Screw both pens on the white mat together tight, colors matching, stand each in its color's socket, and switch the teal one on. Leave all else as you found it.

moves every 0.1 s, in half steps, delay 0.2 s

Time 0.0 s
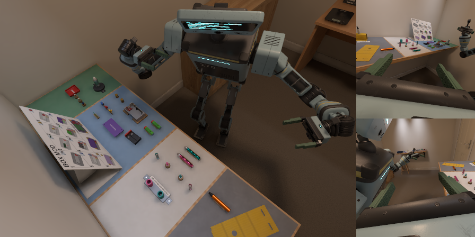C554 R470665457585507449449489414110e429730519 L606689361401508490490506599110e668719436

hold
R500496500 L500496500
R500486500e496482509 L500486500e500488500
R500474502e496466516 L500472500e500474500
R500462502e497456514 L500460500e500462500
R502452500498500500500e494448509 L500452500500500500500e502456499
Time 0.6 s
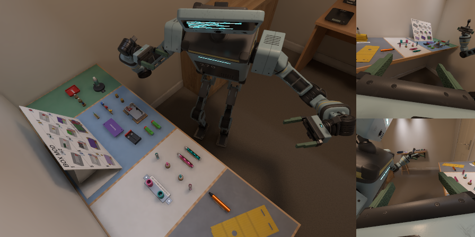C554 R470662457586507449450489414110e428728520 L606687361401507490490506599110e668718435

R502446500e490444508 L500446500e502454499
R500452500e494448507 L500450500498500500500e502456499
R500458502e499454506 L500456500e500458500
R500460502e501456504 L500460500e500460502
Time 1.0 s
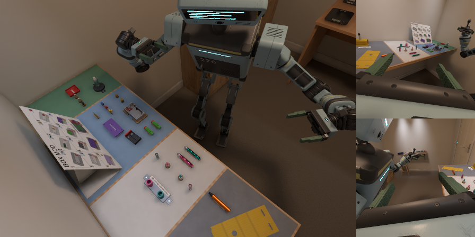C554 R470653457586507449450488414110e426717522 L606677361401507490490506599110e669709435

R500456500500500502500e501454504 L502456500500500502500e500458502
R500456500e502452507 L502456500e500456502
R502458500e504454507 L500458502e500456502
R502456500e504454507 L498456501e500454502
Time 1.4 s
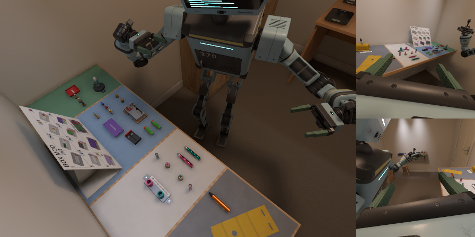C554 R470643457586507449450488414110e426707523 L606667361401507489490508599110e669700435

R500456500e506452510 L500456500e500452502
R500458500e507454512 L500458500e499452504
R500458500e507454512 L500460500e499452504
R500462500e509454514 L500462500e501452504
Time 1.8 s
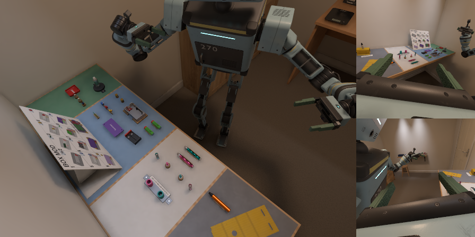C554 R471632458586507449450488414110e427696524 L606656361401506489490508599110e668689435

R499470498e512458517 L500470498e501452506
R497482497502500499500e516466520 L499486498502500499500e498460508
R497498495e510482517 L499502498e499478506
Re502496509 L499508498502500499500e501494502
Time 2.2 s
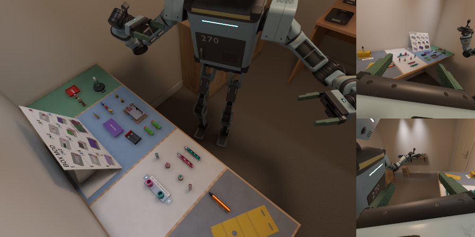C554 R470625457586507449450488414110e429686527 L606649361401506490490508599110e668679436

R500502498 Le502502500
hold
L501492502
hold
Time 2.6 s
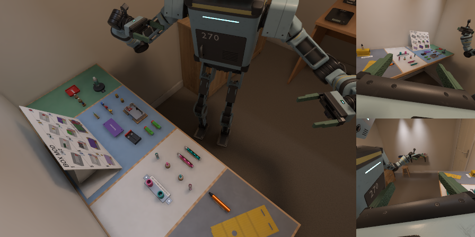C554 R470625456586507449450489414110e430684529 L606650360401508490490506599110e668676437

B502502499
B505505496
B509510492
B513515489
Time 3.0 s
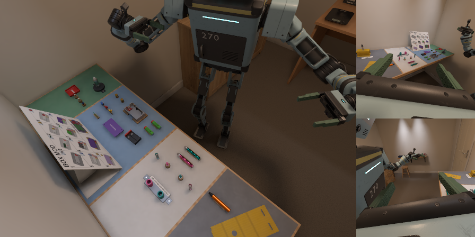C554 R470625457585507449449489414110e430684529 L606649360401508490490506599110e668676437

B517519486
B521522484
B524525481
B527529479
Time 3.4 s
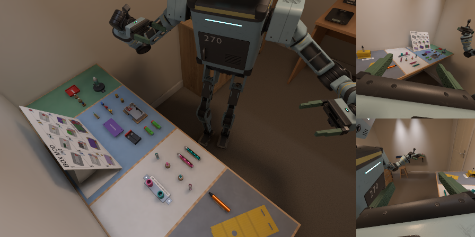C554 R472625451583507445446489416110e434684526 L604649350401508493494506600110e669676426

B529532476
B531533475
B533534473
B534536473
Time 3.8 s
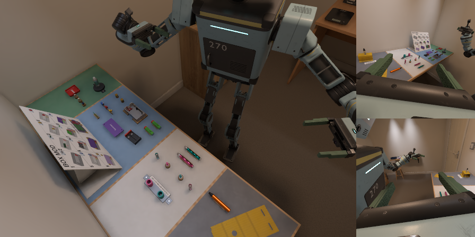C554 R475625440580507440441489420110e442684518 L600649330400508500501506600110e670676403

B534537472
B534536473
B534536473
B533535474
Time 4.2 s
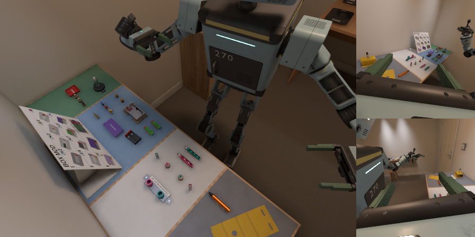C554 R477625427574507433434489425110e451684508 L593649307401508509509506599110e669676374

B531533475
B529531476
B526528479
B523525481
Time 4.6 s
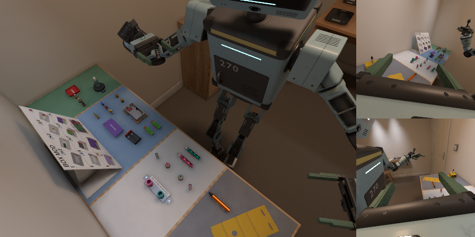C554 R479625414569507428429489431110e459684496 L584650285402508516517506598110e665676346

B520521484
B517517486
B513514490
B508510493
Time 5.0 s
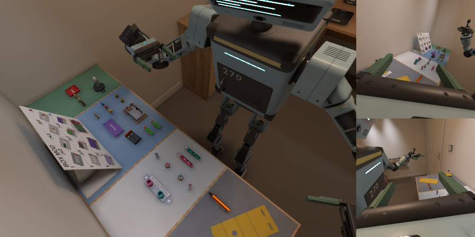C554 R479625405565507424425489435110e464684488 L577650271403508522522506597110e661676326

B504505496
hold
hold
hold
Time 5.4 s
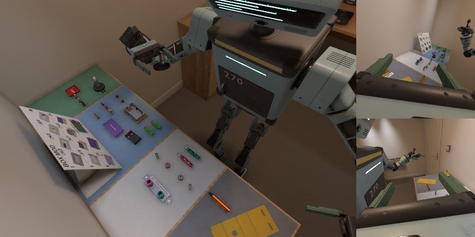C554 R479625402563507423424489436110e466684485 L575650266403508524524506597110e659676317

hold
hold
R481544475493502529460 L465518535500500500460
R462590452488502557460 L429534571500500500460
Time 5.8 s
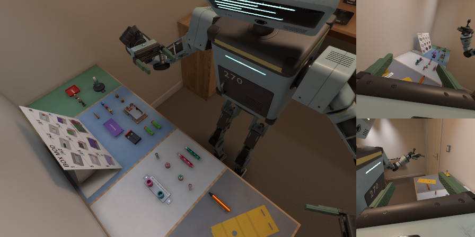C554 R479625403563507423424489436110e466684485 L575649267403508524524506597110e659676318

R455608442488498567460 L414542584494500501460
R456606444489496569460 L416538582487500503460
R458604444489494569460 L419542581484502500460
R458604444491490570472 L419544581480502491466
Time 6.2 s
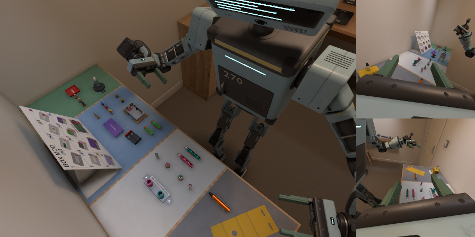C554 R471643393557526422436455438067e467686481 L560656281403508523524509597073e658682322

R454606444494486568500 L416548582476500472500
R454606445496484569500 L418552583472500456500e490454450
R456604446498480567500 L423554580469502449500e460456437
R454604445500478566500 L425556579470502447500e421474437
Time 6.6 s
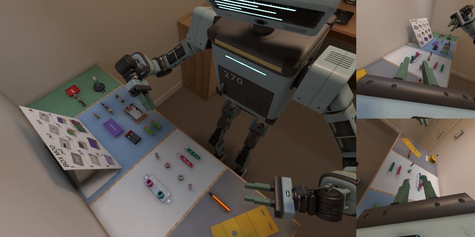C554 R462667380545548425473427437032e467688476 L541667299406525522527521594032e656684323

R454602445501474564500 L426556577472502448500e383494447
R457594450502474560500 L426552577470504445500e352502458
R473560469503484538500 L428550575470506445500
L428548575472508446500
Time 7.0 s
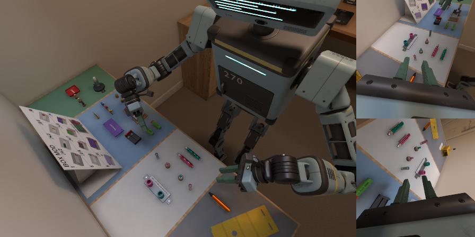C554 R452689369530567432522426437032e466688469 L525679316423563513539528588032e640679310

R498500500 L430550578476508445500
L432548578476508445500
R500498500500500500500 L432546578478512445500e333448535
R500498500 L434544579481512444500e345418538
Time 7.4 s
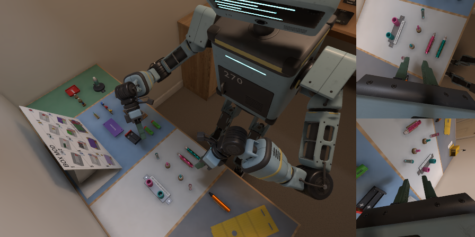C554 R450694366525571434533430437032e465688466 L509690332456590502555525580032e602677308

L442542570484510449500e361406546
L448542561487508454500e378414563
L458548547489504460500e402436573
L469556534491500469500e428472575
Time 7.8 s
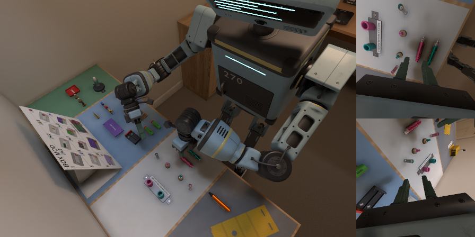C554 R450694366525571434533430437032e465687466 L496698347490599492567513573032e568661316

L483548520496500481500
L494526509500500492500
hold
hold
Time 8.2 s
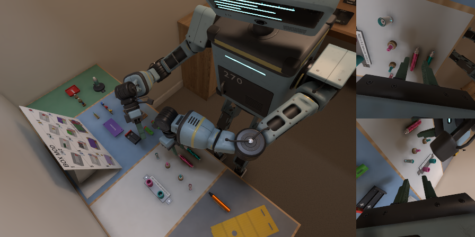C554 R450694366525571434533430437032e465688466 L489709355515598486570500572032e551654332

hold
L508526492500500500487
L516550485
L515554487
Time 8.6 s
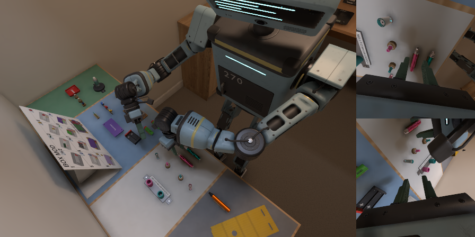C554 R450694366525571434533430437032e465687466 L489710355515598486570500572032e551654332

L507542496
L502532499
L500520500
hold
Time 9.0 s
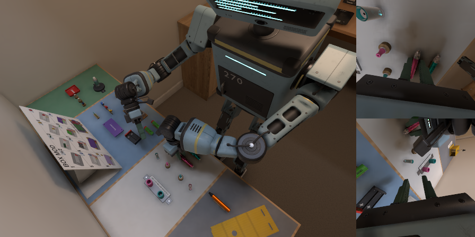C554 R450694366525571434533430437032e465687466 L492721353515598486570500572019e553659331

L500504500500500500481
hold
hold
hold
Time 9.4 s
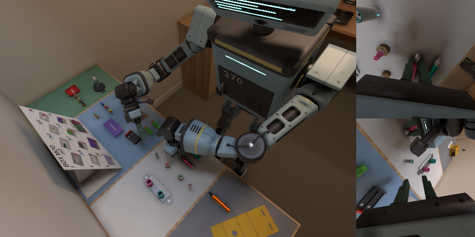C554 R450694366525571434533430437032e465687466 L491722353515598485570500572014e554660332

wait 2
L500466500
L502430499501500502500
L514414487510500511500
R505502495 L531426475519500517500
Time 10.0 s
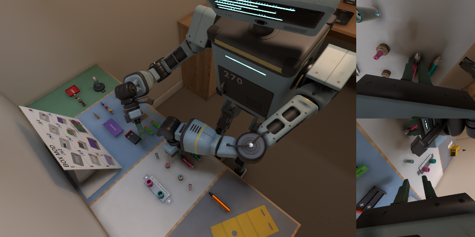C554 R450694366525571434533430437032e465688466 L491720353515598485570500572013e553659331

R533504465 L552450455523500522500
R561508435 L568474440525500525500
R575510421509500504500e514512427 L576486432527498523500
R575510421518502509500e512500410 L576484432527500523500
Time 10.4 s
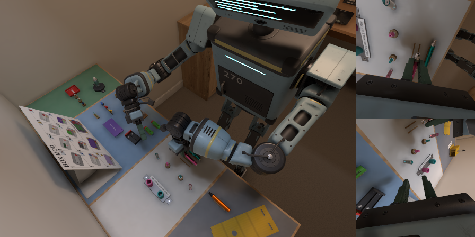C554 R452695363525571434533430437032e466688464 L497704347503600496570501571013e565655316

R574512425528502511500e509486397 L576484432525500525500
R573514429534500512500e511474387 L576486432525500525500
R573516429536500513500e519466381 L576486432525500523500
R571514429537500515500e529458380 L576484432525500525500
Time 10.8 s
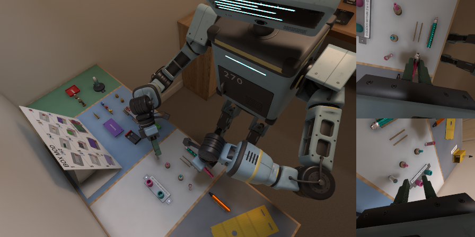C554 R469697346521580444536440429032e468688445 L514701333484597515570501572013e595659300

R570512431537500515500e542450378 L576484432525500525500
R572510431536502515500e552442381 L571484435523498522500
R570510431534502512500e552428387 L543490459513498514500
R565512436534500512500e560422395 L514498487
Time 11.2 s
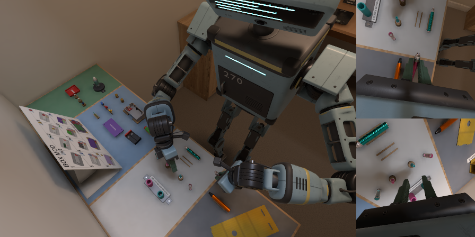C554 R484700331512594468541466415032e475679419 L531697318466588533570500571013e626659297

R545528458530500511500e559432418
R524544477524500510500e552454447
R508536492515502506500e533478473 L500500502500500500500
R502516499
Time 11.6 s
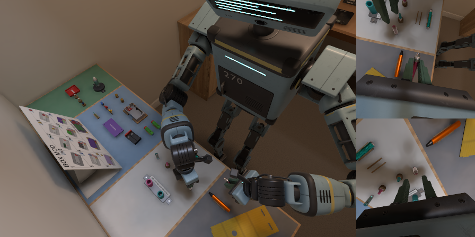C554 R498704318503600493542493410032e487664396 L537696312461584538570500572013e635658298

hold
hold
hold
hold
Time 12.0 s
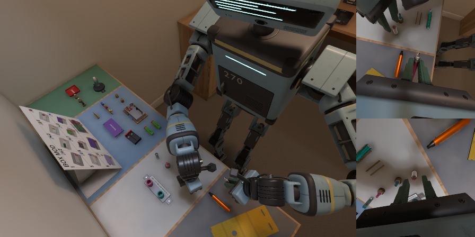C554 R499709317500600500542500409032e492661393 L537696313461584538570500572013e635658298

R501514502500498500487
R505526505
R503532503
R500530500
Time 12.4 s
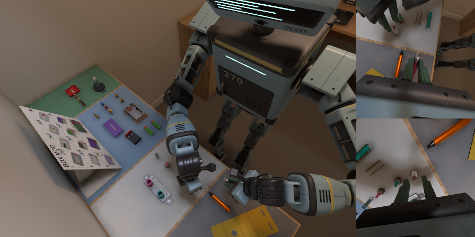C554 R499709316500600500542500409031e492661393 L537696313461584538570500572013e635658298

R500526500
R500518500
hold
R502502500500500500489
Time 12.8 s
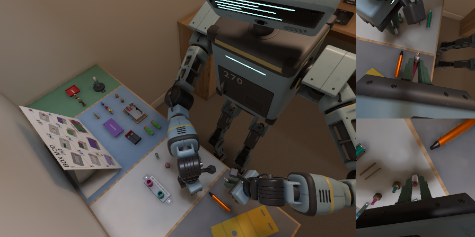C554 R500716317500600500542500409019e493664394 L537696313461584538570500572013e635658298

hold
R500500500
hold
hold
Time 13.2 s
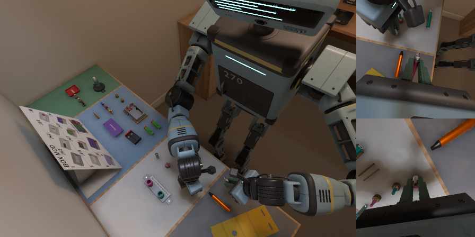C554 R500717317500600500542500409014e493664394 L537696313461584538570500572013e635658298

hold
R500482498
R500460498496500499500
R505436497486494488500
R510424500477486478500
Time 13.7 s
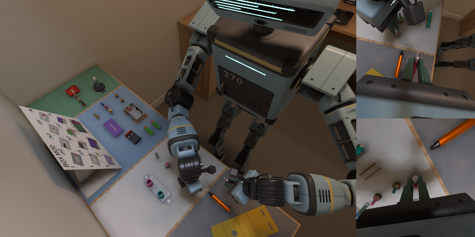C554 R500715317500600500542500409013e493664394 L537696313461584538570500572013e635658298

R529414509468480470500e453524542
R549414518462478468500e461540548
R565418528460478470500e471548551
R576424535458480469500e483552552
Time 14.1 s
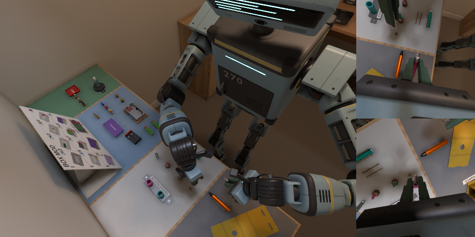C554 R504697318518597481550474417013e484665400 L537696313461584538570500572013e635658298

R577438529458480471500e497556547
R574456518459482474500
R556492497470488480500
R538514480481492487500
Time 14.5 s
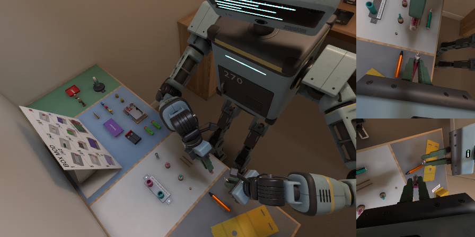C554 R520682324541580457552440439013e480676410 L537696313461584538570500572013e635658298

R518518484491496494500
R506508493
R500502500
hold
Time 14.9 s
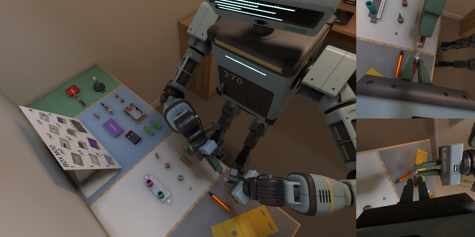C554 R527684322550571450550429450013e483683414 L537696313461584538570500572013e635658298

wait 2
Re489490502
R500500500e464470504
Re447454506 L500500500
Re445446507
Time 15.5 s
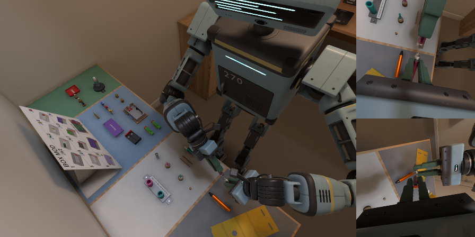C554 R527684322550571450550429450013e482683414 L537696313461584538570500572013e635658298

R500500500e451442507
Re456438504
R500502502e460436503
Re465436502
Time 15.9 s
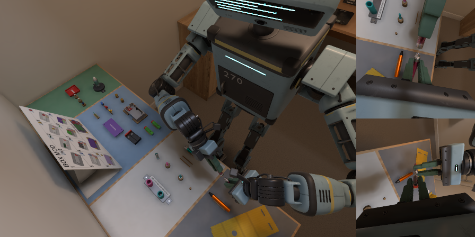C554 R527684322550571449550429450013e471671416 L537696313461584538570500572013e635658298

Re469432499
Re474432496
R500500500e481430495
R500502502502500500500e487430495
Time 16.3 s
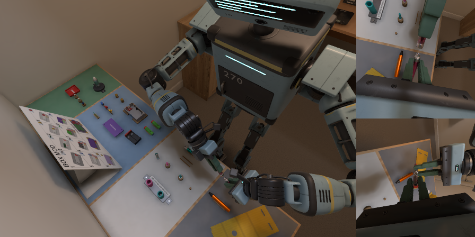C554 R527684322550570449550429450013e463657416 L537696313461584538570500572013e635658298

Re491428494
Re495444495
hold
R500500500
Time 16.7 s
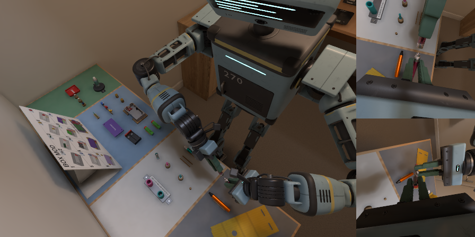C554 R527684322550571450550429450013e460642415 L537696313461584538570500572013e635658298

hold
hold
hold
R507500496501500502500
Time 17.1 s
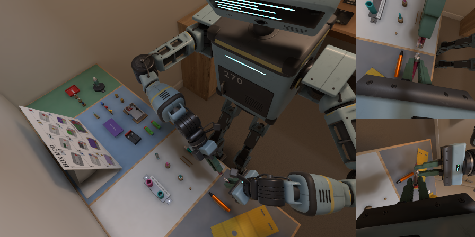C554 R527684322550571450550429450013e459639414 L537696313461584538570500572013e635658298

R513502491505500505500
R513506491
R509510490
R508510492502500500500
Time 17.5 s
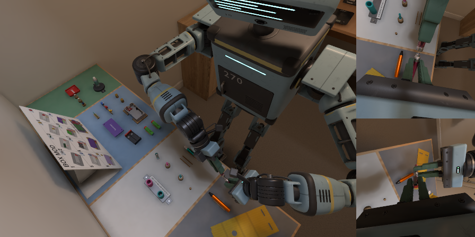C554 R529684320548573451551431448013e461638412 L537696313461584538570500572013e635658298

R506508493506504501500
R505508495514528487500
R507506498522554470500e498494501
R504506499527566455500
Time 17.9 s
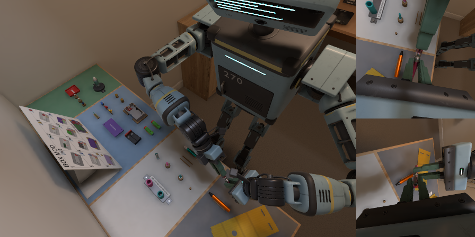C554 R530686319547574452549433444013e463638410 L537696313461584538570500572013e635658298

R502504499535568441500
R498502500543568432500
R499500498555566433500e499524506
R499498496562564439500
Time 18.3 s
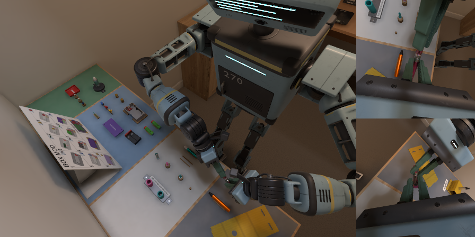C554 R531687319548569446490443418014e462640411 L537696313461584537570500572013e635658298

R501498494566566450500
R503498497563570460500e513460479
R502498499553570468500e512422478
R502500500542568471500e515398479
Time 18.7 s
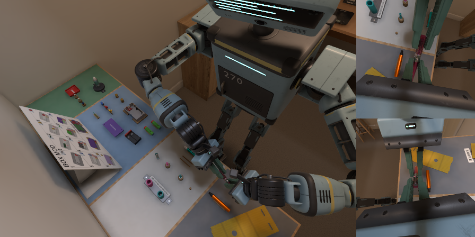C554 R530687318553571452434498425013e463642411 L537696312461584538569500573013e635658298

R500504502536566470500
R500502502529564464500e509448496
R498504501526564461500
R496502501536566453500
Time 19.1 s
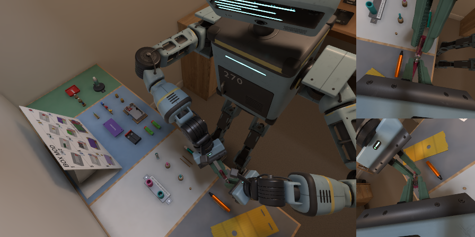C554 R531687318546573450411535470013e465625407 L537696313461584538570501572013e635658298

R498504500551566444500
R499502498555570441500
R498502500555574443500
R500502500554576445500
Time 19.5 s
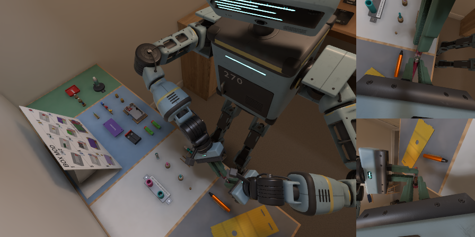C554 R531687318548571449431567528013e465622407 L537696313461584537569500572013e634658298

R500502502554578445500
R500502502554576445500
R500502500554578445500
R498498501554578447500
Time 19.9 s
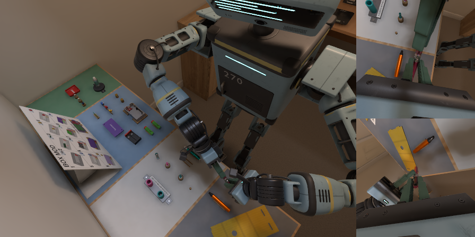C554 R530687318549571449492561578013e468617406 L537696313461584537569500572013e634658298

R495492505552576447500
R495494505536554461500
R495496503516522485500
hold
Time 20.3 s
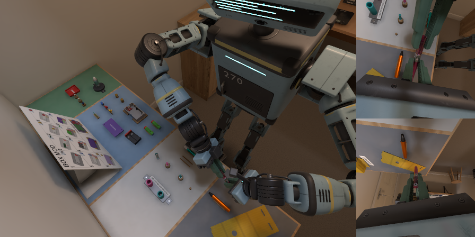C554 R530687319549571450556519581013e471610405 L537696313461584538570500572013e634658298

hold
R499502498498500500510
R501504496495494505509
R501504496475464525500
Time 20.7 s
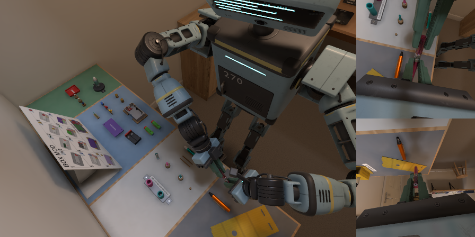C554 R530687319549571450560513579013e472609405 L536696313460584538570500572013e634658298

R503500497454432546500
R500500500443418558500
R500498500440416560500
R502500500441416558500
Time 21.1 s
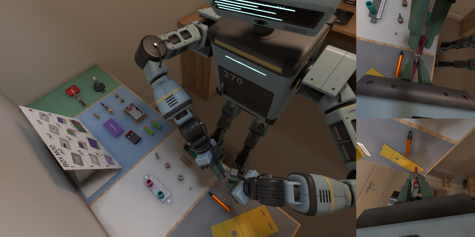C554 R530687318549571450525543586022e470612405 L537696313461584538570500572013e635658298

R500500498443416556500
R500500498443416558500
R500498500441416558500
R502498500441416558500
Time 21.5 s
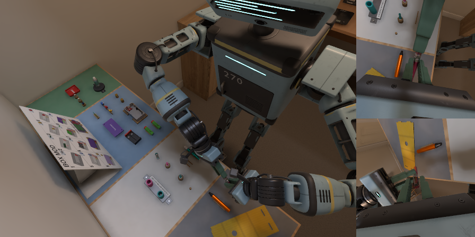C554 R530687318549571450451570552022e466620407 L537696313461584538570500572013e635658298

R500500500441416558500
R502500500441416558500
R502500500441416558500
R502500500441416558500e498514501
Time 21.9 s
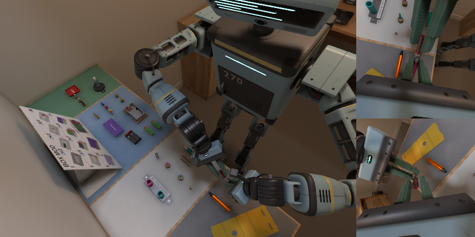C554 R530687318549571449413545479022e464628408 L537696313461584538570500572013e635658298

R500500500441416558500
R500498500441416558500
R500500500443418558500
R500500500441418558500
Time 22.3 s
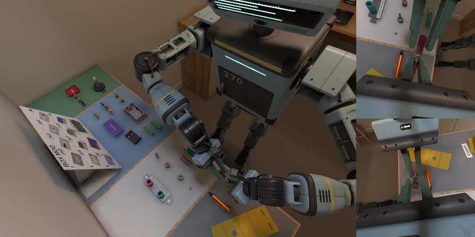C554 R531687318550570449440486421022e463632409 L537696313461584538570500572013e635658298

R502502500441416558500
R502502500440416560500e502508500
R500500500440416560500
R500500502443416558500
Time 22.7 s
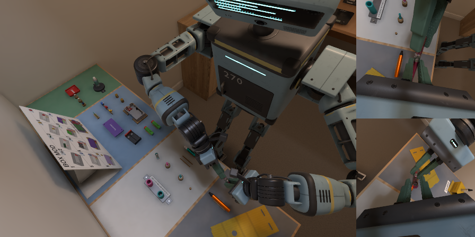C554 R531687318550570450509438422022e462636410 L537696313461584538570500572013e635658298

R500502502447422555486
R500500500467452533500
R500500500492490506500
R502500500522534477500
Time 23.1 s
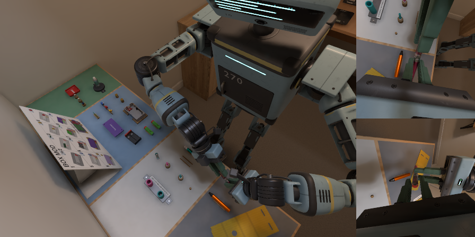C554 R530687318549571450570433474015e463638410 L537696313461584538570500572013e635658298

R502500500546564456500e500488498
R502500499557580444500
R500500498557582442500
R500500498557584442500
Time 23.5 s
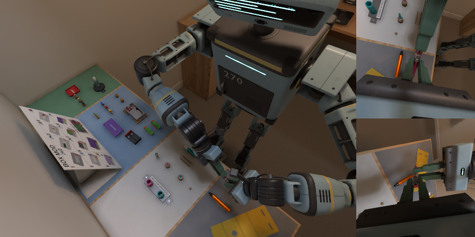C554 R531687318550571450542430442013e463637410 L537696313461584538570500572013e635658298

R500498498559584442500e501482496
R500498498559584442500
R500500498557584442500
R500500498557584442500
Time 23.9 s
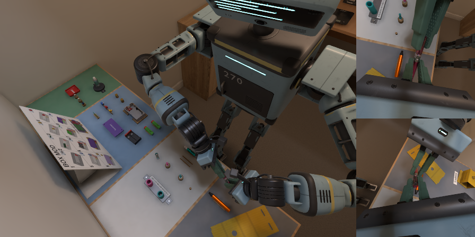C554 R530687318550571450468462414013e463635410 L537696312461584538570500572013e635658298

R500500498557584442500
R499500498559586442500e505472495
R499500498559584442500
R499500498557584444500
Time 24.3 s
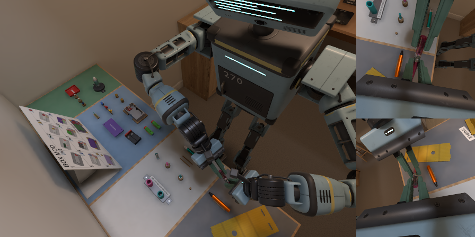C554 R531687318550570449417522449013e463632409 L537696312461584538569500572013e635658298

R499502498559584442500
R499500498559584442500
R499502498559586442500e513460491
R498502500557584444500
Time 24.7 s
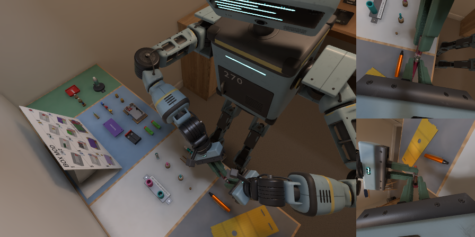C554 R531687318550571450423563511013e464627408 L537696312461584538569500572013e635658298

R496502499559584444500
R496502499559586442500
R496502499559586442500
R496502499559584444500
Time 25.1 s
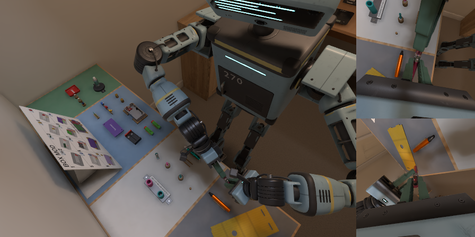C554 R531687318550571450491562578013e467619407 L537696312461584537569500572013e635658298

R496502499556578448500
R496502499535550467500
hold
hold
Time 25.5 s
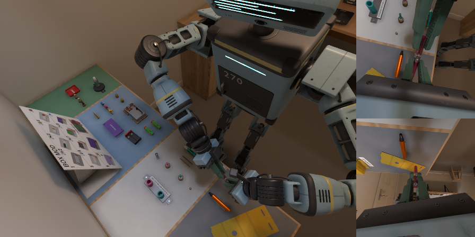C554 R531687318550571450557517580013e470612405 L537696313461584537569500572013e635658298

hold
R500500500500500500500
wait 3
R500500500500500500500
hold
hold
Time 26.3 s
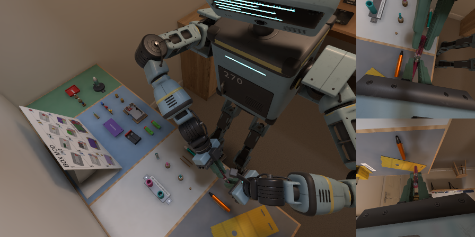C554 R531687318550571450560513579013e471611405 L537696313461584537569500572013e635658298

hold
R498502500475464527510
R496502499450430552509
R498500500443418558500
R500498500441416558500
R500500500441416558500
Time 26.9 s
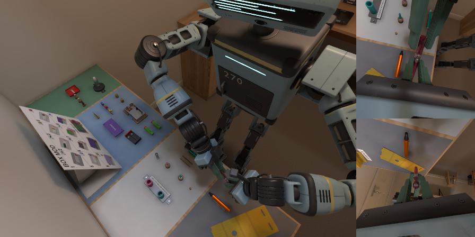C554 R530688318549571450534537586022e470613405 L537696313461584538570500572013e635658298

R500500498441416558500
R500498498441416558500
R502498500443416558500
R502500500443418558500
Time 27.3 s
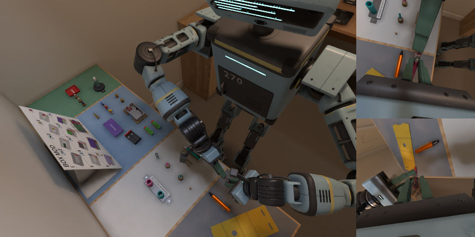C554 R530687318549571449459570559022e466621407 L537696313461584538570500572013e635658298

R500500500441416558500
R502500500441416558500
R502500500441416558500
R502500500443418558500
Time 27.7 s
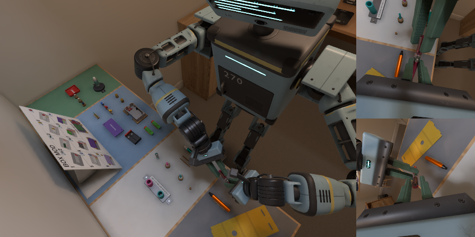C554 R530687318549571449415551488022e464628409 L537696313461584538570500572013e635658298

R500500500443416558500e498512501
R500500500441416558500
R500500500441416558500
R500498500441416558500
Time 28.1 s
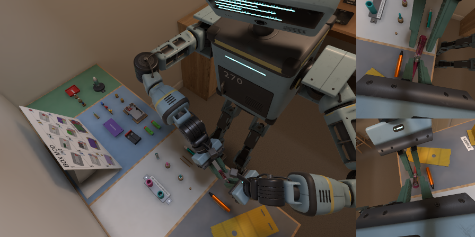C554 R531687318549571450433495426022e463633409 L537696313461584538570500572013e635658298

R500500500441416558500
R500502500443416558500e502506500
R502500500443418558500
R502500500441416558500
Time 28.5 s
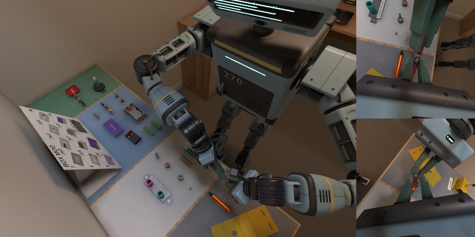C554 R531687318550570449491446416022e462636410 L537696313461584538570500572013e635658298

R500504502446422555486
R498500500467452533500
R500498500494490507500
R502500500522534477500
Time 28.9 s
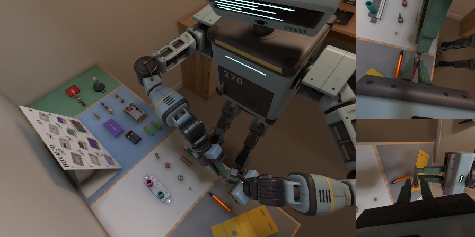C554 R530688318550571450566432469017e463638410 L537696313461584538570500572013e635658298

R502500500544564455500e500488498
R500500500556578446500
R500498500559582442500
R502500500557584442500
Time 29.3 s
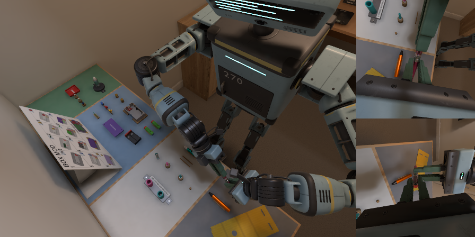C554 R531687318550571450550429450013e462637410 L537696313461584538570500572013e635658298

R502500500557584442500
R500498498560584440500
R500498498559584442500
R500498498557584442500e503478497
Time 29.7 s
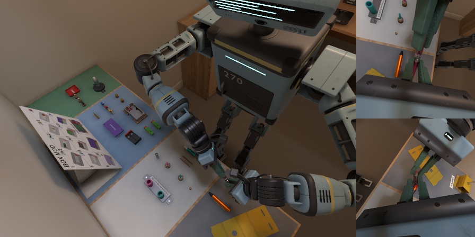C554 R531687318550571449477455414013e463635410 L537696313461584538570500572013e635658298

R500500498557584442500
R499500498559584442500
R499500498557584442500
R499500498557586442500
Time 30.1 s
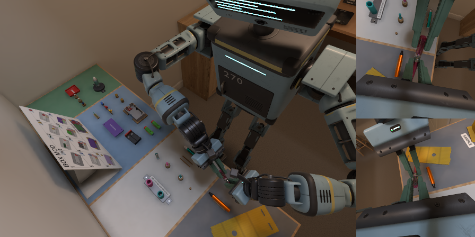C554 R531687318550571450420514441013e463631409 L537696312461584538570500572013e635658298

R498500500559586442500e506468493
R498500500559584442500
R497500497557584444500
R497500497559586444500
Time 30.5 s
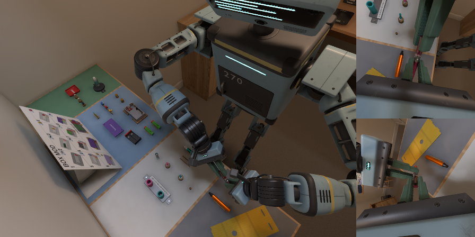C554 R531687318550571450423563512013e464627408 L537696312461584538569500572013e635658298

R496502499559586442500
R496502499559584442500
R496502499559584444500
R496502499559584444500
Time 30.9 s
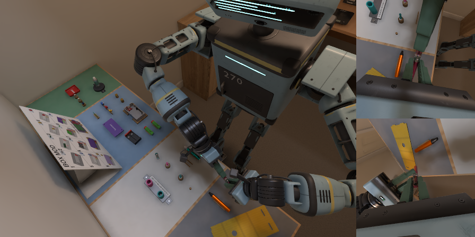C554 R531687318550571450482565574013e466620407 L537696312461584538569500572013e635658298

R496502501554578447500
R496502501535550467500
R496502499513520489500
hold
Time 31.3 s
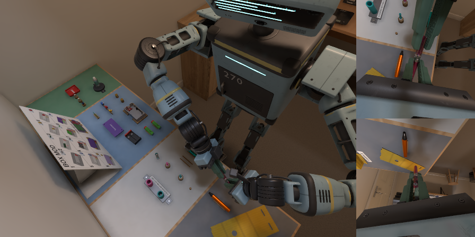C554 R531687318550571450552521582013e469614405 L537696313461584538569500572013e635658298

hold
R498502500475464527510
R498500500450430552509
R496502499442416560500
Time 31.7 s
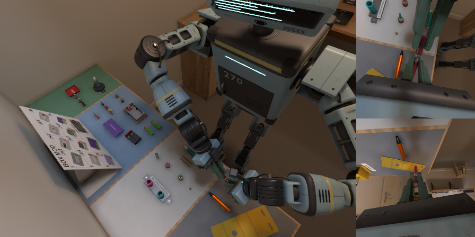C554 R531687318550571450560513579013e470612405 L537696313461584537569500572013e635658298

R496500499443416558500
R496502499441416558500
R500500500441418558500
R502500500441418558500
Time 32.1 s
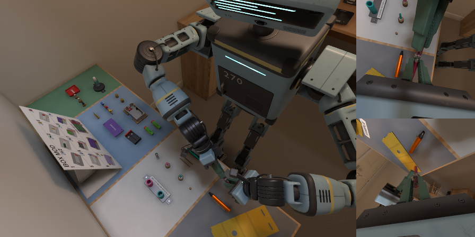C554 R530687318549571450496559581021e467619407 L537696313461584538569500572013e635658298

R502498499441416558500
R500500500443416558500
R500500500441416558500e497518503
R502500500441416558500
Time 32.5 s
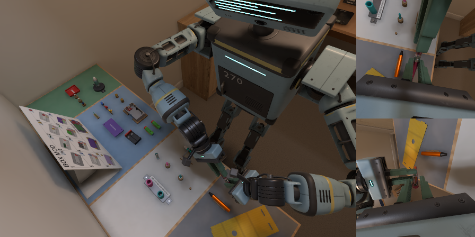C554 R530687318549571449431567526022e464627408 L537696313461584538570500572013e635658298

R502498500441416558500
R502502500441418558500
R500500500441418558500
R500500500440416560500
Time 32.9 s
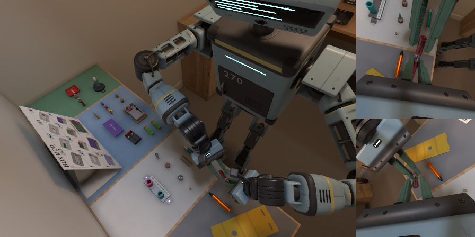C554 R531687318550571450416525452022e463631409 L537696313461584538570500572013e635658298

R500498500440416560500
R502500500443416558500
R502500500443416558500e500506500
R500502502443416558500
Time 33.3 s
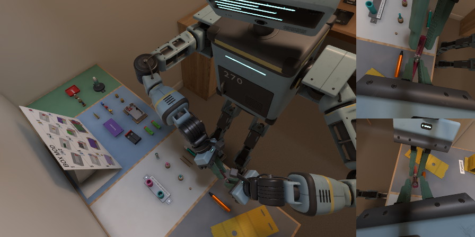C554 R531687318550570449454471416022e463635410 L537696313461584538570500572013e635658298

R500500502441416558500
R500500500441416558500
R500500500446422555486
R500500500467454533500
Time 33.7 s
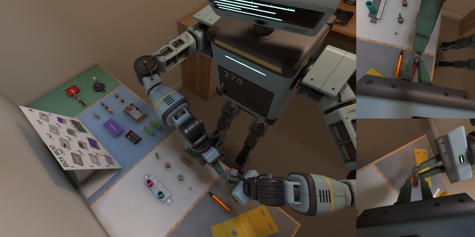C554 R531687318550571450537430439022e462637410 L537696313461584538570500572013e635658298

R500500500494490507500
R500500500522532477500e500492498
R500500500546564456500
R502500500556580446500
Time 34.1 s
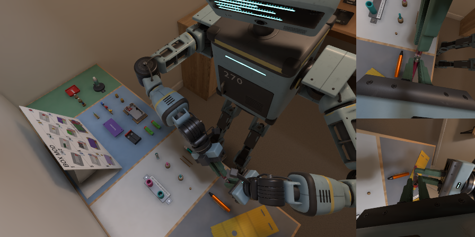C554 R530687318550571450571434476013e462639410 L537696313461584538570500572013e635658298

R502500500557584442500
R500500500557584442500
R500500498557584442500e501486496
R500498498557584442500
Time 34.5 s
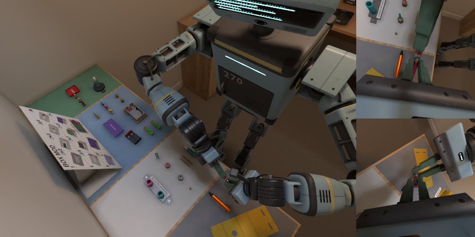C554 R531687318550571450515436425013e462637410 L537696313461584538570500572013e635658298

R500498498557584442500
R500498498558584440500e503482497
R500500498558584440500
R499500498559584442500
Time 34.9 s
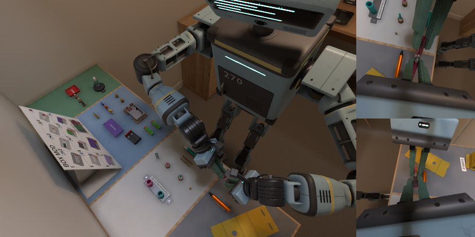C554 R531687318549571449451475417013e463634410 L537696313461584538570500572013e635658298

R499500498559584442500
R499500498559586442500
R498500500557586442500
R498502500557586442500
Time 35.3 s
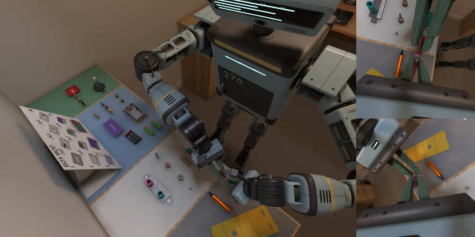C554 R531687318550571450413542474013e463630409 L537696312461584538569500572013e635658298

R498502500559584442500e510468492
R497502497559584442500
R497502497559584444500
R498502500559584444500
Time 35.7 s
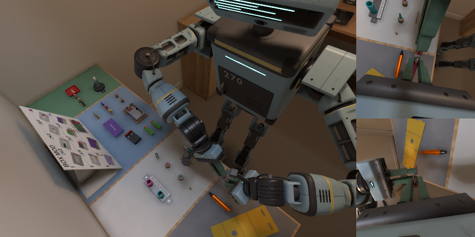C554 R531687318550571450448571548013e464625408 L537696313461584538569500572013e635658298

R498502501559584444500
R498502501559584442500
R496502499556580448500
R496502499535550467500
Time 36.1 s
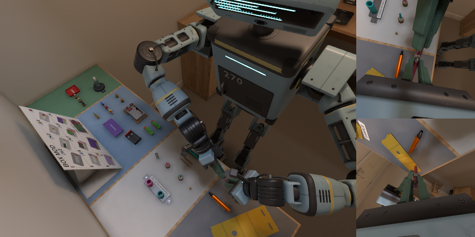C554 R531687318550571450510553584013e467618406 L537696313461584538569500572013e635658298

hold
hold
hold
R498502500475466525510
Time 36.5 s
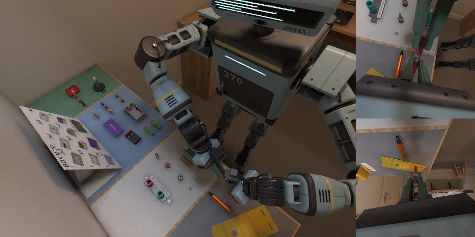C554 R531687318550571450560514579013e470613405 L537696313461584537569500572013e635658298

R498500500451430550509
R500500500440416560500
R500500500440416560500
R500500500443416558500
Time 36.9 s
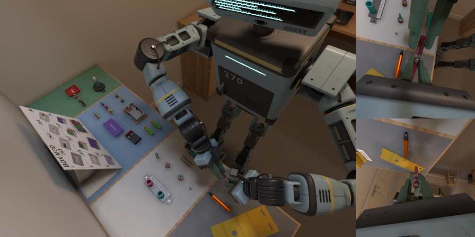C554 R530687318549571450543530585023e468616406 L537696313461584538570500572013e635658298

R500498498443416558500
R500500498441416558500
R500500500441416558500
R502500500441416558500
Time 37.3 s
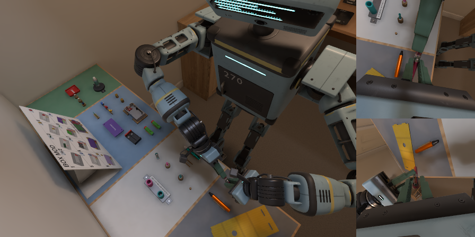C554 R530687318549571450459570559022e465624408 L537696313461584538570500572013e635658298

R502498500441416558500
R502500500441418558500
R502500500441416558500e497514503
R500498500443416558500
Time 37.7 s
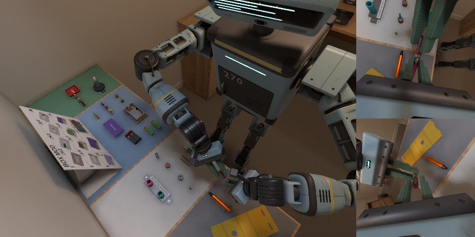C554 R530687318549571449415551488022e463630409 L537696313461584538570500572013e635658298

R500500500443418558500
R500500500441416558500
R500500500441416558500
R500500500441416558500
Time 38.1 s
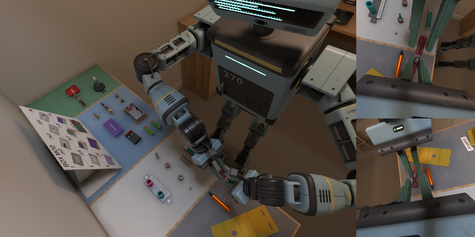C554 R531687318549571449427502432022e463634409 L537696313461584538570500572013e635658298

R501500502443416558500e500506500
R501502502443416558500
R502500500441416558500
R500500500441416558500
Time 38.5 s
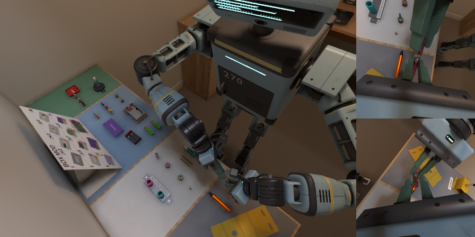C554 R530687318550571450500442418022e462637410 L537696313461584538570500572013e635658298

R498500500446422555485
R500500500467454533500
R500500500492490506500e500494500
R502500500522532477500
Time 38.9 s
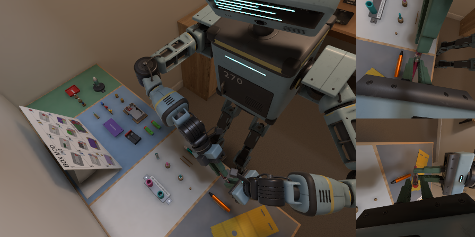C554 R530687318550571450566432469020e462639410 L537696313461584538570500572013e635658298

R500500500546564456500
R502500500556578446500
R502500500557584442500
R502500499558584440500e500488498
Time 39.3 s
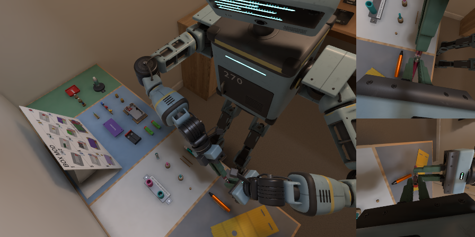C554 R530687318550571450550429450013e462638410 L537696313461584538570500572013e635658298

R500500498560584440500
R500498498559584442500
R500498498557584442500
R500500498557584442500
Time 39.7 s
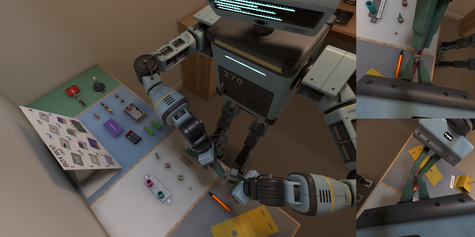C554 R531687318550571450476455414013e463635410 L537696313461584538570500572013e635658298

R500500498557584442500
R499500498557584442500
R499500498557584442500e503476497
R499500498559584442500
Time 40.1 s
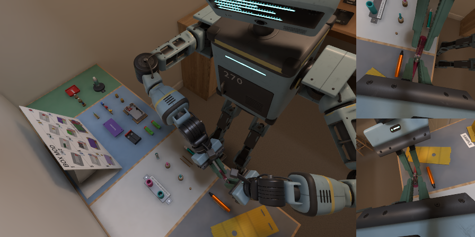C554 R531687318550571449420514441013e463633409 L537696312461584538570500572013e635658298

R499500498559584442500
R498500500559586442500
R496500499559586444500
R496502499557584444500
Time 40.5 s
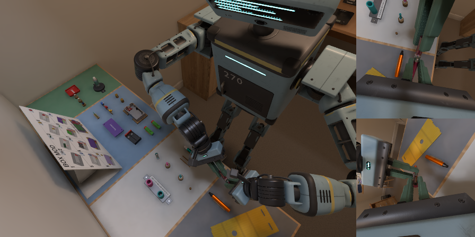C554 R531687318550571450423563512013e464629409 L537696312461584538569500572013e635658298

R496502499559584442500
R496502499559586442500
R496502499559584444500e517454490
R498502500559584444500
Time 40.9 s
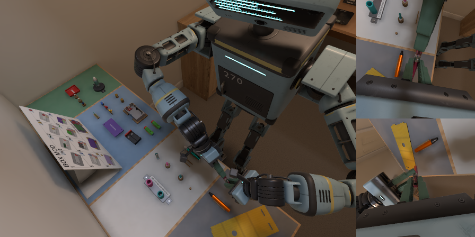C554 R531687318550571450482565574013e465624408 L537696313461584538569500572013e635658298

R496502499556580448500
R496502499535550467500
hold
hold
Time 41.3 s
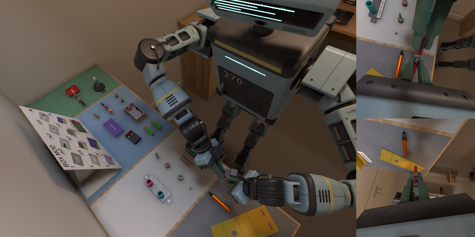C554 R531687318550571450546528584013e469615406 L537696313461584538569500572013e635658298

hold
R500500500500500500500
hold
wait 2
R500500500500500500500
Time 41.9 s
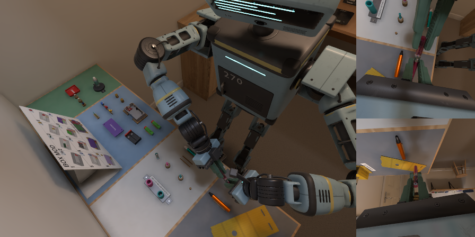C554 R531687318550571450560513579013e469614405 L537696313461584538569500572013e635658298

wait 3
R500500500497494505510
R498502500477466525509
R496502499456436547500
R496502499446424555500
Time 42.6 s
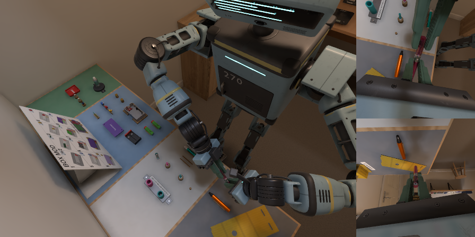C554 R531687318550571450555518581022e469614405 L537696313461584538570500572013e635658298

R500500500444420554500
R502498500444420554500
R500498498444420554500
R502498499443420556500
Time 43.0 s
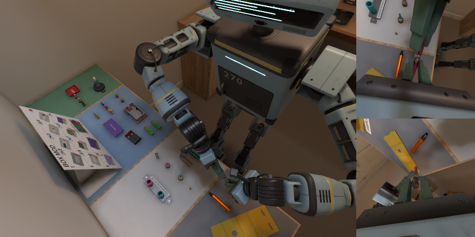C554 R530687318549571450490562578022e466620407 L537696313461584538570500572013e635658298

R500500500443420556500
R502498500445420557500
R500500500446420555500
R500500500444420554500
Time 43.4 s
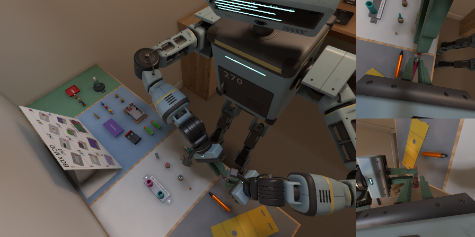C554 R530687318549571449429566523022e464627408 L537696313461584538570500572013e635658298

R500500500443420556500e497514503
R502498500443420556500
R502500500444420554500
R502502500444420554500
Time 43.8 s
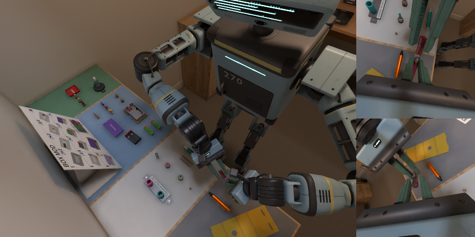C554 R530687318549571449415525453022e463632409 L537696313461584538570500572013e635658298

R500500500443420556500
R500500500443420556500
R500500500445420557500e500504500
R500500500445420557500
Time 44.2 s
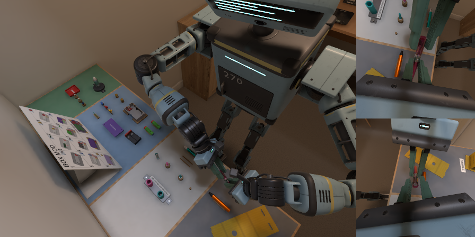C554 R531687318550570449460467415022e462636410 L537696313461584538570500572013e635658298

R502500500443418556500
R500502502444420554500
R500502502448426551486
R500500500467454533500
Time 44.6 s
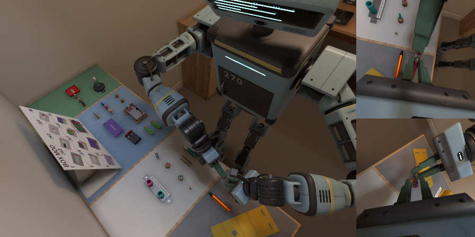C554 R531687318550570450532431435022e462638410 L537696313461584538570500572013e635658298

R500500500489484512500
R500500500
R500500500500500500500
hold
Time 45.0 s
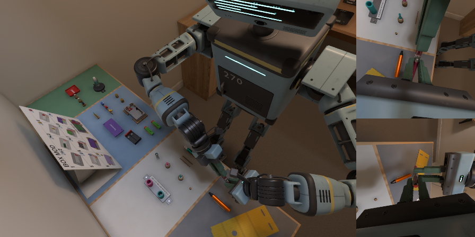C554 R531687318550571450560430462013e462639410 L537696313461584538570500572013e635658298

hold
R500500500524534477500e500490498
R500500500548566454500
R500498498554580445500
R500500498555580443500
R500500500555580443500e500488498
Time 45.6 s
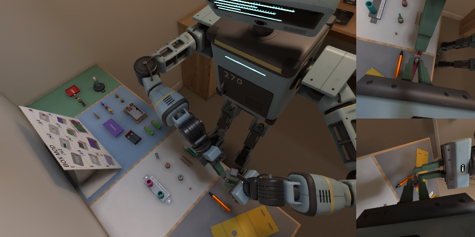C554 R531687318550571450536431438013e462638410 L537696313461584538570500572013e635658298

R500500500557580444500
R500498498557580444500
R500498498557582444500
R500500498554580445500
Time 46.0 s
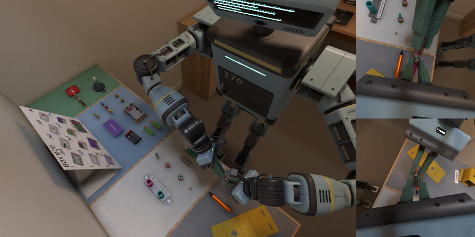C554 R531687318550570450465464414013e462636410 L537696313461584538570500572013e635658298

R500500498552576447500
R499500498541558460500e503482497
R499500498527540474500
R499500498519530480500
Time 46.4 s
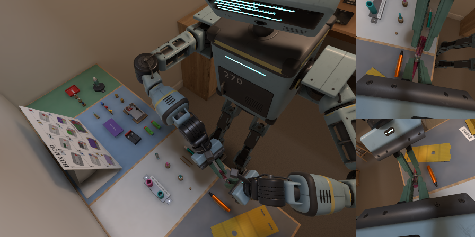C554 R531687318550571449421514441013e463634409 L537696312461584538570500572013e635658298

R498500500517528481500
R498500500516528483500
R499500498521530480500
R499500498535548467500
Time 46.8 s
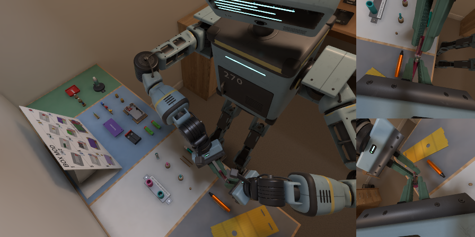C554 R531687318550570449413543475013e463631409 L537696312461584538569500572013e635658298

R500500500500498502500 L500500500
R500500500481474518500
hold
hold
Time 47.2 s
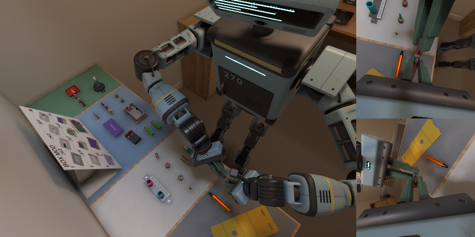C554 R531687318549571450416554493013e463630409 L537696312461584538569500572013e635658298

hold
R500500500509514490500
R498500500519530480500
R498500500524536477500
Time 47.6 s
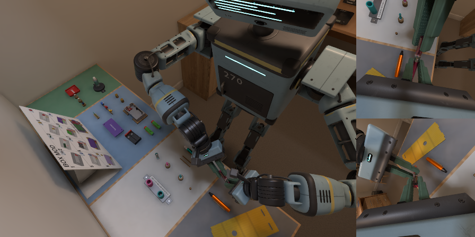C554 R531687318550571450415552489013e463631409 L537696312461584538569500572013e635658298

R498500500524536477500
R498502500522536477500
R498502500522534479500
R498500501515520487500
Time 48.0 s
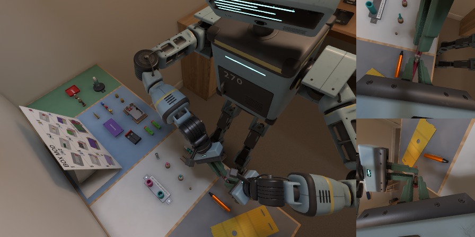C554 R531687318549571449427565520013e463629409 L537696313461584538570500572013e635658298

hold
hold
R500500500500502500513
hold
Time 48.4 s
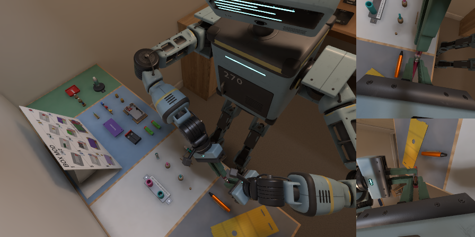C554 R530687318549571449435569533013e464628409 L537696313461584538570500572013e634658298

R500500500500500500500
hold
R497496503500500500506
R484476517e487480519
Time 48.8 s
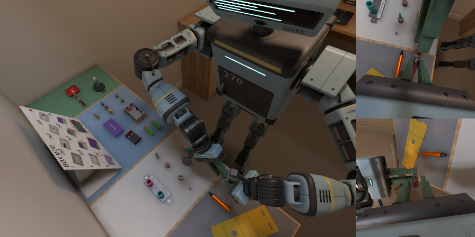C554 R530687318549571449436569534026e464628409 L537696312461584538570500572013e635658298

R468458531497494503500e472472538
R452466538481470520500
R442488537464444539500e459534558
R434508533462430553500e468552548
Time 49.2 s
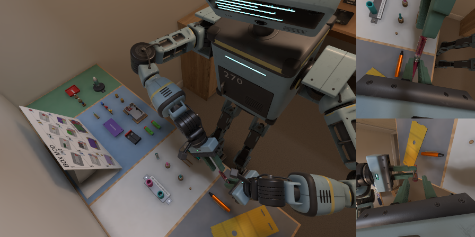C554 R525681323549571449432567529032e461624413 L537696312461584538570500572013e635658298

R427532530472426563500e483538529
R423546529480422565500e493526513
R421542528484418564500
R423546531490416559500
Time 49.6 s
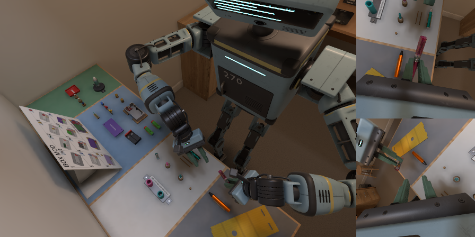C554 R510685330542579456410533473032e454632423 L537696313461584538570500572013e635658298

R421542530493414556500
R421542530498410551500
R418542532503406548500
R425542529506404543500
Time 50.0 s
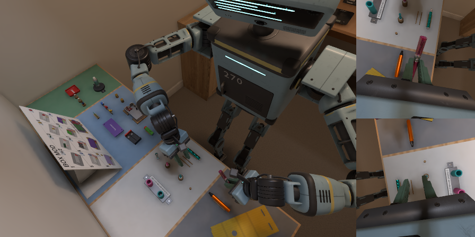C554 R493695337527592472439494421032e453633424 L537696313461584538570500572013e635658298

R432546527509402539500e511498482
R447550522512406534500e515500473
R470550513514420526500
R490540506513444515500
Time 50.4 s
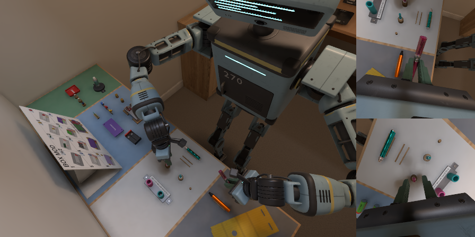C554 R478703343512599489501489401032e454634421 L537696313461584538570500572013e635658298

hold
R500504500501494502500
hold
hold
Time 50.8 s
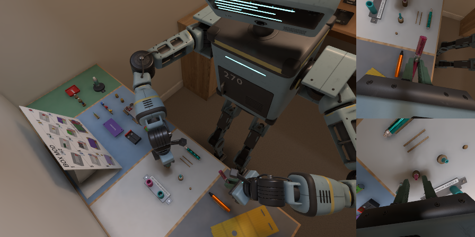C554 R474711344501600500542500409032e458635416 L537696312461584538570500572013e635658298

R500512498498500500487
R501526496
R500534498
R500530498
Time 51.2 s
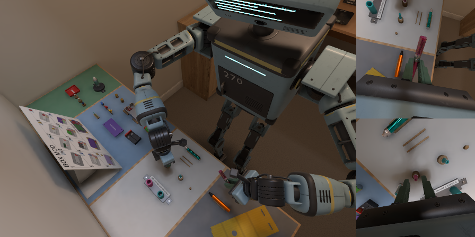C554 R474713344500600500543500410023e458636416 L537696312461584538570500572013e635658298

R500524500
R500514500
R500506500
R500502500500500500488
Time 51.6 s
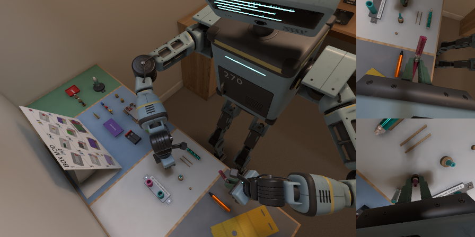C554 R474719344500600500543500410019e459640415 L537696313461584538570500572013e635658298

hold
hold
hold
hold
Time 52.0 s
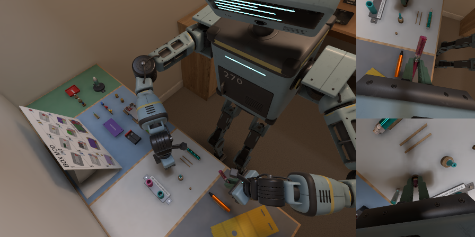C554 R474720344500600500543500410013e459640415 L537696313461584538570500572013e635658298

hold
R500478500
R500452498
R505426495494496492500
R518414492485490484500
R551412484475486477500
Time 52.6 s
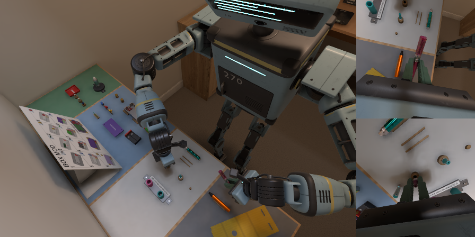C554 R475713343501600499543499410013e458637416 L537696312461584538570500572013e635658298

R585420473469482474500
R603428465467482474500e493492511
R610432463465482473500e497498503
R612432463463482473500e500506500
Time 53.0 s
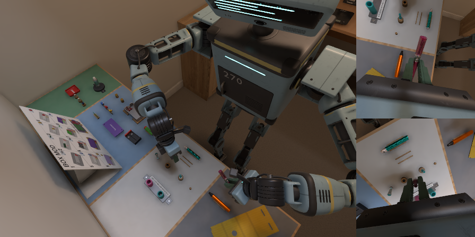C554 R488694339519596481551474418013e454632422 L537696313461584538570500572013e635658298

R609434465463484475500
R602444463463484476500
R594460461462486478500
R568494465473490485500
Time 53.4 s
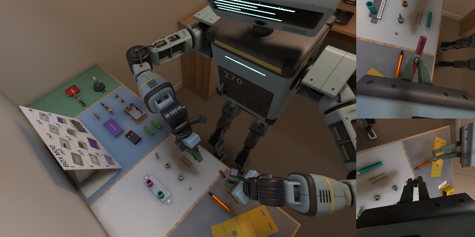C554 R512680331540583460553444436013e454633421 L537696313461584538570500572013e635658298

R542520471488496491500
R519522482497498497500
R504508493498500500500
hold
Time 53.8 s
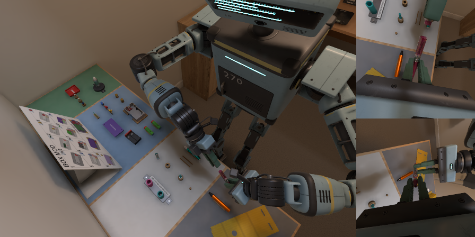C554 R525679324550571450550430450013e457640417 L537696313461584538570500572013e635658298

hold
Re500492500
Re499478498
R500500500e499466498
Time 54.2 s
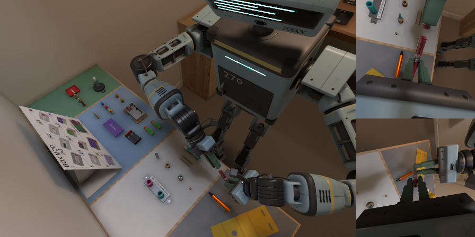C554 R525680324550571450550429450013e458641417 L537696313461584538570500572013e635658298

Re500466498
hold
hold
hold
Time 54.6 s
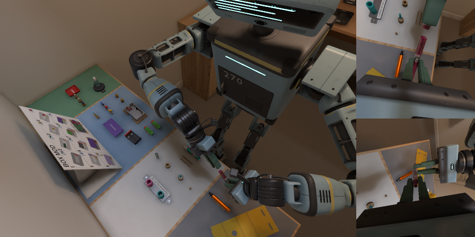C554 R525679324550570450550429450013e458635416 L537696312461584538570500572013e635658298

hold
R500500500
R503504497497506505500
R504510493492512508500
R509514490491512510500
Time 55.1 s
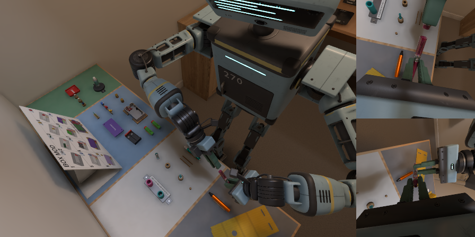C554 R525680324550571450550429450013e458634416 L537696313461584538570500572013e635658298

R511514490495512505500
R508508494504522491500e504496493
R504504499514532477500
R504502501520536470500
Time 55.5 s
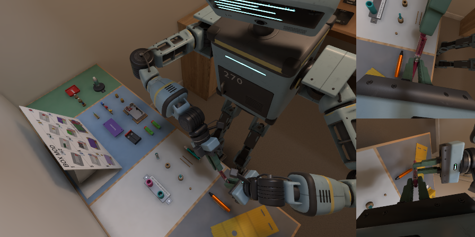C554 R527682322541570442550429449013e459632414 L537696313461584538570500572013e635658298

R504500501522538468500
R506502501522538468500
R504502501523536466500
R502502500528538460500
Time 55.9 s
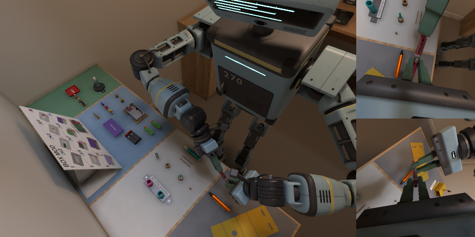C554 R527683322540570441519430431013e459633414 L537696312461584538570500572013e635658298

R500500498539544450500
R499500496544548445500e502518499
R499500496549552444500
R501502496551562444500
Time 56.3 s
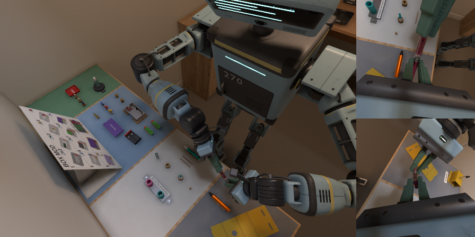C554 R528683322544570444477449417013e459638415 L537696313461584538570500572013e635658298

R500502498553572445500
R500502500553576445500
R500502500552576447500
R500502500552576447500e500492498
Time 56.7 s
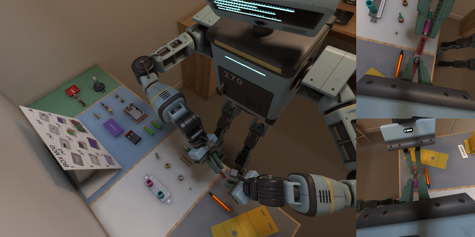C554 R528683321550570448428500431013e459640414 L537696312461584538569500572013e635658298

R500502500554578445500
R500502500554578445500
R500502498554576445500
R502500499552576447500
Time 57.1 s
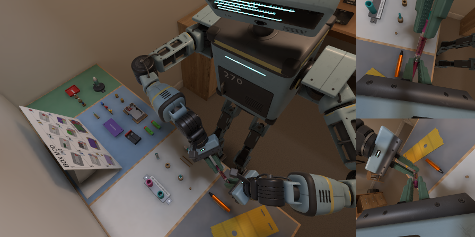C554 R527683321549570448415551490013e459640414 L537696313461584538570500571013e635658298

R502500500554578447500e501492496
R502500500554578445500
R502500499553578445500
R502500499553576445500
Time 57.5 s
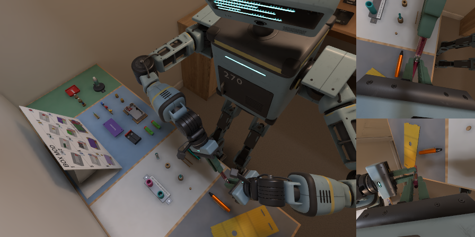C554 R527683321548571448455570555013e459639414 L537696313461584538570500571013e635658298

R502500500553576445500e503494497
R500496502554578445500
R497492503549572450500
R497494503530546468500
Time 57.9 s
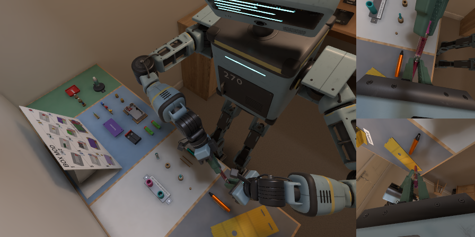C554 R527684321548572449516550585013e459639414 L537696312461584538570500572013e635658298

R498494501
R498494500500502498500
hold
hold
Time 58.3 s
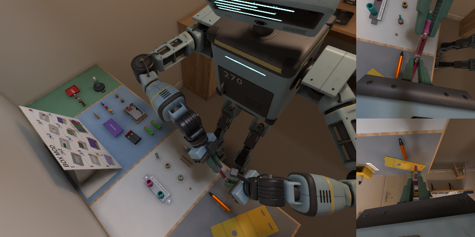C554 R527683322548572450561514578013e459638414 L537695313460583538570501572013e635658298

R502500499500500500510
R505502497495494503509
R502504499476466523500
R500504498454436544500
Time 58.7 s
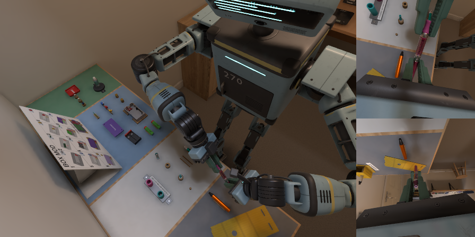C554 R527683322548572450560514578021e460638414 L537696313460584538570500572013e635658298

R500502500446424555500
R500500500445420557500
R500500500445420557500
R500500500443420556500e498496501
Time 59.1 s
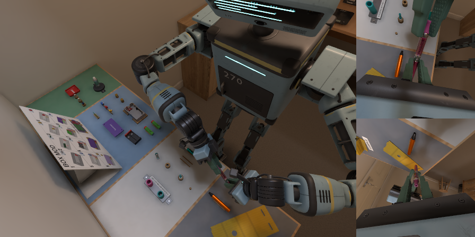C554 R527683321548572449518549585022e460639414 L537696313461584538570500572013e635658298

R500500500443418556500
R500498500445420557500
R502500500443420556500
R502500500443418556500
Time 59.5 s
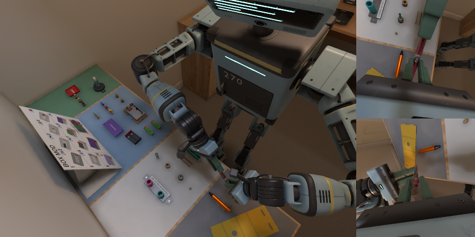C554 R527683321548571448455570555022e459639414 L537696313461584538570500572013e635658298

R500500500443420556500
R500500500443420556500
R500500500443420556500e500498500
R500500500445420557500
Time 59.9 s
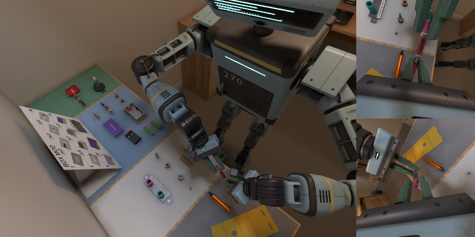C554 R527683321549570448413544477022e459640415 L537696313461584538570500572013e635658298

R500500500445420557500
R502500500443418556500
R500500500443418556500
R500500500443418558500
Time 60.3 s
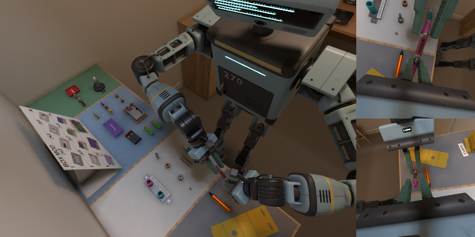C554 R528683321550570449438487422022e459640414 L537696312461584538570500572013e635658298

R501500502443420558500
R501500502443420556500e500496498
R500502500445420557500
R498500500448424553486
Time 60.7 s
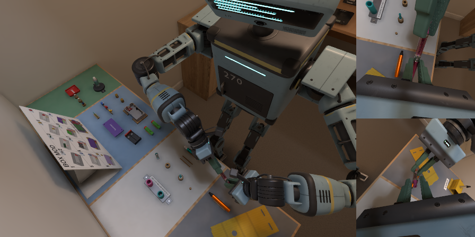C554 R528683322550570449506439421022e459642414 L537696312461584538570500572013e635658298

R500500500470454532500
R500500500495492505500
R500500500522532477500
R500500500543562457500
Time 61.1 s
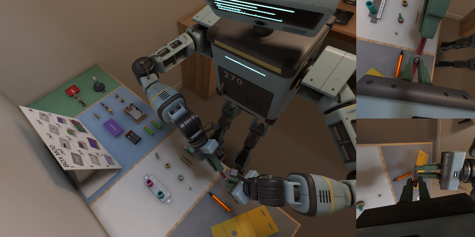C554 R527683322550571451561430462013e460641414 L537696312461584538570500572013e635658298

R500500498554576447500
R500500498555580443500
R500500500555580443500e500492502
R500500500557582444500
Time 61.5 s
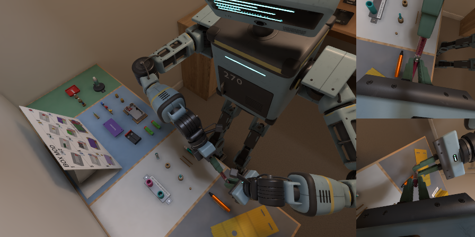C554 R527683322550571450529432433013e460642414 L537696313461584538570500572013e635658298

R500500498557582444500
R500502498555580443500
R500500498555582443500
R500500500555582443500
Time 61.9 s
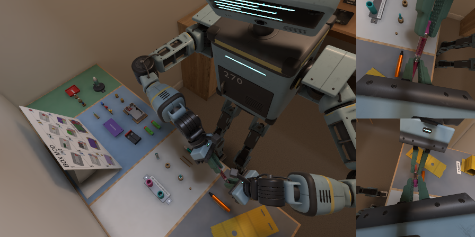C554 R528683321550570449449476417013e459640415 L537696312461584538570500572013e635658298

R500500500557582444500
R500500500557580444500e501492496
R500500498555580443500
R500500498557582444500
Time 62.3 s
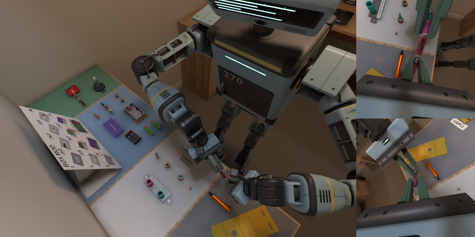C554 R528683321549570448413534464013e459640415 L537696313461584538570500572013e635658298

R500500500557580444500
R500500500555580443500
R500502500555582443500e500494498
R500500500557582444500
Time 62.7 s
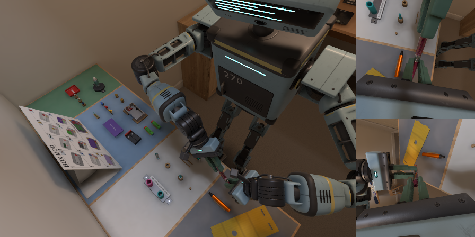C554 R527683321548571448437569535013e459639414 L537696312461584538570500572013e635658298

R500500500557580444500
R500500500557580442500
R500502500555582441500
R500502500552576449500e500494498
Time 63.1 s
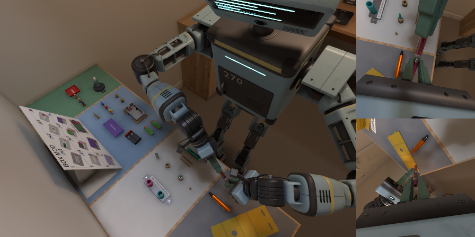C554 R527683321548572449504556583013e460639414 L537696312461584538570500572013e635658298

R500500500533546467500
R500500500511516488500
hold
R500500500
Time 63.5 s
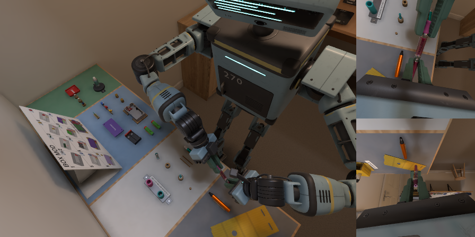C554 R527683321548572450559515579013e460639414 L537696312461584538570500572013e635658298

R500500500497494503510
R500500498478466523509
R500500498454436544500
R500500500444422554500
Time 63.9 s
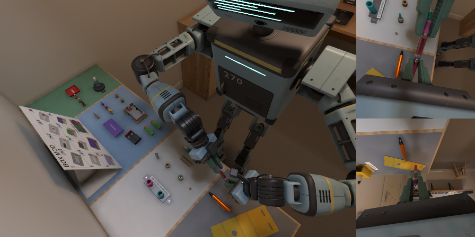C554 R527683321548572450559515579013e460639414 L537696313461584538570500572013e635658298

R498500501443422556500e498494501
R500498500445420557500
R500498498445420557500
R500500498443420556500
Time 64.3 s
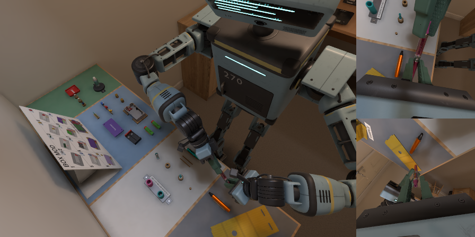C554 R527683321548571449500559581022e459639414 L537696313461584538570500572013e635658298

R500500500443420556500
R500498500443418556500
R500498500443418556500
R500500500443420556500e500496502
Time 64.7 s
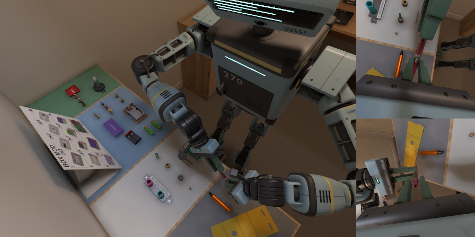C554 R527683321548571448434568532022e459640414 L537696313461584538570500572013e635658298

R502500500443420556500
R502500500443420556500
R500502500445420557500
R500500500443420556500
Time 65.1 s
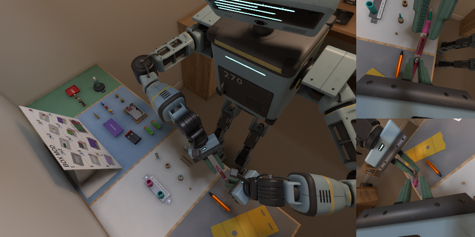C554 R528683321549570448414531460022e459639415 L537696312461584538570500572013e635658298

R501500502443418556500
R500502502445420557500
R500500500443420558500e500496498
R500500500443418558500
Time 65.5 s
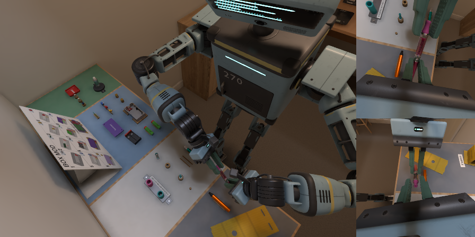C554 R528683321551570449453473416022e459641415 L537696313461584538570500572013e635658298

R500500500445418557500
R500500500445418557500
R500500500448426551486
R500500500468456531500
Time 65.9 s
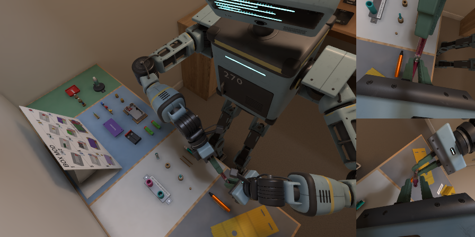C554 R527683321550571450525433430022e460641414 L537696313461584538570500572013e635658298

R500500500492492506500
R500500500522532479500
R500500500544562455500e498494500
R500500500554576445500
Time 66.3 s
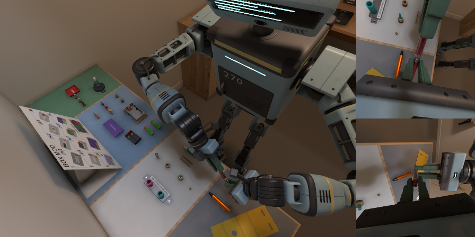C554 R528683321550571450560430461013e460642414 L537696312461584538570500572013e635658298

R500498500555580443500
R500498500555580443500
R500500500557580444500
R500500500557582444500
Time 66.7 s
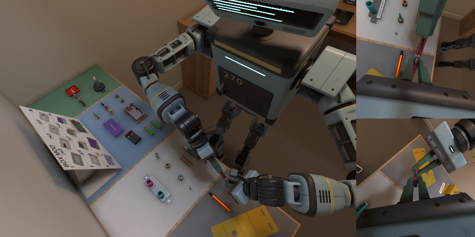C554 R528683321551570450511437423013e459641414 L537696313461584538570500572013e635658298

R500500498555580443500
R500500498555582443500e500492500
R500500500557582444500
R500500500557582444500
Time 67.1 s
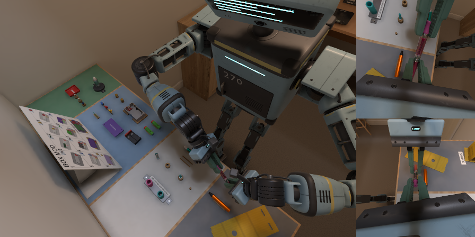C554 R528683321550570449442483420013e459641415 L537696313461584538570500572013e635658298

R500502500555580443500
R498500500555580443500e500494498
R498500500557580444500
R500500500557580444500
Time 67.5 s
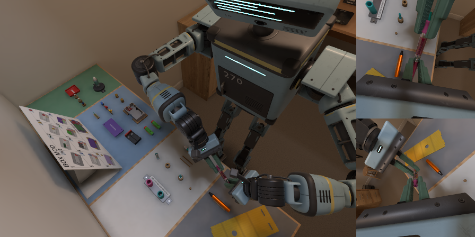C554 R528683321549570448413547481013e459640414 L537696313461584538570500572013e635658298

R500500500557582444500
R500500500557582444500
R500500500555580443500
R500500500555580443500e500494498
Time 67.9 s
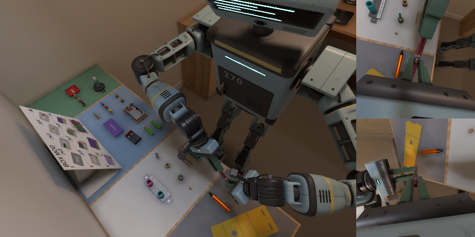C554 R527683321548571448452570552013e459639414 L537696313461584538570500572013e635658298

R500500500557582444500
R500500500557580444500
R500500500552574447500
R500500500533548467500
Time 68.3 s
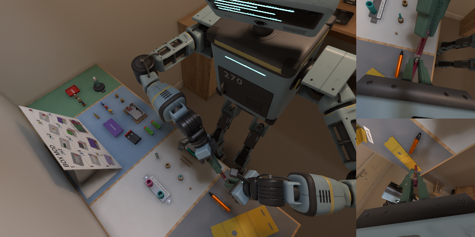C554 R527683321548572449513551585013e460638414 L537696313461584538570500572013e635658298

hold
R500500500
hold
R500500500497494503510
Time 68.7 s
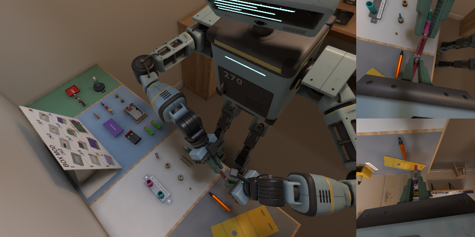C554 R527683321548572450561514578013e460639413 L537696312461584538570500572013e635658298

R498500500476466523509
R498500500454436544500
R500500500446424555500
R500498500443420558500e500494500
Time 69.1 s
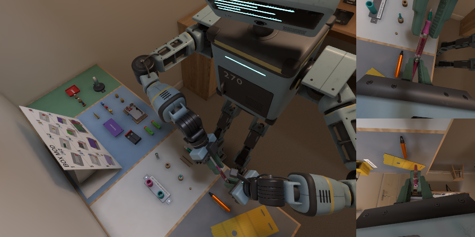C554 R527683321548572450550524583022e460639414 L537696313461584538570500572013e635658298

R500500500443418558500
R500500500443420556500
R500500500446420555500
R500498498445420557500
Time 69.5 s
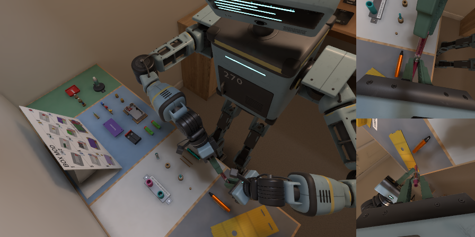C554 R527683321548571449490562577022e460639414 L537696313461584538570500572013e635658298

R502500499443420558500e500496500
R502500500443418556500
R500498500443418556500
R500500500443420556500
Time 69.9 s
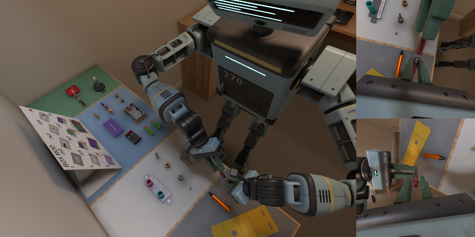C554 R527683321548571448428566523022e459639414 L537696313461584538570500572013e635658298

R500500500443420556500
R500500502445420557500
R500500502445420557500
R502500500443418556500e500498498
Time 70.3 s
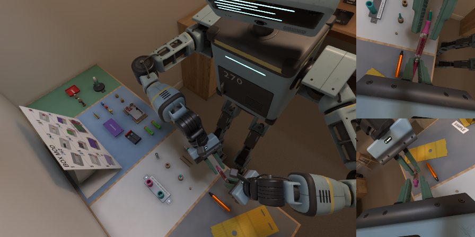C554 R528683321550570448418517445022e459640415 L537696313461584538570500572013e635658298

R500502500443418556500
R500500500443418556500
R500500500443420556500
R500500500443420556500
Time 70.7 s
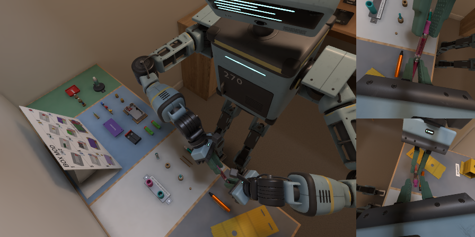C554 R528683321550570449461466414022e459641414 L537696313461584538570500572013e635658298

R502500500445420557500
R500500500448426553486
R500500500467454533500
R500500502494490507500e500492500
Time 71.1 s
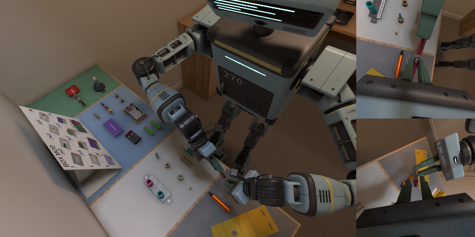C554 R527683321551570450533431436022e460642414 L537696313461584538570500572013e635658298

R500500500522532479500
R500500500544562455500
R500502500554576445500
R500500500557580444500
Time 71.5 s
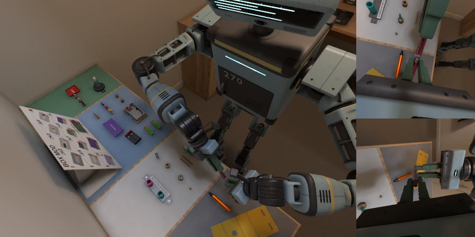C554 R528683321550571450552429452013e460641414 L537696312461584538570500572013e635658298

R500498500554580445500
R500498500555582443500e498492501
R500500500557582444500
R500500500557580444500
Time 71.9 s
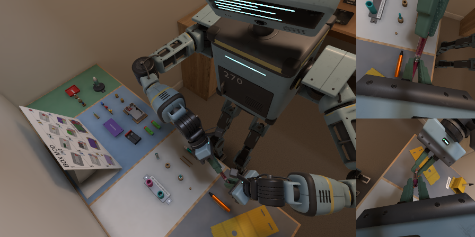C554 R528683321550570449484450415013e460641415 L537696313461584538570500572013e635658298

R500500500555582441500
R500500500555580443500
R500500500557580444500e500490498
R500500500557582444500
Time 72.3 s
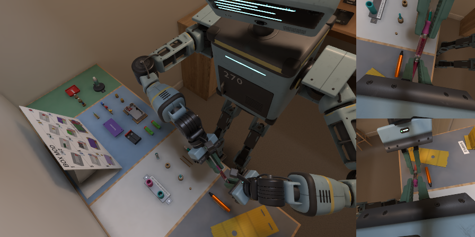C554 R528683321550570448424505435013e459641415 L537696313461584538570500572013e635658298

R500500500557582444500
R498500500557580444500
R498500500557580444500
R498500500555582443500
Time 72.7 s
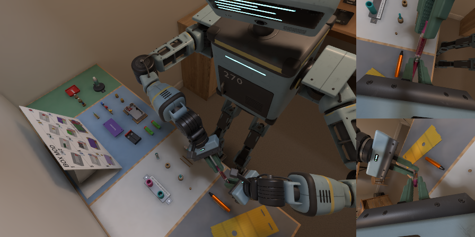C554 R528683321549570448415552491013e459639414 L537696313461584538570500572013e635658298

R500500500555582443500e500494498
R500500500557582444500
R500500500557580444500
R500500500557580442500
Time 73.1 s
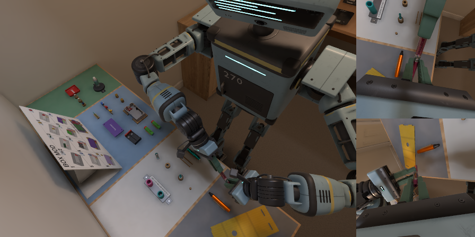C554 R527683321548571448468569565013e460639414 L537696312461584538570500572013e635658298

R500500500557582442500
R500500500552576449500e500494500
R500500500532546469500
R500500500511516488500
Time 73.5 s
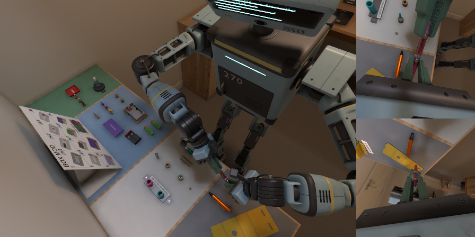C554 R527683321548572450540533586013e460639414 L537696312461584538569500572013e635658298

hold
hold
R500500500478468521510
R500500500454436544500
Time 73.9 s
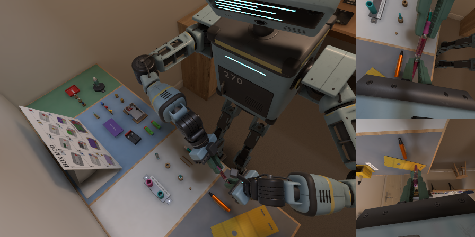C554 R527683321548572450560514579013e460639413 L537696312461584538570500572013e635658298

R498500500446424553500
R498498500446424553500e498494501
R500498500446424555500
R502500500446424555500
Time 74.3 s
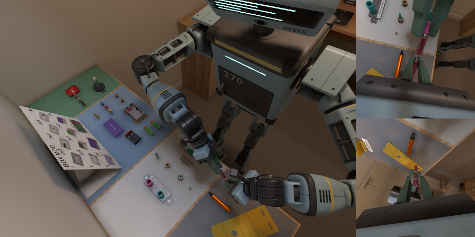C554 R527683321548572449521547586023e460639414 L537696313461584538570500572013e635658298

R502500500446424555500
R500500500448424553500
R500500500448424553500
R500500498446422553500
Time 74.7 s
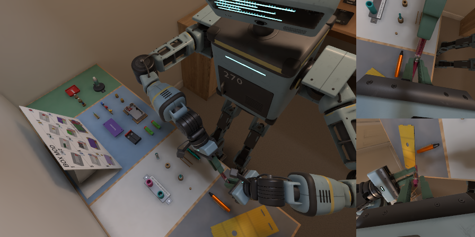C554 R527683321548571448453571553023e459639414 L537696313461584538570500572013e635658298

R500498500446422555500
R500500500446424555500
R502500500446424553500e500496500
R500500500448424553500
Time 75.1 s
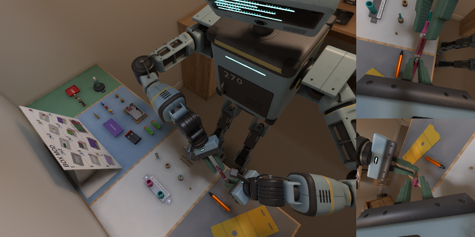C554 R527683321549570448416555495023e459640415 L537696313461584538570500572013e635658298

R500500500447424555500
R502500500446422555500
R500500500446422553500
R500500502451430550485
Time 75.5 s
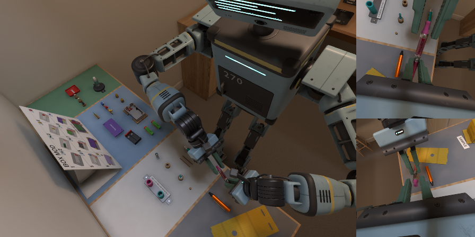C554 R528683321550570448430498429023e459640414 L537696312461584538570500572013e635658298

R500500502470456532500
hold
hold
hold
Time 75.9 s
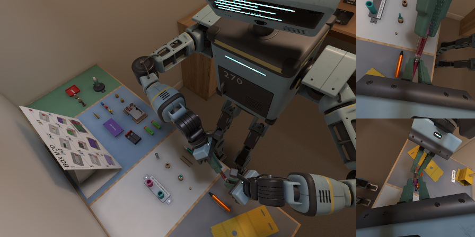C554 R528683321550570449477454414013e459641415 L537696313461584538570500572013e635658298

hold
R500500500522532477500
R500500500544564455500
R500500500552576447500e498490500
R500500500554576447500
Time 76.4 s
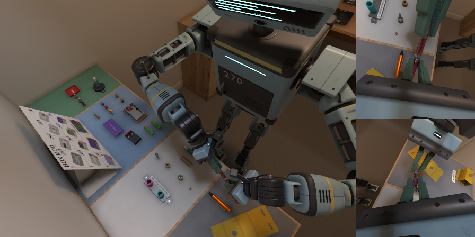C554 R528683321550570449475456414013e459641415 L537696313461584538570500572013e635658298

R500500498554576445500
R500500498552574449500
R500500500491486510500 L500500500
hold
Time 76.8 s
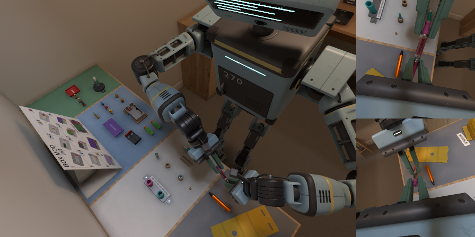C554 R528683321550570448419516443013e459640414 L537696313461584538570500572013e635658298

R500500500481474518500
hold
hold
R500500500509514490500
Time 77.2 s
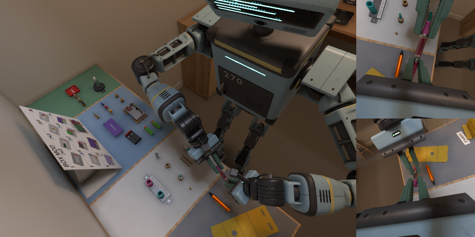C554 R528683321550570449422510438013e459640414 L537696312461584538569500572013e635658298

R500500500519528480500
R498500500525534475500
R498500500525536475500
R500500500525536475500
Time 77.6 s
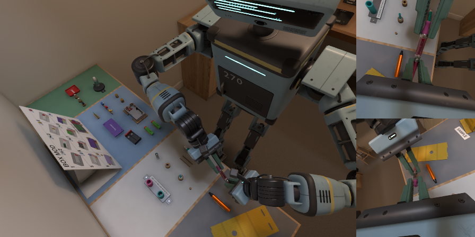C554 R528683321550570448419517444013e459640414 L537696313461584538570500572013e635658298

R500500500522532479500
R500500500514520487500
hold
hold
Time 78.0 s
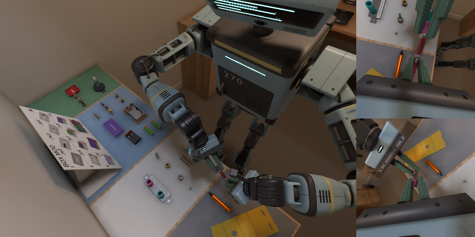C554 R527683321549570448413542475013e459640415 L537696313461584538570500572013e635658298

R500500500500500500513
hold
hold
hold
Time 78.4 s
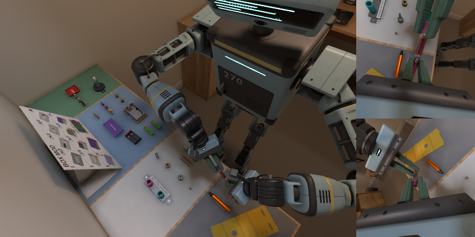C554 R527683321549570448413545478015e459640414 L537696313461584538570500572013e635658298

R497496503500500500506
R484478517e485482519
R463458532e472470538
R432460541497502505500
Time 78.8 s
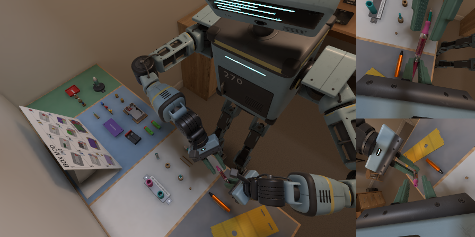C554 R527683321549570448413545478032e459640415 L537696313461584538570500572013e635658298

R405476543495506511500 L493496502501500502500
R386498538491510518500 L464482506505492512500
R375512531490514524500 L428470507511484521500
R372518528490514524500 L403472511514482526500
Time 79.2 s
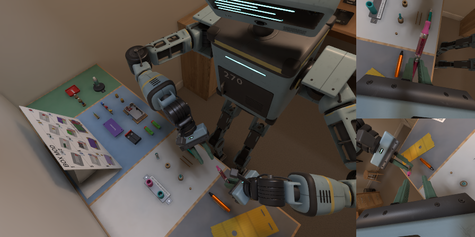C554 R513675330545571445411540480032e452635427 L537696313460583538570500572013e635658298

R374518527490516524500e481494571 L388480512516482529500
R372520528491516527500e485494568 L377490513518482529500
R372516528491516527500e488498565 L373492512518482529500
R373520531492516525500e492504560 L375494513516482529500
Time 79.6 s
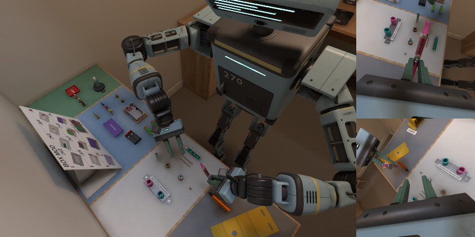C554 R486679336525572436403522487032e446634444 L517690315442571540560504580013e625663298

R382518529492516525500e494506552 L377496513518482529500
R426508517494510515500 L378496511518482529500
R476502505 L382500510518482529500
L404500507518484529500
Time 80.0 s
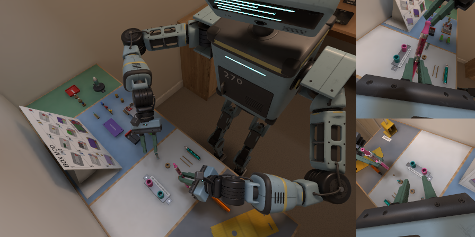C554 R458682343503571430400502498032e444634457 L490689318423551539548505587013e608672303

L429508505518486527500
L441514504513488522500
L448518504507492512500
R500500500 L468512503
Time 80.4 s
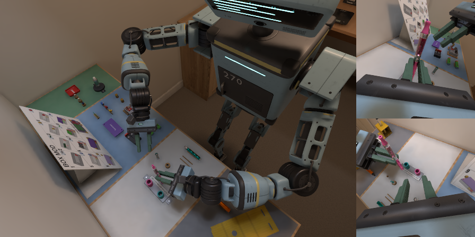C554 R455683344500570429400500500032e444634458 L470689319412531536539502592013e593682313

L489504502
hold
hold
hold
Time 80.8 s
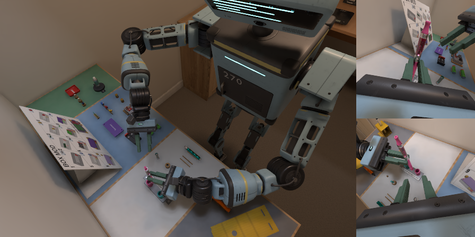C554 R455683344500570429400500500032e444634458 L461692320408522533534500594013e587684318

L496502501501500502500
L491504502
L491504504
L491502504
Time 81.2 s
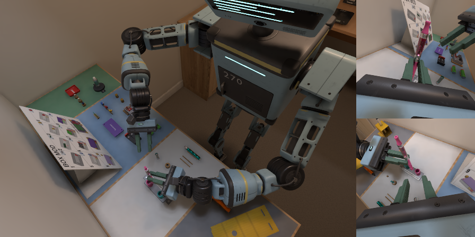C554 R455683344500570429400500500032e444634458 L461692320408522534534500594013e586685319

L491504504
L491504504
L491504502
L491504504502500500500
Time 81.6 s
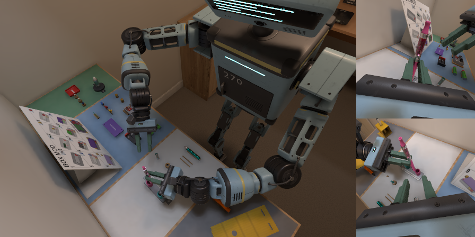C554 R455683344500570429400500500032e444634458 L459693321408521534534500594013e584685320

L491504504
L491504502
L494506501
L496508499
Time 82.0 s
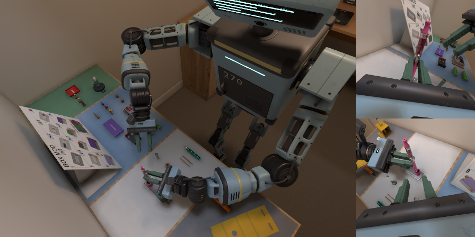C554 R455683344500570429400500500032e444634458 L457694322408521534534499594013e582685321

L499510498
L500510498
L500510498
L500510500
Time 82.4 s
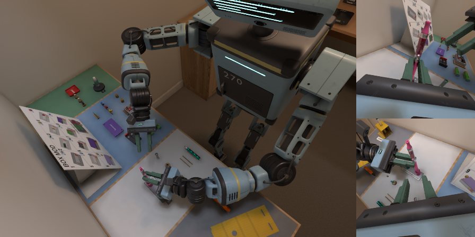C554 R455683344500570429400500500032e444634458 L456696322408521534534499594013e581685323

L500510500
L500512500
L500512500
L500512500
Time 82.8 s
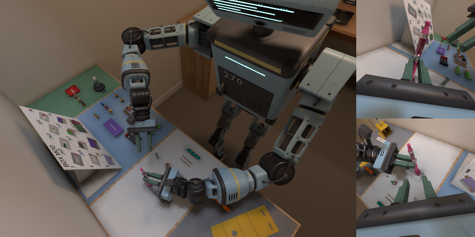C554 R455683344500570429400500500032e444634458 L456698322408521534534499594013e581686324

L500510500
L500510500
L500510500
L500510500
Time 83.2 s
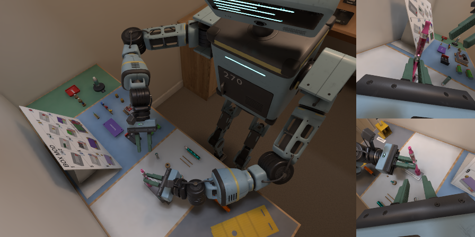C554 R455683344500570429400500500032e444634458 L456701322408521534534499594013e580687325

L500510500
L500512500
L500512500
L500510500
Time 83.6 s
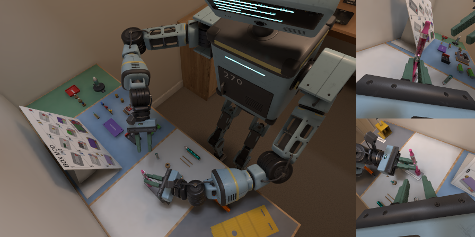C554 R455683344500570429400500500032e444634458 L456703322408521534535499594013e580687326

hold
hold
L498500500
hold
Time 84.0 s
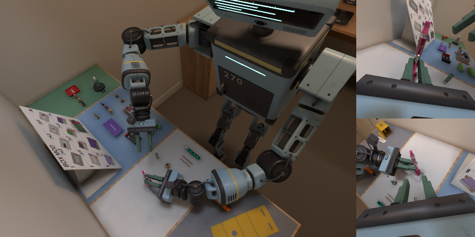C554 R455683344500570429400500500032e444634458 L456704322408520534535499594013e580688326

hold
L500500500
hold
hold
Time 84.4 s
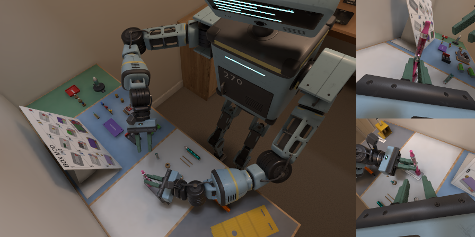C554 R455683344500570429400500500032e444634458 L456704322408521534535499594013e580688326

L500502500500500500513
hold
hold
hold
R498504508499484512500e501490506 L507496498500500500506
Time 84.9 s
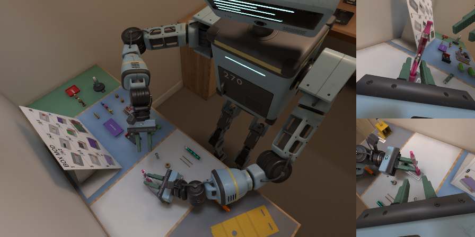C554 R455683344500570429400500500032e444634458 L456704322408521534534499594026e580688326

R497512522498458533500e500486518 L518492494
R494518532499440545500e500490527 L527490490
R493522535498436549500e499498529 L531494491496502501500
R492518533494434550500e500500527 L529488491491502504500
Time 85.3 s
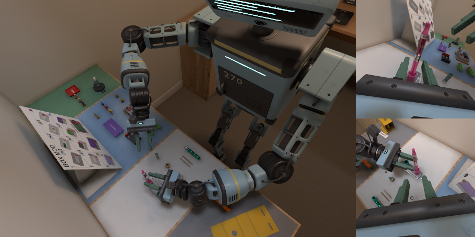C554 R455684346503570429402489485032e444633460 L458703321408521534534499594032e582688325

R494520534494434548500 L532492497489502502500
R494518534492434550500 L533490508486502497500
R494518532490434549500 L535494519485502492500
R494520532488434549500 L535500533480504481500
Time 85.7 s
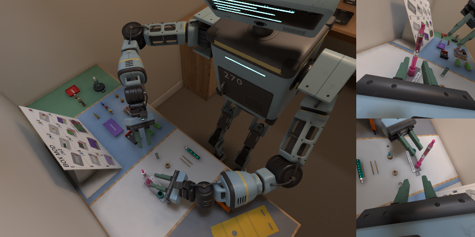C554 R453688353511571431430456444032e444633466 L464701319408522534535505593032e589689321

R494520532489436547500e506532528 L534506545477504470500
R494520534486434548500e508550533 L536508548476502465500
R493522535484432550500e510554533 L538510548474502463500
R495520530486442542500e510546527 L538510548473504460500
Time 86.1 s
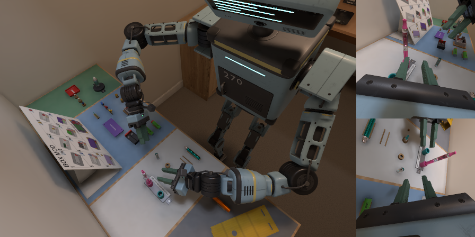C554 R452692360518571432483434427032e444638473 L472701326413539531538514591032e596683313

R496506516490466524500e507524514 L540504549471506458500
L545508552472506454500
L546506555473508452500
L548506555473508452500
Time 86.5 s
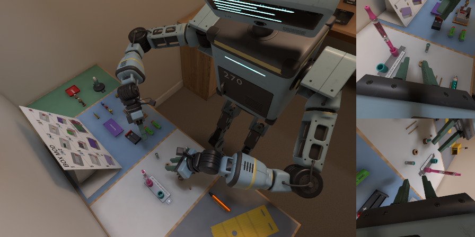C554 R451696366524571434531430436032e446647478 L480703337430568521545520587032e593675308

L548504555473510452500
L549504553475510451500
L551502554475510449500
L545506550477512449500
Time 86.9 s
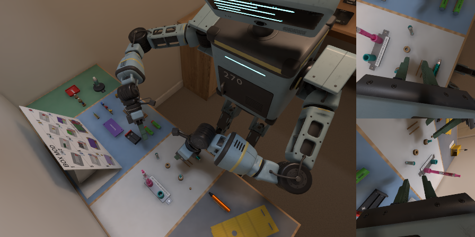C554 R451696366525571434532430436032e446647478 L489703347454589509555520581032e580666309

L533518541479512450500
L518530529481508452500e429474557
L504536519486504464500e441472549
L497532512492500475500e460478538
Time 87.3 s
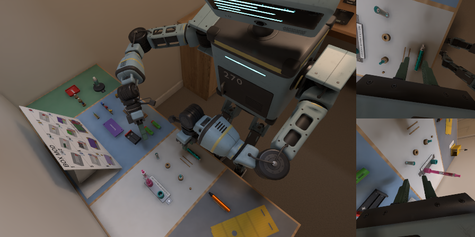C554 R451696366525571434532430436032e446647478 L499705358490599495567510573032e564659318

L499520504e481488520
L500506500499500498500e495496505
L500500500
hold
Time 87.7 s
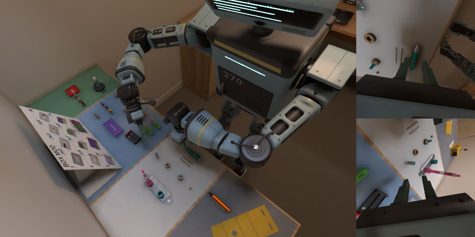C554 R451696366524571434532430436032e446647478 L500712362515598486570500571032e555655326

hold
L498522500500500500487
L498544500
L498546501
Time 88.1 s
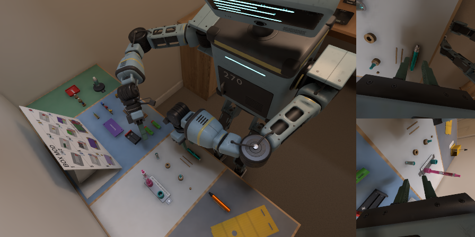C554 R451696366524571434532430436032e446647478 L500712362515598485570500571032e555654326

L498536501
L500524500
L500514500
hold
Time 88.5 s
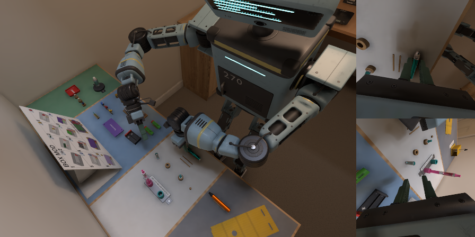C554 R451696366525571434532430436032e446647478 L499720362515598485570500571019e555659328

L500502500500500500481
hold
hold
hold
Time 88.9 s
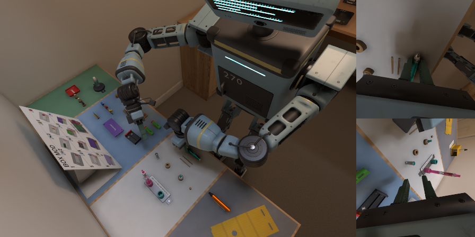C554 R451696366524571434532430436032e446647478 L499722362515598485570500571014e555659328

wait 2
L500464498
R501500496 L503426497501500502500
R513504481 L510416486510500511500
R527510463504500501500 L524428469519500517500
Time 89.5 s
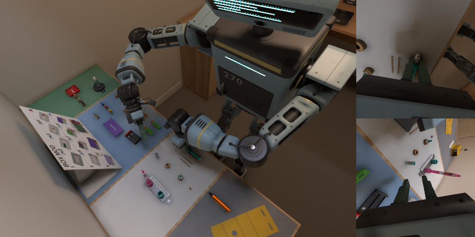C554 R451696366525571434532430436032e446647478 L500719362515598485570500571013e555658328

R533516459523500508500 L542452444523498522500
R530518462541500516500 L555474425525498525500
R529520466551500521500 L561484418527500523500
R526520469553500521500 L561486418527500523500
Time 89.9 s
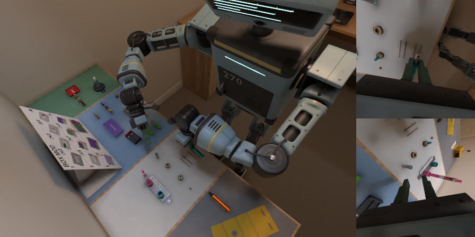C554 R455697361524573436532432434032e445647470 L503705357505600494570501571013e566653314

R517522480553500519500 L561486420525500525500
R511528490551500519500 L561486418523500524500
R506532501545500517500 L561484418523500524500
R500530508537498515500 L561484418525500525500
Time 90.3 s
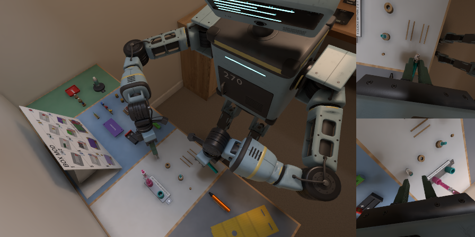C554 R461703353511596473540471413032e446642444 L518701337484597516570500572013e597656298

R499518506522500510500 L559484418525500525500
L556484423523498522500
R498500501502500500500 L535490451513498514500
L510496484
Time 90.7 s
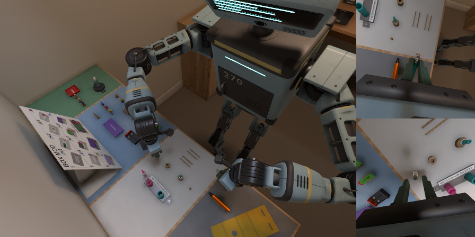C554 R462708354500600500542500409032e451641429 L532697319466588533570500571013e627656296

hold
hold
hold
hold
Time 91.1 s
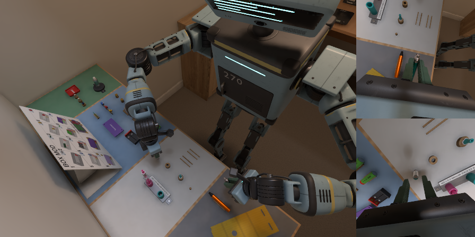C554 R461708354500600501542501409032e451641429 L536696313461584538569500572013e635655297

R504512501500500500487
R504526501
R504534501
R502532500
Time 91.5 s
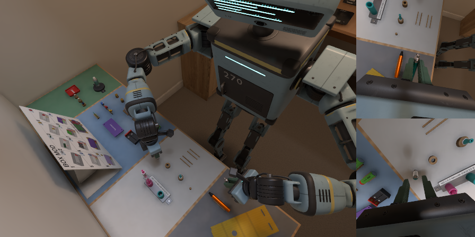C554 R462709354500600501542501409031e451641428 L536696313461584537569500572013e635655297

R500524500
R500516500
hold
R500502500498500500489
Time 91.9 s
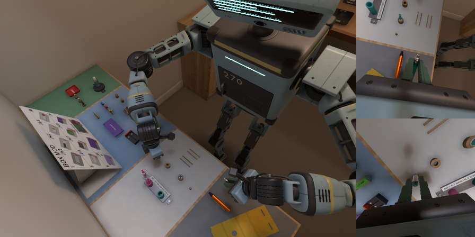C554 R462716354500600501542501409019e452644428 L536696313461584537569500572013e634655297

R500500500
R500500502500500500500
hold
hold
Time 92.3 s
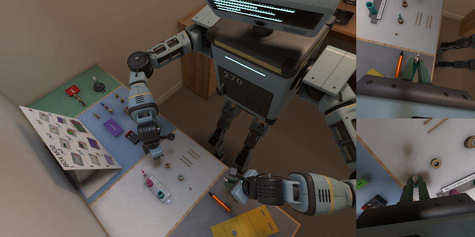C554 R462717354500600500542500409013e452645428 L536696313461584537569500572013e634655297

hold
R500480500e498482500
R500454498
R505428495495498495500
R518418492490494489500
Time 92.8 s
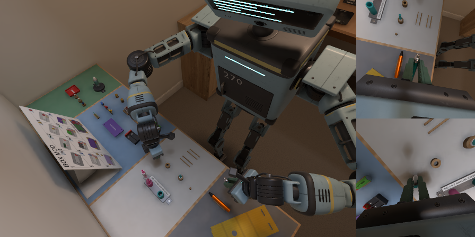C554 R462714354500600500542500409013e452644428 L536696313461584537569500572013e634655297

R553422476481488483500
R590438458477484478500 L500500500
R609452448473484475500
R614458445471484474500
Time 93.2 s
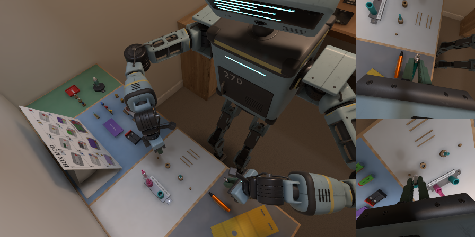C554 R468699352508599493546490412013e450637431 L536696313461584537569500572013e634655297

R616460448469484476500
R614458447466484477500e512512476
R614456447466486477500
R614458447466486477500
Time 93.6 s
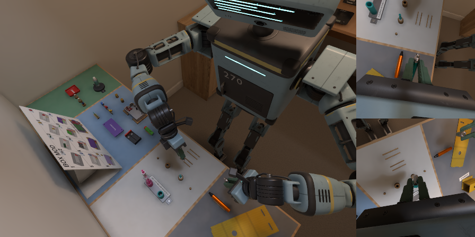C554 R495688339529591471553460425013e452640427 L536696313461584537569500572013e634655297

R605470449466486479500
R590482450467488482500
R566506458478494488500
R541526469
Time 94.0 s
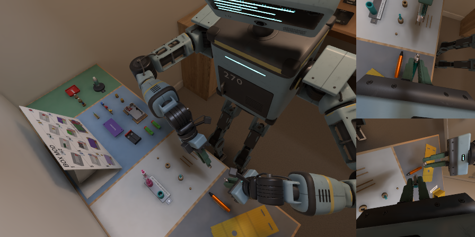C554 R519680327546576454551435444013e456644420 L536696313461584537569500572013e634655297

R518522484
R503508495500500500500
hold
hold
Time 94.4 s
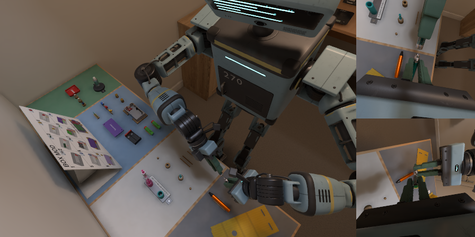C554 R527683321550571450550430449013e461650415 L536696313461584537569500572013e634655297

Re498492501
Re494476499
Re492462498
Re495456497
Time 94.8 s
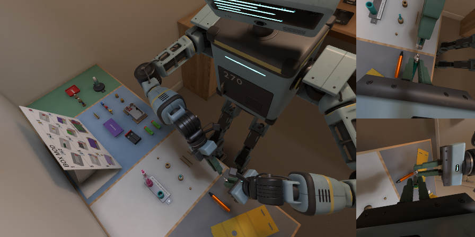C554 R527684322550571450550430449013e461649415 L536696313461584537569500572013e634655297

Re497460497
hold
hold
hold
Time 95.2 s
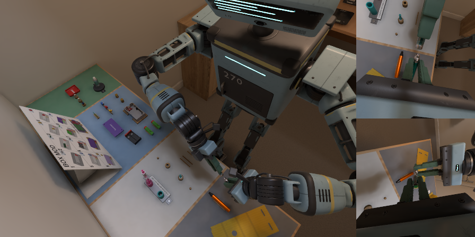C554 R527683322550571450550430449013e459641414 L536696313461584537569500572013e634655297

R507502498503500503500
R512506495505500503500
R512510493503500503500
R508512492
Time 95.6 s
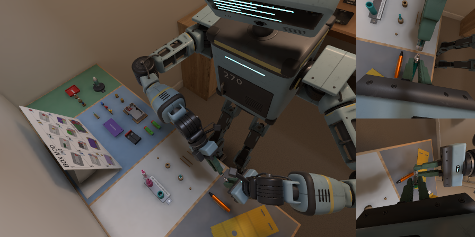C554 R528684321549572452551431448013e460640414 L536696313461584537569500572013e634655297

R508512494501500502500
R506510493506504501500
R505508495514528485500
R507506498522556468500e497496503
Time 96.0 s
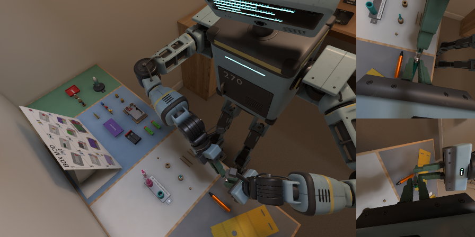C554 R529686320548574453552432447013e462640411 L536696313461584537569500572013e634655297

R504506499530568454500
R502504500537570439500
R500502500546568431500
R499500498556564431500
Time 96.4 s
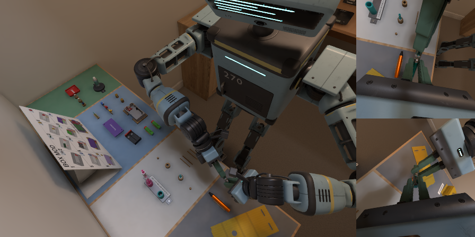C554 R530687319546572448515435425013e462641411 L537696313461584537570500572013e634655297

R499498496562564439500e505506495
R501498496565566452500
R503498497562566464500
R502500499551568469500
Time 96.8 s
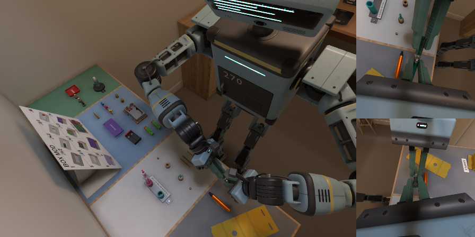C554 R530687318555568450444485418013e462646413 L536696313461584537569500573013e634655297

R502502500542568471500
R500502502537570466500
R501502502531570458500e494506509 L500498502500500500500
R500502502530572452500e494552517
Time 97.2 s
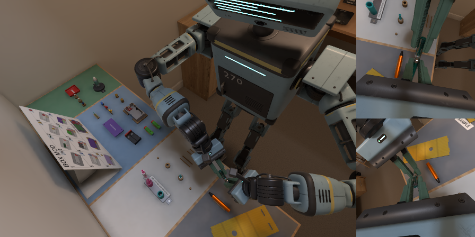C554 R530687318547573450414528458013e463640410 L536696313461584538570500572013e635655297

R498502500542572444500e501566513
R497502497554570439500
R499500498556572440500
R500502498553574443500
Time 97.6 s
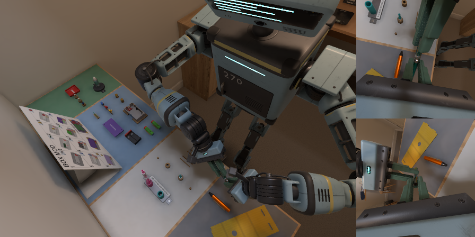C554 R530687319547570446425564518013e462647412 L536696313461584537569500572013e634655297

R502502500553576445500 L500500500
R502500500553576445500
R502500500553578443500
R500500500553576443500e502510500
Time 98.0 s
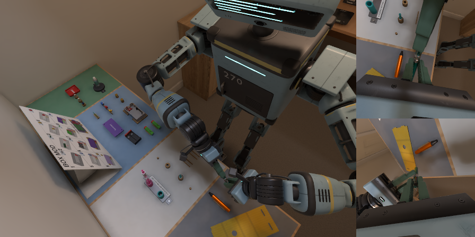C554 R530688318547571448482565573013e463651412 L536696313461584537569500572013e634655297

R497496503553576443500
R497492505547570450500
R497492503528544470500
R498494501509514490500
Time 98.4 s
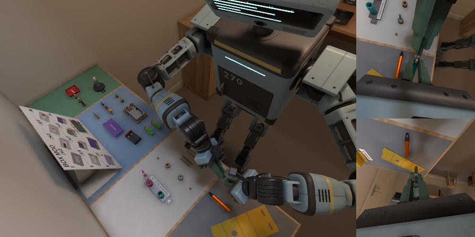C554 R530688319548572450549526583013e464653412 L536695313461584538570500572013e634655297

hold
hold
R500500498498500500510
R501504496495494505509
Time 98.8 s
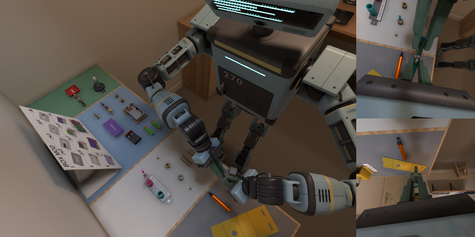C554 R530687319548572450561514578013e464654412 L536695313460584538570501572013e634655297

R501504496475464525500
R500502498454434546500
R500500498443420556500
R500500500441416558500
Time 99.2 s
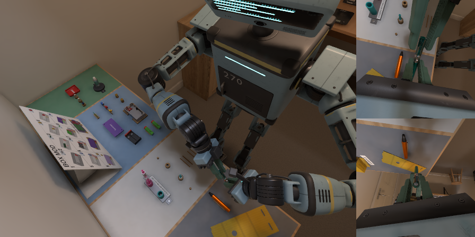C554 R530688318548572449544531585023e464654412 L536696313461584538570500572013e635655297

R500500500443418558500e496484501
R500500500443420558500
R500498500443420556500
R500502500445420557500
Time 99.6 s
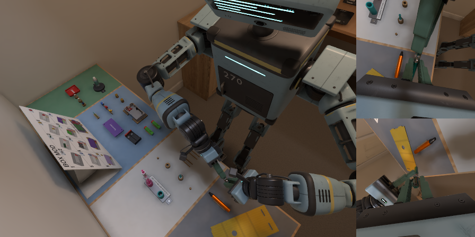C554 R530688318548571448479567572022e463651412 L536696313461584538569500572013e635655297

R500500500445422557500
R502500500445420557500
R500498500443420556500
R500498500444420554500
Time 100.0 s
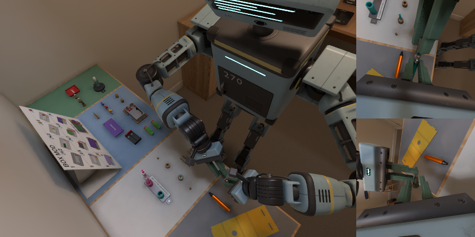C554 R530688318549570448419559503022e463649412 L536696313461584538570500572013e635655297

R500500500446420555500e499490498
R500500500445420557500
R502500500445422557500
R502500500443420556500
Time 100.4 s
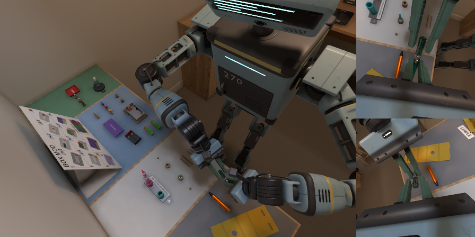C554 R530687318551569449423510437022e462648412 L536696313461584538570500572013e634655297

R500500502443420556500
R498502501446420555500
R500502500445420557500
R500500500443418558500
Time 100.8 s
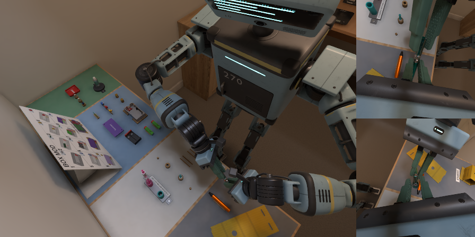C554 R530688319551570450478454414022e462647412 L536696313461584538570500572013e635655297

R500500502441416558500
R500500500441416558500e500490498
R500502500451430550485
R500500500475464527500
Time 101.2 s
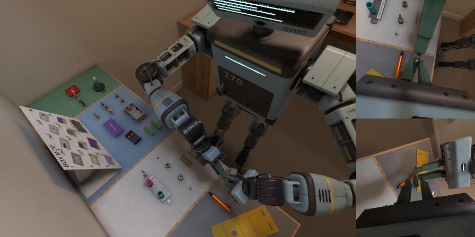C554 R530688319551571451542430442022e463647411 L536696313461584538570500572013e635655297

R500502502502504499500
R500500500532544469500
R500500500549570450500
R502500500557580444500
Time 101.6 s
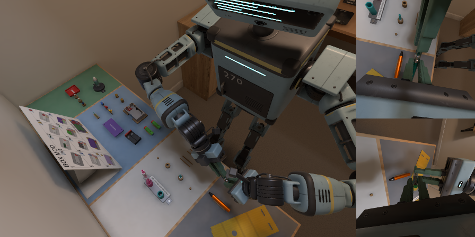C554 R530688319550571451569433472013e463646411 L536696313461584538570500572013e635655297

R502498500557582442500
R500498498557582442500
R500498498555580443500
R500498498555580443500e498498501
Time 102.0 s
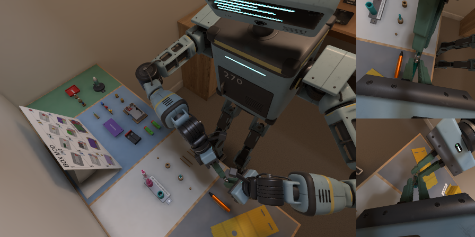C554 R530688319551570450500442418013e463647412 L536696313461584538570500572013e635655297

R500498500555580443500
R500498500555580443500
R500498498555580443500
R500500498555580443500
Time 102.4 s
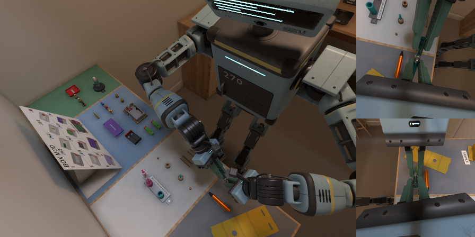C554 R530688319550570449435492425013e462647412 L536696313461584538570500572013e635655297

R499500498555580443500
R499500498555580443500
R499500498554580445500
R499500498554582445500e500502500
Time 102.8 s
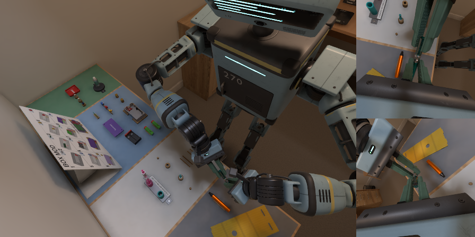C554 R530688318550570449414548482013e462649412 L536696313461584537569500572013e635655297

R498500500555582443500
R498500500554580445500
R498500500554580445500
R499500498555582443500
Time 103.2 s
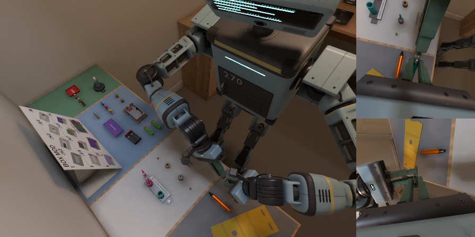C554 R530688318549570448444571544013e463650412 L536696313461584537569500572013e635655297

R498502500557584442500e502508499
R498500500557584442500
R498500500557584444500
R498500500543562457500
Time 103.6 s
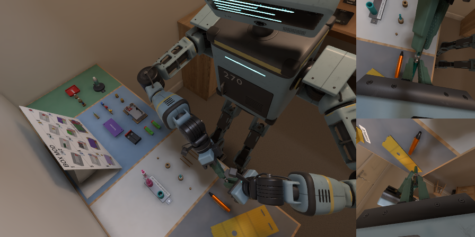C554 R530688319548572449523546586013e463652412 L536696313461584537569500572013e634655297

R498500500519528482500
hold
hold
R498502500495496505510
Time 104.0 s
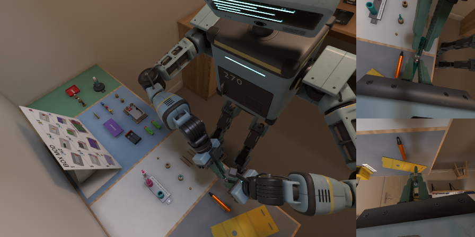C554 R530688319548572450561514578013e464654412 L536696313461584537569500572013e634655297

R498500500473466524509
R498500500452434546500
R500500500443420556500
R502500499442418560500e496480499
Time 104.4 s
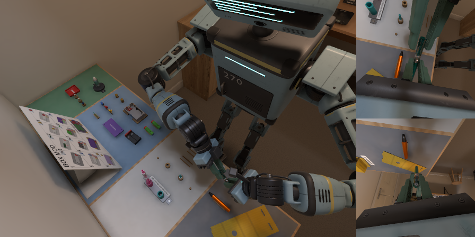C554 R530688318548572449544531584022e464654412 L536696313461584538570500572013e634655297

R502500500442418560500
R500498500443418556500
R500502500445420557500
R500498498445422557500
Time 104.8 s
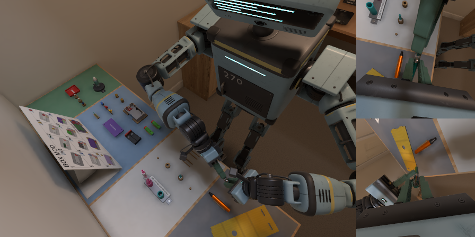C554 R530688318548571448470569566022e463650412 L536696313461584538570500572013e635655297

R502498500445420557500
R500500500446420555500
R500500500444420554500
R500500500443420556500e498490500
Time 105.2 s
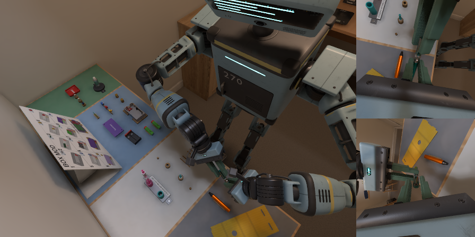C554 R530687318549570448423562512022e463649412 L536696313461584538570500572013e635655297

R500500500443420556500
R500500500445422557500
R501502502445422557500
R501500502445420557500
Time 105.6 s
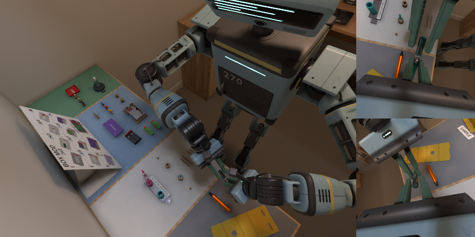C554 R530687318550569448419517444022e462648412 L536696313461584538570500572013e635655297

R500500500446420555500
R500500500446420555500
R500500502443420556500
R500500500443418558500
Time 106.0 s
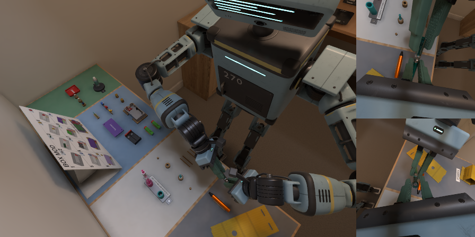C554 R530688318551570450478455414022e462647412 L536696313461584538570500572013e635655297

R500500500443416558500e501490496
R500502500440416560500
R500502500451430550485
R500500502475462525500
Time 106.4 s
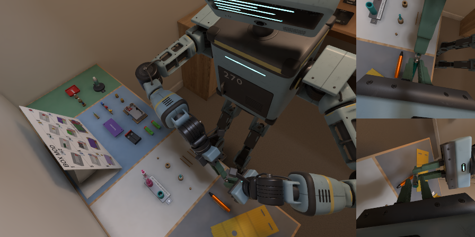C554 R530688319550571451542430442022e463646411 L536696313461584538570500572013e635655297

R500498500503504497500
R500500500530544470500
R500500500549570450500
R500500500557580442500
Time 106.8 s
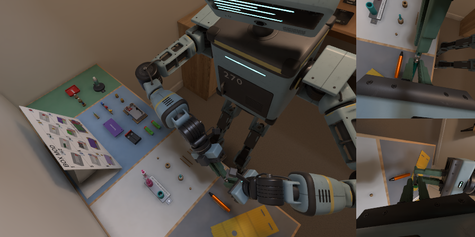C554 R530688319550571451565432467013e463646411 L536696313461584538570500572013e635655297

R500498500557582442500e498498501
R500498500557582444500
R500498500557580444500
R500498498555580443500
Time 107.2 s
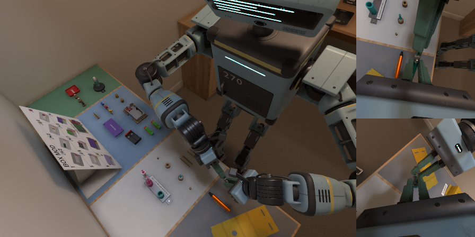C554 R530688319551570450500443418013e462647411 L536696313461584538570500572013e634655297

R500500498555580443500
R498498500555580443500
R498498500555580443500
R499498498555580443500
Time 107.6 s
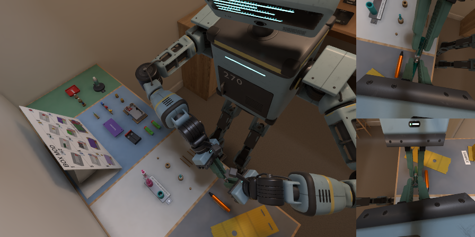C554 R530688318551570449435492425013e462647412 L536696313461584538570500572013e635655297

R499500498554580445500
R498500500555580443500e500500502
R498500500555580443500
R498500500554580445500
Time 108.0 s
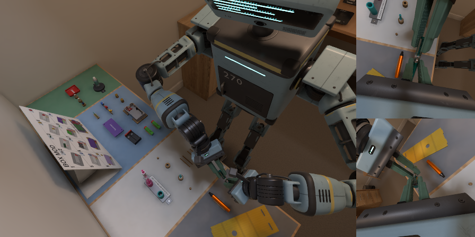C554 R530688318550570449414548482013e463649412 L536696313461584537569500572013e634655297

R498500500554580445500
R498500500554582445500
R498498500554582445500
R498500500555582443500
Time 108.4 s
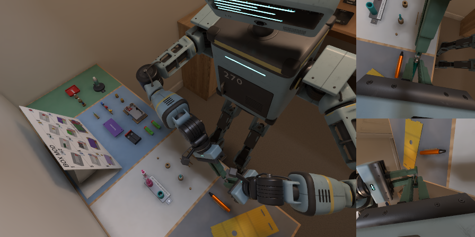C554 R530688318549570448444571543013e463649412 L536696313461584537569500572013e634655297

R498500500557582442500
R498500500557584442500e502508499
R500500500557584442500
R500498500541562457500
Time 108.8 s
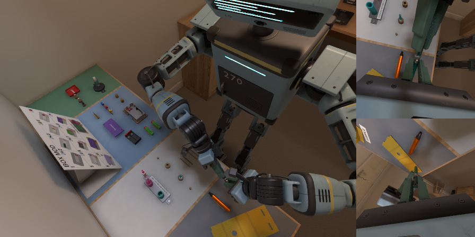C554 R530688319548572449523545586013e464652412 L536696313461584537569500572013e634655297

R498498500519528482500
hold
R498500500500502500500
hold
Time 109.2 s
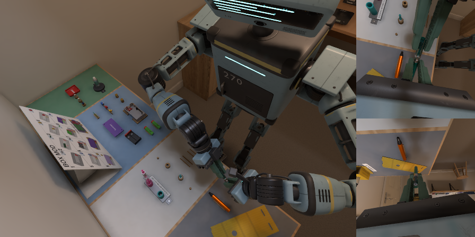C554 R530688319548572450561514578013e464654412 L536696313461584538569500572013e634655297

R498500500498500501510
R498500500482478516509
R500500500459444540500
R502500500447424555500
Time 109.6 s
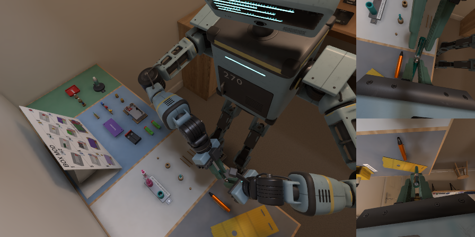C554 R530688318548572449559516579023e464654412 L536696313461584538570500572013e635655297

R502500500443418558500
R500500500443416558500e496484501
R500498500443418556500
R500498500443420556500
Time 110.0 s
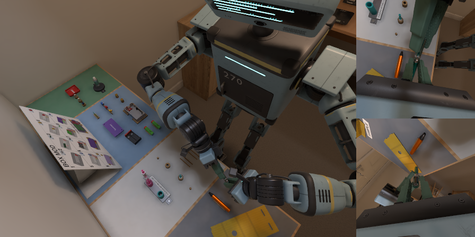C554 R530688318547571448506556583022e463652412 L536696313461584538570500572013e635655297

R500500500445420557500
R500500500445422557500
R502500500443420556500
R502500500443420556500
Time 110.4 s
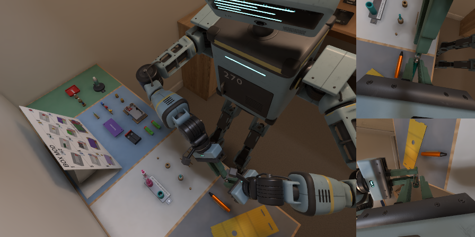C554 R530687318548570448432568528022e463649412 L536696313461584538570500572013e635655297

R500498500446422555500e499488498
R500500500445420557500
R500500500445420557500
R502500500444420554500
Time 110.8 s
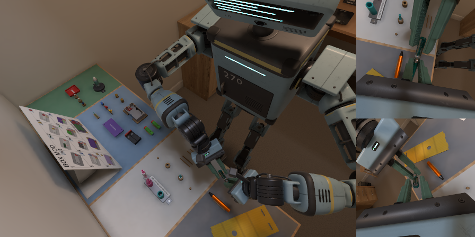C554 R530687318550569448414530458022e462648412 L536696313461584538570500572013e635655297

R500500500444420554500
R500502500443420556500
R500500500445420557500
R500500502445420557500
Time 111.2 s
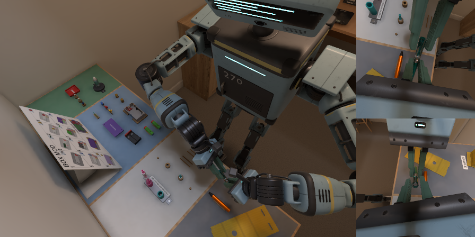C554 R530688318551569449455472415022e462648412 L536696313461584538570500572013e635655297

R500500502443420558500e499490498
R500500502443418558500
R500500500443416558500
R500502500445420557485
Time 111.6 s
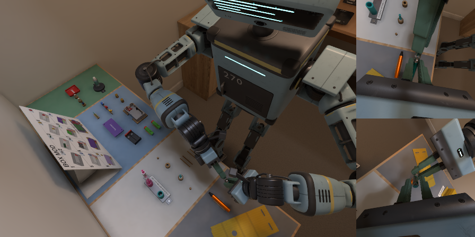C554 R530688319550571450526433431022e462646411 L536696313461584538570500572013e635655297

R500502500465450535500
R500500500489486510500
R500500500519528480500
R500500500543562457500
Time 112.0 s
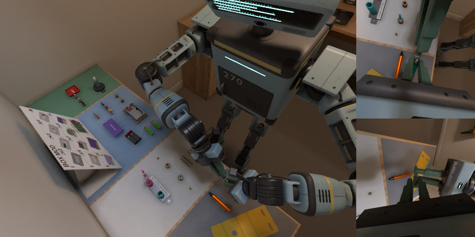C554 R530688319550571451571434475013e463646411 L536696313461584538569500572013e635655297

R500500500557580444500e500498502
R500498500557582442500
R500498498557582442500
R500500498557582442500
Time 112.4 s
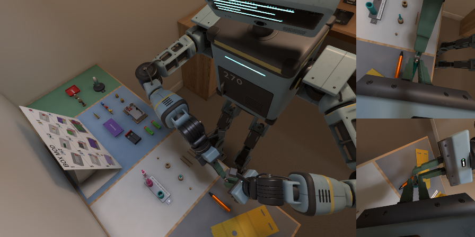C554 R530688319551571451526433430013e462646411 L536696313461584538570500572013e635655297

R500500498555580443500
R500498500554580445500
R500498500554580445500
R500498498555580443500e498498501
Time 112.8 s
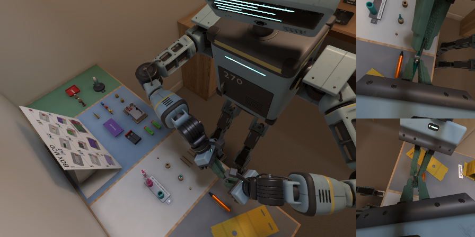C554 R530688318551570450454473416013e462647412 L536696313461584538570500572013e635655297

R499500498555580443500
R499500498555580443500
R499498498554580445500
R499500498554580445500
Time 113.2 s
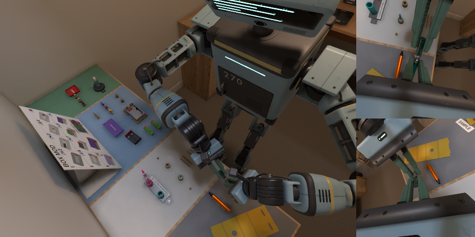C554 R530688318550570449415530458013e462647412 L536696313461584538570500572013e635655297

R499500498555580443500
R498500500554580445500
R498500500554582445500
R498500500554582445500e502504500
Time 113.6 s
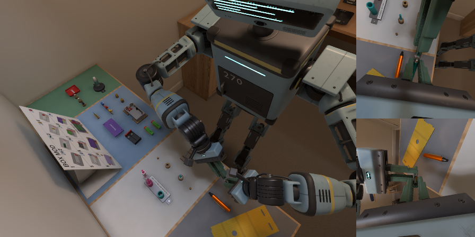C554 R530688318549570448433568528013e463649412 L536696313461584537569501572013e635655297

R499502498554582445500
R499500498557582444500
R498502500557584442500
R500500500557586442500
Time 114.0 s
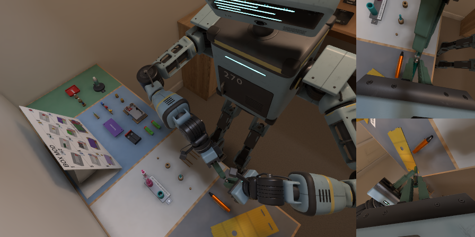C554 R530688318548571448487564576013e463651412 L536696313460584537570501572013e635655297

R500500500551574451500e502506499
R500500500527542472500
R498500500508514492500
hold
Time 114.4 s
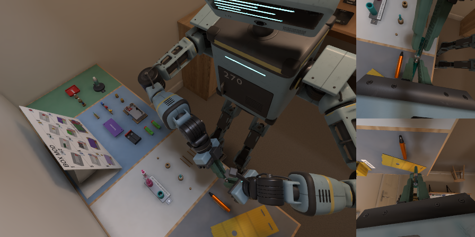C554 R530688319548572450559516579013e464653412 L536696313460584538570501572013e635655297

hold
R499500498475466525510
R499500498451430550509
R500500500443418558500
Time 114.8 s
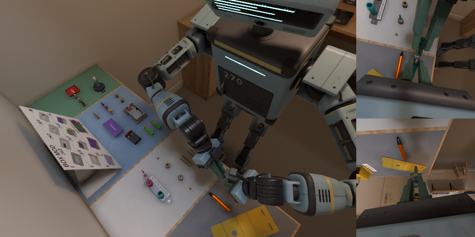C554 R530688319548572450561514578013e464653412 L536696313460584538570501572013e635655297

R502500500441418558500e493484502
R500500500441418558500
R500500500443420558500
R500498500445420557500 L500500500
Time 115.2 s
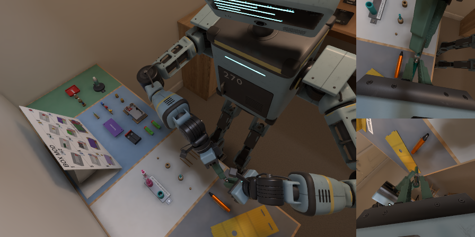C554 R530688318548571448489564576022e463651412 L536696313461584538570500572013e635655297

R500498500445420557500
R500500500443420556500
R502500500444420554500
R502500500446420555500
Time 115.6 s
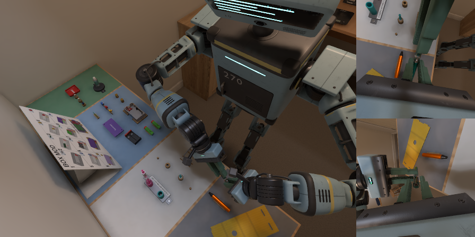C554 R530688318548570448427566521022e463649412 L536696313461584538570500572013e635655297

R500500500445422557500e499488498
R500500500443420556500
R500500502445420557500
R500500500445422557500
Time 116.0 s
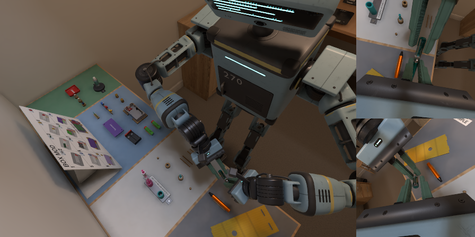C554 R530688318550569448414531459022e462648412 L536696313461584538570500572013e635655297

R502500500444422554500
R502500500446420555500
R500500502445420557500
R500500500443420556500
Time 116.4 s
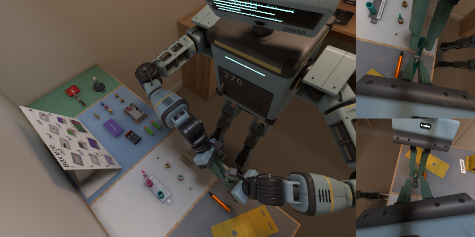C554 R530688319551570449461466414022e462647412 L536696313461584538570500572013e635655297

R500502502443418556500
R500500502443416558500e501490496
R498500500442416560500
R500500500451430550485
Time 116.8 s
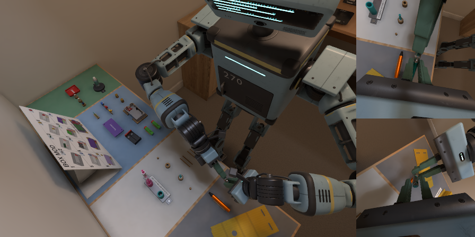C554 R530688319551571451533431436022e462647411 L536696313461584538570500572013e635655297

R500502500475464525500
R500500500503504497500
R500500500530544470500
R500500500549570450500
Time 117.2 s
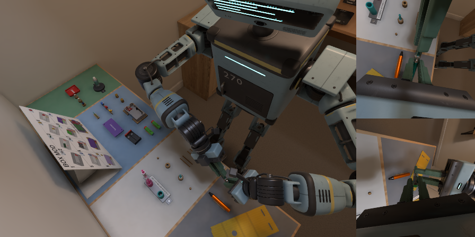C554 R530688319550572451571434476013e463645411 L536696313461584538570500572013e635655297

R500500500557580444500
R500500498557582442500
R500498498555582443500e498498501
R500498498555580443500
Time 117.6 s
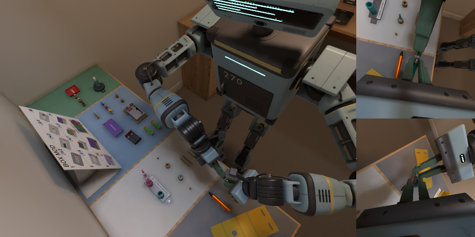C554 R530688319551571451527433431013e462647411 L536696313461584538569500572013e635655297

R500498498555580443500
R500500498555580443500
R500500498554580445500
R500500498554580445500e500498500
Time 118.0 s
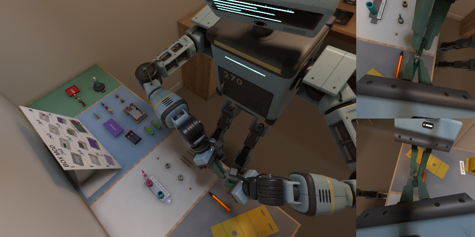C554 R530688319551570449448478418013e462647412 L536696313461584538569500572013e635655297

R500498498555580443500
R499500498555580443500
R499500498554580445500
R499500498554580445500
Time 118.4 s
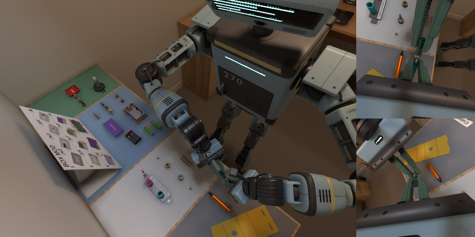C554 R530688319550570448414536465013e462647412 L536696313461584537569500572013e635655297

R499500498554580445500
R499500498555582443500e502502500
R499500498555582443500
R498500500554580445500
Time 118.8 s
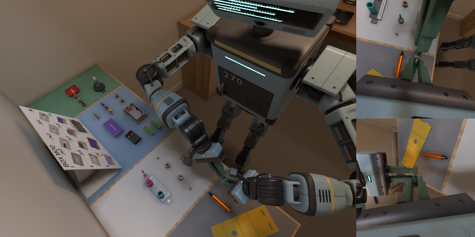C554 R530688318549570448437569535013e463649412 L536696313461584537569501572013e635655297

R498502500554582445500
R499502498557584444500
R499500498557584442500
R498502500557584442500e502508499
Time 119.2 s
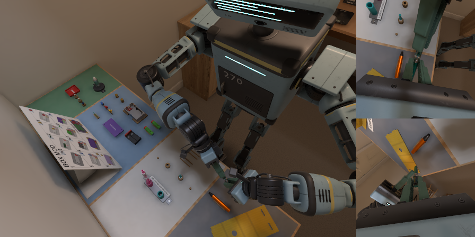C554 R530688319548571449504557582013e463651412 L536696313461584537570501572013e635655297

R498500500543564457500
R498500500519530480500
hold
hold
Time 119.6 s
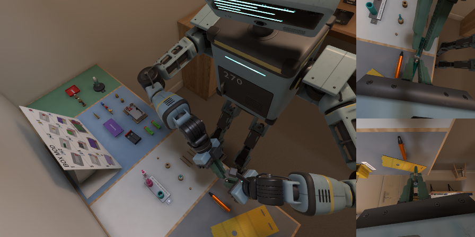C554 R530688319548572450560514578013e464653412 L536696313461584538570501572013e635655297

R499500498475468525510
R499500498453434548509
R500500500445420557500
R500500500443420556500
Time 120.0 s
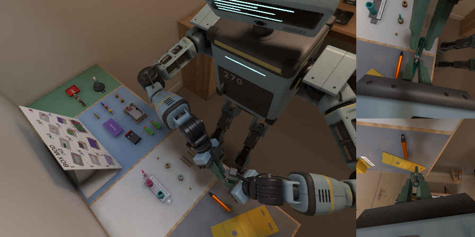C554 R530688318548572449545530584023e464652412 L536696313461584538570500572013e635655297

R500500500443422556500
R500500500443420556500
R500500500443420556500e496484499
R500500500445420557500
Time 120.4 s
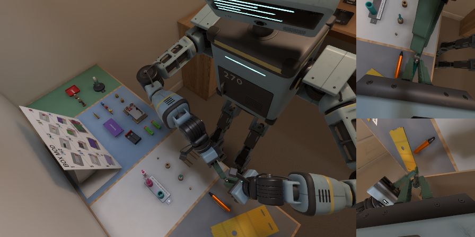C554 R530688318548571448474568568022e463651412 L536696313461584538570500572013e635655297

R502498500445420557500
R502500500443420556500
R500500500443420556500
R500500500445420557500
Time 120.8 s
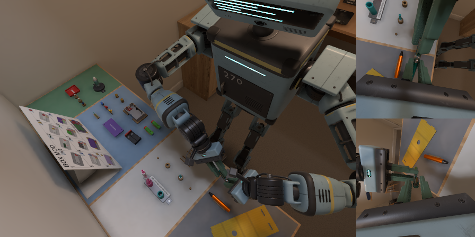C554 R530688318549570448420560506022e462648412 L536696313461584538570500572013e635655297

R502500500445420557500
R502500500443420556500
R500500500443420556500
R498500501443420556500
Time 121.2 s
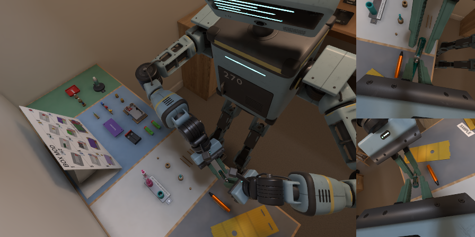C554 R530688318550570449421512439022e462647412 L536696313461584538570500572013e635655297

R500500502445420557500
R500500500445420557500e501490496
R500500500443420556500
R500500500443420556500
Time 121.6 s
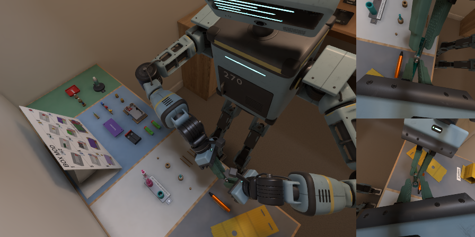C554 R530688319551570450476455414022e462647412 L536696313461584538570500572013e635655297

R500502502445420557500
R500500500448426553485
R500500500467454533500
R502500500489482512500
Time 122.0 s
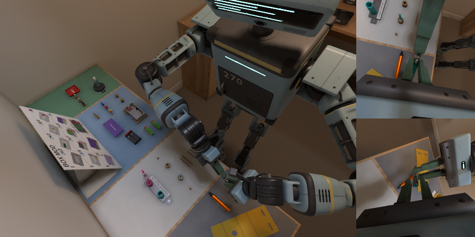C554 R530688319550571450539430440022e462646411 L536696313461584538570500572013e635655297

hold
hold
hold
R500500500524534477500
R500500500549566452500
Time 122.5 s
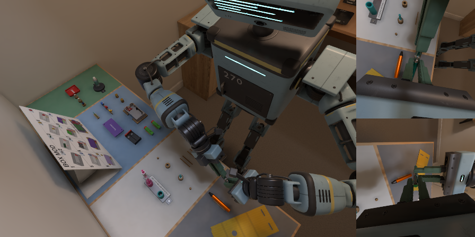C554 R530688319550571451560430460013e463646411 L536696313461584538569500572013e635655297

R500500500555578443500e498500501
R502500500555580443500
R502498500557580444500
R502498499555580443500
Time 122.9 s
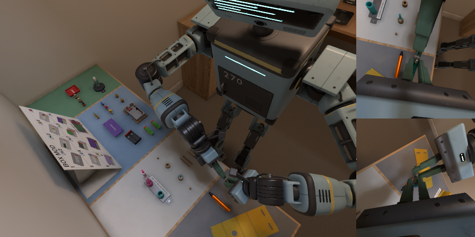C554 R530688319551571451526433431013e462646411 L536696313461584538569500572013e635655297

R500498498555580443500
R500500498555580441500
R500498498555580441500
R500498498555580443500
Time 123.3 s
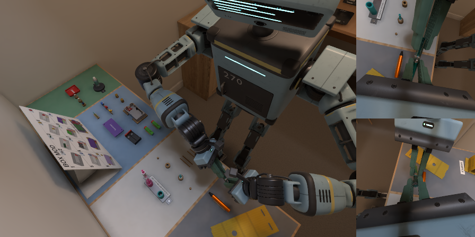C554 R530688319550570449448478418013e462647412 L537696313461584538570500572013e635655297

R500500500500500500500 L500500500
hold
hold
hold
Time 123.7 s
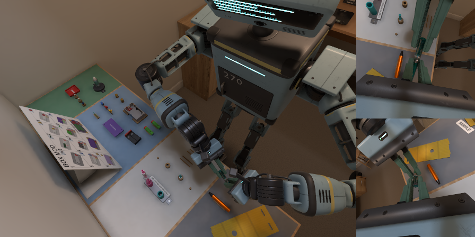C554 R530687318550570449417523449013e462648412 L536696313461584538570500572013e635655297

hold
R500500500502502499500
R500500500511514490500
R498500500521528482500
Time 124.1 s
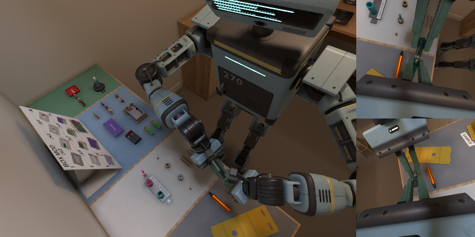C554 R530688319551569449424508436013e462648412 L536696313461584538569500572013e635655297

R498500500524534479500
R498500500524536477500
R500500500525536475500
R500500498522532477500
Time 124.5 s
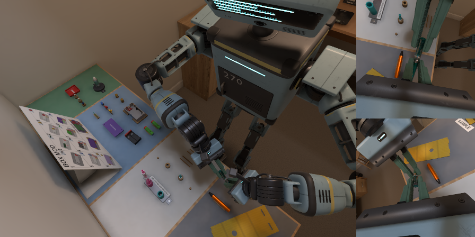C554 R530688318550570449415527455013e462648412 L536696313461584538570500572013e635655297

R499500498514520487500
R498500500505508495500
hold
hold
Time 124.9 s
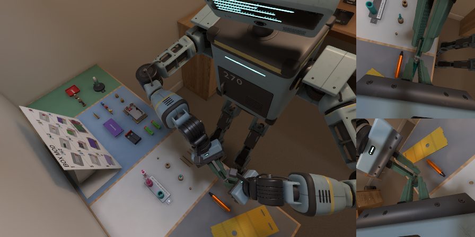C554 R530688318550570449413543475013e462649412 L536696313461584538570500572013e635655297

R498500500500500500513
hold
hold
hold
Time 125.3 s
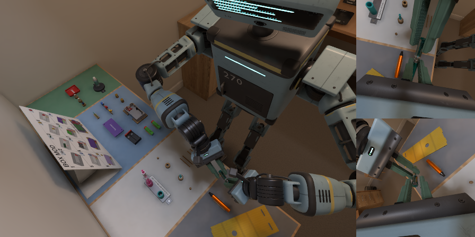C554 R530688318550570449413544476026e462649412 L537696313461584538570500572013e635655297

R494488509500500500506
R477466525
R459462533491486512500
R443484529477460534500
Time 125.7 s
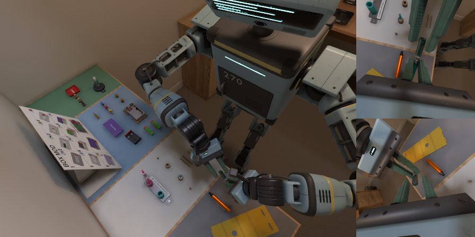C554 R529686320550570449413544476032e462648413 L537696313461584538570500572013e635655297

R435510521471438551500
R431534512480430559500
R429550505490428566500
R427556505497424565500
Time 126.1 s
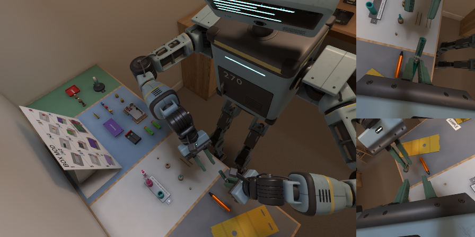C554 R518683325547574452416519449032e456644420 L537696313461584538569500572013e635655297

R424556506502420560500e518476467
R424558508507416557500
R428558507511410554500
R440558508517410547500
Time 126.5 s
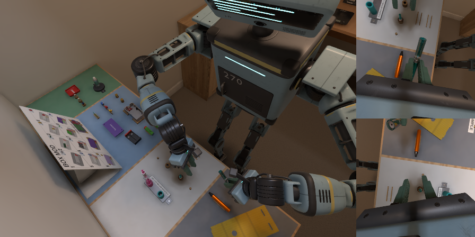C554 R500696327526593474466484407032e459640414 L537696313461584538570500572013e635655297

R465558508522414538500
R485548504518430529500
R495526503511462515500
hold
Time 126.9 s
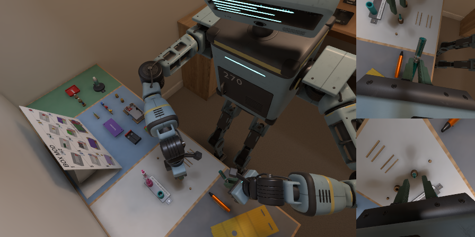C554 R489709329504600497533496406032e467640405 L536696313461584538570500572013e635655297

hold
R502500500
hold
hold
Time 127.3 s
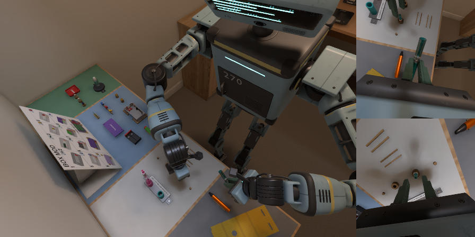C554 R489711329500600500542501409032e470640402 L536696313461584538570500572013e635655297

hold
R502500499
hold
hold
hold
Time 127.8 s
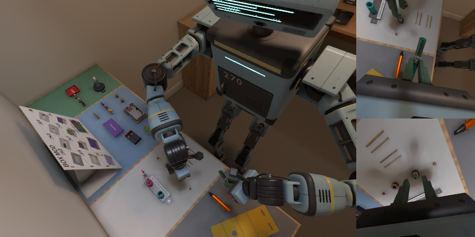C554 R489711329500600500542500409032e470640402 L537696313461584538570500572013e635655297

R500514502500500500488
R501528502
R502536500
R500534498
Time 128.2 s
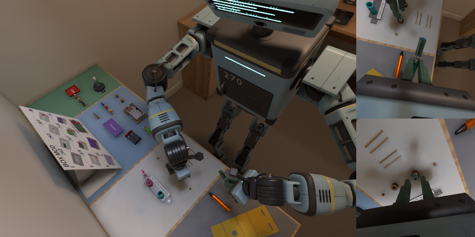C554 R489713329500600500542501409020e470641401 L537696313461584538570500572013e635655297

R500526500
R502514500
R500506500
R500502500500500500488
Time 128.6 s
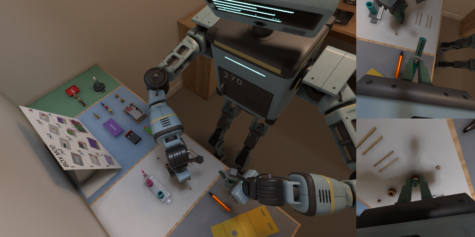C554 R489719329500600501542501409020e472645401 L537696313461584538570500572013e635655297

hold
hold
hold
hold
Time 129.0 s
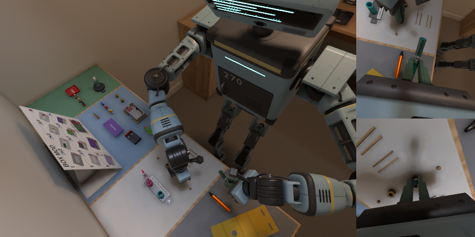C554 R489720329500600501542501409013e472645401 L537696313461584538570500572013e635655297

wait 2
R500478500
R502454499497498497500
R507428496486492488500
R517412496477486478500
R544404496468482472500
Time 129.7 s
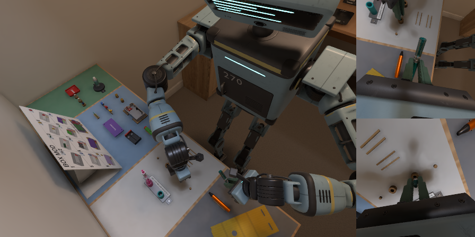C554 R490713329502600498543498410013e470643402 L537696313461584538570500572013e635655297

R572406499462480468500
R593406500458478469500
R597412499458480471500e475498537
R597422497458480471500
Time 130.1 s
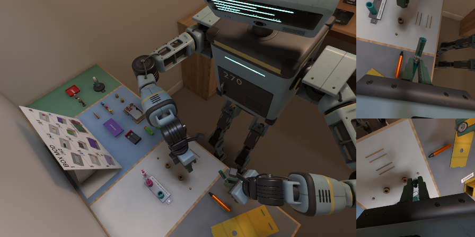C554 R499695328521595478551470419013e461638412 L536696313461584538570500572013e635655297

R589440491459482474500
R569482480468488480500
R542516473480494489500
R521520482
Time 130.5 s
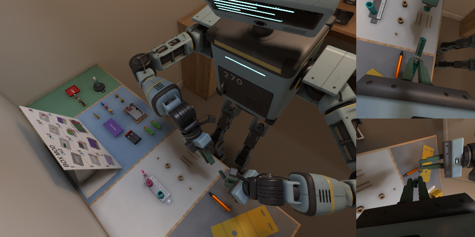C554 R522677327545576453551435445013e457640418 L537696313461584538570500572013e635655297

R506508493499498498500
hold
R500502502500500500500
hold
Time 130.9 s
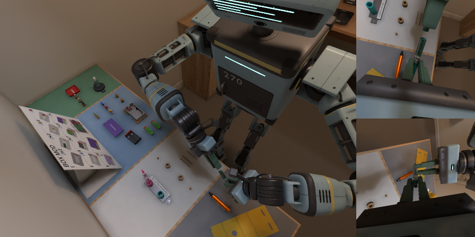C554 R525680323549571450550430450013e458645417 L537696313461584538570500572013e635655297

R500500500
hold
hold
R498500500
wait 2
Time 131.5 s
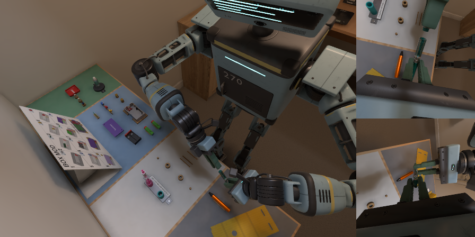C554 R525680324549571449550430450013e458645417 L537696313461584538570500572013e635655297

hold
Re498486500
Re496466499
Re494452499
Re497450497
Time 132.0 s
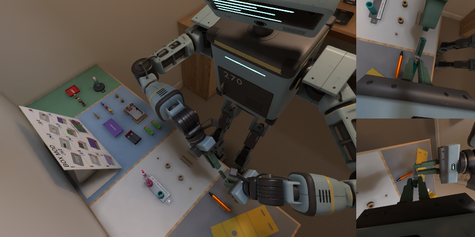C554 R525680324549571450550430450013e458644417 L537696313461584538570500572013e635655297

Re499452496
R500498502
hold
hold
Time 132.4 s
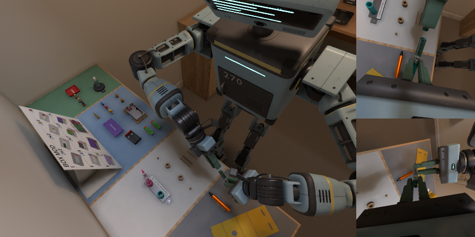C554 R525680323549571449550430450013e458634416 L536696313461584538570500572013e635655297

hold
R503506495495506505500
R507510489490514508500
R511512488490514508500
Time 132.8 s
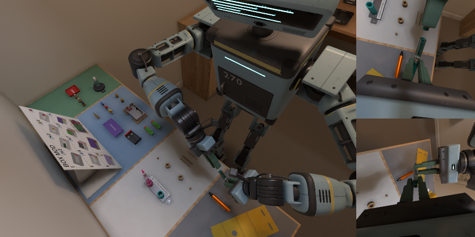C554 R525680324549571449550430450013e457633416 L537696313461584538570500572013e635655297

R511510490495512505500e511484488
R507508496506522493500e508494492
R504504499516532477500e503506497
R504504501520536468500
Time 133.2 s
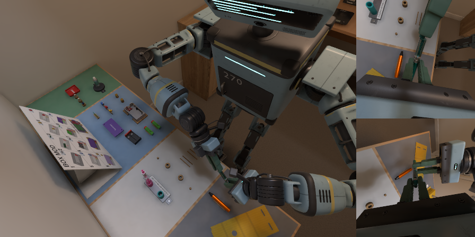C554 R527682321540570441549429449013e459630414 L537696313461584538570500572013e635655297

R504500501520536468500
R504500501520536468500
R506500501523538466500
R504500499530540460500
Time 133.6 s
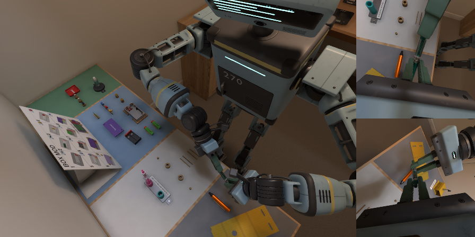C554 R528683322539570440520430431013e459632414 L537696313461584538570500572013e635655297

R503500497539542450500
R501502496547546443500
R499502494551552442500e505518495
R499500496553562445500
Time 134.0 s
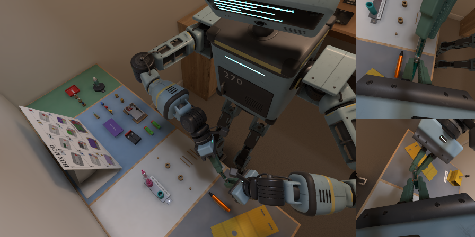C554 R528683321543571444477448417013e459637414 L537696313461584538570500572013e635655297

R499500498553570445500
R499502498552574447500
R498504500554576447500
R498502500554576447500e498490500
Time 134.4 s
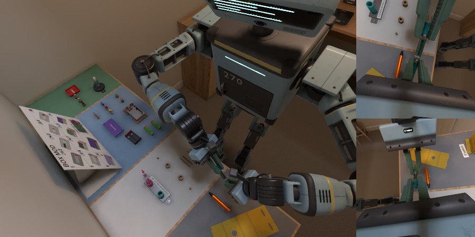C554 R528683321550571450429500430013e460639413 L537696313461584538569500572013e635655297

R498502500554576445500
R500502500554576447500
R500500500554576447500
R500502500554576447500
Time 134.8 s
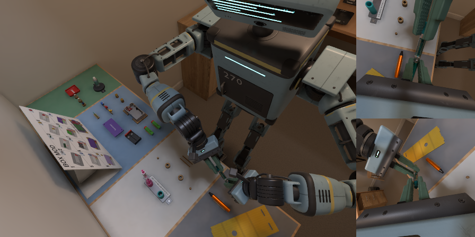C554 R527683321550571450414547479013e460638413 L537696313461584538570500572013e635655297

R500502500554578445500
R502502500554578445500e500486498
R502502500554576447500
R502500499552574447500
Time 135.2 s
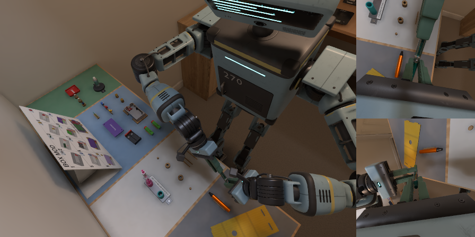C554 R527683321550570450455571554013e459637414 L537696313461584538570500572013e635655297

R502500500552576447500
R499496504554576447500
R497492505549570450500e499476504
R497494503530544468500
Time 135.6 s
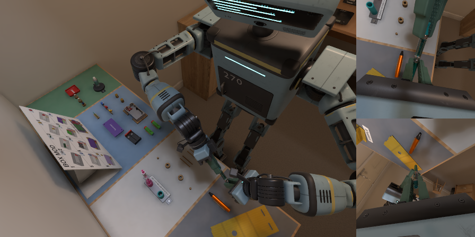C554 R527684321550570449523546586013e459634414 L537696313461584538570500572013e635655297

R498494501511516488500
hold
R498496500
R500496500498500500510
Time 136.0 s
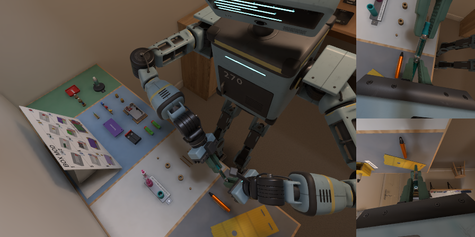C554 R527683322550570449559516579013e459631414 L536695313460583538570501572013e635655297

R502500499498500500509
R505504497495494503500
R503508497478466523500
R500504498456436545500
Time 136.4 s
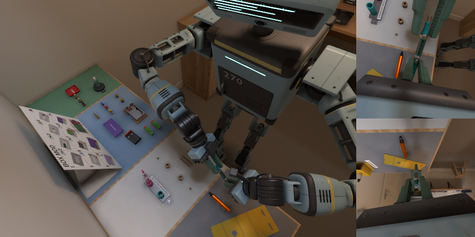C554 R527683322550570449559516579022e459630414 L536695313460584538570500572013e635655297

R500500498444424554500
R500500498441420556500
R500500500443420556500
R500500500443420558500
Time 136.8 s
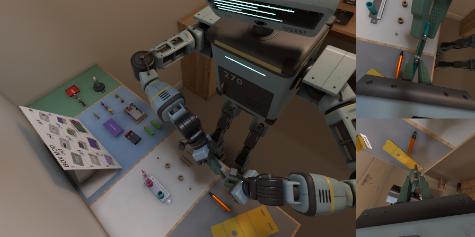C554 R527684321550570449516550585022e459634413 L537696313461584538570500572013e635655297

R500498498443420556500
R502498499443420556500e500504498
R502500500443420556500
R500498500441418558500
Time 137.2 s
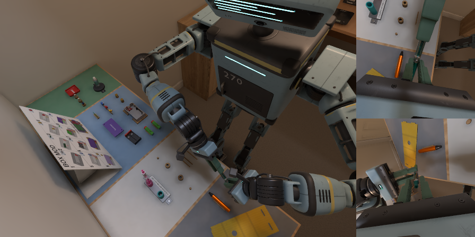C554 R527683321550570450446571545022e460637414 L537696313461584538570500572013e635655297

R500498500443420556500
R500500500443420556500
R502500500443420558500
R502500500443420556500
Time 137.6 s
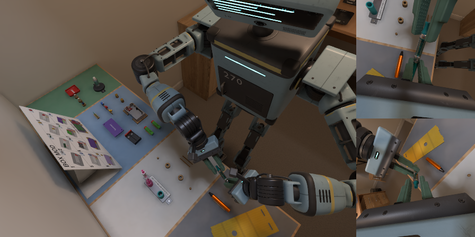C554 R528683321550570450415549483022e460639413 L537696313461584538569500572013e635655297

R502500500443418556500e500500500
R500502500443418556500
R500500500441420556500
R501500502441420556500
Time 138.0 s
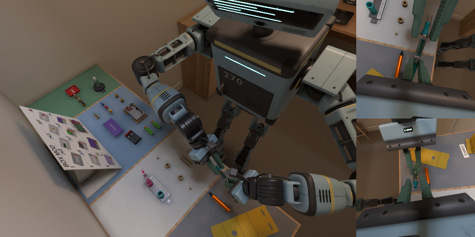C554 R528683321550571450441486421022e460640413 L537696313461584538570500572013e635655297

R500500502443420556500
R500500502443420558500e500496500
R500502502443420558500
R500502500448426553485
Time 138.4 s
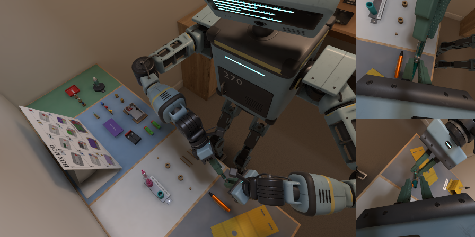C554 R528683321550570449500442419022e460641414 L537696313461584538570500572013e635655297

R500502500468454531500
R500498500495490505500
R502498500522532477500
R502498499543562457500
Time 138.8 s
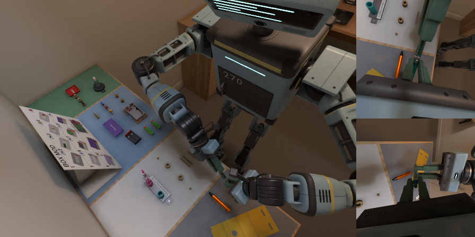C554 R528684321549571449563431465013e459641414 L537696313461584538569500572013e635655297

R500498498554576447500e500492498
R500498498557580444500
R500500498557580442500
R500500500557580442500
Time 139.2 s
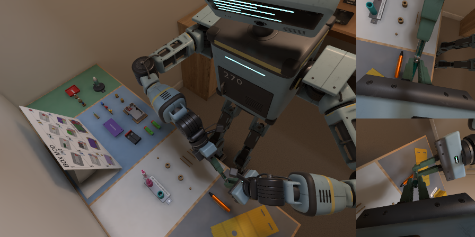C554 R528683321549571449523433429013e460640414 L537696313461584538570500572013e635655297

R500498500557580444500
R500498498557580444500e500490500
R500498498557582444500
R499500498557580444500
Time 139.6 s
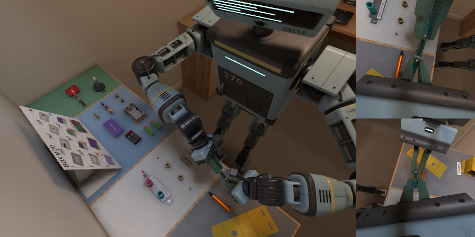C554 R528683321550571450452475416013e460640413 L537696313461584538569500572013e635655297

R499500498555580443500
R498500500555582443500
R498500500557582444500
R498500500557580442500
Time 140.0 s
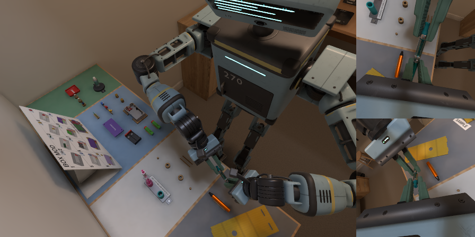C554 R528684321550571450414533461013e460639413 L537696313461584538569500572013e635655297

R498500500557580444500e498488500
R498500500557580444500
R498500500557580444500
R498500500557580444500
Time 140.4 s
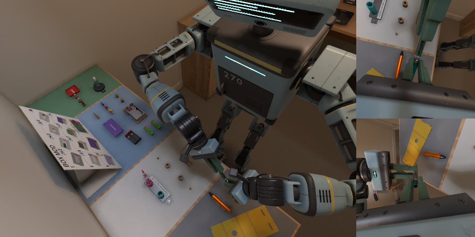C554 R527684321551570450436570533013e460637413 L536696313461584538569500572013e635655297

R498502500557580444500
R500500500557582444500
R500500502557582444500e500478498
R500500502554576447500
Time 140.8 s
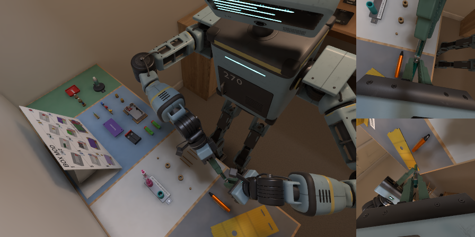C554 R527684321551570449502558582013e459635413 L536696313461584537569500572013e635655297

R500502500533546467500
R498500500511516488500
hold
hold
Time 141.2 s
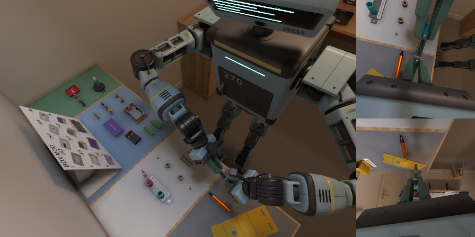C554 R528684321550570449556518581013e460632413 L536696313461584538569500572013e635655297

R498500500476468523510
R498500500451434548509
R500500500443420556500
R502498499443420556500
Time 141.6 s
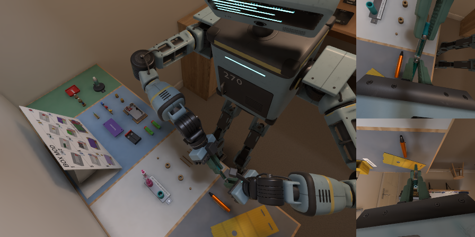C554 R527684321550570449550525583018e459633413 L536696313461584538569500572013e635655297

R502498499443420556500
R500500500443420558500
R500498498441420558500e500504500
R500500500443420556500
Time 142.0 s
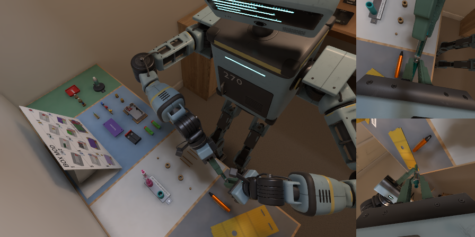C554 R527684321551570450480567572022e459636413 L537696313461584538570500572013e635655297

R502500500443420556500
R502500500443420556500
R502498500443420556500
R502498500443418558500
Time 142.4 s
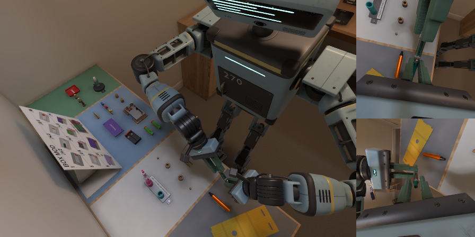C554 R527683321550570450427566520022e459638413 L537696313461584538570500572013e635655297

R502500500443418556500
R500500500443420556500e500500500
R500502500443420556500
R500500500441420556500
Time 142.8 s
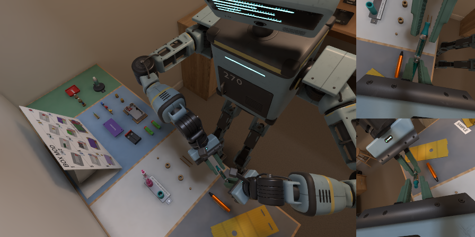C554 R528683321550571450420516442022e460640413 L537696313461584538570500572013e635655297

R501500502443420556500
R500500502443420558500
R500500500443420556500e500496502
R500502502443420556500
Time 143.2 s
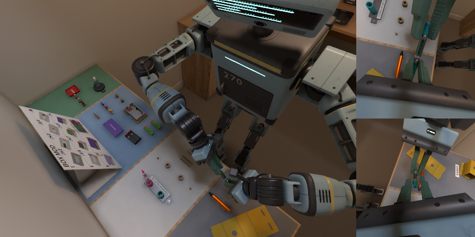C554 R528683321549571450472458414022e460640414 L537696313461584538570500572013e635655297

R500500502443420556500
R500502502448426551485
R500500500468454531500
R500500500494490507500
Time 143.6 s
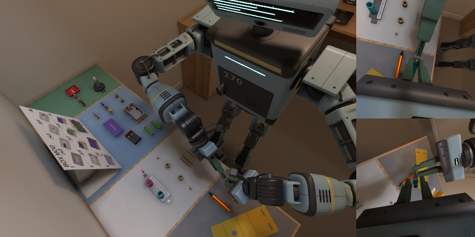C554 R528684321549571449544429445022e460641414 L537696313461584538570500572013e635655297

R502500499522532479500
R502500499543562457500
R502500499554576445500e501494496
R500500498557580444500
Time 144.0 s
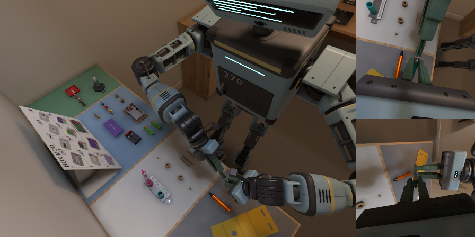C554 R528684321549571449554429454013e459641414 L537696313461584538569500572013e635655297

R500498498557580444500
R500498498557580442500
R500500498557580442500
R500500498557580444500
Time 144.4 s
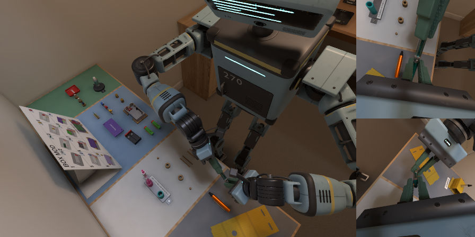C554 R528683321549571450487449415013e460640413 L537696313461584538569500572013e635655297

R500500498557582444500e500492500
R500500498557582444500
R499500498557580444500
R499502498557580442500
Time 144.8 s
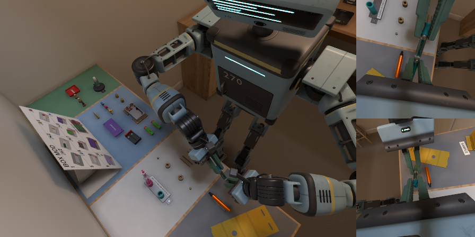C554 R528683321550571450426504433013e460639413 L537696313461584538569500572013e635655297

R499502498555580443500e498492500
R498500500555582443500
R500500500557580444500
R500500500557580444500
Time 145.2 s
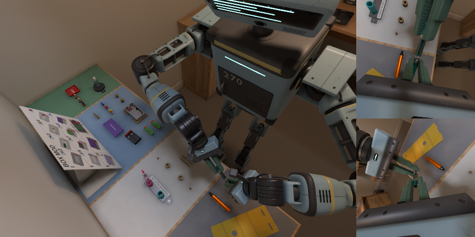C554 R527684321550570450418557496013e460638413 L537696313461584538569500572013e635655297

R500502500557582444500
R500502500557580442500
R500502500557580442500e500486500
R500502500557582444500
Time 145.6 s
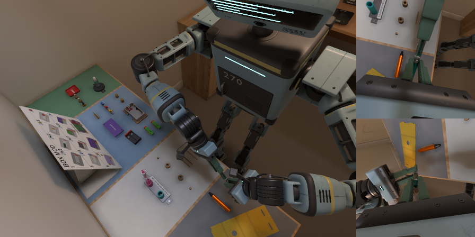C554 R527684321550570449465570563013e459636413 L537696313461584537569500572013e635655297

R500500500557582444500
R500502500554576447500
R500502500533546467500
R500500500511516488500
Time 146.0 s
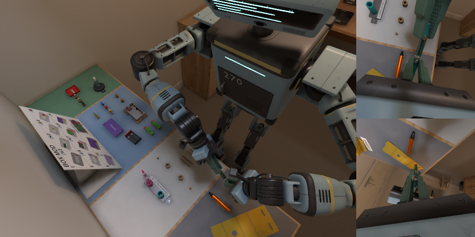C554 R527684321550570449538535586013e459633413 L537696313461584537570500572013e635655297

hold
hold
R500500498475466525510
R499500498451432548509
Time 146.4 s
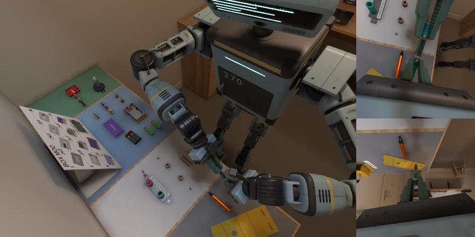C554 R527684321550570449559515579013e459632413 L536696313461584538569500572013e635655297

R499500498443420556500
R499500498443420556500
R500500500443420556500
R502498500441420556500e500506502
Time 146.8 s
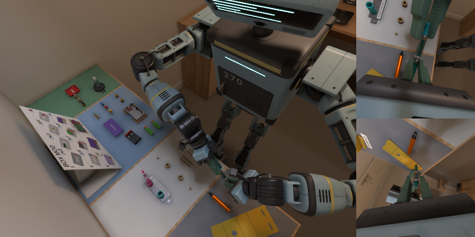C554 R527684321550570449516550585022e459635413 L536696313461584538570500572013e635655297

R500498500441420556500
R500500498443420556500
R500500498443420556500
R502498500443420556500
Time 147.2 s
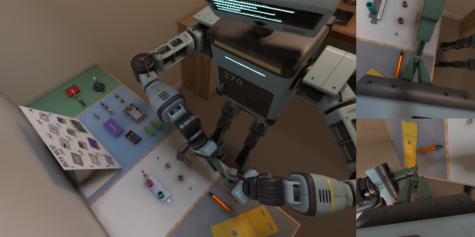C554 R527683321551570449446571544022e459637414 L537696313461584538570500572013e635655297

R501500502443420556500
R502500500441420558500e500500500
R500498500441420556500
R500498500443420556500
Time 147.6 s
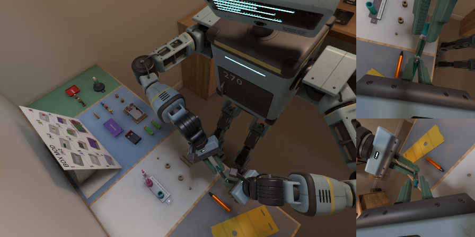C554 R528683321550571450414543474022e460639413 L537696313461584538570500572013e635655297

R502502500443420556500
R502500500443420556500
R500500502443420556500
R500500502443420558500e500496500
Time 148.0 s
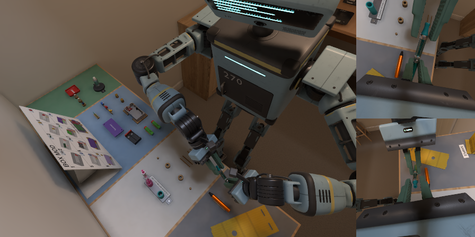C554 R528683321550571450441485421022e460640413 L537696313461584538570500572013e635655297

R501502502443420558500
R502500500443418558500
R500502500443420556500
R498500500446426551485
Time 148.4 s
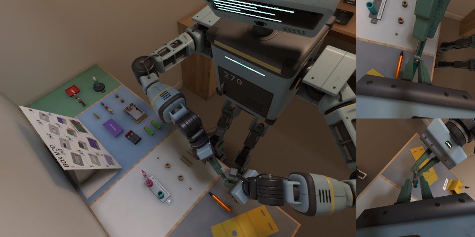C554 R528683321549571449509438422022e460640414 L536696313461584538570500572013e635655297

R500500502468454531500
R500500500494490507500
R502500500524532479500
R502500499545562458500e500492498
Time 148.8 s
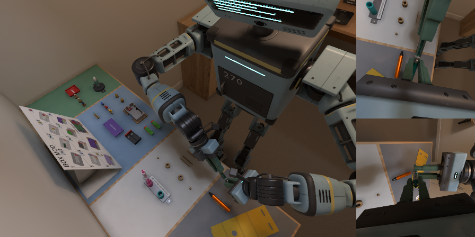C554 R528684321549570449563430465013e459641414 L536696313461584538570500572013e635655297

R500500498554576447500
R500498500557580444500
R500498500557580444500
R500500498555580443500e500496498
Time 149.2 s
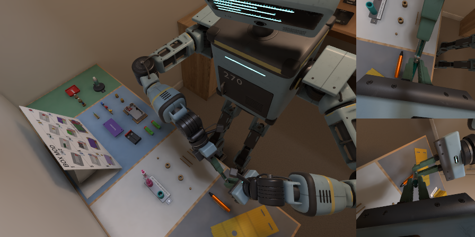C554 R528683321549571449523434429013e460640414 L537696313461584538569500572013e635655297

R500500498555580441500
R500498498557580442500
R500498498557580442500
R499500498557580444500
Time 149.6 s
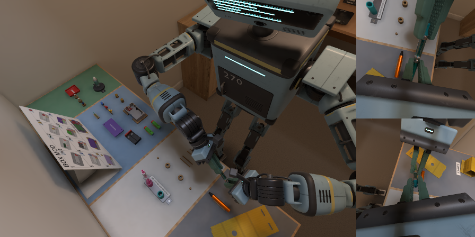C554 R528683321549571450452474416013e460640413 L537696313461584538569500572013e635655297

R498500500557580444500e500492500
R498500500557580444500
R498500500557582442500
R500502500557582442500
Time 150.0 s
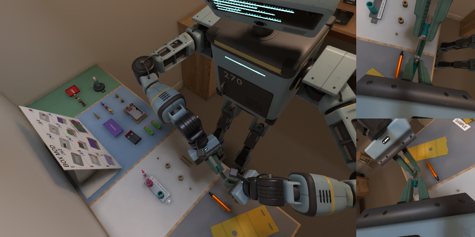C554 R528683321550571450414533461013e460639413 L537696313461584538569500572013e635655297

R498500500557580444500e498490500
R498500500557580444500
R498500500557580442500
R500500500557580444500
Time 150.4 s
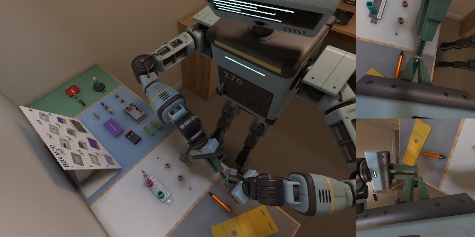C554 R527684321550570450436569533013e460638413 L536696313461584538569500572013e635655297

R500502500557580444500
R500502500557582444500
R500502500557582444500e500480500
R500500502552574447500
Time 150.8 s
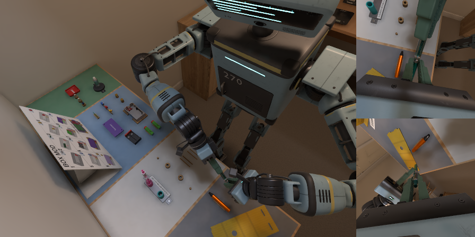C554 R527684321551570450502558582013e459636413 L537696313461584538569500572013e635655297

R500500502533548467500
hold
R498500500502502499500
hold
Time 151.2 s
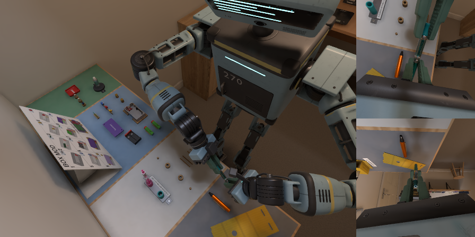C554 R528684321550570449558517580013e459633413 L536696313461584537569500572013e634655297

hold
R498500500476468523510
R498500500454436546509
R500500500446426553500
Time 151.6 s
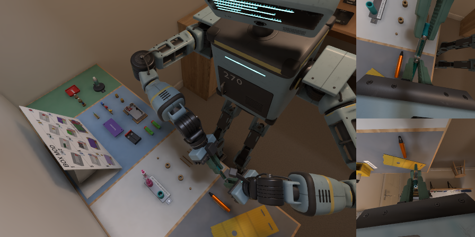C554 R527684321550570449559515579013e459633413 L536696313461584538569500572013e635655297

R502498499446424553500
R500500498446424555500
R500498498446424555500
R502500500446424553500e500502498
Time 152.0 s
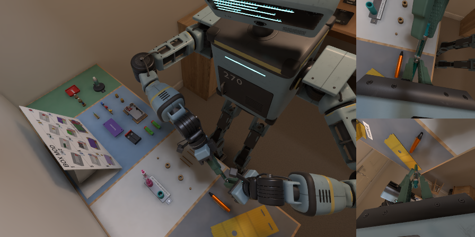C554 R527684321551570449501558581022e459636414 L537696313461584538570500572013e635655297

R502498499446424553500
R500498498446424555500
R500500500446424553500
R502500500446424553500
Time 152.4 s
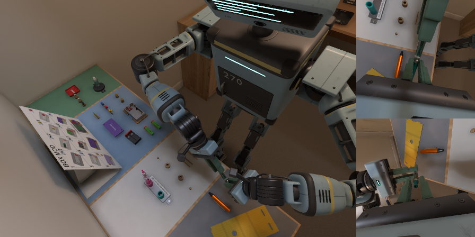C554 R527683321551570450438570535022e459637413 L537696313461584538570500572013e635655297

R500500500446424553500
R502498500446424553500
R500500500446424553500
R501500502446424553500e500498502
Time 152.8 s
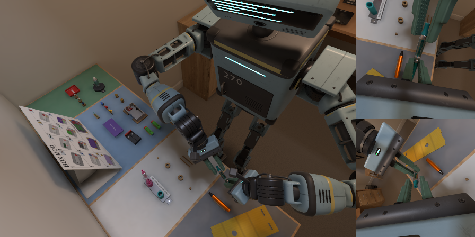C554 R528683321550571450414538467022e460639413 L537696313461584538570500572013e635655297

R501500502446424553500
R500500500444424554500
R500502500449430549485
R500500500470456532500
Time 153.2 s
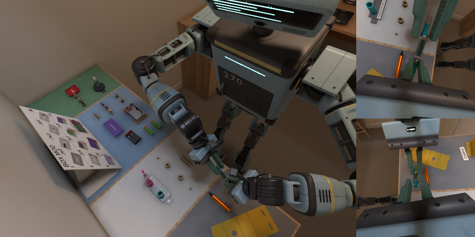C554 R528683321550571450444483419022e460640413 L536696313461584538570500572013e635655297

R500500500489484512500
R500500500
hold
hold
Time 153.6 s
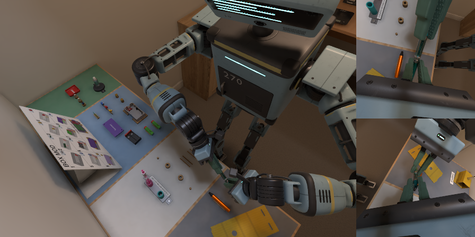C554 R528683321549571450481452414013e460641413 L536696313461584538569500572013e635655297

R500500500522532477500
R500498500546564456500e500492500
R499500498554576447500
R499500498552572449500
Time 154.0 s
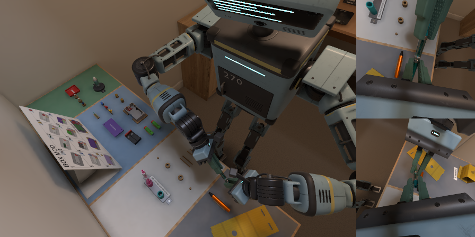C554 R528683321550571450462466414013e460641414 L537696313461584538569500572013e635655297

R500502500539554460500
R500498500525536473500
R500498500519528480500
R500500500519526482500
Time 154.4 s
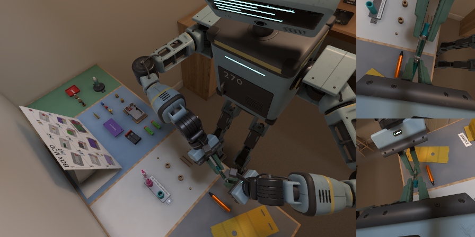C554 R528683321550571450422511438013e460640413 L537696313461584538569500572013e635655297

R500500500518524484500
R500500500519528480500
R498500500533546467500e498492500
R498500500544562455500
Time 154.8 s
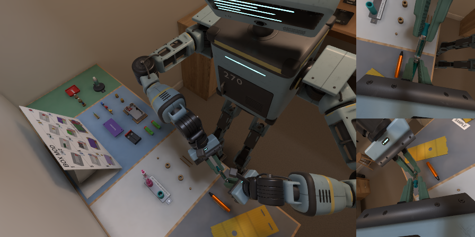C554 R528683321550571450415530457013e460640413 L537696313461584538569500572013e635655297

R500500500489486510500
hold
hold
hold
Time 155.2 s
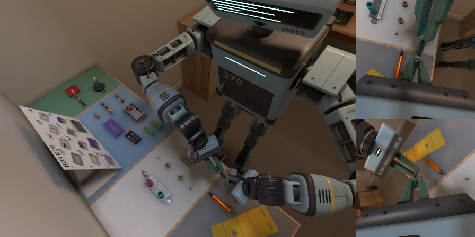C554 R528683321550570449413539469013e460639413 L536696313461584537569500572013e635655297

hold
R500500500511514490500
R500498500521530480500
R498498500527536476500
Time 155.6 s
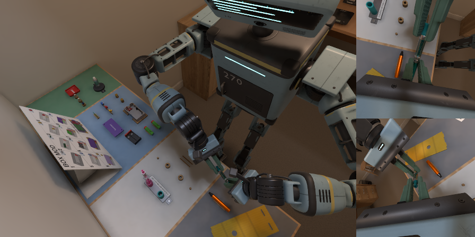C554 R528683321550570450414538466013e460639414 L537696313461584538569500572013e635655297

R498500500525534475500
R500500500524534477500
R500500500522532477500
R500500500514520485500
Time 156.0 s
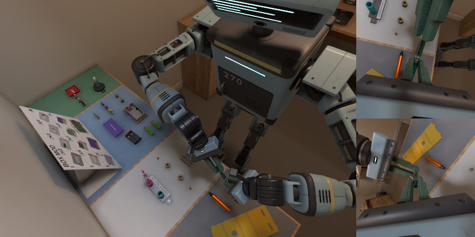C554 R528683321550570450418557497013e460639413 L537696313461584538570500572013e635655297

hold
hold
R500500500500500500513
hold
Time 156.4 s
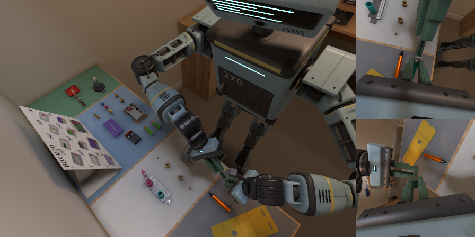C554 R527683321550570450423563512013e460639414 L537696313461584538570500572013e635655297

hold
hold
R497496503500500500506
R484476517
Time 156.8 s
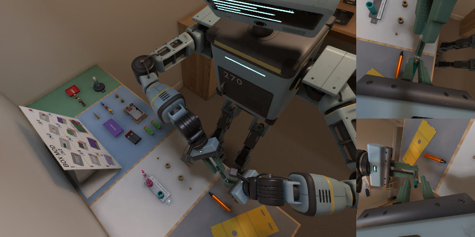C554 R527683321550570449423563512026e460639414 L537696313461584538569500572013e635655297

R464458530500500502500
R430462532490496514500
R402480530483494529500 L494496501501498502500
R384500521478496540500 L463482499507490514500
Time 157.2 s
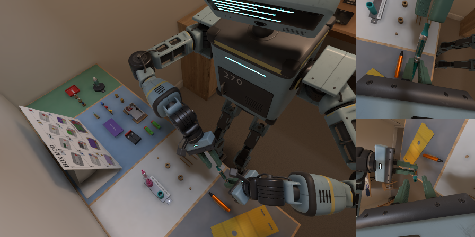C554 R522677325549571449422562511032e457636418 L537696313461584538570500572013e635655297

R376516511479500544500 L429468497514482526500
R369524507480502547500e479486554 L401470492519480531500
R369522507480502549500e484486550 L385480491521478534500
R371520508484502550500 L377486491519478533500
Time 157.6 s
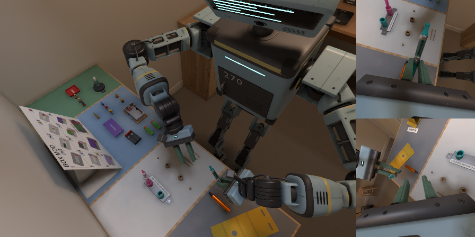C554 R499678329531573440409540502032e449633431 L529692313450577539564503577013e633657297

R378518509486502548500 L372490492519478533500
R422512506492502531500 L372494492521480534500
L381496490522482536500
L403500491522482536500
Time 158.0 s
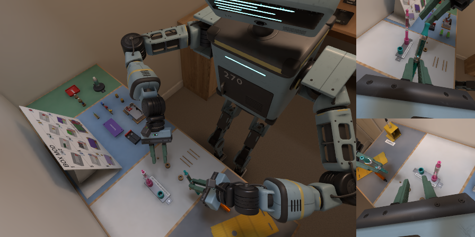C554 R469683331501571430400502500032e446631442 L499689310425553539549505587013e618666299

L428508493521482532500
R502500500 L440512492517486525500
L446516493512490517500
L467512498
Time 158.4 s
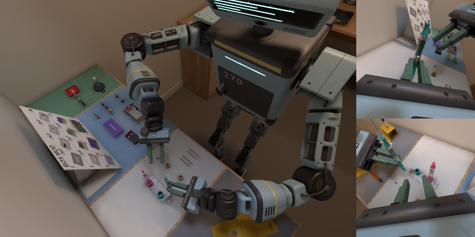C554 R468683331500571430400500501032e446631442 L480689308410527536537501593013e604678307

L490504500501498502500
hold
hold
hold
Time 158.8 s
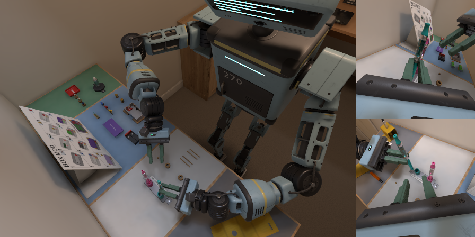C554 R468683331500571430400500501032e446631442 L474691308408520534534499594013e598683312

L495502503
L491504504
L491504504
L491504504498500500500
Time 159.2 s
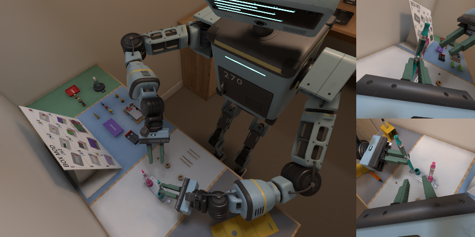C554 R468683331500571430400500501032e446632442 L473691308408520534534499594013e598683312

L491504502
L491504502
L491504504
L491504504
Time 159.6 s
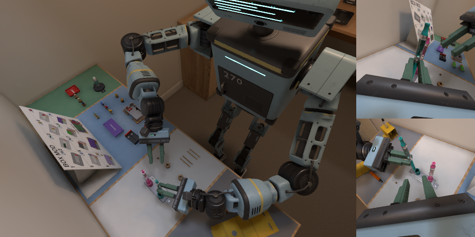C554 R468683331500571430400500501032e446632442 L471692309408521534534500594013e595683313

L491504504
L493504502
L496506499
L499510496
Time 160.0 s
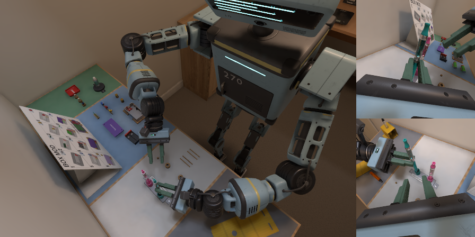C554 R468683331500571430400500501032e446632442 L469693310408520534534500594013e593683314

L499510498
L500510500
L500510500
L500512500
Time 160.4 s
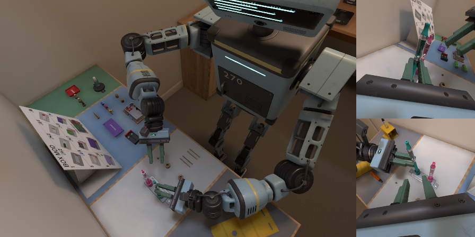C554 R468683331500571430400500501032e446632442 L469695309408520534534500594013e592684315

L500510500
L500510500
L500510500
L500512500
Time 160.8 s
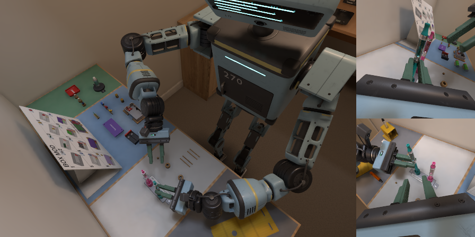C554 R468683331500571430400500501032e446632442 L469698309408520534534500594013e592684316

L500510500
L500510500
L500510500
L500510500
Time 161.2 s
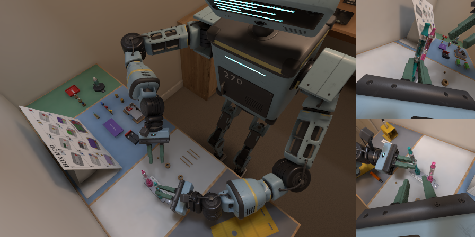C554 R468683331500571430400500501032e446632442 L469700309408521534534500594013e592685317

L500510500
L500510502
L500510502
L500510500
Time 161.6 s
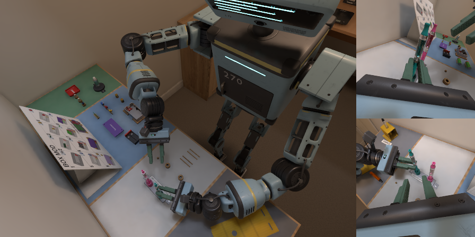C554 R468683331500571430400500501032e446632442 L469702309408520534534500594013e591686318

L500508500
hold
hold
L500502500
hold
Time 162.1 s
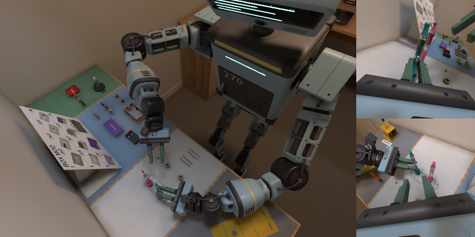C554 R468683331500571430400500501032e446631442 L469703309408520534534500594013e591687318

hold
hold
hold
hold
L500502500500500498511
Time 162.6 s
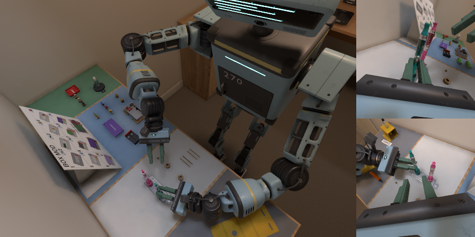C554 R468683331500571430400500501032e446632442 L469703309408520534534500594013e591687318

hold
hold
hold
L505498497
L516500494
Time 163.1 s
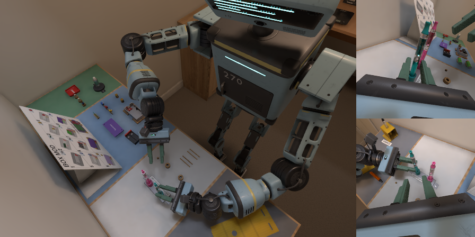C554 R468683331500571430400500501032e446632442 L469704309408521534534500594024e591687318

L523498491
L523492491
L518492492
hold
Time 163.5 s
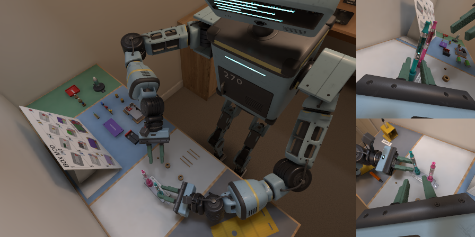C554 R468683331500571430400500501032e446632442 L472703308408521534534499594024e594687317

hold
L498498501500500500476
L500498500
L500500500
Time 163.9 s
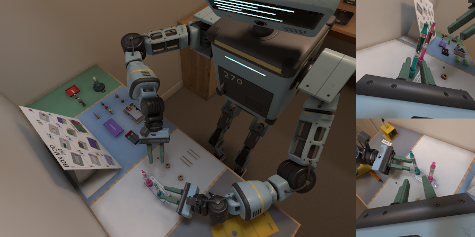C554 R468683331500571430400500501032e446632442 L474702307408521534534500594024e596687316

hold
hold
L496500501
L489500503
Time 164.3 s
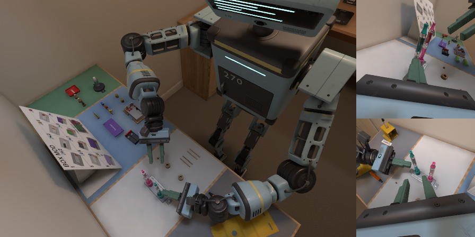C554 R468683331500571430400500501032e446632442 L474702307408521534534500594000e596687316

L480500507
L477500509
L495500503
L509500498
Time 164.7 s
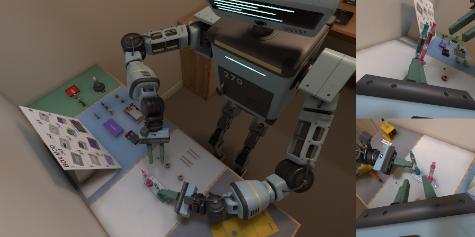C554 R468683331500571430400500501032e446632442 L472702308408521534534500594000e594686317

L500500502
L488500505
L498500501
L509500498
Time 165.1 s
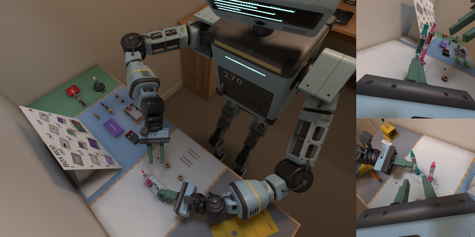C554 R468683331500571430400500501032e446632442 L471702308408521534534500594000e594686317

L500500502
L487500503
L496500501
L511500497
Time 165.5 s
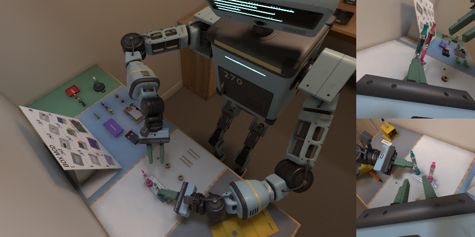C554 R468683331500571430400500501032e446632442 L471702308408521534534500594000e594686317

L500500500
L487502503
L496500501
L509500496
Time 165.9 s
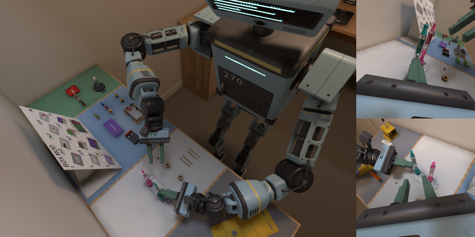C554 R468683331500571430400500501032e446632442 L472702308408521534534500594000e594686317

L500502500
L489502503
L502504500
L525506492
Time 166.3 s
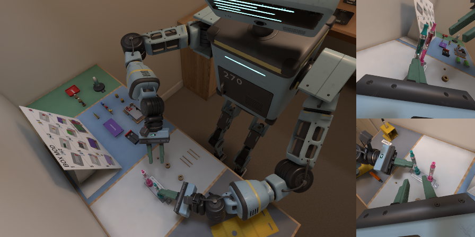C554 R468683331500571430400500501032e446632442 L471702308408521534534500594000e594686317

L522506493
L509502496
hold
hold
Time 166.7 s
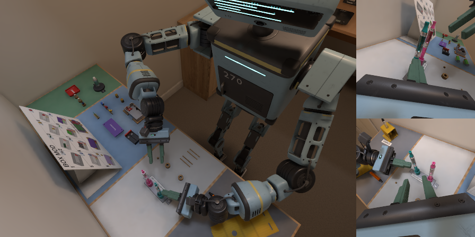C554 R468683331500571430400500501032e446632442 L474703307408521534534500594000e596687316

hold
hold
hold
R499490529500500500508 L521486491497500495540
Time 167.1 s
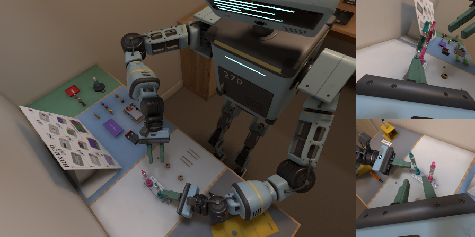C554 R468683331500571430400500501032e446632442 L474703307408521534534500594000e596687317

R500480558 L543470484496500491500
R499474570 L554462482495500488500
R500480566 L553466484495500486500
R501490539 L550466481497502487500
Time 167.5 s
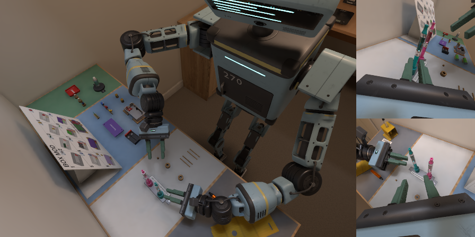C554 R468680337500571429400500501040e445631448 L479700305409525533534500594022e602685313

L545468482497502489500
R500500500 L528482488
hold
L500500500
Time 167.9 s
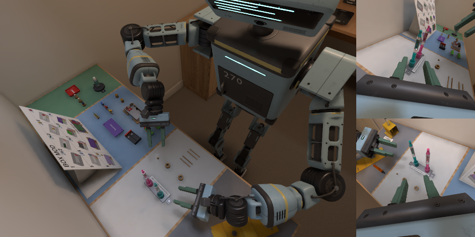C554 R468678346500571429400500501040e444630457 L488693302411533532534500594040e612677305

R498500500
L500500500
hold
hold
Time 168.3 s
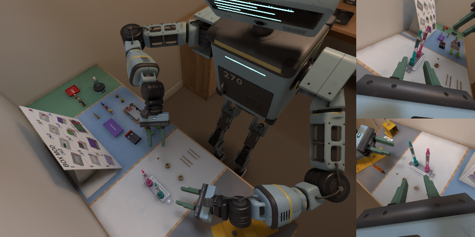C554 R468678346500571429400500501040e444630457 L491692301412535532534500594040e613676305

hold
hold
hold
hold
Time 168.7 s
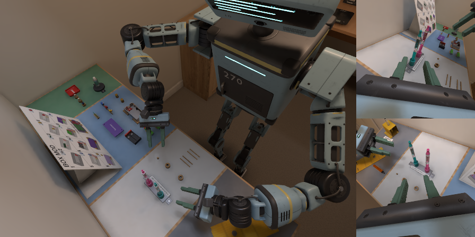C554 R468678346500571430400500501040e444630457 L491692301412535532534500594040e613676305

hold
hold
hold
hold
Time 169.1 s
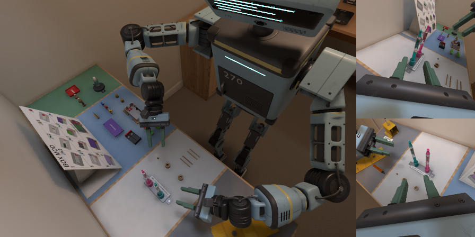C554 R468678346500571430400500501040e444630457 L491692301412535532534500594040e613676305

done
